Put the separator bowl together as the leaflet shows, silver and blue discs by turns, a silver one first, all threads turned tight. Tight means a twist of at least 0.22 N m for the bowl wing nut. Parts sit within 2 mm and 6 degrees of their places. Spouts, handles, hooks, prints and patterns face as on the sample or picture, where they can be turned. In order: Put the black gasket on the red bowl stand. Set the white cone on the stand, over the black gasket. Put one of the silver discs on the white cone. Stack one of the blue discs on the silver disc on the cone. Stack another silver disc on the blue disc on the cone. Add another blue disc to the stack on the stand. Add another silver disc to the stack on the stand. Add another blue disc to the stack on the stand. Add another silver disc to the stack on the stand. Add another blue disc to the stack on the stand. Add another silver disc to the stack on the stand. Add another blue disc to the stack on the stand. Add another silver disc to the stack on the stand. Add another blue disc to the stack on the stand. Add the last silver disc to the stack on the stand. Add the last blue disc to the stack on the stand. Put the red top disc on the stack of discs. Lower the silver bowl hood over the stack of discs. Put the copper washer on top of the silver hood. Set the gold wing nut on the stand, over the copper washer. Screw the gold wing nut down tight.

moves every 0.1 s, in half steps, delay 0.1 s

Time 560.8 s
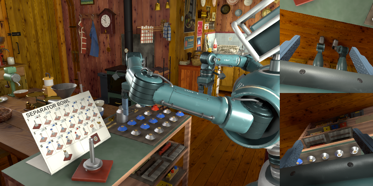C517 R584604540499600500442500418110e651561574 L493596486499600500558500581110e504550413

hold
B502499504
B508498514
B516495528
B524493542
B531492553
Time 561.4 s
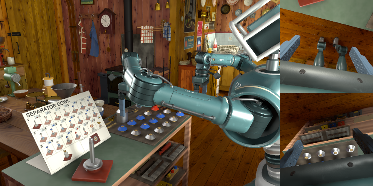C517 R576604542499600500447500415110e643561578 L488596482499600500553500585110e503550410

B537491562
B540490567
B541489571
B543489574
B542490572
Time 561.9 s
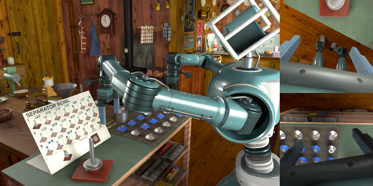C517 R538604543499600500470500405110e597561594 L468596464499600500530500595110e500550398

B539490567
B533491558
B527493548
B521495537
B514496524
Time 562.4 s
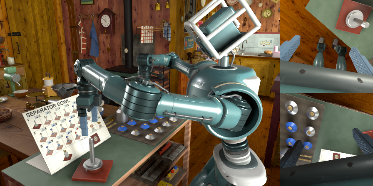C517 R504604535500600500492500400110e547561599 L454596442499600500508500600110e500550385

B506498510
hold
hold
hold
hold
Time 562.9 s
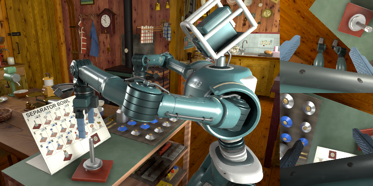C517 R500604534499600500495500400110e538561598 L452596439499600500505500600110e501550383

hold
hold
R498504512500510500492 L509488492
R496508526501522498500 L519474485
R496514547501538498500 L535454475
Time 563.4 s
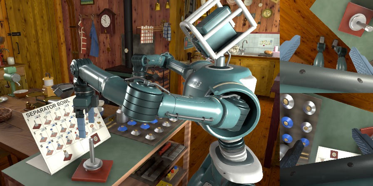C517 R499604536500600500490500401103e539561598 L453594438499600500505500600110e501550382

R493518565499552498500 L544442465
R492522575499558496500 L549436463
R491522577499562496500 L549436463
R491522577499562496500 L547436462e539466468
R491522577497562497500 L548436460e547456468
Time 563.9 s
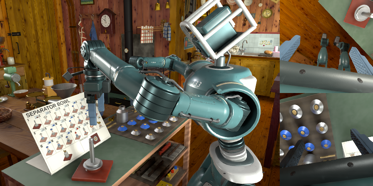C517 R497610554503600498442500419102e551566604 L466578429499600500505500600110e509545373

R492524575497562497500 L549436463e552454472
R490524574497562497500 L546438464e551458478
R488522574495562496500 L536452471e543466484
R490520574493562496500 L525468480
R490522574492562498500 L513484491
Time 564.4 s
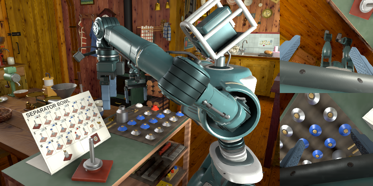C517 R494616575503600491406500466102e562569607 L478563420499600500505500600110e522534366

R488522574492562500500
R486522573492560500500
R488522574491560502500
R489522572491560503500
R486522573488562505500
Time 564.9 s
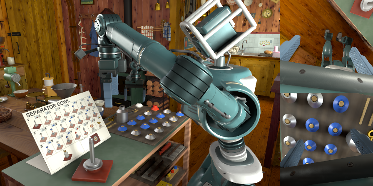C517 R491622595496598481403500524102e568571607 L478562419499600500505500600110e523533365

R484522573488560507500
R484520574489560509500
R484520574488560511500
R484520574488560513500
R484520574489560515500
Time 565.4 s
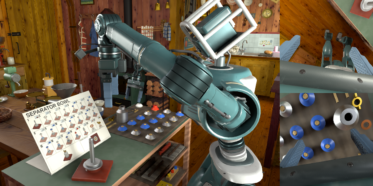C517 R486628616476594477432501573102e572572608 L479562419499600500505500600110e523533365

R483518576490560520500
R484518574494558521500
R485518577496558522500
R485518579497558524500
R484518581499560525500
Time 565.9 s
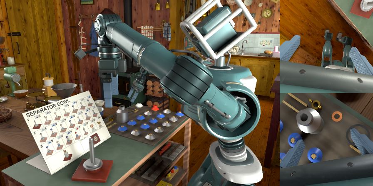C517 R482633637449585491482500598102e576572608 L478562419499600500505500600110e523533365

R485520579501558523500
R486524579504556522500
R489542570506550521500
R491562558506542516500
R494558534503524509500
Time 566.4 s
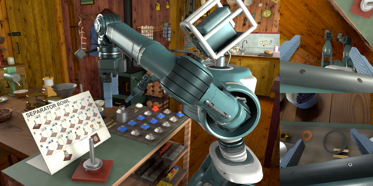C517 R478642658435573523534500594102e574573608 L479562419499600500505500600110e523533365

R497542511503508503500
R500522500
hold
hold
hold
R496516499500500494500
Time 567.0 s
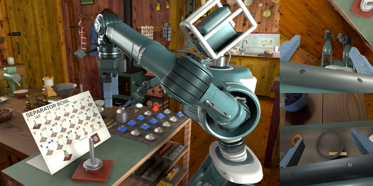C517 R478649661435571528540500592102e569576607 L478562419499600500505500600110e523533365

R494532500501500490500
R494546500500500487500
R494552500500500485493
R496544501501500490500
R499528502
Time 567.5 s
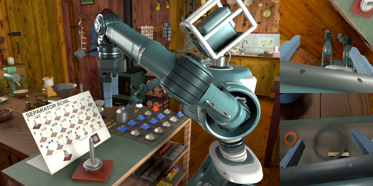C517 R476658661442576528540496592102e562580606 L478562419499600500505500600110e523533365

R500512500
R500504500
hold
R500500500500500500484
hold
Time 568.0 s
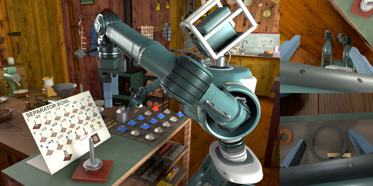C517 R476662661443577529540495592095e559582606 L478562419499600500505500600110e523533365

hold
hold
hold
hold
R500482500498500499500
R499462498496500501500
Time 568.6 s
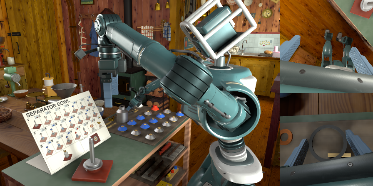C517 R476662661443577529540495592082e559582606 L478562419499600500505500600110e523533365

R498432487495498503500
R494412473494496505500
R490410449495490503500
R485418426498484501500
R483424420499484502500
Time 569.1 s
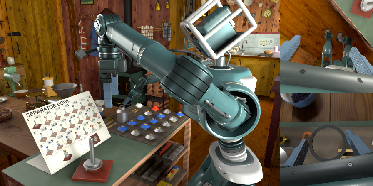C517 R475642652440577522535500594082e569575608 L479562419499600500505500600110e523533365

R481428417499484502500
R481432411499480502500
R481438404499480502500
R480450400499480502500
R477460397499478502500
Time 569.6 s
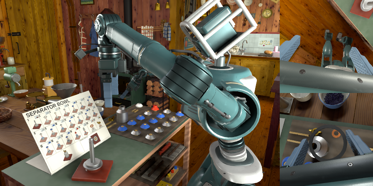C517 R470623628436576512518500598082e579572608 L479562419500600500505500600110e523533365

R478468393499476502500
R479474391499476502500
R480480387500478500500
R478486387498478501500
R477492389498476501500
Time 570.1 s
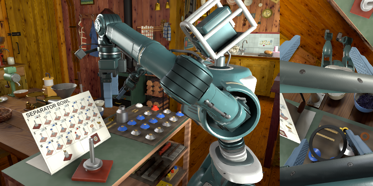C517 R465615598434575498497500600082e577571608 L479562419499600500505500600110e523533365

R478494387499476502500
R480498387499476502500
R480500387499476502500e451496496 Le500500500
R480500387499476502500
R479500389499478502500
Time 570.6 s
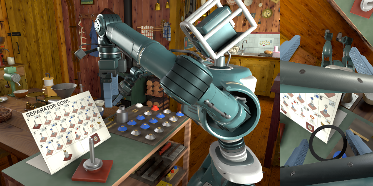C517 R458614563435574482472500596082e562571607 L478562419499600500505500600110e523533365

R482504388498478501500
R482504388498476501500
R481504390499476502500
R481502390499478502500
R482502388498478501500e424498467
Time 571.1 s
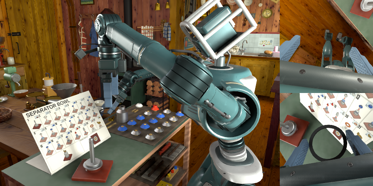C517 R454615535439573469454500589082e547572603 L478562419499600500505500600110e523533365

R482502388498476501500e426498461
R481502390499476502500e426502455
R482504388499478502500e426502448
R481504390498478501500
R481504390498478501500
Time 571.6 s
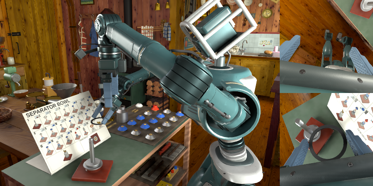C517 R449616504447572456436500577082e526573591 L478562419499600500505500600110e523533365

R483506390498478501500
R486508395498478501500
R488506421499484502500
R492504450499490502500e477500466
R496502478e491496487
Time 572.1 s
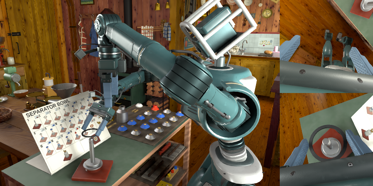C517 R445618477456571445422500563082e509575572 L478561419499600500505500600110e523532365

R499500496500498500500
hold
hold
R500512500
R500526500
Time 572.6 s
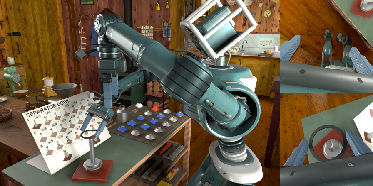C517 R445618477456571445422500562082e509575571 L478562419499600500505500600110e523533365

R502548501
R502564501500498500500
R500576500
R500580500
R502578501
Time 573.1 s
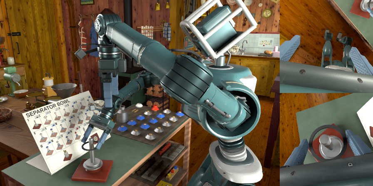C517 R445634477457571445421500562082e509582570 L478562419499600500505500600110e523533365

R499572502e502532492
R500554500e500522492
R500532500e501514496
R502516501e501508498
Re500502500
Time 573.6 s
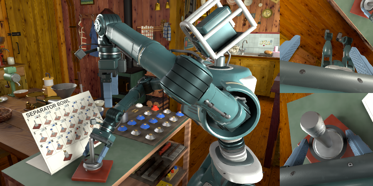C517 R445649477457571445421500562082e509590568 L478562419499600500505500600110e523533365

R500500500
hold
R500502500
R500510500
R498518499
R498522499
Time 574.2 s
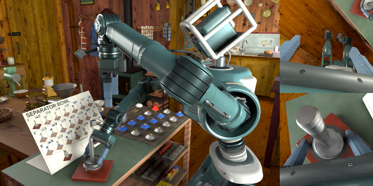C517 R445650477457571445421500562082e509591568 L479561419499600500505500600110e523533365

R500520500500500500516
R500512500
hold
R500500500
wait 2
R507490511
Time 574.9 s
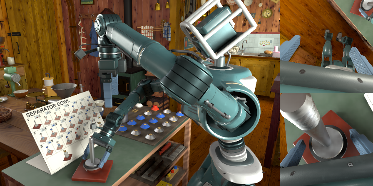C517 R445654477457571445421500562098e509593567 L478562419499600500505500600110e523533365

R518476522
R531458543500502500500
R542450563500504500476
R540460581500512500500e555472575
R536474595500520500500e565480574
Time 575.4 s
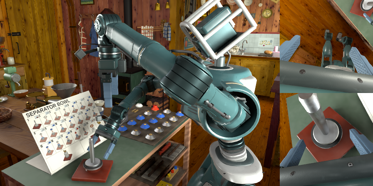C517 R451646486456571445422500563096e515589578 L478562419500600500505500600110e523533365

R532490602500526500500e572492568
R530498607500530500500e579496564
R530500609500532500500e581496556
R530500609500532500500e583490550
R530502609500532500500e583486544
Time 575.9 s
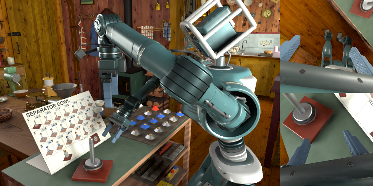C517 R460642514443571458440500580074e535586596 L478562419500600500505500600110e523533365

R528500607500532500500e581482537
R530502607501532498500e579480530
R531502605501532498500e573478522
R528500607502532501500e573472520
R530500609502532501500
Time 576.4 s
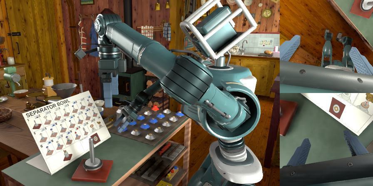C517 R468643544434571477467501595074e558581605 L478562419499600500505500600110e523533365

R532500610500530500500
R532502608500530500500
R532500610502532501500
R530500607500532500500
R532500610500532500500
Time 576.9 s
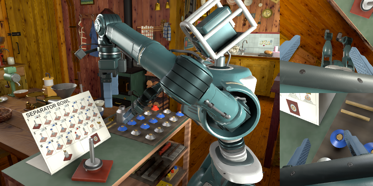C517 R476643573429571497496500600074e576573608 L479562419499600500505500600110e523533365

R534500610500532500500
R532502610500532500500
R530502609502532501500
R530500609502532499500
R530500609501532498500
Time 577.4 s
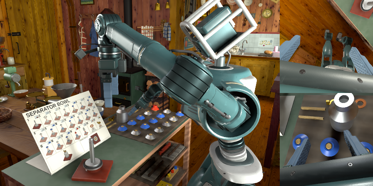C517 R485643604432571519527500596074e587567607 L478562419499600500505500600110e523533365

R528500609500532500500
R527500611500532500500
R525500612500532500500
R521500611502532501500e495512503
R517500610502532501500
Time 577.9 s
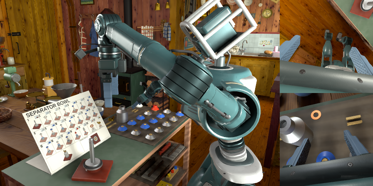C517 R492643634441571538554501584074e589565606 L478562419499600500505500600110e523533365

R513500608500532500500
R511500610501532498500
R506500611500530500500
R502502609500530500500
R501508609502530501500
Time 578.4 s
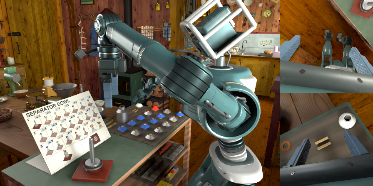C517 R495644665455571554577501564074e582570607 L478562419499600500505500600110e523533365

R501528594502528501500
R502548578500522500500
R501552546501512498500
R499540516502504499500
R499522502
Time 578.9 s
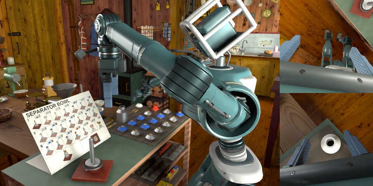C517 R496652688468571562589500546074e563581606 L478562419499600500505500600110e523533365

hold
hold
hold
R500510500
R501520502
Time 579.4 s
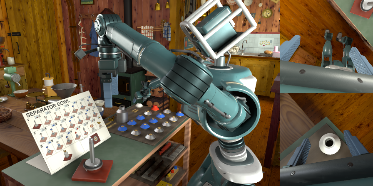C517 R496655688468571563589500546074e561583606 L478562419499600500505500600110e523533365

R501528502
R500530500500500500493
R500524500
R500518500
R502510501
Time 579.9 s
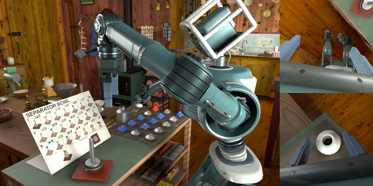C517 R496661688468571563589500546067e558587604 L478562419499600500505500600110e523533365

hold
hold
R500500500500500500484
hold
hold
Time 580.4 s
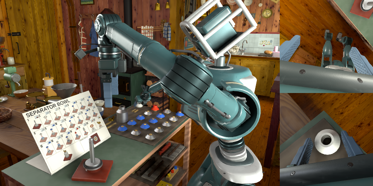C517 R496663688468571563589500546059e557588604 L478562419499600500505500600110e523533365

hold
hold
R498500499500500500496
hold
R500500500
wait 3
R500484500
R499462498
R496436484500496500500
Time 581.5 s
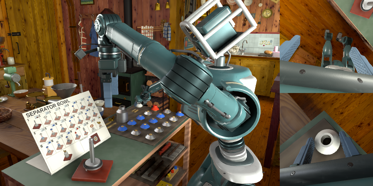C517 R496662688468571563589500546055e558587604 L478562419499600500505500600110e523533365

R494422465500490500500
R491434434500482500500
R487458406500474500500
R482470392498472501500
R481474390498470501500
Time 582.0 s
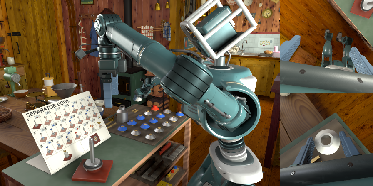C517 R494645675460570559583499556055e574574608 L479562419500600500505500600110e523533365

R482474388500470500500
R484474388500470500500e543484496
R485476391498470499500
R483476390498470499500
R483476390498470499500
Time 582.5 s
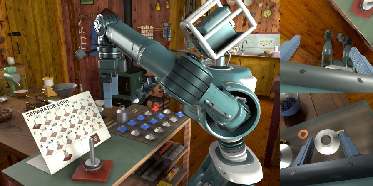C517 R490638645445570545564500577055e587567607 L478562419500600500505500600110e523533365

R482476388500470500500
R479478389500470500500
R479478389498470499500
R479480391498470499500
R475480388500470500500
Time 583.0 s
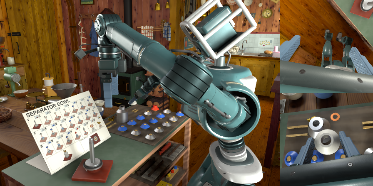C517 R485631614435571529540500591055e591565606 L478562419499600500505500600110e523533365

R475482390500470500500
R473484388498468499500
R473484389498470499500
R472486391500472500500
R470486393500470500500
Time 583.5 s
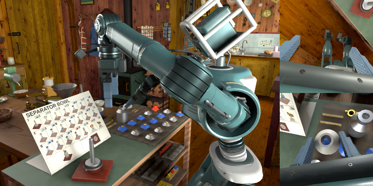C517 R478626584430571509513500599055e584568607 L478562419499600500505500600110e523533365

R468486392498470499500
R466488392498470499500
R466490390499470502500
R466492392499470502500e419526490
R463492393500470500500e413522484
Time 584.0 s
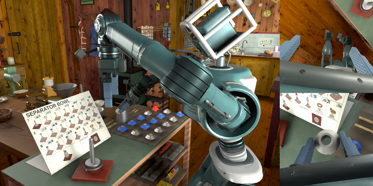C517 R470622554430571489484500599055e566576607 L478562419499600500505500600110e523533365

R463492395500470500500e413522478
R464494391498470499500e413522471
R463492393498470499500e414518466
R465492393500470500500e416514460
R465494393500470500500
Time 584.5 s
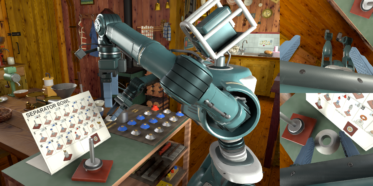C517 R460620524437571469457500590055e542581600 L478561419499600500505500600110e523533365

R465496393500470500500
R465498395499470502500
R465500393498470501500
R467504396498470499500e433502432
R470504405500472500500
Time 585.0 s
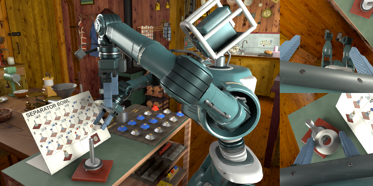C517 R450619494448571452433500574055e520585584 L478562419499600500505500600110e523533365

R478502429499480502500
R487504454500488500500
R494504479500494500500
hold
hold
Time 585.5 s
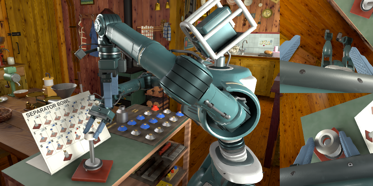C517 R445620477457571445421500562055e510585571 L478562419499600500505500600110e523533365

hold
hold
R499510502
R501522502
R500540500
R500556500
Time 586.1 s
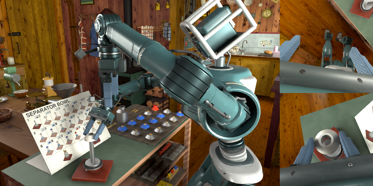C517 R445623477457571444421500561055e510587571 L478562419499600500505500600110e523533365

R500574500
R500582500
R500582500
R500572500e505526491
R502552501
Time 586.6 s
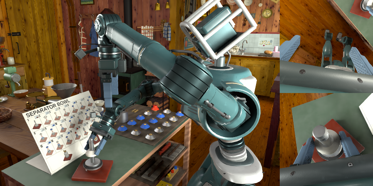C517 R445642477457571444421500561055e512596570 L478562419499600500505500600110e523533365

R500530500500500500515
R500514500
hold
hold
hold
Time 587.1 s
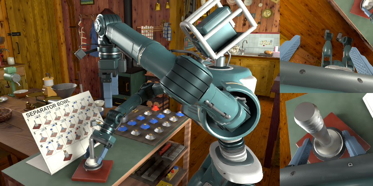C517 R445650477457571444421500561070e513599568 L478562419499600500505500600110e523533365

hold
R507490511
R518476524
R531456543
R543440559500500500508
R546432568
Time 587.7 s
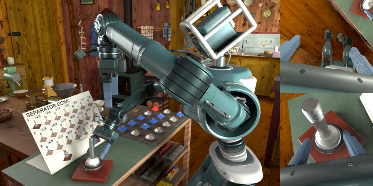C517 R449645482457571444421500562070e516596575 L478562419500600500505500600110e523533365

R545432574
R545440580
R543448586500498500500
R548470592500496500500
R548490596
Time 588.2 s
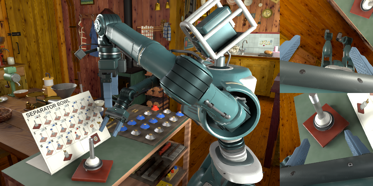C517 R461628503456571444421500562078e532586594 L478562419500600500505500600110e523533365

R550508599501498498500
R548516596
R548524596500498500500
R549528594500498500500
R547532594
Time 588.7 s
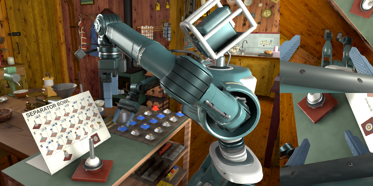C517 R475630530457571443420500560078e558580606 L478562419500600500505500600110e523533365

R547532594500496500500
R547534594
R546538589
R540554577501498498500
R530568559
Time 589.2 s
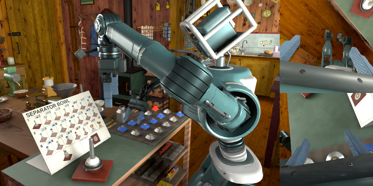C517 R487640556458570443419500559078e577572608 L479562419499600500505500600110e523533365

R517562532
R507544512
R501522502
R500508500
hold
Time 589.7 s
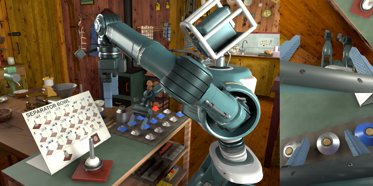C517 R492653564459571442419501559078e576573608 L478562419499600500505500600110e523533365

hold
R501508498
R501518496
R502526494
R499526496500500500493
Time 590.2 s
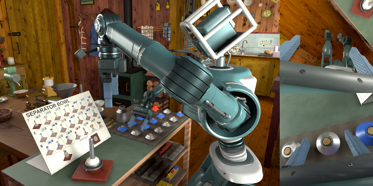C517 R492655564459571443419501558078e575574608 L478562419499600500505500600110e523533365

R499522498
R500518500
R502510501
hold
R500500500
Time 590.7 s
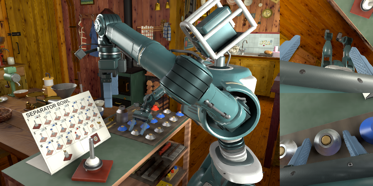C517 R492661563459571443419501558071e573576608 L478562419499600500505500600110e523533365

R500500500500500500484
hold
hold
hold
hold
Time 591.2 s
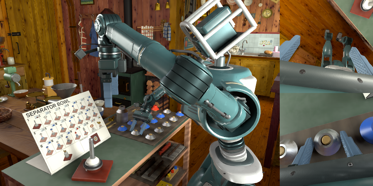C517 R492661563459571443419501558059e573576608 L478562419499600500505500600110e523533365

hold
R500484500
R498464499
R493438489
R483422472
R471430445
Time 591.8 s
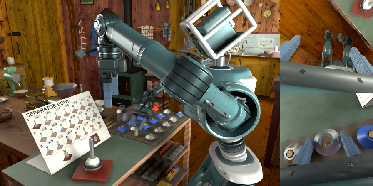C517 R491651562459571443419500559059e576573608 L478562419499600500505500600110e523533365

R459448423
R451460414499502502500
R450462410e439526496
R450464410e428522491
R451464412500502500500e424516488
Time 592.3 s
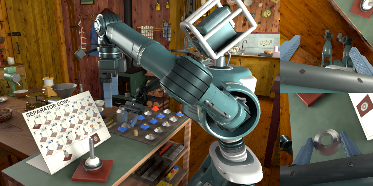C517 R479637540458571443419500559059e567577607 L479562419499600500505500600110e523533365

R451464412e422518483
R451464412500504500500e418520475
R451464412e414514468
R449464412e410506460
R451468412498502499500
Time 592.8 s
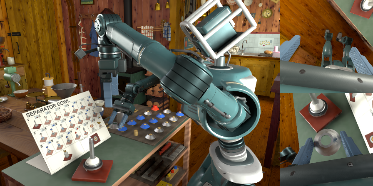C517 R466627515458571444420500560059e544582601 L478561419499600500505500600110e523533365

R451472408
R449478407
R449486407500502500500
R450492410
R455498413499502502500
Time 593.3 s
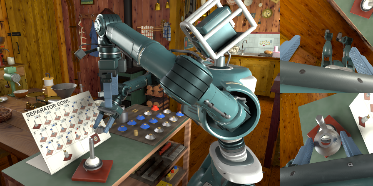C517 R452621490458571444421500561059e521584585 L478562419499600500505500600110e523533365

R465502435
R477504460
R489502482
hold
hold
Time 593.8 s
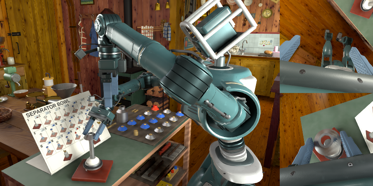C517 R445622477456571444421500561059e510585571 L478562419499600500505500600110e523533365

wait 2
R500514500e500498500
R500530500
R500536500
R500540500
R500556500
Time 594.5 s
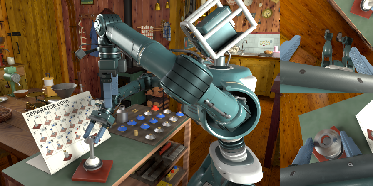C517 R445627477457571444421500561059e510587571 L478562419499600500505500600110e523533365

R500574500
R500578500
R500576500
R500558500
R500534500500500500515
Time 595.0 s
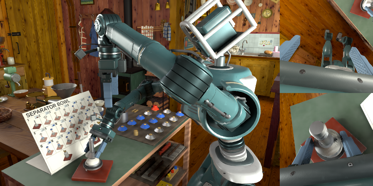C517 R445645477457571444421500561059e512596569 L478562419499600500505500600110e523533365

hold
R500504500
R500500500
hold
hold
R509488511
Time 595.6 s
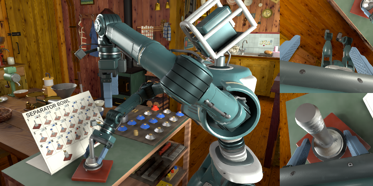C517 R445650477457571444421500561074e512598568 L478562419499600500505500600110e523533365

R520474525
R532458545e524470551
R547450560500500500504
R561460575500502500500
R567478583
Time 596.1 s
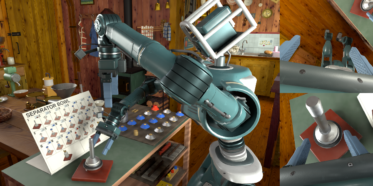C517 R452642486456571444421500562075e518593579 L478562419500600500505500600110e523533365

R563494590
R555502596501500498500
R542504603
R530504607
R520506608500502500500
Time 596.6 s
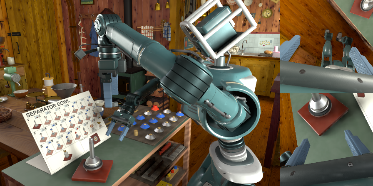C517 R467639511456571445422500563078e540587598 L478562419500600500505500600110e523533365

R513506610
R507504609
R504504610
R504506610501502498500
R502504609
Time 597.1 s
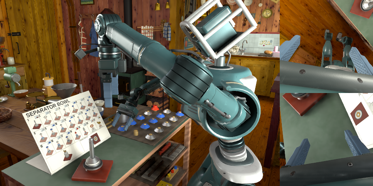C517 R470641542455571445423500564078e559580606 L478562419499600500505500600110e523533365

R502506609
R501510609
R502530597
R501550580
R501554546500502500500
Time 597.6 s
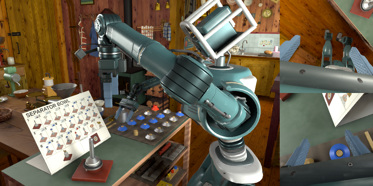C517 R471644571455571446424501565078e566578607 L479562419499600500505500600110e523533365

R501542517
R501524504502500501500
R500508500
hold
hold
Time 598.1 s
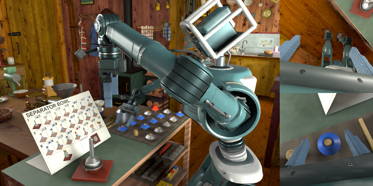C517 R471653577454571446424500565078e564581606 L478562419499600500505500600110e523533365

R500508500
R498518499
R499524498e486506498
R500526500500500500493e486504498
R500522500
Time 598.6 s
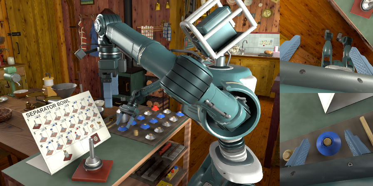C517 R471657577455571446424500565078e563582606 L478562419499600500505500600110e523533365

R501518498
R500510500
hold
R500500500
R500500500500500500484
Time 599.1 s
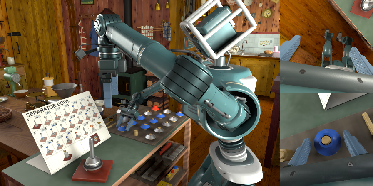C517 R471661577454571446424500565071e561583606 L478562419499600500505500600110e523533365

hold
hold
hold
hold
hold
R500486500
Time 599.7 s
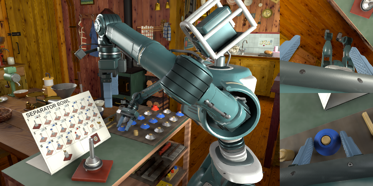C517 R471661577454571446424500565059e561583606 L478562419499600500505500600110e523533365

R501466498
R497440491
R493426475
R486434448
R480452421
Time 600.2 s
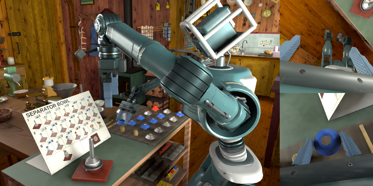C517 R470647573454571447424500565059e564579607 L479562419499600500505500600110e523533365

R476462407
R474466406499498502500
R474466406
R474466406
R476468405e448500486
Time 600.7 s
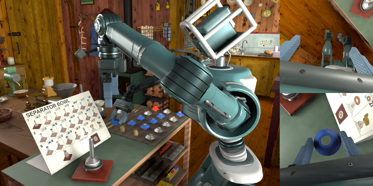C517 R463637548454571446423500564059e558580606 L478562419499600500505500600110e523533365

R476468405e441496482
R476468407498498499500
R475468405
R474468406
R476468407500500500500
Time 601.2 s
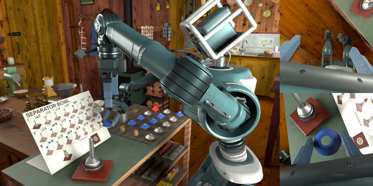C517 R456627519455571445422500563059e538580598 L478562419499600500505500600110e523533365

R476472405
R475478405500498500500
R473484402e431494446
R473488402
R475494405
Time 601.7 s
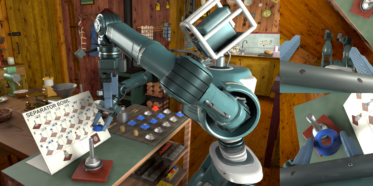C517 R450621495456571445422500562059e522579587 L478561419499600500505500600110e523533365

R479500412
R484502435
R489504459
R495502482
R500500494500498500500
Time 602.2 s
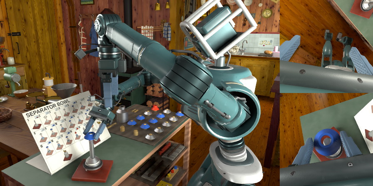C517 R445622477456571445422500562059e510580572 L478562419499600500505500600110e523533365

R500500500
hold
R500502500
R500514500
R499526502
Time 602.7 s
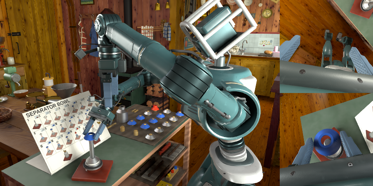C517 R445622477457571444421500562059e509580572 L478562419499600500505500600110e523533365

R499532502
R499538502
R500554500e501520496
R500572500e500526492
R500580500
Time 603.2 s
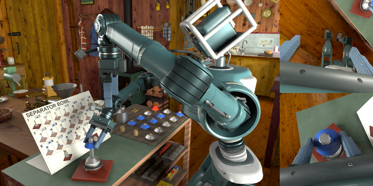C517 R445634477457571444421500561059e510585571 L479562419499600500505500600110e523533365

R500572500
R500554500
R500532500500500500515
R500516500
hold
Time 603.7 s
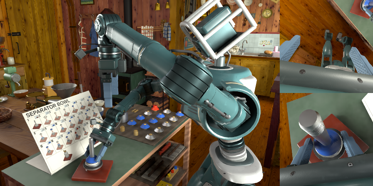C517 R445649477457571444421500561067e510593569 L478562419499600500505500600110e523533365

hold
hold
hold
R509488511
R520474525
R535456542
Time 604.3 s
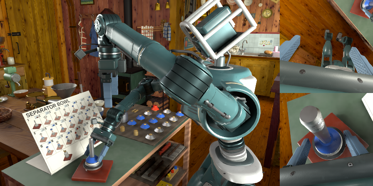C517 R446647479457571444421500561074e511593570 L478562419500600500505500600110e523533365

R550444555500498500504
R566444560500494500500
R581450558500490500500e562460573
R588456556500486500500
R591462552500484500500
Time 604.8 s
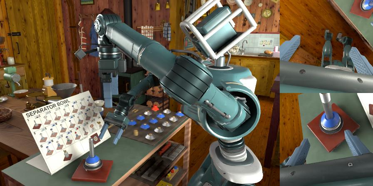C517 R463634494459571442418500557078e523584587 L478562419500600500505500600110e523533365

R594468556500484500500
R593474559501484498500
R589482566501484498500
R584494574500482500500
R576508581498482499500
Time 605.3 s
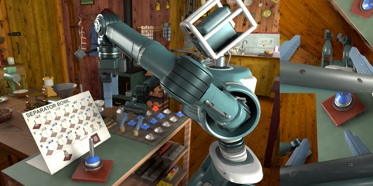C517 R488627511468571437411500545078e548578603 L478562419500600500505500600110e523533365

R568520585499482498500
R561532587501484498500
R554540590500484500500
R552546591500484500500
R547550587500486500500
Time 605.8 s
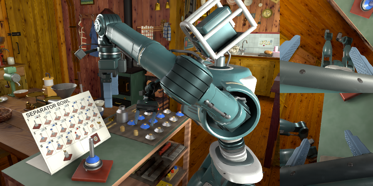C517 R505634534478571433405500531078e577572608 L479562419500600500505500600110e523533365

R540564575500488500500
R531574557500490500500
R517566532502492499500
R507548512
R501524502
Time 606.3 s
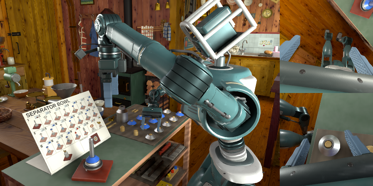C517 R513651549484571431403500523078e582571607 L478562419499600500505500600110e523533365

hold
hold
R500510500
R500520500
R501526498
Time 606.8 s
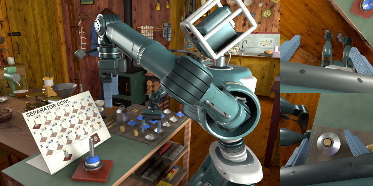C517 R513655550485571431403500522078e580572607 L479562419499600500505500600110e523533365

R501528498499500502493
R501524498
R500518500
R500508500
hold
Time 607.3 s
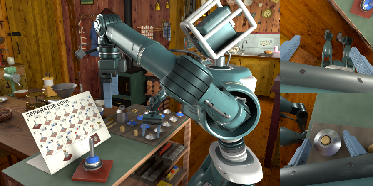C517 R513661549484571431403500522071e577574608 L478562419499600500505500600110e523533365

hold
R500500500500500500485
hold
hold
hold
hold
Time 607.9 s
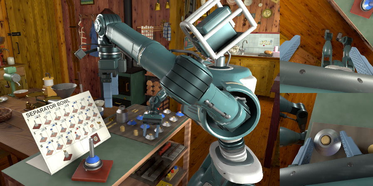C517 R513661549484571431403500522059e577574608 L478562419499600500505500600110e523533365

R500500500500500500496
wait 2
R500484500
R498464499
R491438489500502500500
R478422477501504498500
R457430456501508498500
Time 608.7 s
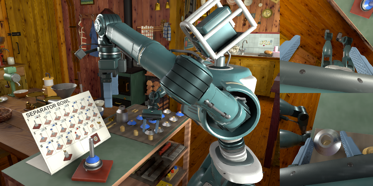C517 R512651548483571432403500523059e580572607 L479562419499600500505500600110e523533365

R438450435498512499500
R428460426498514501500
R428462426499514502500
R429462424500514500500e418514494
R428464426500514500500e410506487
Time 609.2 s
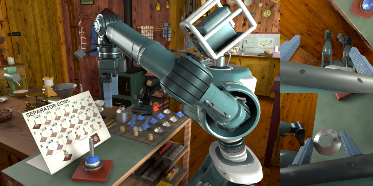C517 R495637530476571434406500534059e569575607 L479561419499600500505500600110e523533365

R428464426500514500500
R430464427500514500500
R428462426500514500500
R430464427498514499500
R430468427498514501500
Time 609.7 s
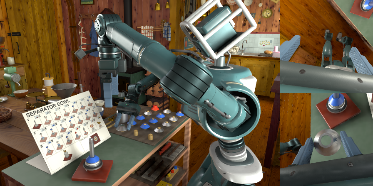C517 R475627509469571437411500545059e543576601 L478562419499600500505500600110e523533365

R427472424499514502500e412490446
R425478423500516500500e414486439
R425486423500516500500e417490429
R428494426500514500500
R431500431500512500500
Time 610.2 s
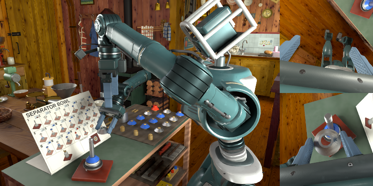C517 R455621487460571442417500556059e519574585 L479562419499600500505500600110e523533365

R449502449500510500500 L500498500
R468506467500508500500
R483504487
R495502496
hold
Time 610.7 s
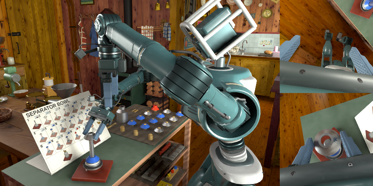C517 R445621477457571445421500562059e509575571 L478561419499600500505500600110e523533365

hold
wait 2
R500514500
R500528500
R500534500
R500536500
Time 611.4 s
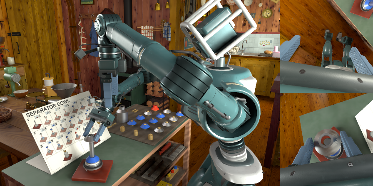C517 R445624477457571444421500562059e509576571 L478562419499600500505500600110e523533365

R500552500
R500568500
R500576500e499532489
R499570502
R499552502
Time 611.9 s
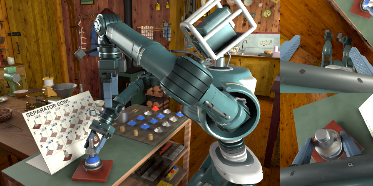C517 R445640477457571444421500562059e508584570 L478561419499600500505500600110e523533365

R500534500500500500515
R500514500
hold
hold
hold
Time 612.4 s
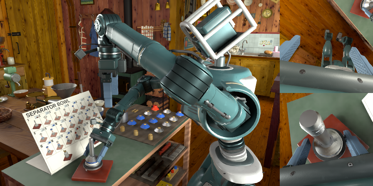C517 R445648477457571444421500561074e509588568 L478562419499600500505500600110e523533365

hold
R507488511
R518474522
R534456540
R548444554500500500504
R561438562
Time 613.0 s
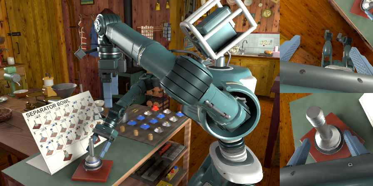C517 R449643482457571444421500562074e512585575 L478562419500600500505500600110e523533365

R569440563e563460573
R573446562e571462569
R577454563e580472566
R574468574e594480564
R566482585e602484556
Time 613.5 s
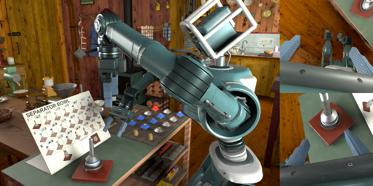C517 R468628500456571445421500562078e530576594 L478562419499600500505500600110e523533365

R558496593
R553506595
R550514599
R545518599
R543522601
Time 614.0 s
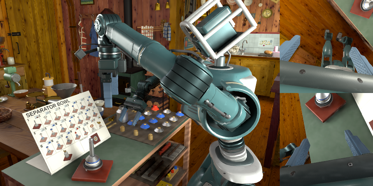C517 R483627525456571444421500562078e561574607 L478562419500600500505500600110e523533365

R540526602
R538526601
R537526599e571496494
R537528599e561500491
R537528599e552504488 Le498502501
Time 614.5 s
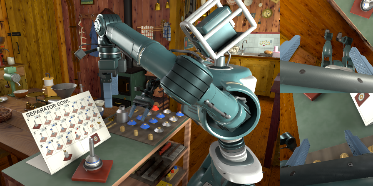C517 R494633553456571444422500562078e586572607 L478562419499600500505500600110e523533365

R538528597e539502489
R536534596e527502494
R531552585e509506497 Le498502499
R525566564e492512500
R514562538
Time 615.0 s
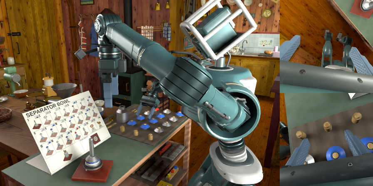C517 R503643579456570444422500562078e596573605 L479561419499600500505500600110e523534365

R506546514
R501522502
R500506500
hold
R500500500
R500502500
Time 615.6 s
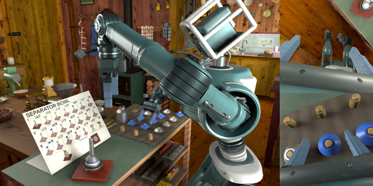C517 R505653584456571445421500562078e593574605 L478562419499600500505500600110e523534365

R499508502
R499518502
R499524502
R499526502500500500493
R500524500
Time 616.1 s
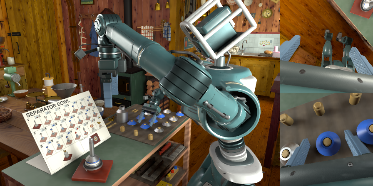C517 R505657585456571445421500562078e591574606 L478561419499600500505500600110e523534365

R499518502
R500510500e488494505
hold
hold
R500500500500500500484
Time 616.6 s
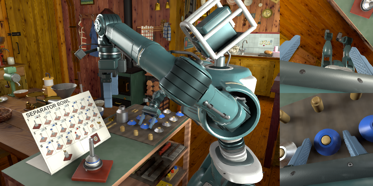C517 R505661585456571445421500562071e587574607 L478562419499600500505500600110e523534365

hold
hold
hold
hold
hold
R499484502
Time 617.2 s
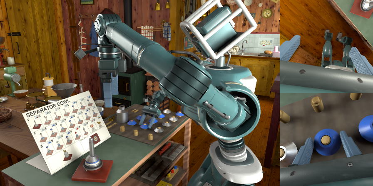C517 R505661585456571445421500562059e587574607 L478561419499600500505500600110e523534365

R498462499
R494438486
R484424470
R467434444
R454456423
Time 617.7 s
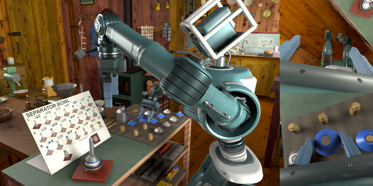C517 R503647580456571445422500562059e593572605 L479561419499600500505500600110e523534365

R447470413
R448472409
R449472407
R449472412
R447472411
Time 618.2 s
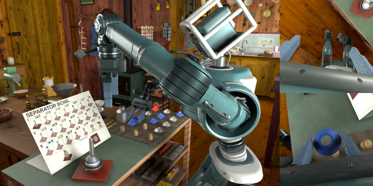C517 R489638556457571444421500562059e582572607 L478561419499600500505500600110e523534365

R448472409
R447470407e413508497
R446470409e407500489
R447472411e405496482
R449474412
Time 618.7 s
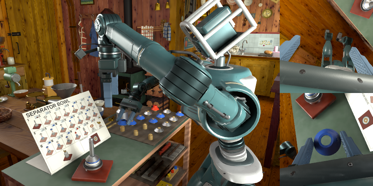C517 R475630530457571444421500561059e560574606 L478561419499600500505500600110e523533365

R449472412
R448470409
R449476407
R446480409
R448484409e413488436
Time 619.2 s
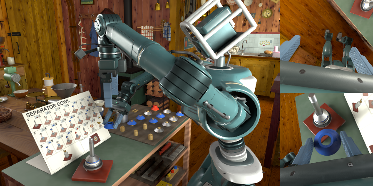C517 R461623505457571444421500561059e533573596 L478561419499600500505500600110e523534365

R448488409
R448496409
R452502417
R463502437
R477504460
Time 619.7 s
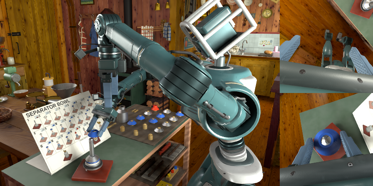C517 R447621481457571444421500561059e512572577 L478562419499600500505500600110e523534365

R489504482
hold
hold
hold
hold
R500512500
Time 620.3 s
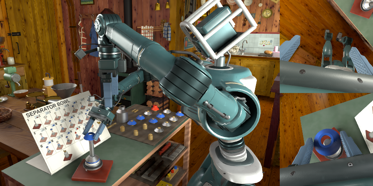C517 R445622477457571444421500562059e509573571 L478562419499600500505500600110e523534365

R500526500
R500534500
R500536500
R500550500e501520498
R500566500e500530494
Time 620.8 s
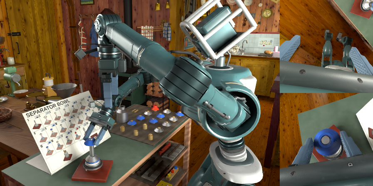C517 R445630477457571444421500562059e508577571 L478561419499600500505500600110e523534365

R500572500e497534489
R500570500
R500552500
R499528502500500500515
R502512501
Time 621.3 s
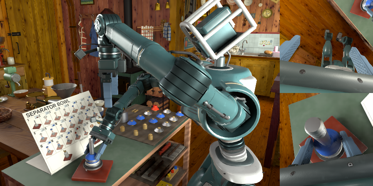C517 R445646477457571444421500561059e508585568 L478562419499600500505500600110e523534365

R500504500
hold
hold
hold
R509488511
R518474524
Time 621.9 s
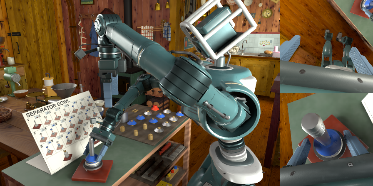C517 R445647477457571444421500561074e508586568 L478561419499600500505500600110e523534365

R532454541
R540436554500500500504
R536420559e542446561
R529410557
R522404551
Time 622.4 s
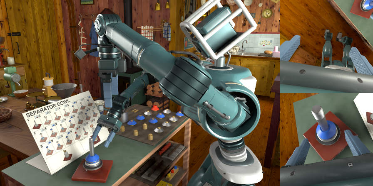C517 R453633489456571444421500562078e516577582 L478562419500600500505500600110e523534365

R517400549
R515402548
R515404548
R523410555
R531418564e562474537
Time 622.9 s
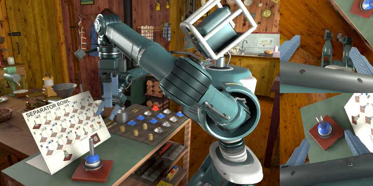C517 R459604504457571444421500562078e532565595 L478562419500600500505500600110e523534365

R545442572
R558466578
R569496582
R572520578
R574538574
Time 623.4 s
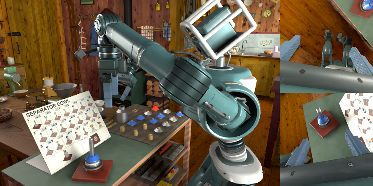C517 R472593523456571444421500562078e551566604 L478562419500600500505500600110e523534365

R573550568
R569558561
R568564558
R570568559
R569566556
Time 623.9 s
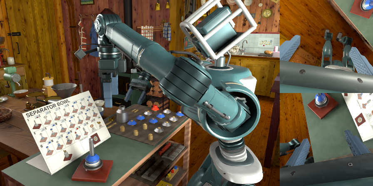C517 R491607541456570444421500562078e582572607 L478562419500600500505500600110e523534365

R567566556e594512474
R567568556
R566568558
R569568556
R567568554
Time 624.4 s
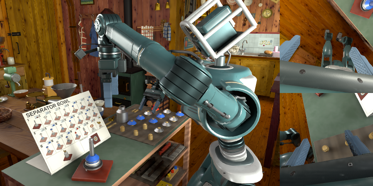C517 R510626557456570444421500562078e607575600 L478562419499600500505500600110e523533365

R564572553e549510471
R551580545e524516482
R540586533e509518492
R523572520e498512501
R508548509e490512505
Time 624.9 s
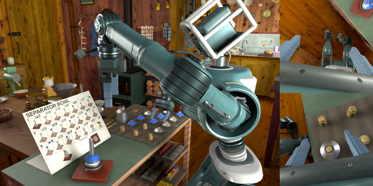C517 R525647570456570444421500562078e618578594 L478561419499600500505500600110e523533365

R502522501
R500506500
hold
hold
R500508500
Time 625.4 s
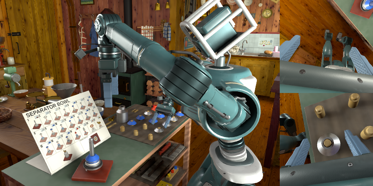C517 R526653571456571444421500562078e617579595 L478561419499600500505500600110e523534365

R501518498
R500526500
R500528500500500500493
R501524498
R500518500
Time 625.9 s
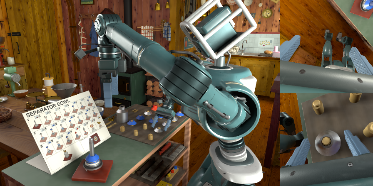C517 R526659571456571444421500562073e615581596 L478561419499600500505500600110e523534365

hold
hold
R500500500
R500500500500500500484
hold
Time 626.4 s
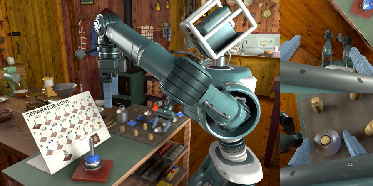C517 R526661571456571444421500562070e614581596 L478562419499600500505500600110e523534365

R500500500
hold
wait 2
R500484500
R498462499
R488438490e512486493
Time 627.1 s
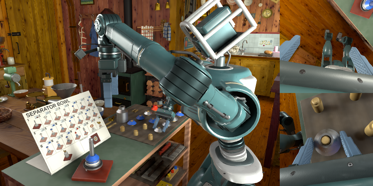C517 R526659571456571444421500562058e614581596 L478562419499600500505500600110e523534365

R471424479
R445436462
R422458447
R412470440
R412472438
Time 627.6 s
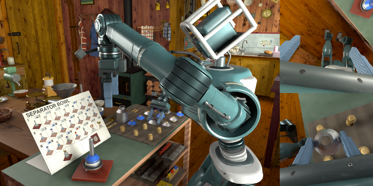C517 R515644563457571444421500562058e609576600 L479561419499600500505500600110e523534365

R417472437
R415472435
R418472431
R421470428
R428472426
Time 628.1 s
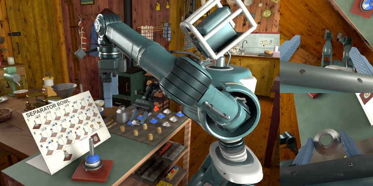C517 R492636545457571444421500561058e580574607 L478561419499600500505500600110e523534365

R429470422e390482490 Le501500498
R434472422
R436470416
R441472413
R443472412
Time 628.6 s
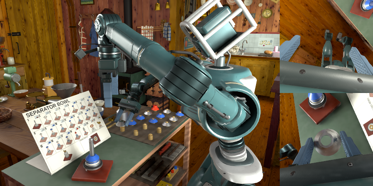C517 R473628523457571444421500561058e550570604 L478562419499600500505500600110e523534365

R444474410
R446480410e408480439
R444484408e413482434
R444490410e418490425
R444496410e427496424
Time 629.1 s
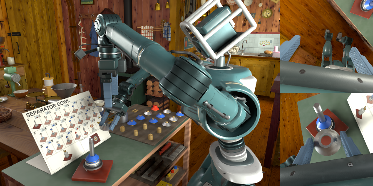C517 R457621498457571444421500561058e523565588 L478561419499600500505500600110e523534365

R448500415e437502425 Le504496499
R461504436e455504441
R476504461
R488504484
R495500496
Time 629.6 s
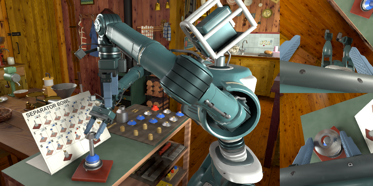C517 R446622478457571444421500562058e508565571 L478561419499600500505500600110e523533365

hold
hold
R499512502
R499526502
R499534502
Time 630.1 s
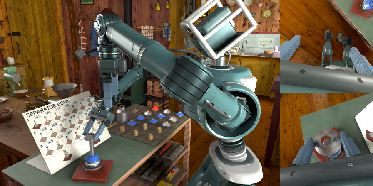C517 R445623477457571444421500562058e508565570 L479561419499600500505500600110e523533365

R500536500
R500550500
R500564500
R500568500
R500564500e497534491
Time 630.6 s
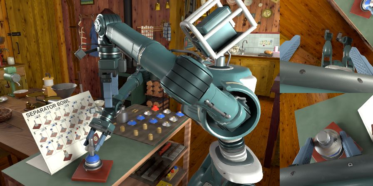C517 R445637477457571444421500561058e507573569 L478562419499600500505500600110e523533365

R500548500e498522493
R500530500500500500516e499516496
R502514501e497508495
R500502500
hold
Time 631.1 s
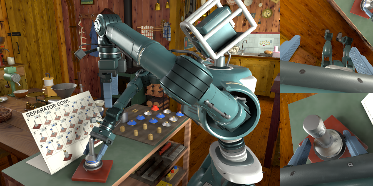C517 R445647477457571444421500561074e506579567 L478562419499600500505500600110e523533365

hold
hold
R507490511
R518476524
R535456544
R549446561500502500504
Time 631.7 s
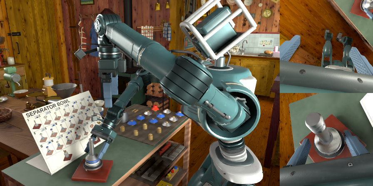C517 R448643481457571444421500562074e510575573 L478562419499600500505500600110e523533365

R558450572500504500500e560468579
R564460580500506500500e572470578
R565472582500508500500
R561480587500508500500
R553490595501508498500
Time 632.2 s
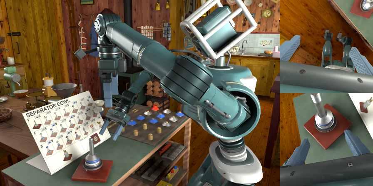C517 R462632500454571446424500565078e525570590 L478562419499600500505500600110e523533365

R546500604501508498500
R537506607500510500500
R530508609500510500500
R526512608501510498500
R523514609501510498500
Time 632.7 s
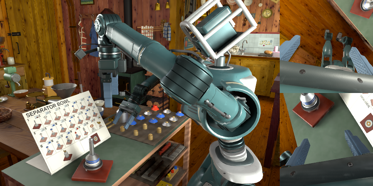C517 R474631528449570450430500572078e554571605 L478562419500600500505500600110e523533365

R521516611501508498500
R516516612502508501500
R515518609502510501500
R515520609500510500500
R515518609500508500500e547510495
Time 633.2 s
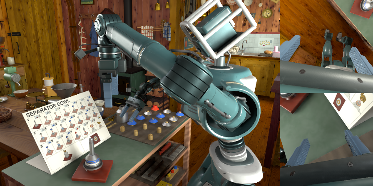C517 R479635558445571456437500578078e576573608 L478561419499600500505500600110e523533365

R515518609502508501500e539512495
R515520609500510500500e529510494
R514524607500510500500e516506496
R513542594502508501500e500500500
R511560574502506499500e478494504
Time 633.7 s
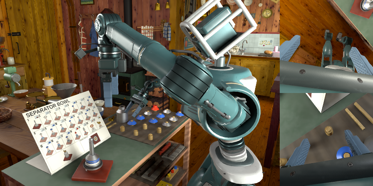C517 R483641588441570460445501583078e586576607 L479561419499600500505500600110e523533365

R506558543e472494504
R501544517e474496503
R501524504e484498504
hold
hold
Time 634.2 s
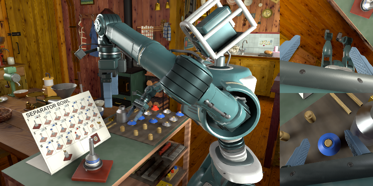C517 R484653599440571463447500585078e580574607 L478562419499600500505500600110e523533365

hold
hold
hold
R500508500
R500518500
R500526500
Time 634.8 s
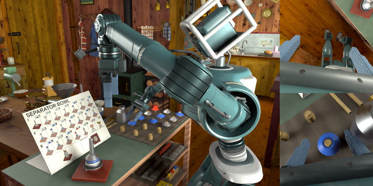C517 R484654599440571463447500585078e580574607 L478561419499600500505500600110e523533365

R498528499500500500493
R499524502
R500516500
R500510500
hold
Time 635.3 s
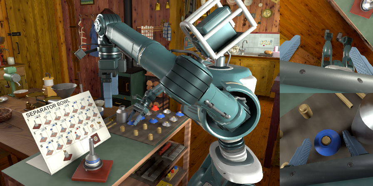C517 R484660599440571463447500585071e575575608 L478562419499600500505500600110e523533365

R500500500
R500498500500500500484
hold
R500500500
hold
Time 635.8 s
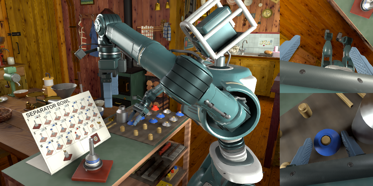C517 R484660599440571463447500585060e575575608 L478561419499600500505500600110e523533365

hold
hold
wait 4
R502484501
R501464496
R494438484
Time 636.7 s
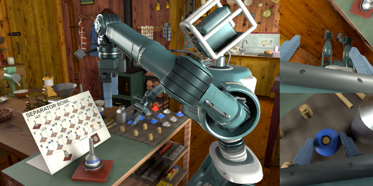C517 R484658599440571463447500585058e576575608 L478562419500600500505500600110e523533365

R488422465499498502500
R477434437500494500500
R470458412498492499500
R466470398498492499500
R465472395500492500500
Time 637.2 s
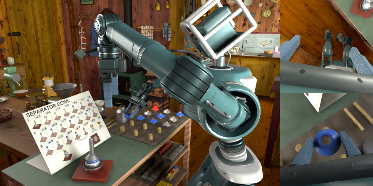C517 R479643583442571460443500582058e581574607 L478562419499600500505500600110e523533365

R465472395500492500500
R467472396500492500500
R468474398500492500500
R466472398498492501500
R466472400498494499500
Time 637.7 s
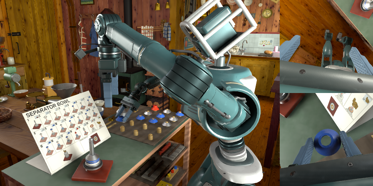C517 R470635554445571456437500578058e568573607 L478561419499600500505500600110e523533365

R466472398500494500500
R468472398500492500500e418490480
R468472398498492499500e416488475
R466472400498492499500e414486466
R466474398500492500500e414488459
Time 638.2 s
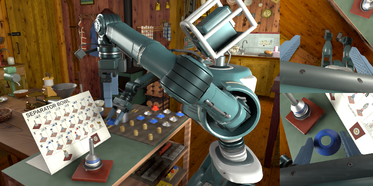C517 R461627526449571451431500573058e546572603 L478562419499600500505500600110e523533365

R467474396499492502500e414488451
R466478398499492502500
R466482398500492500500
R466490398500492500500
R466498398500492500500
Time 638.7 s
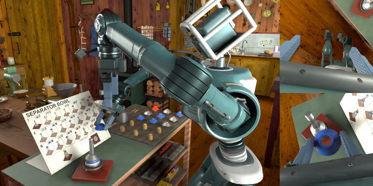C517 R452621497453571448426500567058e523569588 L478561419499600500505500600110e523533366

R470500405500492500500e438498427
R478502429e455498441
R485502454498498501500e474504463
R494504479e490504484
hold
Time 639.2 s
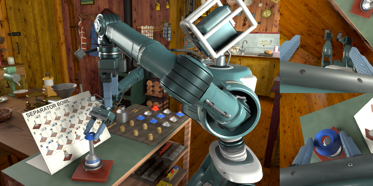C517 R445622477456571445423500563058e509569571 L478561419499600500505500600110e523532365

hold
hold
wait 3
R498498501
hold
hold
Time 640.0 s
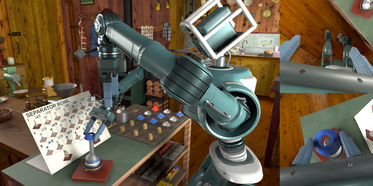C517 R445622477455571445423500563058e508569571 L478561419499600500505500600110e523533365

hold
R500512500
R500526500
R500532500
R500536500
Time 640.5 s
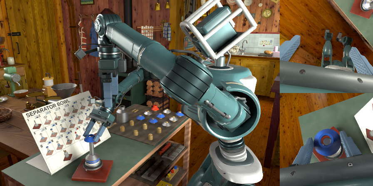C517 R445625477455571445423500563058e508571571 L478562419499600500505500600110e523533365

R500546500
R500560500
R500566500
R500564500e495528488
R500548500e495520488
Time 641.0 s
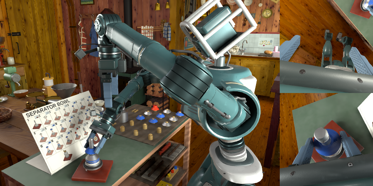C517 R445640477455571445423500563058e508579569 L478562419499600500505500600110e523533365

R500528500502500501516e498514493
R500512500e501508498
hold
hold
hold
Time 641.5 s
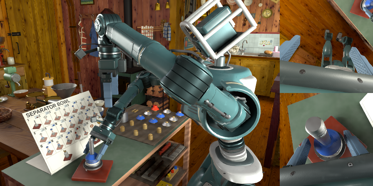C517 R445646477455571446423500563074e507582568 L478562419499600500505500600110e523533365

hold
R509488511
R520474525
R531454543
R538436555500498500504
R531422562
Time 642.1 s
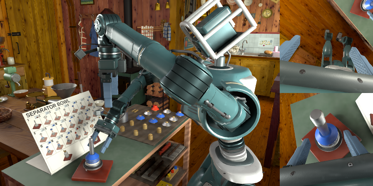C517 R450638484455571445423500563074e511579574 L478562419500600500505500600110e523533365

R520416565e550446557 Le500500500
R511414566e551450551
R505412566e551460545
R504410564
R506410564500498500500
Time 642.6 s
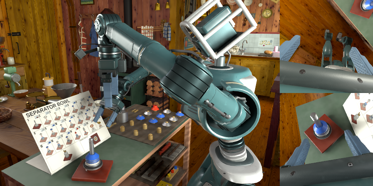C517 R454615502455571445422500563078e524566589 L478561419499600500505500600110e523533365

R509414567
R512418572501498498500
R524434578501496498500
R538450582
R553470587500498500500
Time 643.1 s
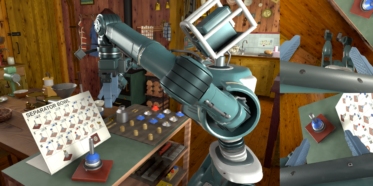C517 R459593522457571444421500561078e539562599 L478562419500600500505500600110e523533365

R564490586
R571512582500498500500
R574528574
R575540569501498498500
R577548563501496498500
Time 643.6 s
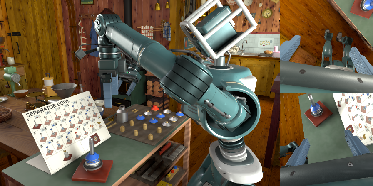C517 R477594545457571443420500560078e565568607 L478562419500600500505500600110e523533365

R578554561e602526493
R577556557500498500500e596526487
R576558554500498500500e596526481
R576558554501498498500e587522476
R576560554501496498500
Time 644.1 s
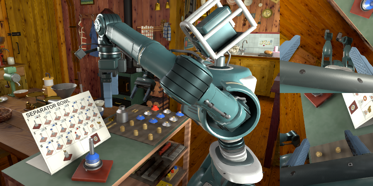C517 R498609561459570442419500558078e593575605 L478561419499600500505500600110e523533365

R576560554
R577560557
R577558557501498498500e560514466
R577558555e552518466
R576560554500498500500e545512468
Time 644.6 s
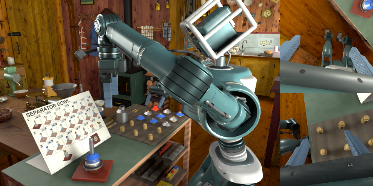C517 R521627578460571441417500556078e617581594 L478562419500600500505500600110e523533365

R576562554500496500500e538508472
R572566553e528512477
R559574545
R546582533
R526568518
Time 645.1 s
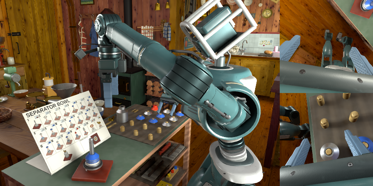C517 R537645590461570441416500555078e623583589 L479562419499600500505500600110e523533365

R510546507
R501524502
hold
hold
hold
hold
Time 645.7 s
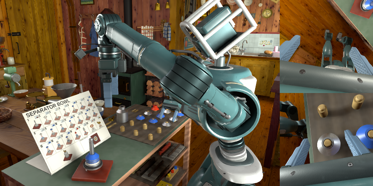C517 R540654592461571441416500555078e622585590 L478561419499600500505500600110e523533365

R500508500
R501518498
R500526500
R502528501500498500493e494518500
R502524501e496516499
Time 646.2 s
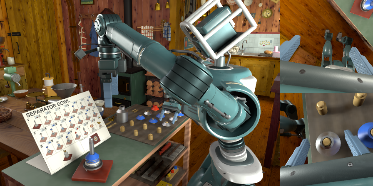C517 R540658592461571441416500555078e621586590 L478561419499600500505500600110e523533365

R500518500e495504503
R500510500e498502501
hold
hold
R500500500500500500485
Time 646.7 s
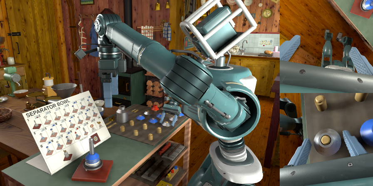C517 R540661592462571441416500554071e620589590 L478562419499600500505500600110e523533365

hold
hold
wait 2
R500498500500500500496
hold
R500500500
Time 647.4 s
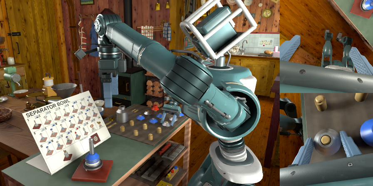C517 R540661592462571441416500554059e620589590 L478562419499600500505500600110e523533365

hold
R500498500
R500484500
R499464498
R486438490500502500500
R471424479
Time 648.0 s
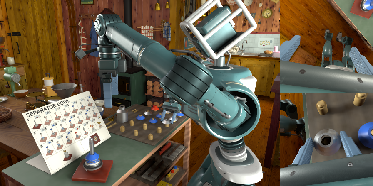C517 R539655591462571441416500554059e621587590 L478561419499600500505500600110e523533365

R446440459e491488510
R426464440
R416474433500502500500
R418478433
R416476433499502502500e439494536
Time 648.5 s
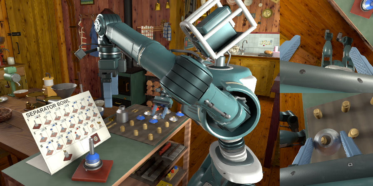C517 R522642577461571441417500555059e616582594 L478562419499600500505500600110e523533365

R416476431499502502500e431494536
R419478430
R419478428499504502500
R422476426
R426476426
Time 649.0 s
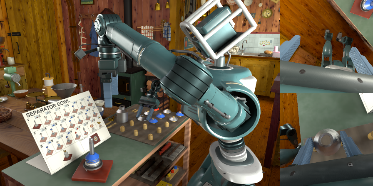C517 R500636557460571442418500557059e596579604 L478561419499600500505500600110e523533365

R429478422500502500500
R431476418
R433476417500502500500
R438476416e393468489
R440476415499504502500e390464477
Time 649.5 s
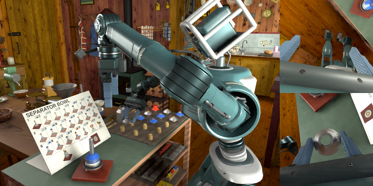C517 R481630535460571443418500558059e567572607 L478561419499600500505500600110e523533365

R441476413
R443478412
R444478410498502499500
R444480410
R442482407500504500500e407472434
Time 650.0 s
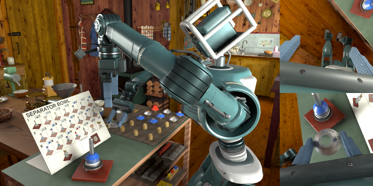C517 R465623510458571443420501559059e538563598 L478561419499600500505500600110e523533365

R444488408e413476428
R444492410e421488424
R445498412500502500500e429494422
R448502417e440498423
R460502438499502502500
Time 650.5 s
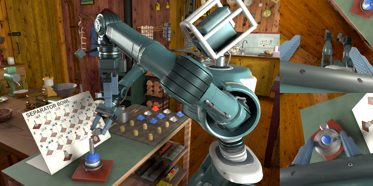C517 R450621485458571444421500561059e514558577 L478562419499600500505500600110e523533365

R474504461
R486502483
hold
hold
hold
hold
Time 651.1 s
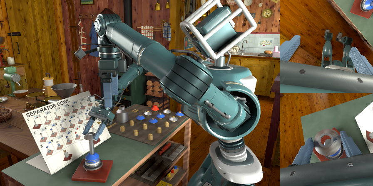C517 R445621477456571444421500561059e508559568 L478561419499600500505500600110e523533365

R499514502
R499526502
R499532502
R499534502
R500546500
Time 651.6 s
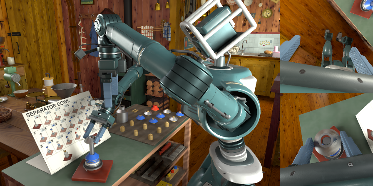C517 R445627477457571444421500561059e507561568 L478562419499600500505500600110e523533365

R500556500
R500562500e491534489
R500562500e493532489
R500548500
R500530500500502500515
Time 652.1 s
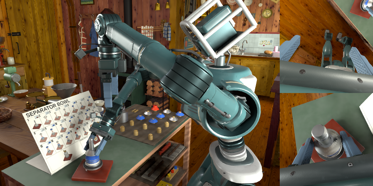C517 R445643477457571444421500561059e505570566 L478562419499600500505500600110e523533365

R500510500
hold
R500500500
hold
hold
R509488511
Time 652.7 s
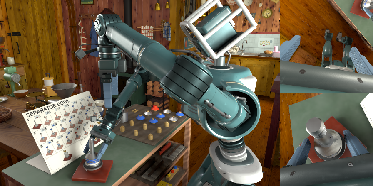C517 R445645477456571444422500562074e505573565 L478562419499600500505500600110e523533365

R518474524
R533456541
R548444556500498500504e544458563
R560442564e558452572
R570446567
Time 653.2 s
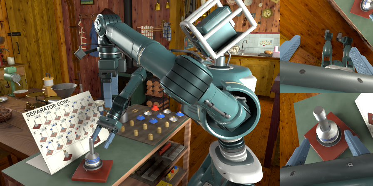C517 R453635488456570444421500561078e512567576 L478561419500600500505500600110e523533365

R576452567
R577458569
R574470574501500498500
R569480582
R565492589
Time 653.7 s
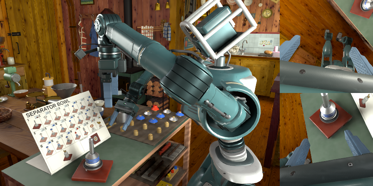C517 R473624508456571444421500562078e534561596 L478562419500600500505500600110e523533365

R560502593
R557508596
R554514598
R550516597
R548520598
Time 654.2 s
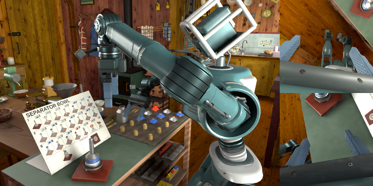C517 R489625533456571444421500562078e569571608 L478562419500600500505500600110e523533365

R545522601
R544524603e596540479
R545526601
R543526601
R541526600e551522478
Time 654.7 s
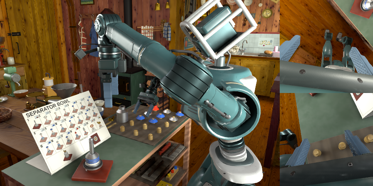C517 R501631561456570444421500562078e597582603 L478562419500600500505500600110e523533365

R541526600e539520481
R541526598e526516485
R541526598e518512489
R541528600e511510493
R538534595e501508498
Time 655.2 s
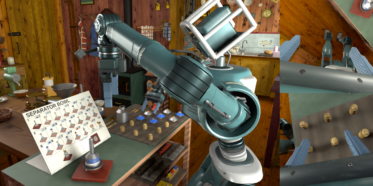C517 R512638588456570444421500562078e608587598 L478561419499600500505500600110e523533365

R534550581e491506503
R527564562e481508507
R516560538e481508507
R504542514e486508504
R501524502
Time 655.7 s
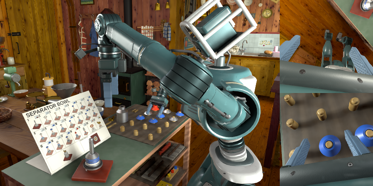C517 R519652606456570444421500562078e605589599 L478561419499600500505500600110e523533365

hold
hold
hold
R500508500
R500518500
R499524502
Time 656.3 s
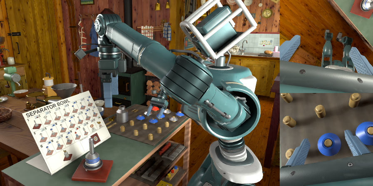C517 R519654606456571444421500562078e604590599 L478562419499600500505500600110e523533365

R498526501500500500493
R500524500
R500518500
R500508500
R500502500
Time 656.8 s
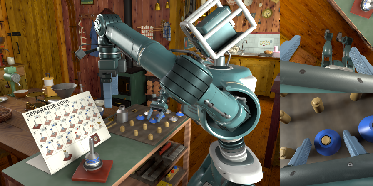C517 R519660606456571444421500562071e602591600 L478562419499600500505500600110e523533365

R500500500500500500485
R500500500
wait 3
R500500500500500500496
hold
hold
R500484500
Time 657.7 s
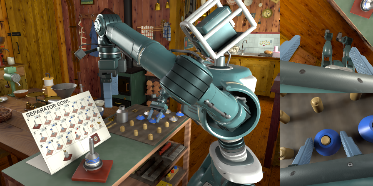C517 R519660606456571444421500562059e602591600 L478562419499600500505500600110e523533365

R499464498
R491440487
R484424470e521490494
R467436444e511492497
R453462421e499488504
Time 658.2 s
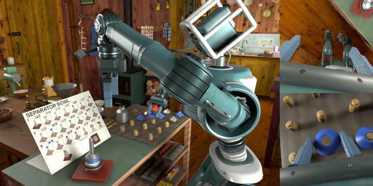C517 R517648602456571445421500562059e605588599 L478562419499600500505500600110e523533365

R447474411e487488509
R446476410e478490512
R446476409
R448478409e454466522
R446476410
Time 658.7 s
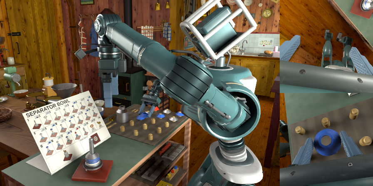C517 R503640579457571444421500562059e601585602 L478562419499600500505500600110e523533365

R446476410
R447478411
R448478409
R446476409
R446476409
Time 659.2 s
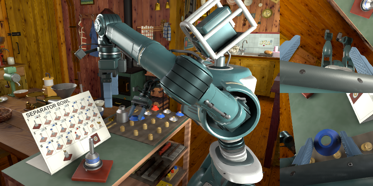C517 R489634554457571444421500562059e582576607 L478561419499600500505500600110e523533365

R446476409
R446476409
R447478411
R447478413
R446478410
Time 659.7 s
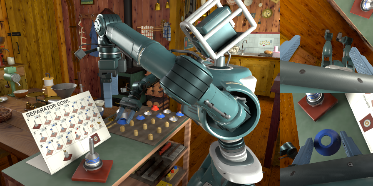C517 R474627528457571444421500561059e554568605 L478562419499600500505500600110e523533365

R446476409e400466451
R446480409e403468441
R447484411e411476435
R447488407e416482431
R446492409e424488427
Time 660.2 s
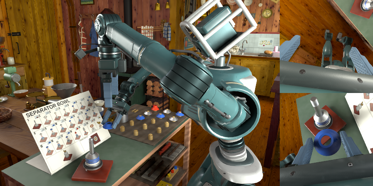C517 R460622503457571444421500561059e527560590 L478562419499600500505500600110e523533365

R447496411
R451502418
R461504436
R476504461
R488500484
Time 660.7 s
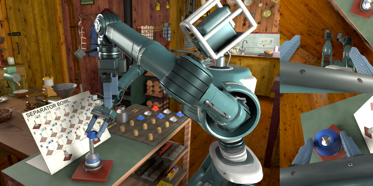C517 R447622480457571444421500561059e509559571 L478562419499600500505500600110e523533365

hold
hold
hold
R500512500
R500524500
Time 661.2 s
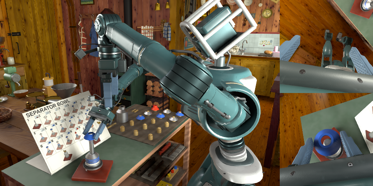C517 R445622477457571444421500562059e508560569 L478561419499600500505500600110e523533365

R500530500
R499532502
R498544499e492518491
R498556499e491524489
R500562500e491534489
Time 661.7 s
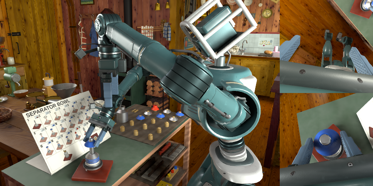C517 R445632477457571444421500561059e507564567 L479561419499600500505500600110e523533365

R500560500e494536492
R500542500
R499526502500500500515
R500510500
hold
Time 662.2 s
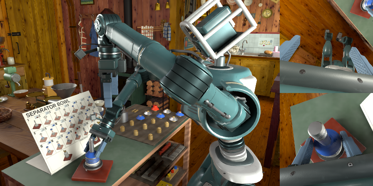C517 R445644478457571444421500561064e505572565 L478561419499600500505500600110e523533365

R500500500
R500500500
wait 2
R509488511
R518474524
R531456543
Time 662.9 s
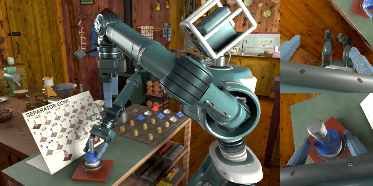C517 R446643478457571444421500561074e506572567 L478562419500600500505500600110e523533365

R545442558500500500504e545454564
R548434569
R548434575500498500500
R548436577
R547438579501496498500
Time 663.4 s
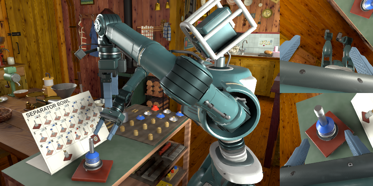C517 R456628494456570444421500561078e519561584 L478561419499600500505500600110e523533365

R547438579
R547436579500496500500
R547438579500496500500
R547438579501496498500e596512542
R547440581501496498500e598518536
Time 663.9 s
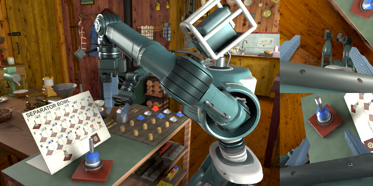C517 R469610516458570443419500559078e545560601 L478562419500600500505500600110e523533365

R549442582500496500500
R552448583500496500500
R554456585
R559466589501496498500
R563476588501496498500
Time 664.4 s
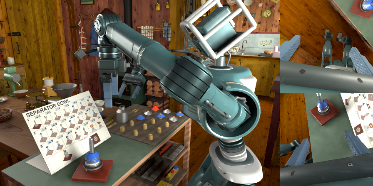C517 R483596539459570442418500557078e570568608 L478562419500600500505500600110e523533365

R566486587500496500500
R570498588500496500500e576558485
R571512588501496498500e567562480
R571526582501496498500
R571538578501496498500
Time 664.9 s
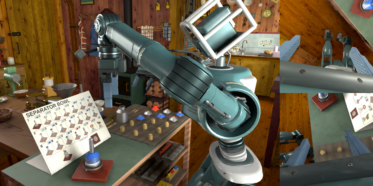C517 R501593562462570440416500554078e592584605 L479562419500600500505500600110e523533365

R571546576
R571554569501496498500e558538465
R570562567e550536465
R567566562e546528466
R566568560501496498500e541524468
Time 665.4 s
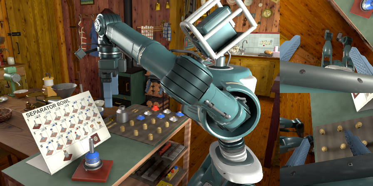C517 R520606582463571439414500551078e608595596 L478561419499600500505500600110e523533365

R566570558e540506472
R566570558500496500500e540486479
R566568558e533472487
R564568557501498498500e523474492
R562570556501498498500e515472498
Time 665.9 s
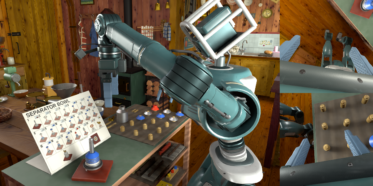C517 R538625598465570438413500549078e619595589 L479561419499600500505500600110e523533365

R559572553502496501500e503486503
R551582547
R538586534
R521570519
R508548507
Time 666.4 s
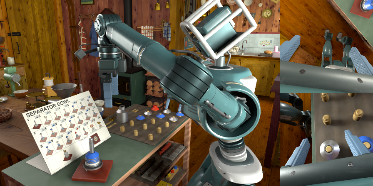C517 R552647612466570438412500547078e619593590 L478562419499600500505500600110e523533365

R500524500501500498500
hold
hold
hold
hold
R502508501
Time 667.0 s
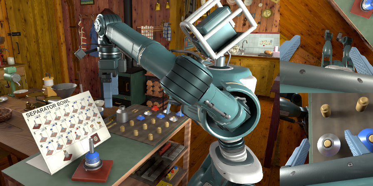C517 R553653612467571438412500547078e618594590 L478561419499600500505500600110e523533365

R502518501
R499526502
R499528502500500500493
R502524501e494514498
R502518499
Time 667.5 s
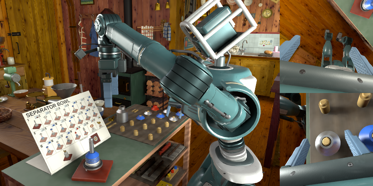C517 R554658613467571438412500547078e616596591 L478562419499600500505500600110e523533365

R500510500
R500504500
hold
R500500500500500500484
hold
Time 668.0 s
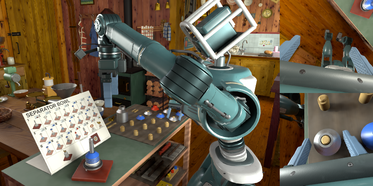C517 R554661613467571438412500547071e616597590 L478562419499600500505500600110e523533365

hold
hold
hold
hold
R500484500
R499462498
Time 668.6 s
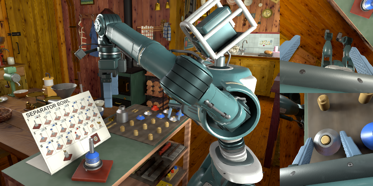C517 R554661613467571438412500547059e616597590 L478562419499600500505500600110e523533365

R491438487
R477426472e522482490
R457442449500502500500e521494485
R440466428e514500489
R431476418499504502500e506504493
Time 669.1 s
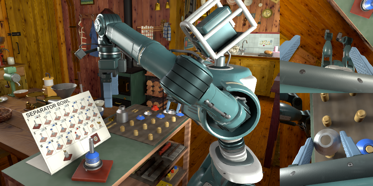C517 R549646606467571438412500548059e621593588 L478561419499600500505500600110e523533365

R433480417e501504498
R431482417499504502500e494500505
R431482418e486502511
R433482419498504499500e478500516
R431480417500504500500e470496522
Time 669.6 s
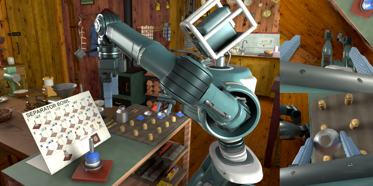C517 R530640584465571439414500550059e620594589 L478561419499600500505500600110e523533365

R431482417499504502500e462492528
R429482416499504502500e452490534
R431480418500504500500e440480540
R431478418500504500500e425454548
R433480419499504502500e410428550
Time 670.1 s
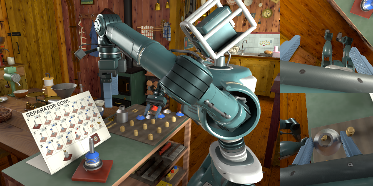C517 R512635560463571440415500553059e608590598 L478562419499600500505500600110e523533365

R433482419499504502500e393426543
R431482417
R430482414500504500500
R429480416
R431480418499504502500
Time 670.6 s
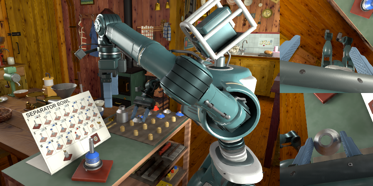C517 R494630537461571442417501556059e578574608 L478561419499600500505500600110e523533365

R431482418499504502500e374458481
R429480418499504502500
R428480420500504500500
R429482418500504500500
R431484418499506502500
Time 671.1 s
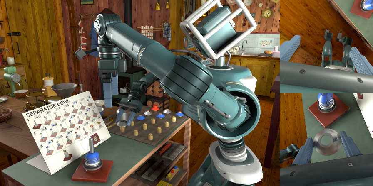C517 R475624514459571442419501558059e544564601 L478562419499600500505500600110e523533365

R430486420e404476431
R428490420502504501500
R429492418502504501500
R430498420499504502500
R435502426499504502500
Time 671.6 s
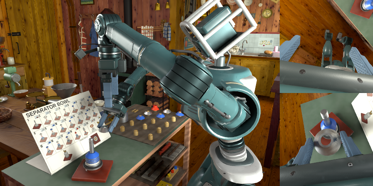C517 R457621491457571444421500561059e518559583 L478562419499600500505500600110e523533365

R450504445500504500500
R467504465e473500458
R482502484
hold
hold
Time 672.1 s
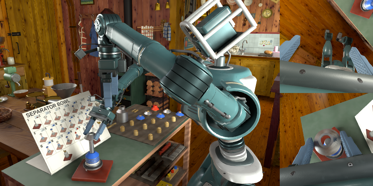C517 R445622477456571445422501563059e508560568 L478561419499600500505500600110e523533365

hold
R499512502
R499524502
R499530502
R499532502
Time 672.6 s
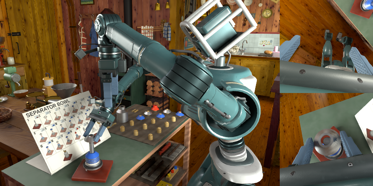C517 R445625478456571445422500563059e507561568 L478562419499600500505500600110e523533365

R500542500
R500550500
R498558499e493530489
R498556499e493530489
R500542500e495526494
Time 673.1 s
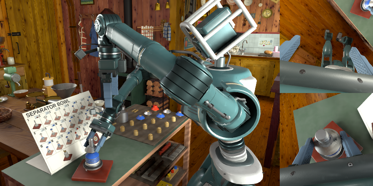C517 R445638477456571445422500563059e506568567 L478562419499600500505500600110e523533365

R500526500500502500515e499520496
Re499510498
R500504500500500500500
hold
hold
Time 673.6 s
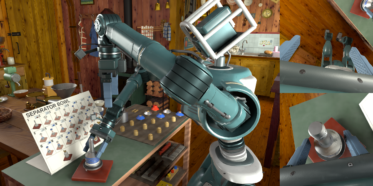C517 R445643477456571445422500563074e505573566 L478562419499600500505500600110e523533365

hold
R509488511
R520474525
R532454541
R543438553500500500504e544452561
R546424556
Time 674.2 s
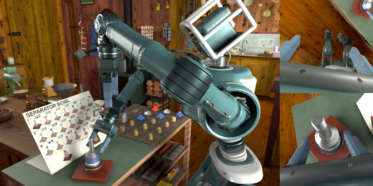C517 R450636484455571445423500563074e512566576 L478562419500600500505500600110e523533365

R545414553
R541408550
R541406546e563454548
R539406545e566460545
R538406547500500500500
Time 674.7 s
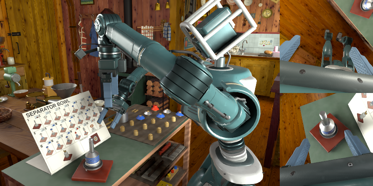C517 R462611498455571445423500563078e529554591 L478561419499600500505500600110e523533365

R538414553
R540420562501502498500
R540436575
R540454587
R539476598500500500500
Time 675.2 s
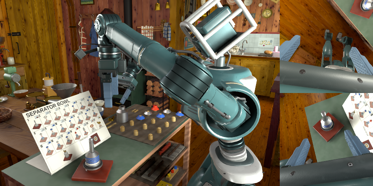C517 R471592514455571446424500564078e546554600 L478562419500600500505500600110e523533365

R538496603500502500500
R534518602
R531532604
R526542600501502498500
R523550597
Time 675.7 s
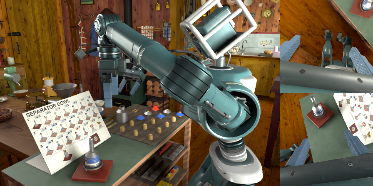C517 R481592541454570446424500565078e571569608 L478562419500600500505500600110e523533365

R524556595
R522560594e557538492
R521560590502502501500e547534491
R518560591e540526491
R520562592501502498500e530518492
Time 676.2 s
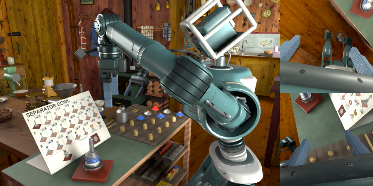C517 R487607567453570447425500566078e587579606 L478561419499600500505500600110e523533365

R520560592e521514494
R519558589
R521560590
R520560592502502501500
R519560589
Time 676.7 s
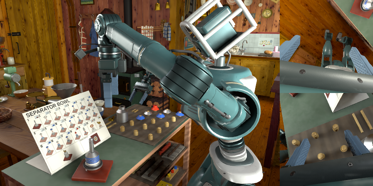C517 R492624592453570447426500567078e592582605 L478562419499600500505500600110e523533365

R520562587
R519564583501502498500e461476511
R516574572e445462515
R511580553e434468509
R507570533
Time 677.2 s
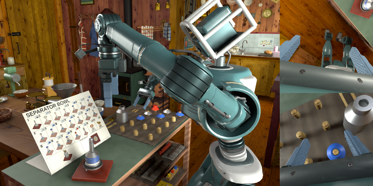C517 R497642615452571448427501568078e584576607 L479561419499600500505500600110e523533365

R502546515
R499524502
hold
R500500500
hold
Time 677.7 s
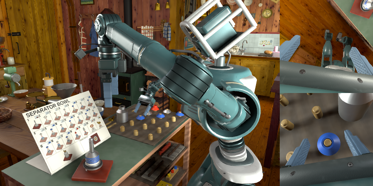C517 R498653620452571448427500568078e574574608 L478562419499600500505500600110e523533365

R500500500
R501508498
R501518498
R500524500
R499526502500500500493e482506499
R500524500e488510498 Le498504501
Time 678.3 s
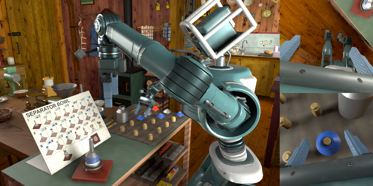C517 R498657620452571448427500568078e571574608 L478562419499600500505500600110e523533365

R498516499
R500510500
hold
hold
R500500500500500500485
hold
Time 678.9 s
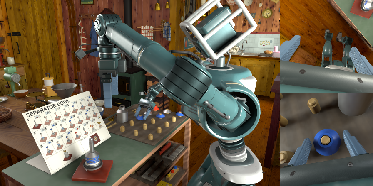C517 R498660620452571448427500568071e569576607 L478562419499600500505500600110e523533365

hold
hold
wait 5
R502500499
hold
R500500500
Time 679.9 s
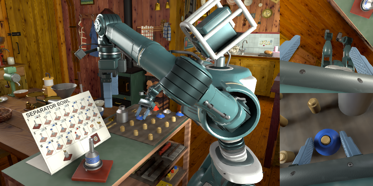C517 R498660620452571448427500568058e569576607 L478562419499600500505500600110e523533365

hold
R500496500
R500482500
R499464498
R493440483
R488426465e561490500
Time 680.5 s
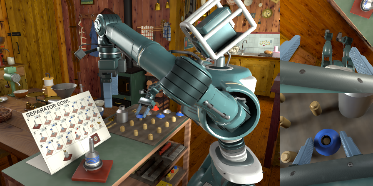C517 R498656619452571448427500568058e572575608 L478562419499600500505500600110e523533365

R475438436e551492499
R466460412e529492500
R461476401500498500500
R462478399
R462476399499498502500
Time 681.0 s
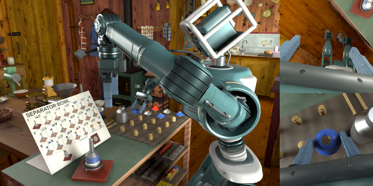C517 R491643601453571448426500568058e583573607 L478562419500600500505500600110e523533365

R462476399
R462478399
R461480401500498500500
R461478401
R462476399
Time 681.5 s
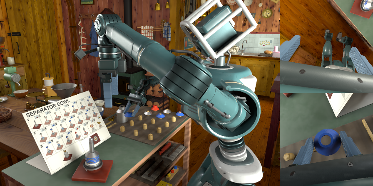C517 R481636573453571448425500567058e578573608 L478562419499600500505500600110e523533365

R462478399498498499500
R462478399
R461478401
R460476398
R462476399500500500500
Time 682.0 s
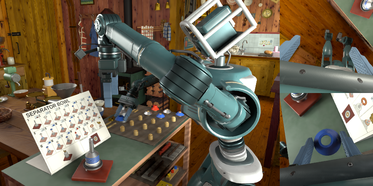C517 R470630545454571447424500565058e561573607 L478561419499600500505500600110e523533365

R463476401500498500500e416486475 Le502500501
R462476399e410482467
R461478401e410484458
R462480399e411486450
R462484399e413488442
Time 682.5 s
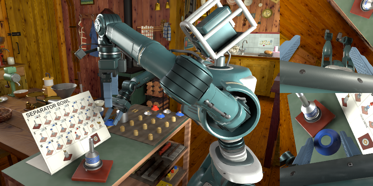C517 R459623514455571446423500564058e533569596 L478562419499600500505500600110e523533365

R460486398498498501500e419488438
R462492399
R462498399500498500500
R464502405
R473504429
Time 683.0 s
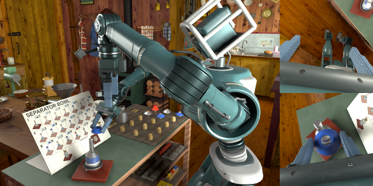C517 R449621488456571445423500563058e515568580 L478561419499600500505500600110e523533365

R484502456
R491500481
R497502495
hold
hold
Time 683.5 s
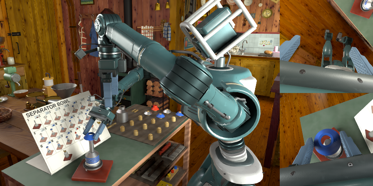C517 R445622477455571445422500563058e508569571 L478561419499600500505500600110e523533365

hold
hold
hold
R499500502
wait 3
R500514500
R500530500
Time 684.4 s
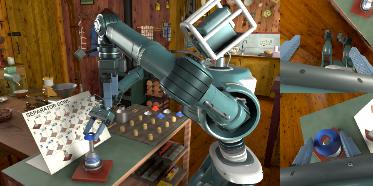C517 R445622477455571445422500563058e508569571 L478562419499600500505500600110e523533365

R501538498
R501540498e496516493
R500558500e495524490
R498568499
R500560500
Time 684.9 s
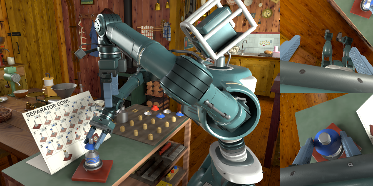C517 R445635477456571445422500563058e507574570 L479561419499600500505500600110e523533365

R500536500500500500516
R499516502
hold
hold
hold
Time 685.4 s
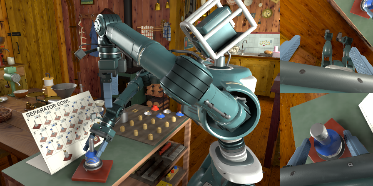C517 R445642477455571445422500563074e507579568 L478562419499600500505500600110e523533365

hold
R510488509
R518474522
R529454542
R537438557500500500504
R528424567500502500500e548450563 Le500500500
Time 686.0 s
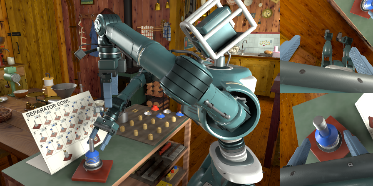C517 R450635484455571445423500563074e511576574 L478562419500600500505500600110e523533365

R510418570e550448555
R496416570500502500500e546456543
R489416570501504498500
R487412571500504500500
R487416571500504500500
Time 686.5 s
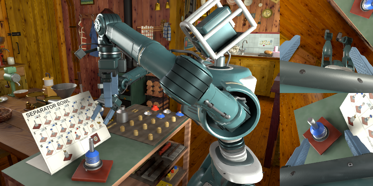C517 R451612503454571447425500566078e524564589 L478561419499600500505500600110e523533365

R486418573500506500500
R491422577500506500500
R499432585500506500500
R505444593500506500500
R516462599501508498500
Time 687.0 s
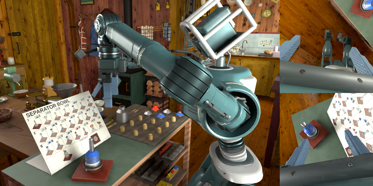C517 R449591525451571449428500569078e536561597 L478562419499600500505500600110e523533365

R526478602501508498500
R534496602500508500500e572514530
R538510601500508500500e577518528
R544524597500508500500e575520521
R548534592502508501500
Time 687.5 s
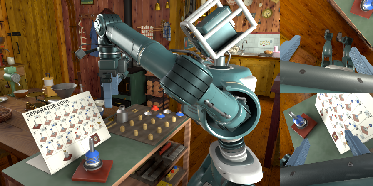C517 R458589553447571453433500575078e554564605 L479562419499600500505500600110e523533365

R549540588502508501500
R551548588501506498500
R552550583501506498500
R552552583501508498500
R553552581500508500500
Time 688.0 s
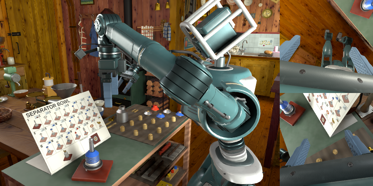C517 R471601577444571457439500579078e575572608 L478561419499600500505500600110e523533365

R553554581500506500500
R553554581500506500500
R552552583500508500500
R552552583501508498500
R553554581501506498500
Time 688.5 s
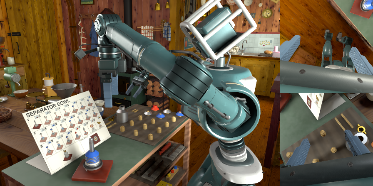C517 R486615600441570460444500583078e591576606 L478561419499600500505500600110e523533365

R553554581500506500500
R552552583500508500500
R552552583500508500500e512510495
R553554581501506498500e506516495
R551556580500506500500e496514499
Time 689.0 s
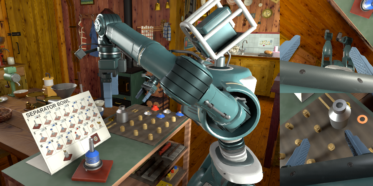C517 R500630623439570464450501587078e597577604 L478561419499600500505500600110e523533365

R550560578500508500500e486504504
R542572563e472506508
R530580547500504500500e460500509
R517566528e457494510
R507546512502502499500e466490509
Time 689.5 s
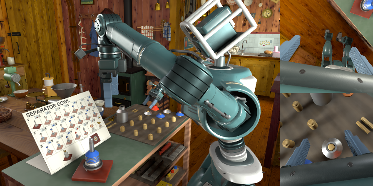C517 R511649640437570467454501589078e591580605 L478561419499600500505500600110e523533365

R501524502e482492503
hold
hold
hold
hold
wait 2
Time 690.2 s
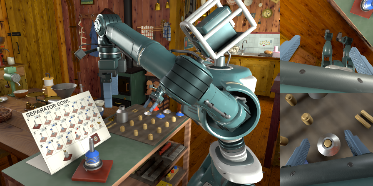C517 R511653641437571468455500589078e587578606 L478562419499600500505500600110e523533365

R501500498
hold
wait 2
R500510500
R502520501
R499524502
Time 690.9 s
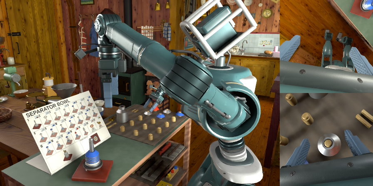C517 R511654641437571468455500589078e586578606 L478562419499600500505500600110e523533365

R501524502500500500493
R502522501
R500518500
R498510499
hold
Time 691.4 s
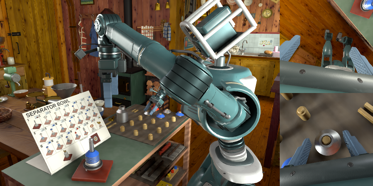C517 R511660641437571468455500589071e578576608 L478562419499600500505500600110e523533365

hold
R502500501500500500485
hold
hold
hold
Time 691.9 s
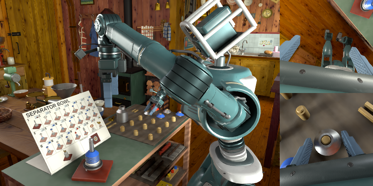C517 R511660641437571468455500589059e577576608 L478562419499600500505500600110e523533365

hold
R500500500500500500496
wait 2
R500484500
R499464498
R493440483e565494492 Le500500500
R486424464500498500500e572488490
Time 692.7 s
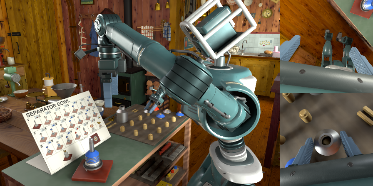C517 R511655640437571468455500589059e582576607 L478561419499600500505500600110e523533365

R475436438500494500500e557490490
R461462415500492500500e541492489
R456478403500492500500
R456480397499492502500
R458480397499492502500
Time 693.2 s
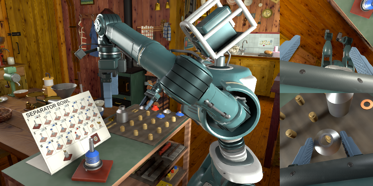C517 R501642616439571464449500586059e596572605 L478561419499600500505500600110e523533365

R459480400500492500500
R459480400500492500500
R457482399500490500500
R457482399500490500500
R459482400498492499500
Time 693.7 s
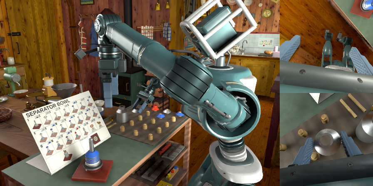C517 R491637591442571460443500582059e594570605 L478562419499600500505500600110e523533365

R459480400498494499500
R457480399500492500500
R459480400499492502500
R459482400500492500500
R459482402500494500500
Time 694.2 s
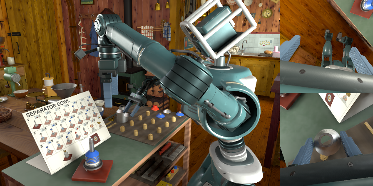C517 R480632563445571456437500578059e582571607 L478562419499600500505500600110e523533365

R457482399498494499500
R459480400498492499500
R457480399500492500500e411510490
R459482402500494500500e407502482
R459480402499494502500
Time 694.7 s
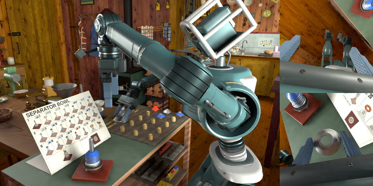C517 R469627536449571452432500573059e560575606 L478561419499600500505500600110e523533365

R459480400499492502500
R459482402500492500500
R457482399500492500500
R457486399500494500500
R458490397498494499500e413500436
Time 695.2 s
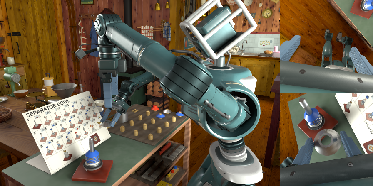C517 R458622508452571448426500568059e534577596 L478561419499600500505500600110e523533365

R459494400498492501500e419498430
R461498401499492502500e428504428
R463504407500492500500e437506427
R471504431
R482504455500498500500
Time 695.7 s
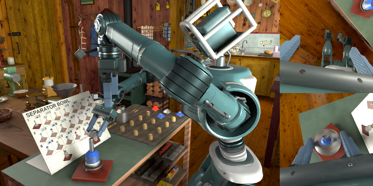C517 R446621480456571445422500562059e511577574 L478561419499600500505500600110e523533365

R491502481499498502500
R497500495
hold
hold
R499514502
R499530502
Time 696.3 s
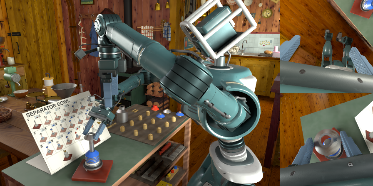C517 R445622477456571444421500562059e509578572 L478562419499600500505500600110e523533365

R500538500
R500540500
R500554500
R500566500
R501556498
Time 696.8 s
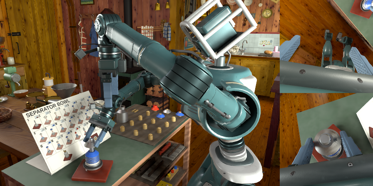C517 R445632477456571444421500562059e509584571 L478561419499600500505500600110e523533365

R500536500500500500515
R500516500
hold
hold
hold
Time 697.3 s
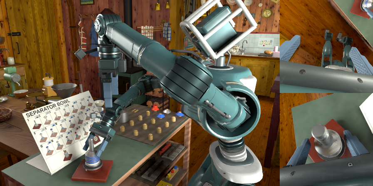C517 R445641477456570444421500561074e510588570 L478561419499600500505500600110e523533365

hold
R509488511e503484511
R520474525
R531454543
R542442561500500500504
R543436572
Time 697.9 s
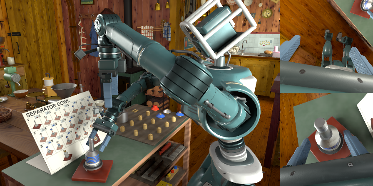C517 R449636482456571444421500562074e513584576 L478562419500600500505500600110e523533365

R539434579501500498500
R537436584501502498500
R535436586
R533438585
R533438585500500500500
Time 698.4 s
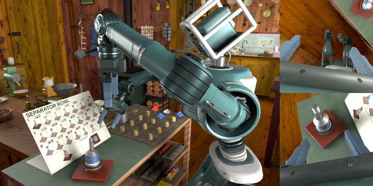C517 R460618504456571445422500563078e530575594 L478562419500600500505500600110e523533365

R534438588
R534438588500502500500
R534440588
R534442590
R537450591501500498500
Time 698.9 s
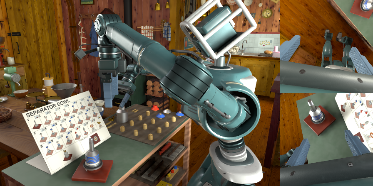C517 R469601528455570445423500564078e553571605 L478562419500600500505500600110e523533365

R541458594501502498500
R544468595
R548478596
R551492595500502500500
R553502595e577510494 Le500500500
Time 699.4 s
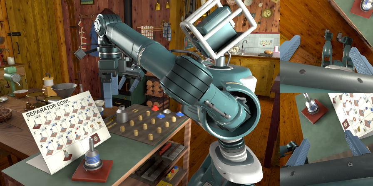C517 R481591554454571446424500564078e575570608 L478562419500600500505500600110e523533365

R555516594
R558526593501502498500
R558540586
R555546579
R557556576e551508482
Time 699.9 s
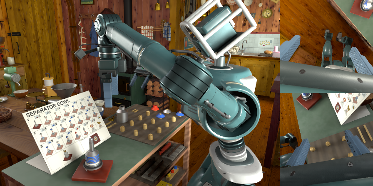C517 R496596579453571447425500566078e595572605 L479561419499600500505500600110e523533365

R557562574500502500500e545512482
R554566569
R555568567
R555572567
R553570566502502499500
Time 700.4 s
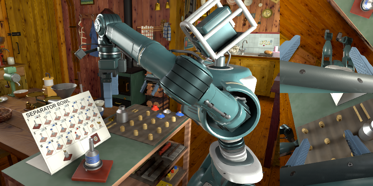C517 R511613599453570447425500567078e607574600 L478561419499600500505500600110e523533365

R553568566
R555570567500502500500e500514500
R553572566e493520502
R550576563
R541584552
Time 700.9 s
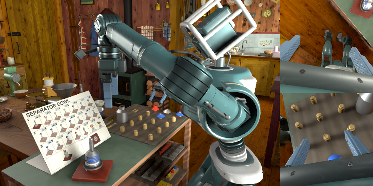C517 R525633618452570448427500568078e609577599 L478561419499600500505500600110e523533365

R533586537
R519570520
R506548508
R501524502
hold
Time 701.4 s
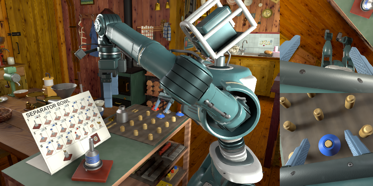C517 R533652627452571448426500568078e602581602 L478562419499600500505500600110e523533365

R500500500
hold
R500502500500502500500
R500510500
R500518500
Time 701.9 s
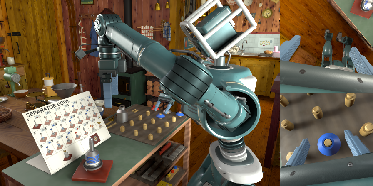C517 R533654627452571448427500568078e602581602 L478562419499600500505500600110e523533365

R498524499
R498528499500500500493
R501524498
R500518500
R500510500
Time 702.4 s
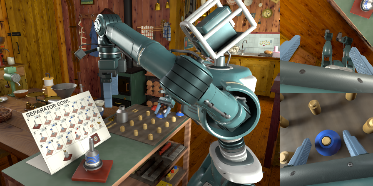C517 R533660627452571449427500568071e599582603 L478561419499600500505500600110e523533365

hold
hold
R500500500500500500484
hold
R500500500
hold
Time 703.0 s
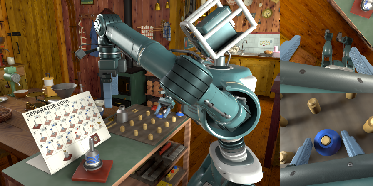C517 R532661627452571449427500568061e598583603 L478562419499600500505500600110e523533365

hold
hold
R500484500e509500498
R499464498e523494492
R491440487e532484491
R482424470e536478490
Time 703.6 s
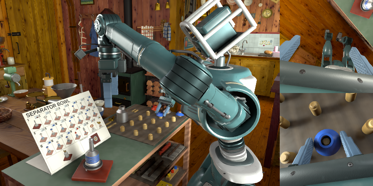C517 R532657626452571449427500568059e600582602 L478562419500600500505500600110e523533365

R465438443500498500500e533482489
R453464421e524490490
R446478410e514492494
R444480408500498500500e505494497
R446482409
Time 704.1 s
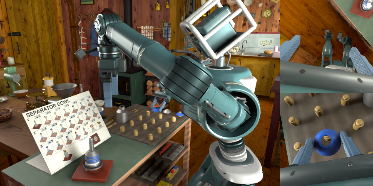C517 R522643609452571448427500568059e608578600 L478561419499600500505500600110e523533365

R445480406
R446482409498498501500
R446480410
R446480409500498500500e466496515
R446480409
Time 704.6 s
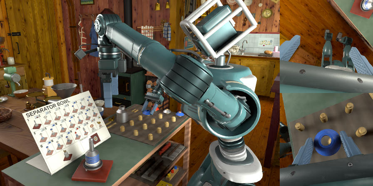C517 R508638584453571447425500567059e604575602 L478562419500600500505500600110e523533365

R446482410500498500500
R444480408
R444480408
R446480409
R446480409499498502500
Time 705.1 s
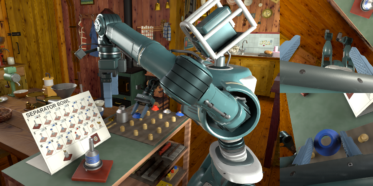C517 R493633558454571447424500565059e588573606 L478561419499600500505500600110e523533365

R446482410
R444480408
R446480409498500499500
R446480410498498499500e394490483 Le500500500
R444480408
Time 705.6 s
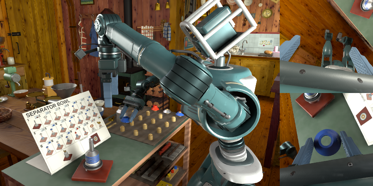C517 R478627533455571446423500564059e563573607 L478562419499600500505500600110e523533365

R444480408
R446480409500500500500
R444482408
R444486410499498502500e409488443
R446492409e410490431
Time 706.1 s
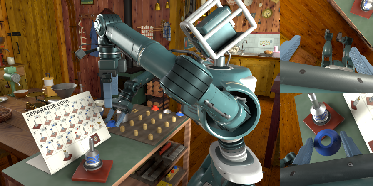C517 R463622507456571445422500563059e533570596 L478561419499600500505500600110e523533365

R446494409e418496427
R447500411500500500500e425502423
R450502416e435506424
R463504437500498500500e455506441
R476506461e477504466
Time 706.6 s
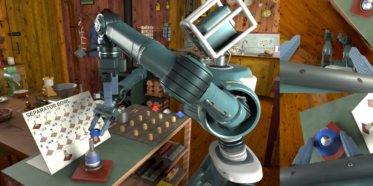C517 R448621482456571445422500562059e512569576 L478561419499600500505500600110e523532365

R488502484
hold
R500498500
hold
hold
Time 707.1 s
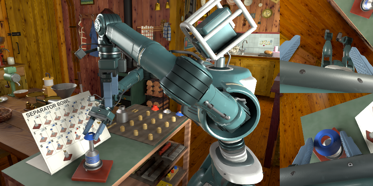C517 R445622477457571444421500562059e508570571 L478561419499600500505500600110e523533366

hold
R499514502
R499530502
R499538502
R498540499
R498552499
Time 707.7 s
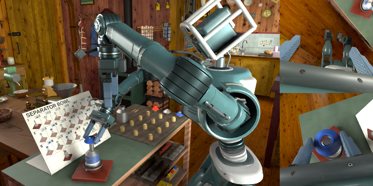C517 R445627477457571444421500561059e508573571 L478562419499600500505500600110e523534365

R500564500
R500552500
R500534500500500500515e499512496
R500514500
hold
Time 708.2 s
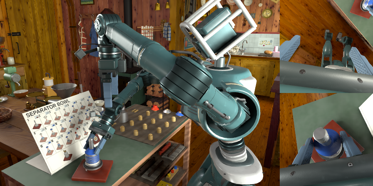C517 R445640477457571444421500561060e507580569 L478561419499600500505500600110e523533365

hold
hold
R500500500
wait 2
R509490511
R518474524
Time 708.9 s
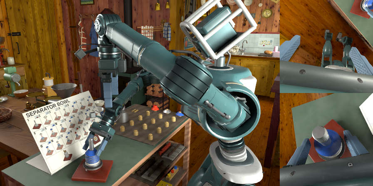C517 R445640477457571444421500561074e507580569 L478562419499600500505500600110e523533365

R529454542
R536438559500502500504
R524428572
R508424578500502500500e552456555 Le500498500
R495424580500502500500
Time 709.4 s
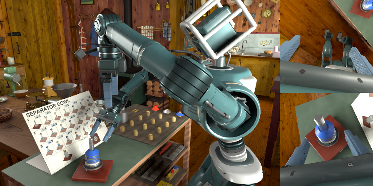C517 R452627490456571445422500562078e517572582 L479561419499600500505500600110e523533365

R488424580500504500500
R484424581500504500500
R484424581501504498500
R484426581501504498500
R486428581500504500500
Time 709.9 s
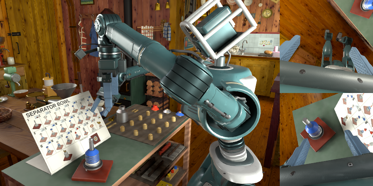C517 R449606512454571446424500565078e529565593 L478562419499600500505500600110e523533365

R493432586500504500500
R500440590500506500500
R510448597500508500500
R522462599500506500500e555494525
R534476600500506500500
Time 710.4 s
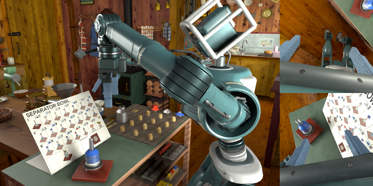C517 R448588537451571449427500569078e541563600 L478562419499600500505500600110e523533365

R545490601500508500500
R553504595500508500500
R558516591502508499500
R564526586502508499500
R568534579500506500500
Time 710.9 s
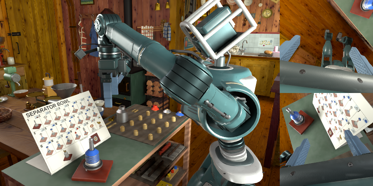C517 R461587564448571452432500574078e561567606 L478562419500600500505500600110e523533365

R572542574500506500500
R572546572501506498500
R573548570501506498500
R572548568500506500500
R572548568500506500500e572522484
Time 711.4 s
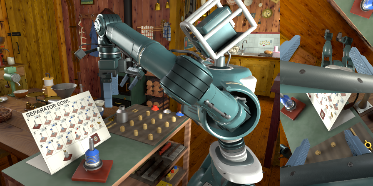C517 R480598585445571456437500578078e584573607 L478561419500600500505500600110e523533365

R573548568501506498500
R573548568501508498500
R573548568500508500500
R573548570500506500500
R572548568501506498500e539516481
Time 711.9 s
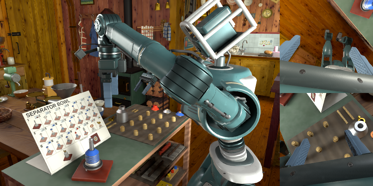C517 R500611604442571459443500582078e603577602 L478562419499600500505500600110e523533365

R572548568501506498500
R573548568500506500500
R573548568500506500500
R572548568500506500500
R571548569500508500500e509518492
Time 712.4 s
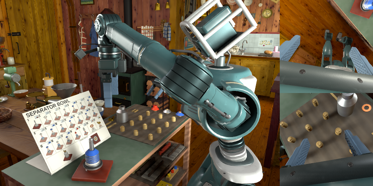C517 R520625623440571463447500585078e613581597 L478562419499600500505500600110e523533365

R573548570501508498500e501522496
R572550568501506498500e494516500
R567554562500506500500
R557566553500506500500
R546576543
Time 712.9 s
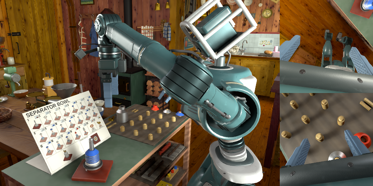C517 R539639641437570466453500588078e612586596 L478561419499600500505500600110e523533365

R526566525
R508546509
R501524502
hold
R500500500
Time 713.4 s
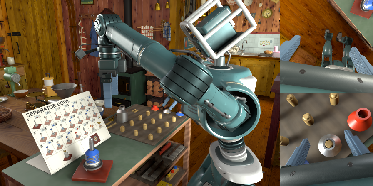C517 R545653648437571467454500589078e606591598 L478561419499600500505500600110e523533365

hold
R500502500
R500510500
R501518502
R501524502
R501526502500502500493
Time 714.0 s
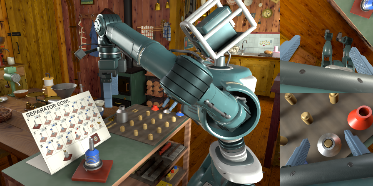C517 R546655648437571468454500589078e605592599 L478562419499600500505500600110e523533365

R502524501
R501518498500500500500
R500510500
hold
hold
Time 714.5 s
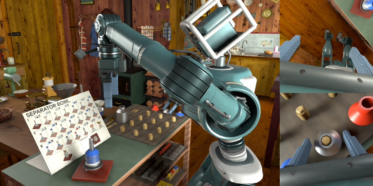C517 R546661648437571468455500589071e602595599 L478561419499600500505500600110e523533365

R500500500500500500485
hold
hold
hold
hold
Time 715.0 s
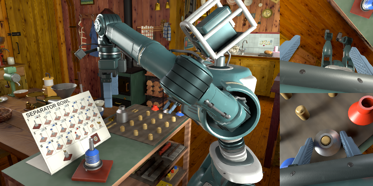C517 R546661648437571468455500589059e602595599 L478562419499600500505500600110e523533365

R500500500500500500496
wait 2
R500482500
R499462498
R492440485
R482426470500498500500e548468485
R465440443500494500500e548480479
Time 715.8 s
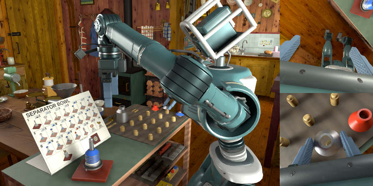C517 R544651646437571468455500589059e607590598 L478562419499600500505500600110e523533365

R451466420500494500500
R444480410499494502500
R445484406499492502500
R445484406500492500500
R444482408500492500500e510492495
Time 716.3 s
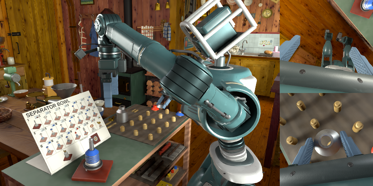C517 R531643623439571464449500586059e618585593 L478561419499600500505500600110e523533365

R444484408499492502500e502496499
R444484408498494501500e497494503
R445484406498494499500
R444484408500492500500
R443482405500492500500
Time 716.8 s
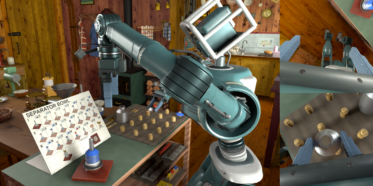C517 R516638597442571460444500583059e618582593 L478562419499600500505500600110e523533365

R444484408500494500500e466486523
R444482408499494502500e457492525
R446482410499492502500e448488528
R446484410500492500500e436484531
R442484407500494500500e424484531
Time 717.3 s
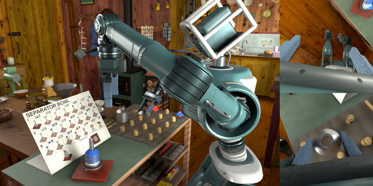C517 R499633569445571456438500578059e603577602 L479561419499600500505500600110e523533365

R444484408500494500500
R444482408500494500500
R446482409498494499500
R444482408498494501500
R444484408499494502500
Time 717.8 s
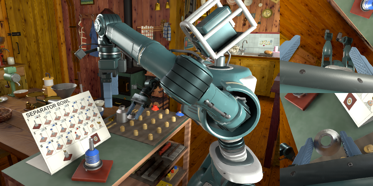C517 R486629546448571453433500574059e582574607 L478562419499600500505500600110e523533365

R444484408500494500500
R444482408500494500500
R444482408500494500500e385480472
R446484410498494499500
R444482408498494499500
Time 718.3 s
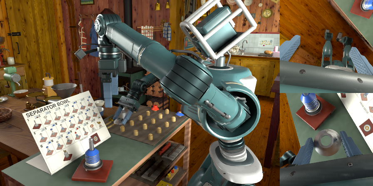C517 R471624520451571450429500570059e550570604 L478562419499600500505500600110e523533365

R446486409500492500500
R445488406499492502500
R444492408499494502500e413490434
R444496408500494500500e416490425
R446500410500494500500e428498426
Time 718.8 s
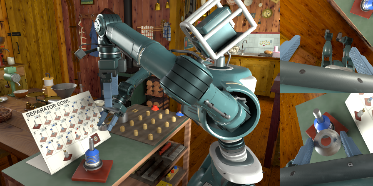C517 R455621495454571447424500565059e523567588 L478561419499600500505500600110e523533365

R450504418499494502500e437506425
R463504437
R476502461500498500500
R488502484500498500500
hold
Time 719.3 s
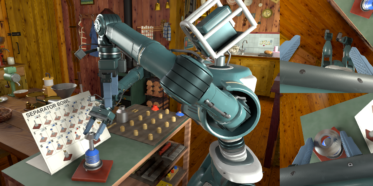C517 R445622477457571445421500562059e508567571 L478562419499600500505500600110e523533365

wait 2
R500500500
hold
R500508500
R498522499
R498532499
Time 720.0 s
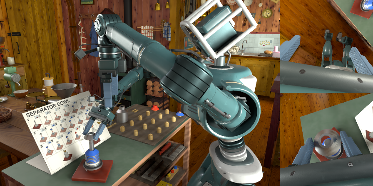C517 R445623477457571445421500562059e508569570 L478561419499600500505500600110e523533365

R498536499
R500544500
R500556500
R500558500e495526490
R500542500
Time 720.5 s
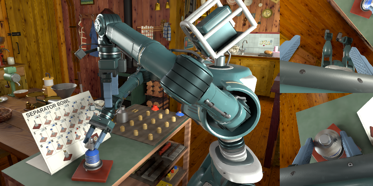C517 R445634477457571445421500562059e507574569 L479561419499600500505500600110e523533365

R500520500500500500515
R500508500
hold
hold
hold
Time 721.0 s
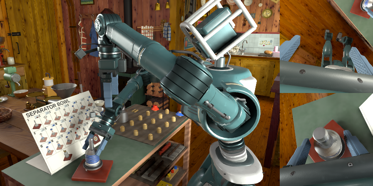C517 R445640477457571444421500562074e507577568 L478561419499600500505500600110e523533366

hold
R507488511
R518474524
R535458544
R548448563500500500504
R554456577e563470575
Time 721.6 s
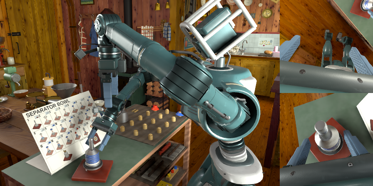C517 R449635482457571445421500562074e511574574 L478562419500600500505500600110e523533365

R559472587e576476579
R563486590500500500500e586490576
R564492592500502500500e594494570
R562496594
R562496594
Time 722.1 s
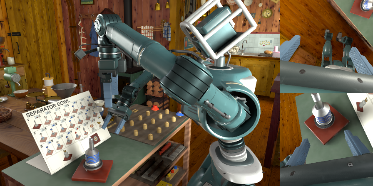C517 R465627506456571445422500563078e532569595 L478561419500600500505500600110e523533365

R562496592501500498500
R562496594501502498500
R562496594
R561494596
R561494596
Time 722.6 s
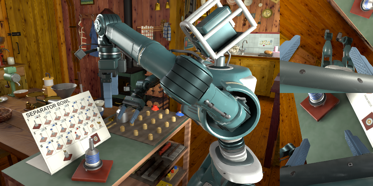C517 R481626531455571445423500564078e564572607 L478562419500600500505500600110e523533365

R563496594501502498500
R563496594e614522482
R562496594e608528476
R562496594500500500500
R562496594
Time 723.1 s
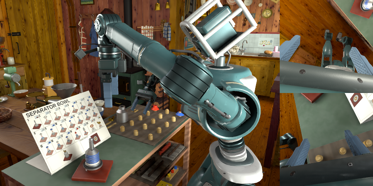C517 R498624557454571446424500565078e596577604 L478561419499600500505500600110e523533365

R563498596501502498500
R563500594
R564500592500502500500e549516471
R565502589e539514474
R567506589501502498500e532508478
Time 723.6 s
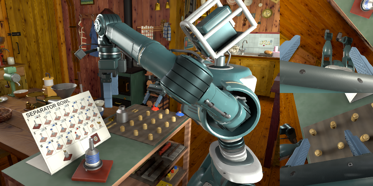C517 R515623582453570446425500566078e614581596 L478562419500600500505500600110e523533365

R570508588e524506482
R569512583e519508485
R571518582500502500500
R572522578
R576528575
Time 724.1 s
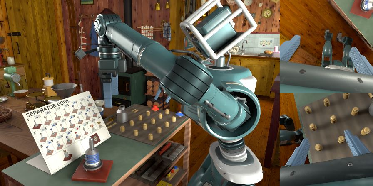C517 R536627608452570447426500567078e622583590 L478561419499600500505500600110e523533365

R579536570501502498500
R579542564e498508499
R582546560e493514502
R577550557e485516508
R565564549
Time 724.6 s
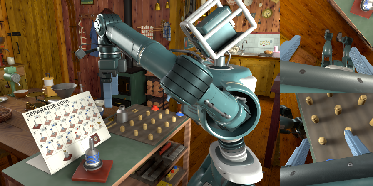C517 R556636625452570448426500568078e621585590 L478561419499600500505500600110e523533365

R549574538500502500500
R527564521
R510546507
R501524502
R500508500
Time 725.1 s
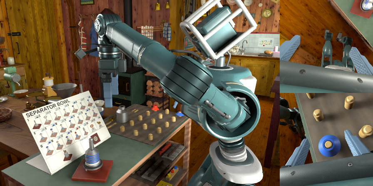C517 R567652634451570448427500568078e615590593 L478561419499600500505500600110e523533365

R500502500
hold
R500502500
R500508500
R500518500
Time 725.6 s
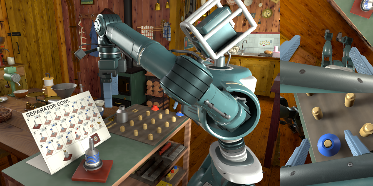C517 R567654634452571448427500568078e615591594 L478562419499600500505500600110e523533365

R500526500
R502530501500500500493
R500524500
R500518500
R500510500
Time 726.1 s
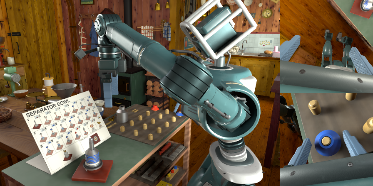C517 R567660634452570448427500568071e612594594 L478561419499600500505500600110e523533365

hold
hold
R500500500500500500485
hold
hold
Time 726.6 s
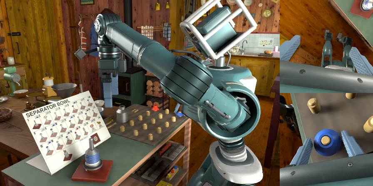C517 R567661634452571448427500568061e612595594 L478562419499600500505500600110e523533365

hold
hold
R500500500500500500496
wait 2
R500482500
R498462499
R489440488
R472426475500500500500e538470484
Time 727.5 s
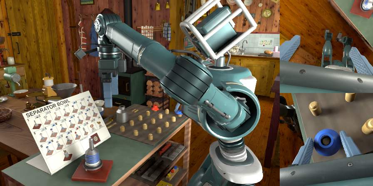C517 R567657634452571448427500568059e613592594 L478561419499600500505500600110e523533365

R449440453e538482478
R432466436500498500500
R422480426
R420484426
R422484426
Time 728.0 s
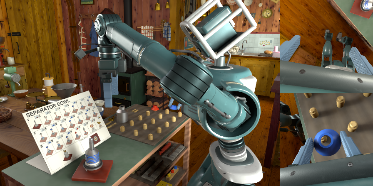C517 R552644620453571448426500568059e622587589 L478562419499600500505500600110e523533365

R420484426e498504501
R420484426499498502500e492504506
R420484426e483500514
R424486425e478494518
R425484423e473494521
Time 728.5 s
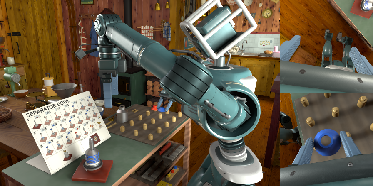C517 R531639599453571448426500567059e621586590 L478562419499600500505500600110e523533365

R428484422500498500500e465494525
R426484421
R428484420
R429482418
R431482417e436484533
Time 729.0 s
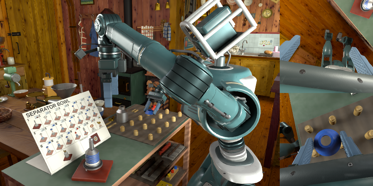C517 R511635577454571447425501566059e610583598 L478561419499600500505500600110e523533365

R433484417499498502500e426482532
R434482415e416480529
R436482414
R436482414
R437484410
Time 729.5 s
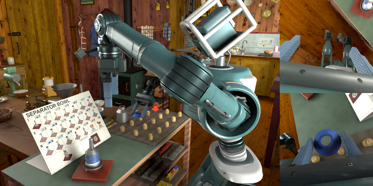C517 R493630553454571446424500565059e589577606 L478561419499600500505500600110e523533365

R439484411500498500500
R441484411
R442482409
R442482409
R442482409499500502500
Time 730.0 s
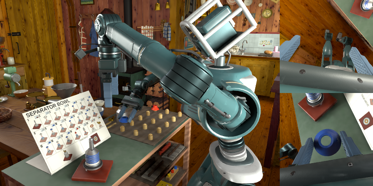C517 R476626528455571446423500564059e557568606 L478562419499600500505500600110e523533365

R442484409e394472451
R444484410500500500500e402472445
R442486407e405480436
R444492410500500500500e414488432
R444496410e420494426
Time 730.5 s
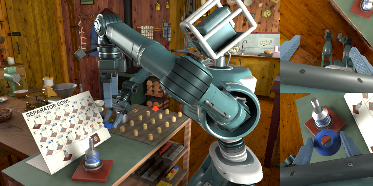C517 R461621502455571446423500564059e527561591 L478561419499600500505500600110e523533365

R443500412e428496422
R446502417499498502500
R458504437
R472504460
R486502483
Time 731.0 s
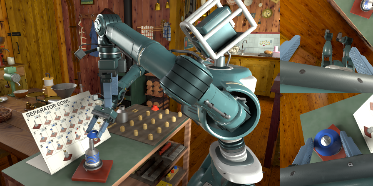C517 R447621479456571445422500563059e509561571 L478562419499600500505500600110e523533365

hold
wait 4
R499500502
hold
R499500502
hold
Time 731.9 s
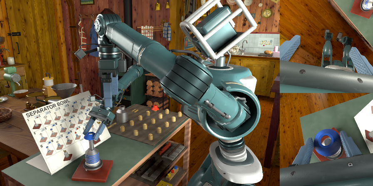C517 R445622477455571445422500563059e508561569 L478562419499600500505500600110e523533365

hold
R498514499
R498528499
R501536498
R501538498
R500546500e494520492
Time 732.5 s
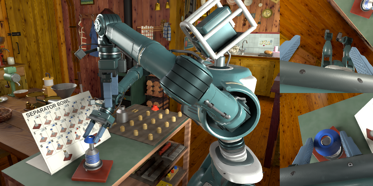C517 R445627477455571445422500563059e507564568 L478562419499600500505500600110e523533365

R500556500
R500546500
R500530500501500498515
R500514500
R500504500500500500500
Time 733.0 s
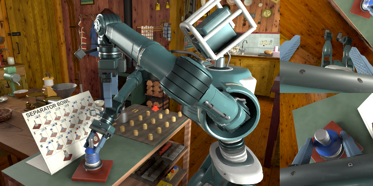C517 R445638477456571445422500563064e506570567 L478561419499600500505500600110e523533366

hold
R500500500
hold
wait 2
R507488511
R518474524
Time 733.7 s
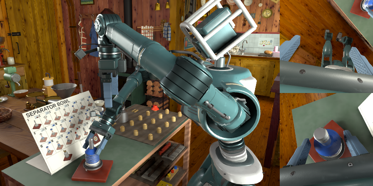C517 R445639477456571445422500563074e506571567 L478562419499600500505500600110e523533365

R533458543
R546450562500502500504e549466567
R549456582500508500500e564468578
R547472594500510500500e576484581
R547486600500512500500e583494577
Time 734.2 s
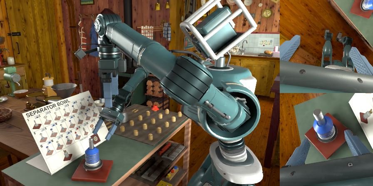C517 R455628494453571447425500566078e516564581 L479562419499600500505500600110e523533365

R544492603500514500500
R544496603501516498500
R542498603501516498500
R542498603501516498500e605508548
R542496604501516498500
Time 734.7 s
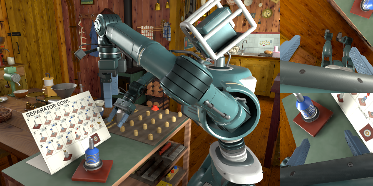C517 R467626522446571454435500576078e542566600 L478562419500600500505500600110e523533365

R542496603500514500500
R543498605500514500500
R543496605500516500500
R542494603501516498500
R542496603502516499500e603538489
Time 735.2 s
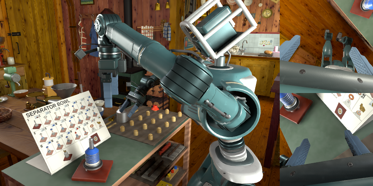C517 R480624553440571463448501585078e580574607 L479562419500600500505500600110e523533365

R542496604502516501500e598542481
R542496604500516500500e589538477
R542496604501514498500e576530475
R544498603501514498500e564526473
R543498605500516500500e556522473
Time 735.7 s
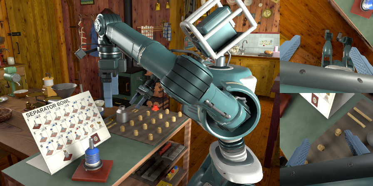C517 R490623579436571471459500591078e600583603 L478561419499600500505500600110e523533365

R543500605500516500500e545518476
R542502603500516500500e535514479
R542506603501516498500e526514483
R542508603502516499500e519512487
R543514605502516501500e514510489
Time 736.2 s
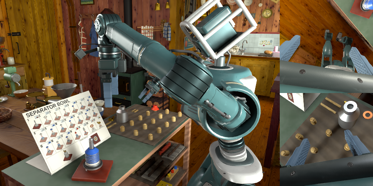C517 R502624608432571481473500596078e611588596 L478561419499600500505500600110e523533365

R543518601500516500500e506510493
R544522603500516500500e501510496
R541528598500514500500e493508502
R540534596500514500500e488508505
R539542598501514498500e481510507
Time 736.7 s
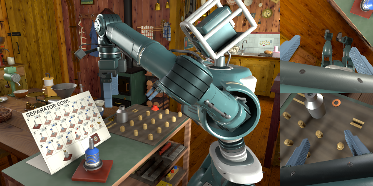C517 R514630636430570490487501599078e613591595 L478562419499600500505500600110e523533365

R541548594501514498500e476510510
R539554591502514501500e469512514
R531564576502512501500e465516510
R524574558500510500500e462522509
R513566533501506498500e469522505
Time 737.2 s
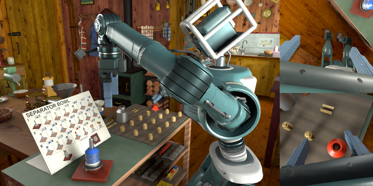C517 R524645660429570499499500600078e605594598 L479561419499600500505500600110e523533365

R507548512501504498500
R501524502
hold
hold
hold
hold
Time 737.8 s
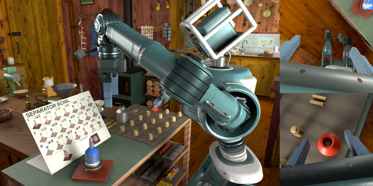C517 R525653663430571501501500600078e600598598 L478561419499600500505500600110e523533365

hold
R501500498
hold
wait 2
R500508500
R499518502
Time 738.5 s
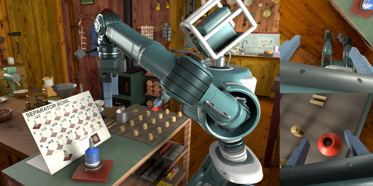C517 R525654662430571501501500600078e601598598 L478561419499600500505500600110e523533365

R499524502
R500526500500500500493
R500522500
R500516500
R500510500
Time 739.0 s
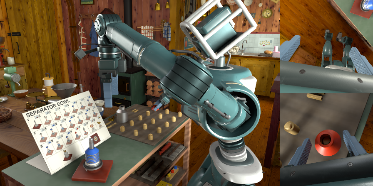C517 R525660663429571501501500600071e598600598 L478561419499600500505500600110e523533365

hold
hold
R500500500500500500485
hold
hold
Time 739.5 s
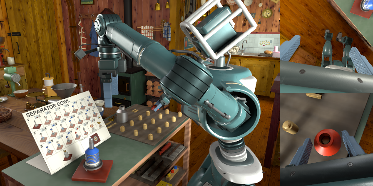C517 R525660663429571501501500600062e598601598 L478562419499600500505500600110e523533365

hold
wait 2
R500482500
R499462498
R494438486500498500500
R485424466500494500500
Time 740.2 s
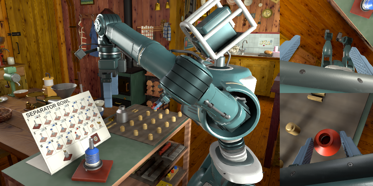C517 R525657663429571501501500600058e599599598 L478561419499600500505500600110e523533365

R471440437500490500500e541480487
R461468413500488500500e539494482
R457480401500486500500e532498485
R455482399500486500500
R453482398499486502500
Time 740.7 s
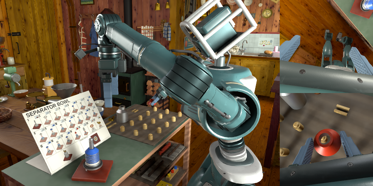C517 R517644644430571494492500600058e610594595 L478562419499600500505500600110e523533365

R455484399499486502500
R455484399500484500500e501490502
R455482401500484500500e496490505
R455484401498486501500e489488509
R455484399498486501500e483484514
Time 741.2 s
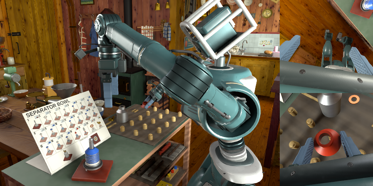C517 R505639616431571485479499598058e612590595 L478561419499600500505500600110e523533365

R455482399500486500500e474484517
R455482399500486500500e466480521
R453482398500484500500e457480525
R455484399500484500500e451482525
R455482401499486502500e440472526
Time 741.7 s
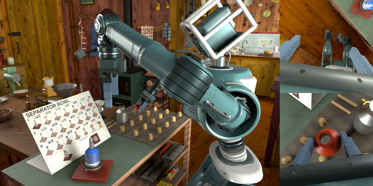C517 R493634588434571476466500594058e604585601 L478562419499600500505500600110e523533365

R457484401499486502500e429460527
R455484399500486500500
R455484399498486499500
R457482401498486499500
R457482399500486500500
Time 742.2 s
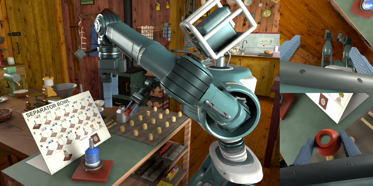C517 R480630560438571467453500588058e583576607 L478562419499600500505500600110e523533365

R455482399500486500500
R455482399498486501500e391462486
R457484399498486501500
R457484401500486500500
R457484399500486500500
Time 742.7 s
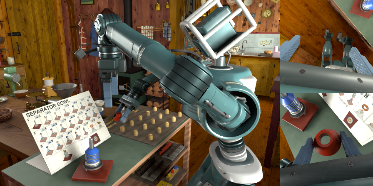C517 R469625533443571459442500581058e554566605 L478561419499600500505500600110e523533365

R457482401500486500500e400474449
R457484401500486500500e405478442
R457488401499486502500e414482439
R457492399499486502500e420488434
R457496399500486500500e424492427
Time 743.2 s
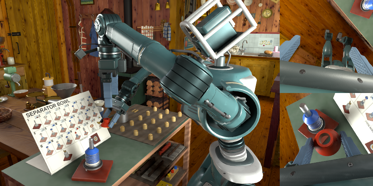C517 R457621505449571452431500573058e527560590 L478562419499600500505500600110e523533365

R457500401500486500500e429496422
R460502411500488500500e441500426
R470502433498490501500e460502444
R482502457498494501500e476506463
R491502481
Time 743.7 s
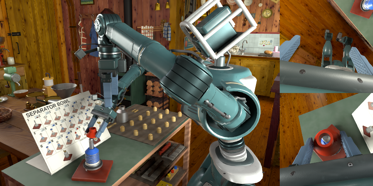C517 R446621480455571446423500564058e509559571 L478562419499600500505500600110e523533365

hold
hold
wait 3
R499500502
hold
hold
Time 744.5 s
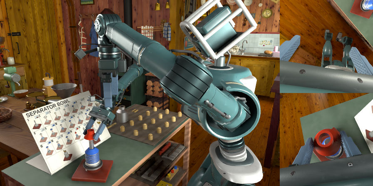C517 R445622477455571445423500563058e508560569 L478562419499600500505500600110e523533365

hold
R498514499
R498528499
R498534499
R500536500
R500546500
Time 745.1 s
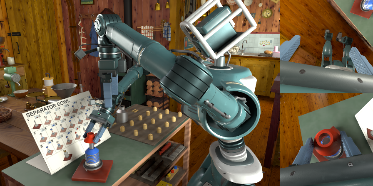C517 R445627477455571445423500563058e507564568 L478562419499600500505500600110e523533365

R500552500
R500544500
R500528500500500500516
R500514500
R500504500
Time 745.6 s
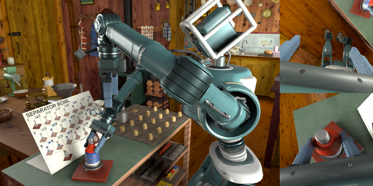C517 R445638477455570445423500563058e506570567 L478562419499600500505500600110e523533365

hold
hold
hold
hold
R507488511e504486507
R518474522
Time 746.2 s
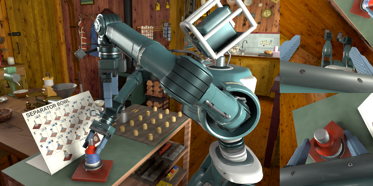C517 R445638477455571445423500563074e506570567 L478562419499600500505500600110e523533365

R533456541
R545442559502500501486
R546432568
R545428572e568456566
R543430573499502498500e575460562
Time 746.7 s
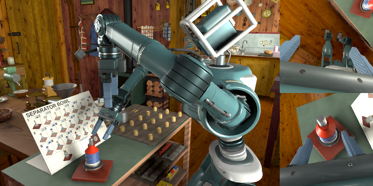C517 R454625490455571446423499564060e516562581 L478562419500600500505500600110e523532365

R540432575
R536436582500502500500
R533448591502504501500
R526464600
R521478604501502498500
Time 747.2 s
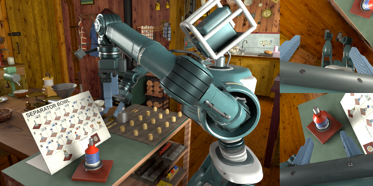C517 R464608512453571447425500566060e539557598 L478561419499600500505500600110e523533365

R515490609501504498500
R512498612500504500500
R509508609500504500500
R504512610
R502516609501504498500
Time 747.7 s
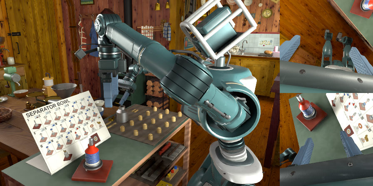C517 R468605542452571448427500568060e561566606 L479561419499600500505500600110e523533365

R502520611
R501524609500504500500
R499526606500504500500
R499526608502504501500
R499526608502504501500
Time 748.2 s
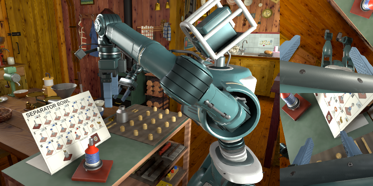C517 R468611572450571449429501571060e571571608 L478561419499600500505500600110e523533365

R499526606500504500500
R499528608500504500500
R497530606500504500500e473492498
R498534602e463488497 Le502496499
R500548590502504499500
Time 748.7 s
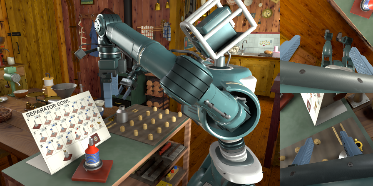C517 R468618602448570451432501573060e568571607 L478561419499600500505500600110e523533365

R499560573
R499562544
R499546516
R501522504
R500506500
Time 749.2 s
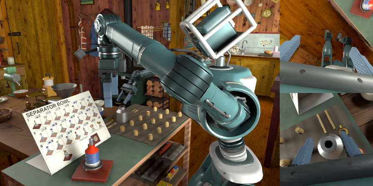C517 R467632618448571452433501574060e558572606 L478562419499600500505500600110e523533365

hold
hold
R500508500
R500518500
R498526499
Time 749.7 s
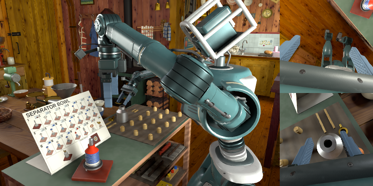C517 R468634618448571453433500574060e558572606 L478561419499600500505500600110e523533365

R499528498500500500493
R501524498
R502518501
hold
R500502500
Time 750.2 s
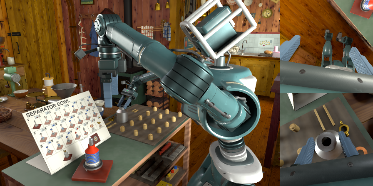C517 R467640617448571453433500574053e555574605 L478561419499600500505500600110e523533365

R500500500500500500481
hold
hold
hold
hold
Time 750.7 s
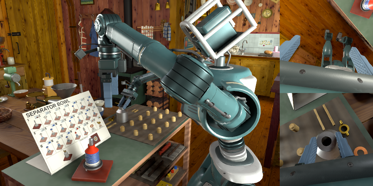C517 R467640617448571453433500574041e555574605 L478561419499600500505500600110e523533365

R500500500500500500492
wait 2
R500486500
R499466498
R496438486
R494422471
R490432443
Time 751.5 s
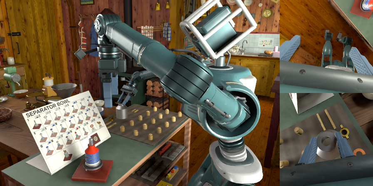C517 R467631615448571453433500574041e558572606 L478562419500600500505500600110e523533365

R486454414
R483468403499498502500
R483470399
R483472399498498499500
R483472399498498499500
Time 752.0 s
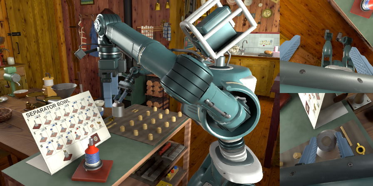C517 R463620591448571453432500574041e566570607 L478561419500600500505500600110e523533365

R483472399e486484498 Le499500502
R484472401
R484470401500498500500
R484472399
R484472401
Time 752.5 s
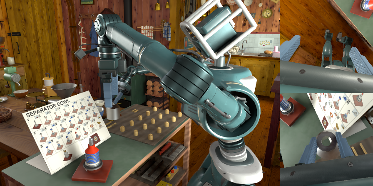C517 R458612561449571452431500573041e559566606 L478562419500600500505500600110e523533365

R483472399498498501500
R484472401e451468483
R484472401500498500500e446460477
R484472401e442460472
R484472401500498500500e440460465
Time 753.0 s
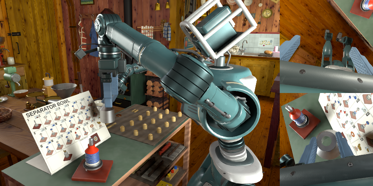C517 R454605536449571451430500572041e548559602 L478562419499600500505500600110e523532365

R484472401e439456459
R484474401
R483476399500498500500
R482478401
R484484399
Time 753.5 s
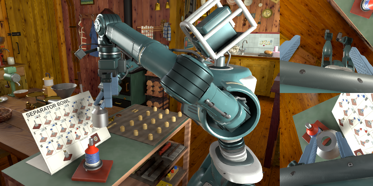C517 R450599508451571450429500571041e531547590 L478562419499600500505500600110e523533365

R483490397498498501500e443466426
R484496399
R484500407
R490500430
R494500458
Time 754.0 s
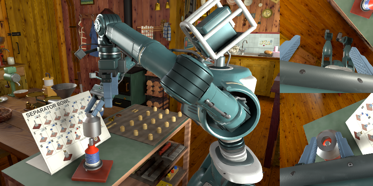C517 R446598481451571449428500570041e516540570 L478562419499600500505500600110e523533365

R497500482
R499500496
hold
hold
R501510502
R501524502
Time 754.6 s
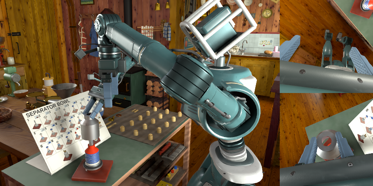C517 R445598477451571449428500570041e513539565 L478562419499600500505500600110e523533365

R500542500
R501552498e488512490
R502556501e487514488
R502554501e486518490
R502556501e486522492
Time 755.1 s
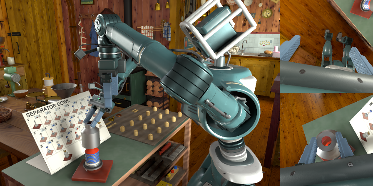C517 R445609478451571449428500570041e511542564 L478562419499600500505500600110e523533365

R500552500
R500542500
R500530500
R500514500
hold
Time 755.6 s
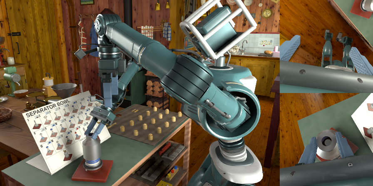C517 R445622477451571449428500570041e507549562 L478562419499600500505500600110e523533365

hold
R499508502
R499518502
R499526502
R500528500
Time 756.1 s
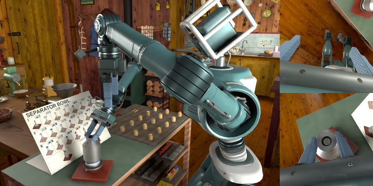C517 R445625478451571449428500570041e507551563 L478562419499600500505500600110e523533365

R500526500
R500520500500500500515
hold
hold
R500502500
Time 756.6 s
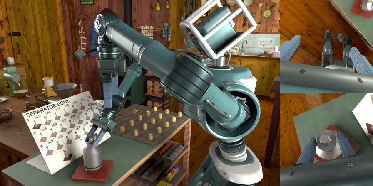C517 R445631478451571449428500570050e506557563 L478562419499600500505500600110e523533365

hold
hold
hold
R510490509e508484509
R521476521
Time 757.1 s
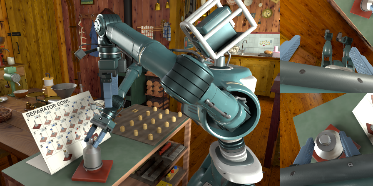C517 R445631478451571449428500570056e505557563 L478562419499600500505500600110e523533365

R535460542
R544452561500502500500
R536466582500508500500
R522488599500514500500e564516584
R511506608501516498500e564538580
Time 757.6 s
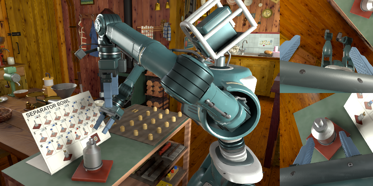C517 R454621494448570451432500573056e516550577 L479562419499600500505500600110e523533365

R504516612501518498500e567544575
R502518609502520501500e567536562
R504520610502520501500e569534554
R502518611500520500500e573532549
R502518611500520500500
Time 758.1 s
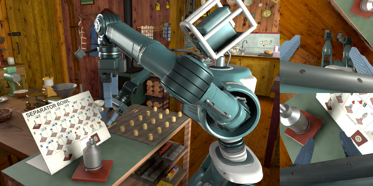C517 R455625524441571461445500584056e534560596 L478561419499600500505500600110e523533365

R502518609500520500500
R504516610500520500500
R504518612501520498500
R503520614502520499500
R502518611502520501500
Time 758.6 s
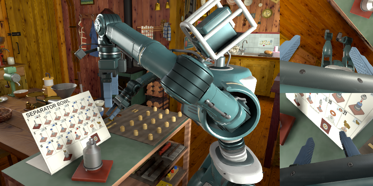C517 R456631558434571474464500593056e555568605 L478561419499600500505500600110e523533365

R502518609500520500500
R505518608500520500500
R505516608500520500500
R504516610500520500500
R504518612500520500500
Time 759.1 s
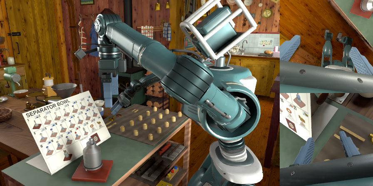C517 R457635585431571486480501598056e564571607 L478561419499600500505500600110e523533365

R504518610502518501500
R504518612502520501500
R504518612500520500500
R505516608500518500500
R505518608501520498500
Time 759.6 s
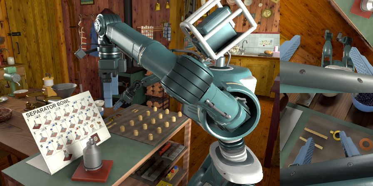C517 R457640616429571498498501600056e566573607 L478561419499600500505500600110e523533365

R506524606501520498500
R504544591502516501500
R502558576502514501500
R501556544
R501544517
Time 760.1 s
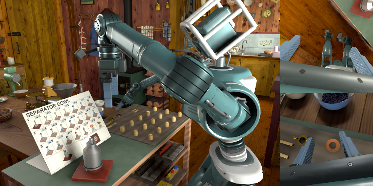C517 R458652640430571509514500599056e557578605 L478562419499600500505500600110e523533365

R501524502
hold
hold
hold
hold
hold
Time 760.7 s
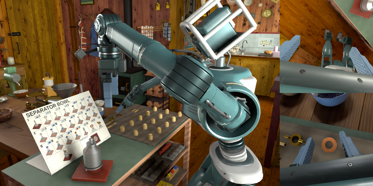C517 R458655641430571510514500599056e556580605 L478562419499600500505500600110e523533365

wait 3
R501508498
R501518498
R500526500
R500528500500500500494
R500524500
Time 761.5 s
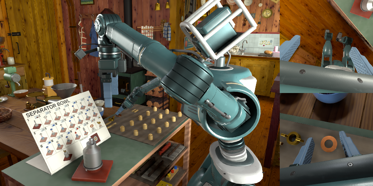C517 R459659641430571510514500599056e555582605 L478562419499600500505500600110e523533365

R500518500
R502510501
hold
hold
R500500500500500500485
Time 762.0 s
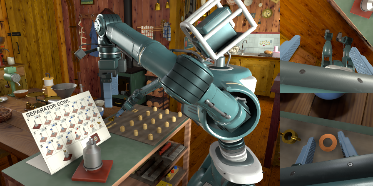C517 R459662640430571510514500599050e553584604 L478561419499600500505500600110e523533365

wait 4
R500500500500500500497
hold
hold
R500484500
R499462498
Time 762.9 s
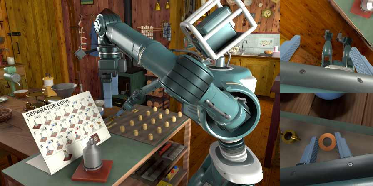C517 R459662640430571510514500599038e553584604 L478562419499600500505500600110e523533365

R496436484
R496422465
R496436444e531452509 Le498500499
R493456425
R489466411
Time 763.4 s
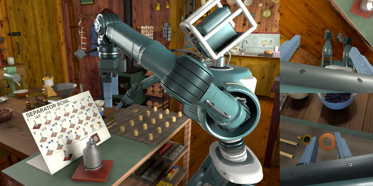C517 R458646631430571510513500599038e561572607 L479561419499600500505500600110e523533365

R490468403
R488464400e516504503 Le500500500
R488462400
R490466401
R488464396
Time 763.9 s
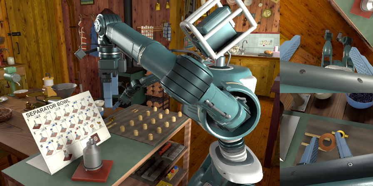C517 R456637604430571510513500599038e564571607 L478561419499600500505500600110e523533365

R488468396
R488472394
R489474392e455486491
R490476395e446482486
R488476394e439482481
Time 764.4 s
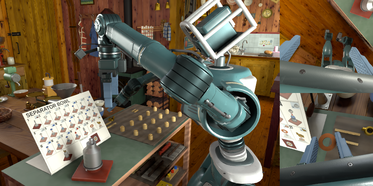C517 R453629578430571510513500599038e556569606 L478561419499600500505500600110e523533365

R489478392e430484475
R489480392e428484470
R489486392e420484459
R489486390499498502500e420486453
R490488388e419486444
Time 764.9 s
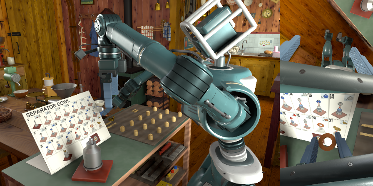C517 R450623548430571510514500599038e537565598 L479562419499600500505500600110e523533365

R489490390
R489490390
R489492392e428494426
R491494393e432490415
R489494392
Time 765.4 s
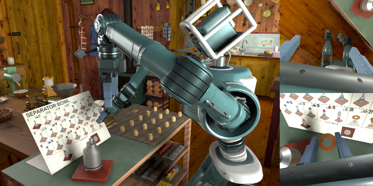C517 R448621518430571509513500599038e515562580 L478561419499600500505500600110e523533365

R489496390
R489500390
R492504395e461504407
R492504410498498499500e472502419
R494504438
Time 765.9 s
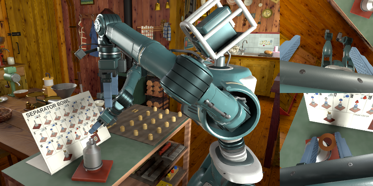C517 R445620488430571509513500599038e501563554 L478562419499600500505500600110e523533365

R498504466
hold
R499500498
hold
hold
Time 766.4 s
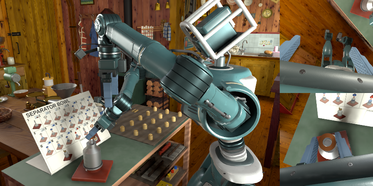C517 R444621479430571508512500599038e499563546 L478561419499600500505500600110e523533365

R502506501
R502514499
R502520499
R500522500
R500524500
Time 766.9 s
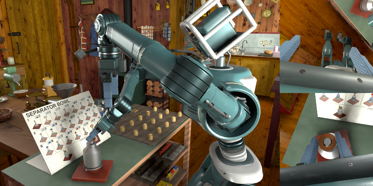C517 R445624479430571508512501599038e498565546 L478561419499600500505500600110e523533365

R500518500500500500515
R500508500
R500502500
hold
hold
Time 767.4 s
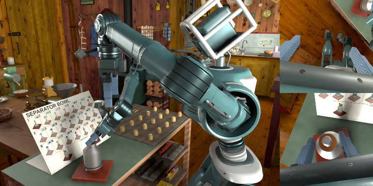C517 R444627479430571508512501599053e498567545 L478562419499600500505500600110e523533365

hold
R513488498
R530474499
R551458503500502500500
R567450514500502500519e509462519
R556468550500504500500
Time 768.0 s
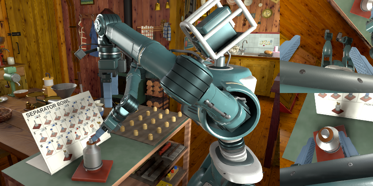C517 R453621479430571508513501599053e499564547 L478562419500600500505500600110e523533365

R535496590500506500500
R521516611501508498500
R515520611501508498500e542506590
R513522608502508501500e549502588
R513520610502508501500e558506591
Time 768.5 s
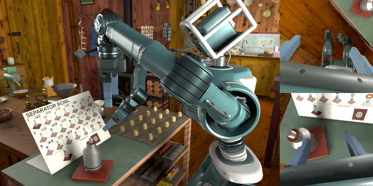C517 R461622508431571513519500598072e510562572 L478562419499600500505500600110e523533365

R511520610500508500500e566510587
R509520609500506500500e573510583
R505522608502506501500e576514573
R502522611502508499500e577510563
R497522612501508498500
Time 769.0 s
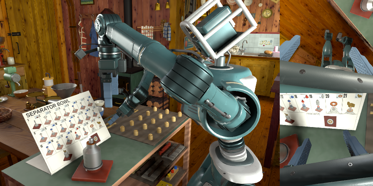C517 R463627535431571517525500597072e525564590 L479562419499600500505500600110e523533365

R496520611500508500500
R494522609500508500500
R490520610500508500500
R485522611500508500500e556504521
R484522610502508501500
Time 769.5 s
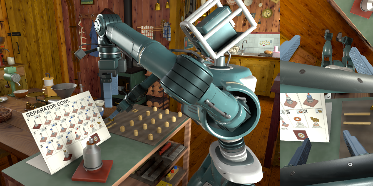C517 R461633565433571522532500595072e547569603 L478561419499600500505500600110e523533365

R480520609502508501500
R478522606500506500500
R476520608500506500500
R476520608500508500500
R476522608500508500500
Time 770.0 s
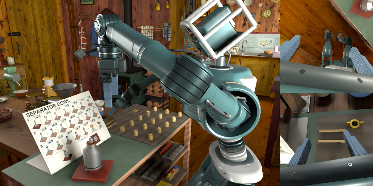C517 R454638595435571526538500593072e555570605 L478562419499600500505500600110e523533365

R475526603500508500500
R479544590500506500500
R483560570500504500500
R492558541
R498544514
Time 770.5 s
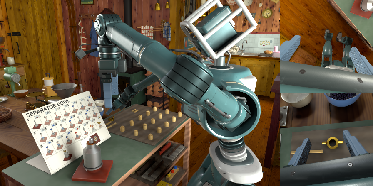C517 R448651619436571530543501590072e549574603 L478562419499600500505500600110e523533365

R500524500
hold
hold
hold
R501508502
R501518504
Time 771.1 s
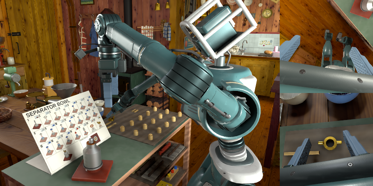C517 R448654619436571530543501590072e548575603 L478561419499600500505500600110e523533365

R501526502
R499526502500502500496
R499522502
R500516500
R502508501
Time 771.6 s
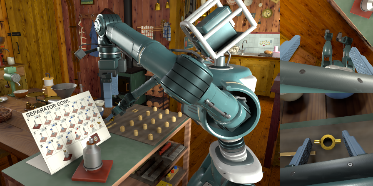C517 R448660620436571530543501590068e545578602 L478562419499600500505500600110e523533365

R500504500
hold
R500500500502500501482
hold
hold
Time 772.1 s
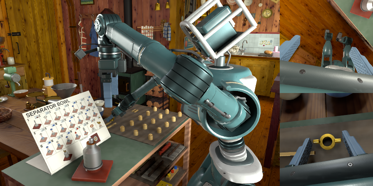C517 R448662620436571531544500590065e545579602 L478562419499600500505500600110e523533365

hold
hold
R500500500500500500492
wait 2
R500484500
R501466498e507478506
R502440488500498500500
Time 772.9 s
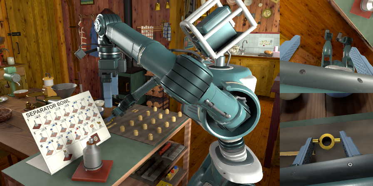C517 R449661620436571531544500590057e546579602 L478562419499600500505500600110e523533365

R503424470498494499500
R510434440498490499500
R513458414500488500500
R514470404500486500500
R516474400500486500500e510494503
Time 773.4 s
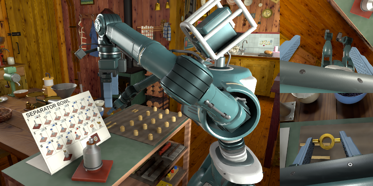C517 R451645608435571526537500593057e554573605 L479561419499600500505500600110e523533365

R516476398500486500500e502492501
R515474396499486502500e498494499
R512474397500486500500e489494495
R508474396500484500500e479492494
R505476395498484499500
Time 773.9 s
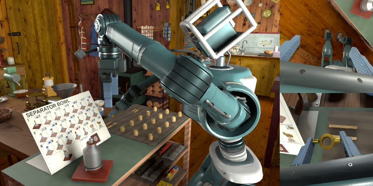C517 R455638580432571518525500597057e554571605 L478562419500600500505500600110e523533365

R502476396498484499500
R500474398500486500500
R498474397500486500500e444486477
R493476398500484500500e440482471
R489474397498484499500e437484466
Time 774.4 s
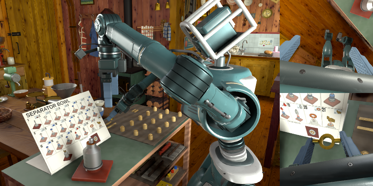C517 R456631552430571508511500599057e542569601 L478561419499600500505500600110e523533365

R486474400498486499500e435484459
R483474399499486502500
R480474400499484502500
R481476398500484500500e438482444
R481480398500486500500
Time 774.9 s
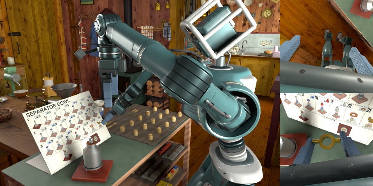C517 R452624523429571497496500600057e525565589 L478562419499600500505500600110e523533365

R481482396500486500500
R483486397498484499500
R481492396498484499500e451492429
R483498399499484502500e454492423
R484500407499486502500
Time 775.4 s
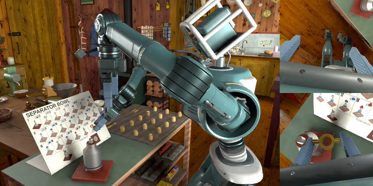C517 R447620495431571487482500598057e509562571 L478561419499600500505500600110e523533365

R488502429500490500500
R492502456500494500500
R498500480
hold
hold
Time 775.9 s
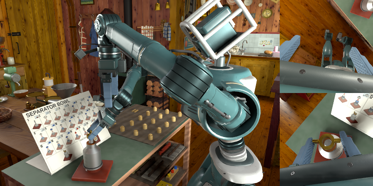C517 R445620478432571482475500597057e502563558 L478562419499600500505500600110e523533365

hold
hold
R499510502500498500500
R501518502
R499522502
R500520500500500500515
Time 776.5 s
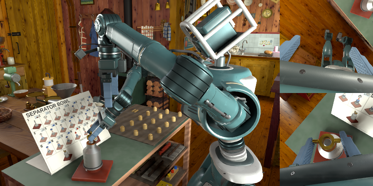C517 R445622478432571481474500596057e502564559 L478562419499600500505500600110e523533365

R501512498
hold
hold
hold
hold
R500500500501496496500
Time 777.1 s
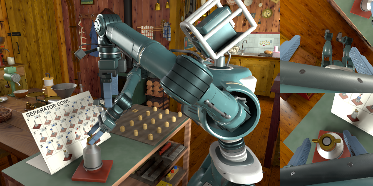C517 R445625478432571481474500596072e502566558 L478562419499600500505500600110e523533365

R500500500502490492500
R501500498503484489500
R503500497505478483500
R503500497508476481500
R502498499510474482500e501478496
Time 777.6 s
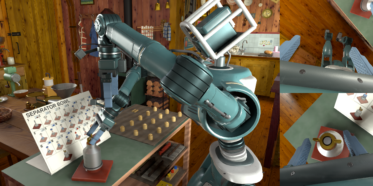C517 R445625478441577476463500593072e503563559 L478562419499600500505500600110e523533365

R502498499510472480500
R502500499510472480500
R503500497512474483500
R502498499513474483500
R502498499513472483500
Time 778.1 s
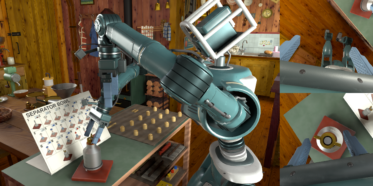C517 R446625477462588472441500581072e502560557 L478562419499600500505500600110e523533365

R504500501513472483500
R504500501515472484500
R502498501517474486500
R501496502516474488500
R501496502516472488500
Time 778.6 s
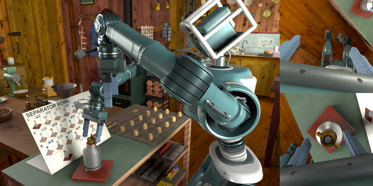C517 R446624477483596478423500563072e500561550 L478562419499600500505500600110e523533365

R501498502518472489500
R501498502520474489500
R501496504520474489500
R499496504517476491500
R499498504512482495500
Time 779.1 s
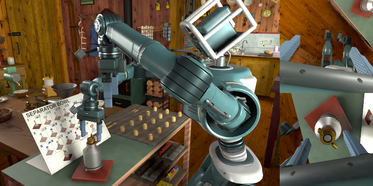C517 R447623478497600493409500541072e498561539 L478562419499600500505500600110e523533365

R499500502509488498500
hold
hold
hold
R528502517500496500500
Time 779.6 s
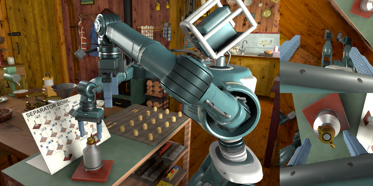C517 R446623479500600500405500532072e497561534 L478562419499600500505500600110e523533365

R555502531500490500500
R561500527500490500500
R554500508500490500500
R544502484501488498500
R533500466501488498500
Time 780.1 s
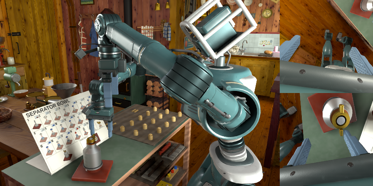C517 R459623483499600500403499524073e499558546 L478562419500600500505500600110e523533365

R518500453501488498500
R499500449500490500500
R481502452498490499500
R465502464498488499500
R455500489500488500500
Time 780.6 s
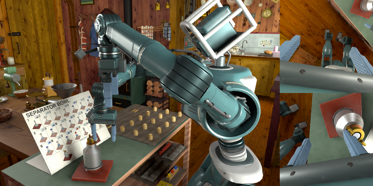C517 R461624472500600500401500515072e498559537 L479561419499600500505500600110e523533365

R455500511500488500500
R461502532499488502500
R472502550499490502500
R490500560500490500500
R509500559500490500500e508488557
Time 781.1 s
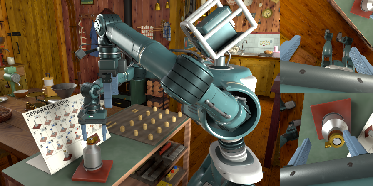C517 R451624476500600500400500504072e497562535 L479562419499600500505500600110e523533365

R527500548500490500500
R540500533500488500500
R546500508500488500500
R544500484500490500500
R534500464501490498500
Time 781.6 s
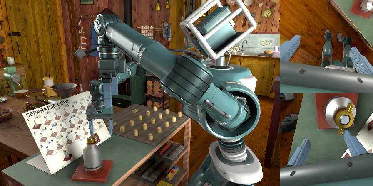C517 R458624487500600500400500493073e500559549 L478562419499600500505500600110e523533365

R521500452501488498500
R501500448500488500500
R483500451500488500500
R466500469500490500500
R455502489500490500500
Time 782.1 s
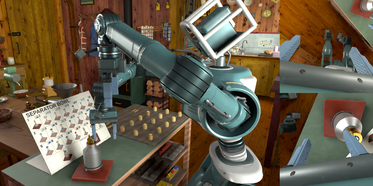C517 R461624475500600500401500483072e498560540 L479561419499600500505500600110e523533365

R452502513500488500500
R457502533500488500500
R468500551499490502500
R486500561499490502500
R507500561500488500500
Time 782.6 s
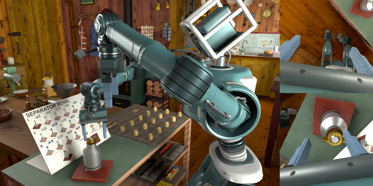C517 R450624479500600500404501473072e498562538 L478562419499600500505500600110e523533365

R523500547500490500500
R538500526500490500500
R546500508500490500500
R544500484500488500500
R536500465500488500500
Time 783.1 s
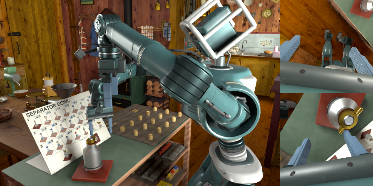C517 R457624490500600500407500463073e500561551 L478562419500600500505500600110e523533365

R521500450501488498500e492492464
R504500447501488498500
R482500455500490500500
R466502469500490500500
R454502492500488500500
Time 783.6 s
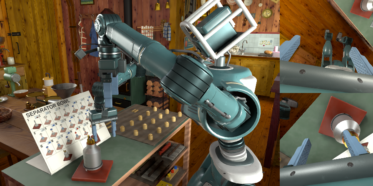C517 R460624478500600501412500453072e498560543 L479561419499600500505500600110e523533365

R448502512500488500500
R452500534499490502500
R464500550499490502500
R482502559500490500500
R504502556500490500500
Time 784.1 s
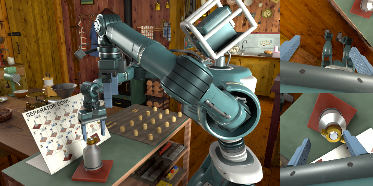C517 R449624483500600500417500444072e498563540 L478562419499600500505500600110e523533365

R525500543500488500500
R538498526500488500500
R547500504500490500500
R547500483500490500500
R538500465500488500500
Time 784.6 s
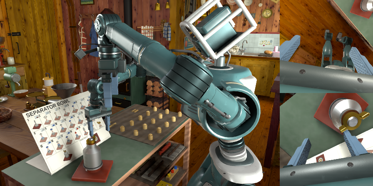C517 R455625492500600500423500436073e500562552 L478561419499600500505500600110e523533365

R524500455501488498500
R504500451501488498500
R482500455500488500500
R463500472500488500500
R451502489498490499500
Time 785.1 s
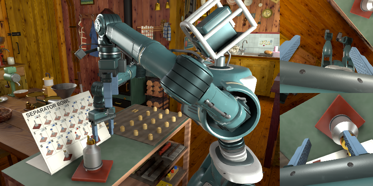C517 R458625480500600501432501427072e498562542 L478561419499600500505500600110e523533365

R445502510498490499500
R447502530500488500500
R461500547499488502500
R478500552499490502500
R490500534
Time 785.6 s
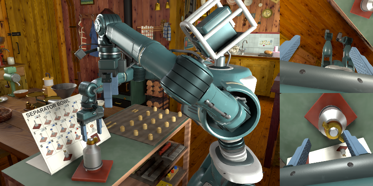C517 R446625485500600500439500420072e498564540 L478562419499600500505500600110e523533365

hold
hold
hold
R502502488
R504502472
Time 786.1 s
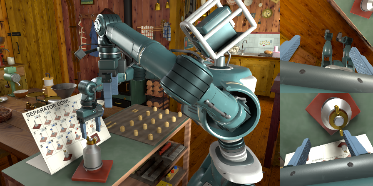C517 R445625490500600500441500419072e498565543 L478562419499600500505500600110e523533365

R505502456
R505502449500500500476
R505510462
R504516480
R500512494
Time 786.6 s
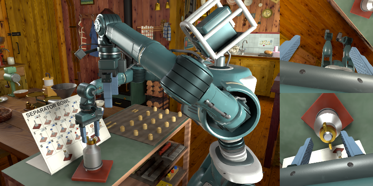C517 R446626479500600500441500419057e497566535 L478562419499600500505500600110e523533365

hold
hold
R500500500500500500476
hold
hold
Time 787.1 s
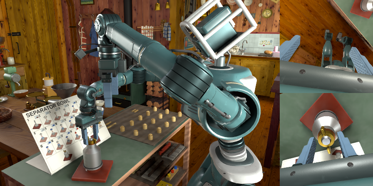C517 R446628479500600500441500419039e497566534 L478561419499600500505500600110e523533365

hold
hold
hold
R500500500500506500491
R500500500500536500500
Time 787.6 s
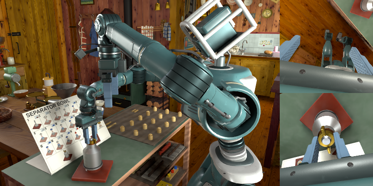C517 R446628479500600500441500420032e497566534 L478561419499600500505500600110e523533365

R500500500500570500500
R500500500500584500500e501488498
R500500500502586501500
R500500500502586501500
R500500500500586500500
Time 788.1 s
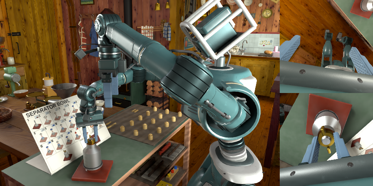C517 R446628479500600500403500475032e497565534 L478562419499600500505500600110e523533365

R500500500500570500500
R500500500500556500500
R500500500500544500500
R500500500500536500500
R500500500501522498500
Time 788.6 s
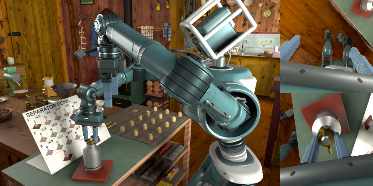C517 R446628479500600500404500528033e497564534 L478562419499600500505500600110e523533365

hold
R500500500500502500500
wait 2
R500500500500536500500
R500500500500570500500
R500500500500572500500
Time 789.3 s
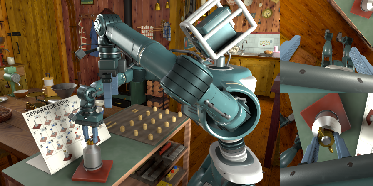C517 R446628479500600500410500543034e497564534 L478562419499600500505500600110e523533365

R500500500501558498500
R500500500501532498500
hold
R500502500500504500500
hold
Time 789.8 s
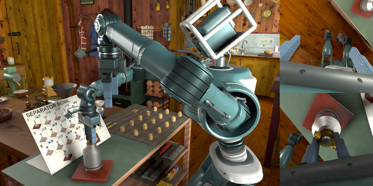C517 R446628479500600500435500576032e497563533 L478561419499600500505500600110e523533365

hold
R500502500500538500500
R500502500500572500500
R500500500500574500490
R500500500501558498500
R500500500501536498500
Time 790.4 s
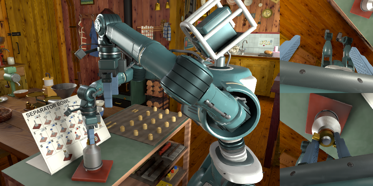C517 R446628479500600500467500595034e497562533 L479561419499600500505500600110e523533365

R500500500500518500500
hold
hold
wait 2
R500500500501512498538
hold
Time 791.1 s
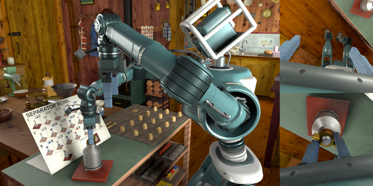C517 R446628479500600500478500598034e497562533 L478562419499600500505500600110e523533365

hold
hold
hold
hold
hold
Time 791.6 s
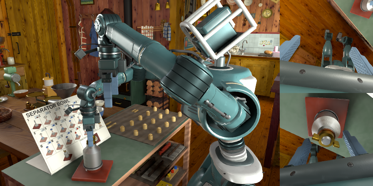C517 R446628479500600500483500599072e497562533 L478561419499600500505500600110e523533365

hold
R500492500
R500478500
R507456498
R521438498
R544436499
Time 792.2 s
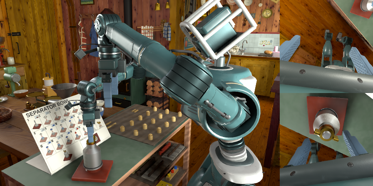C517 R447621478500600500483500599072e498560533 L478562419500600500505500600110e523533365

R570450496e516450543
R572466497
R553480497
R530490499
R513496500
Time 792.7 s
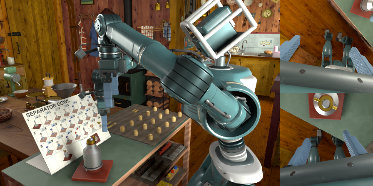C517 R463610478500600500483500599072e501549542 L479561419499600500505500600110e523533365

hold
hold
hold
hold
hold
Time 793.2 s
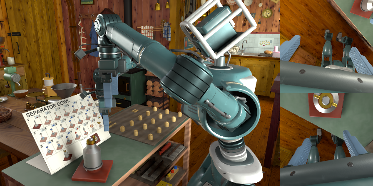C517 R464610478500600500483500599072e501548543 L478562419499600500505500600110e523533365

hold
hold
hold
hold
hold
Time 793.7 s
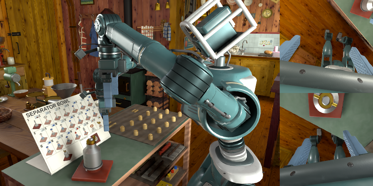C517 R464610478501600500483500599072e501548543 L478562419499600500505500600110e523533365

done
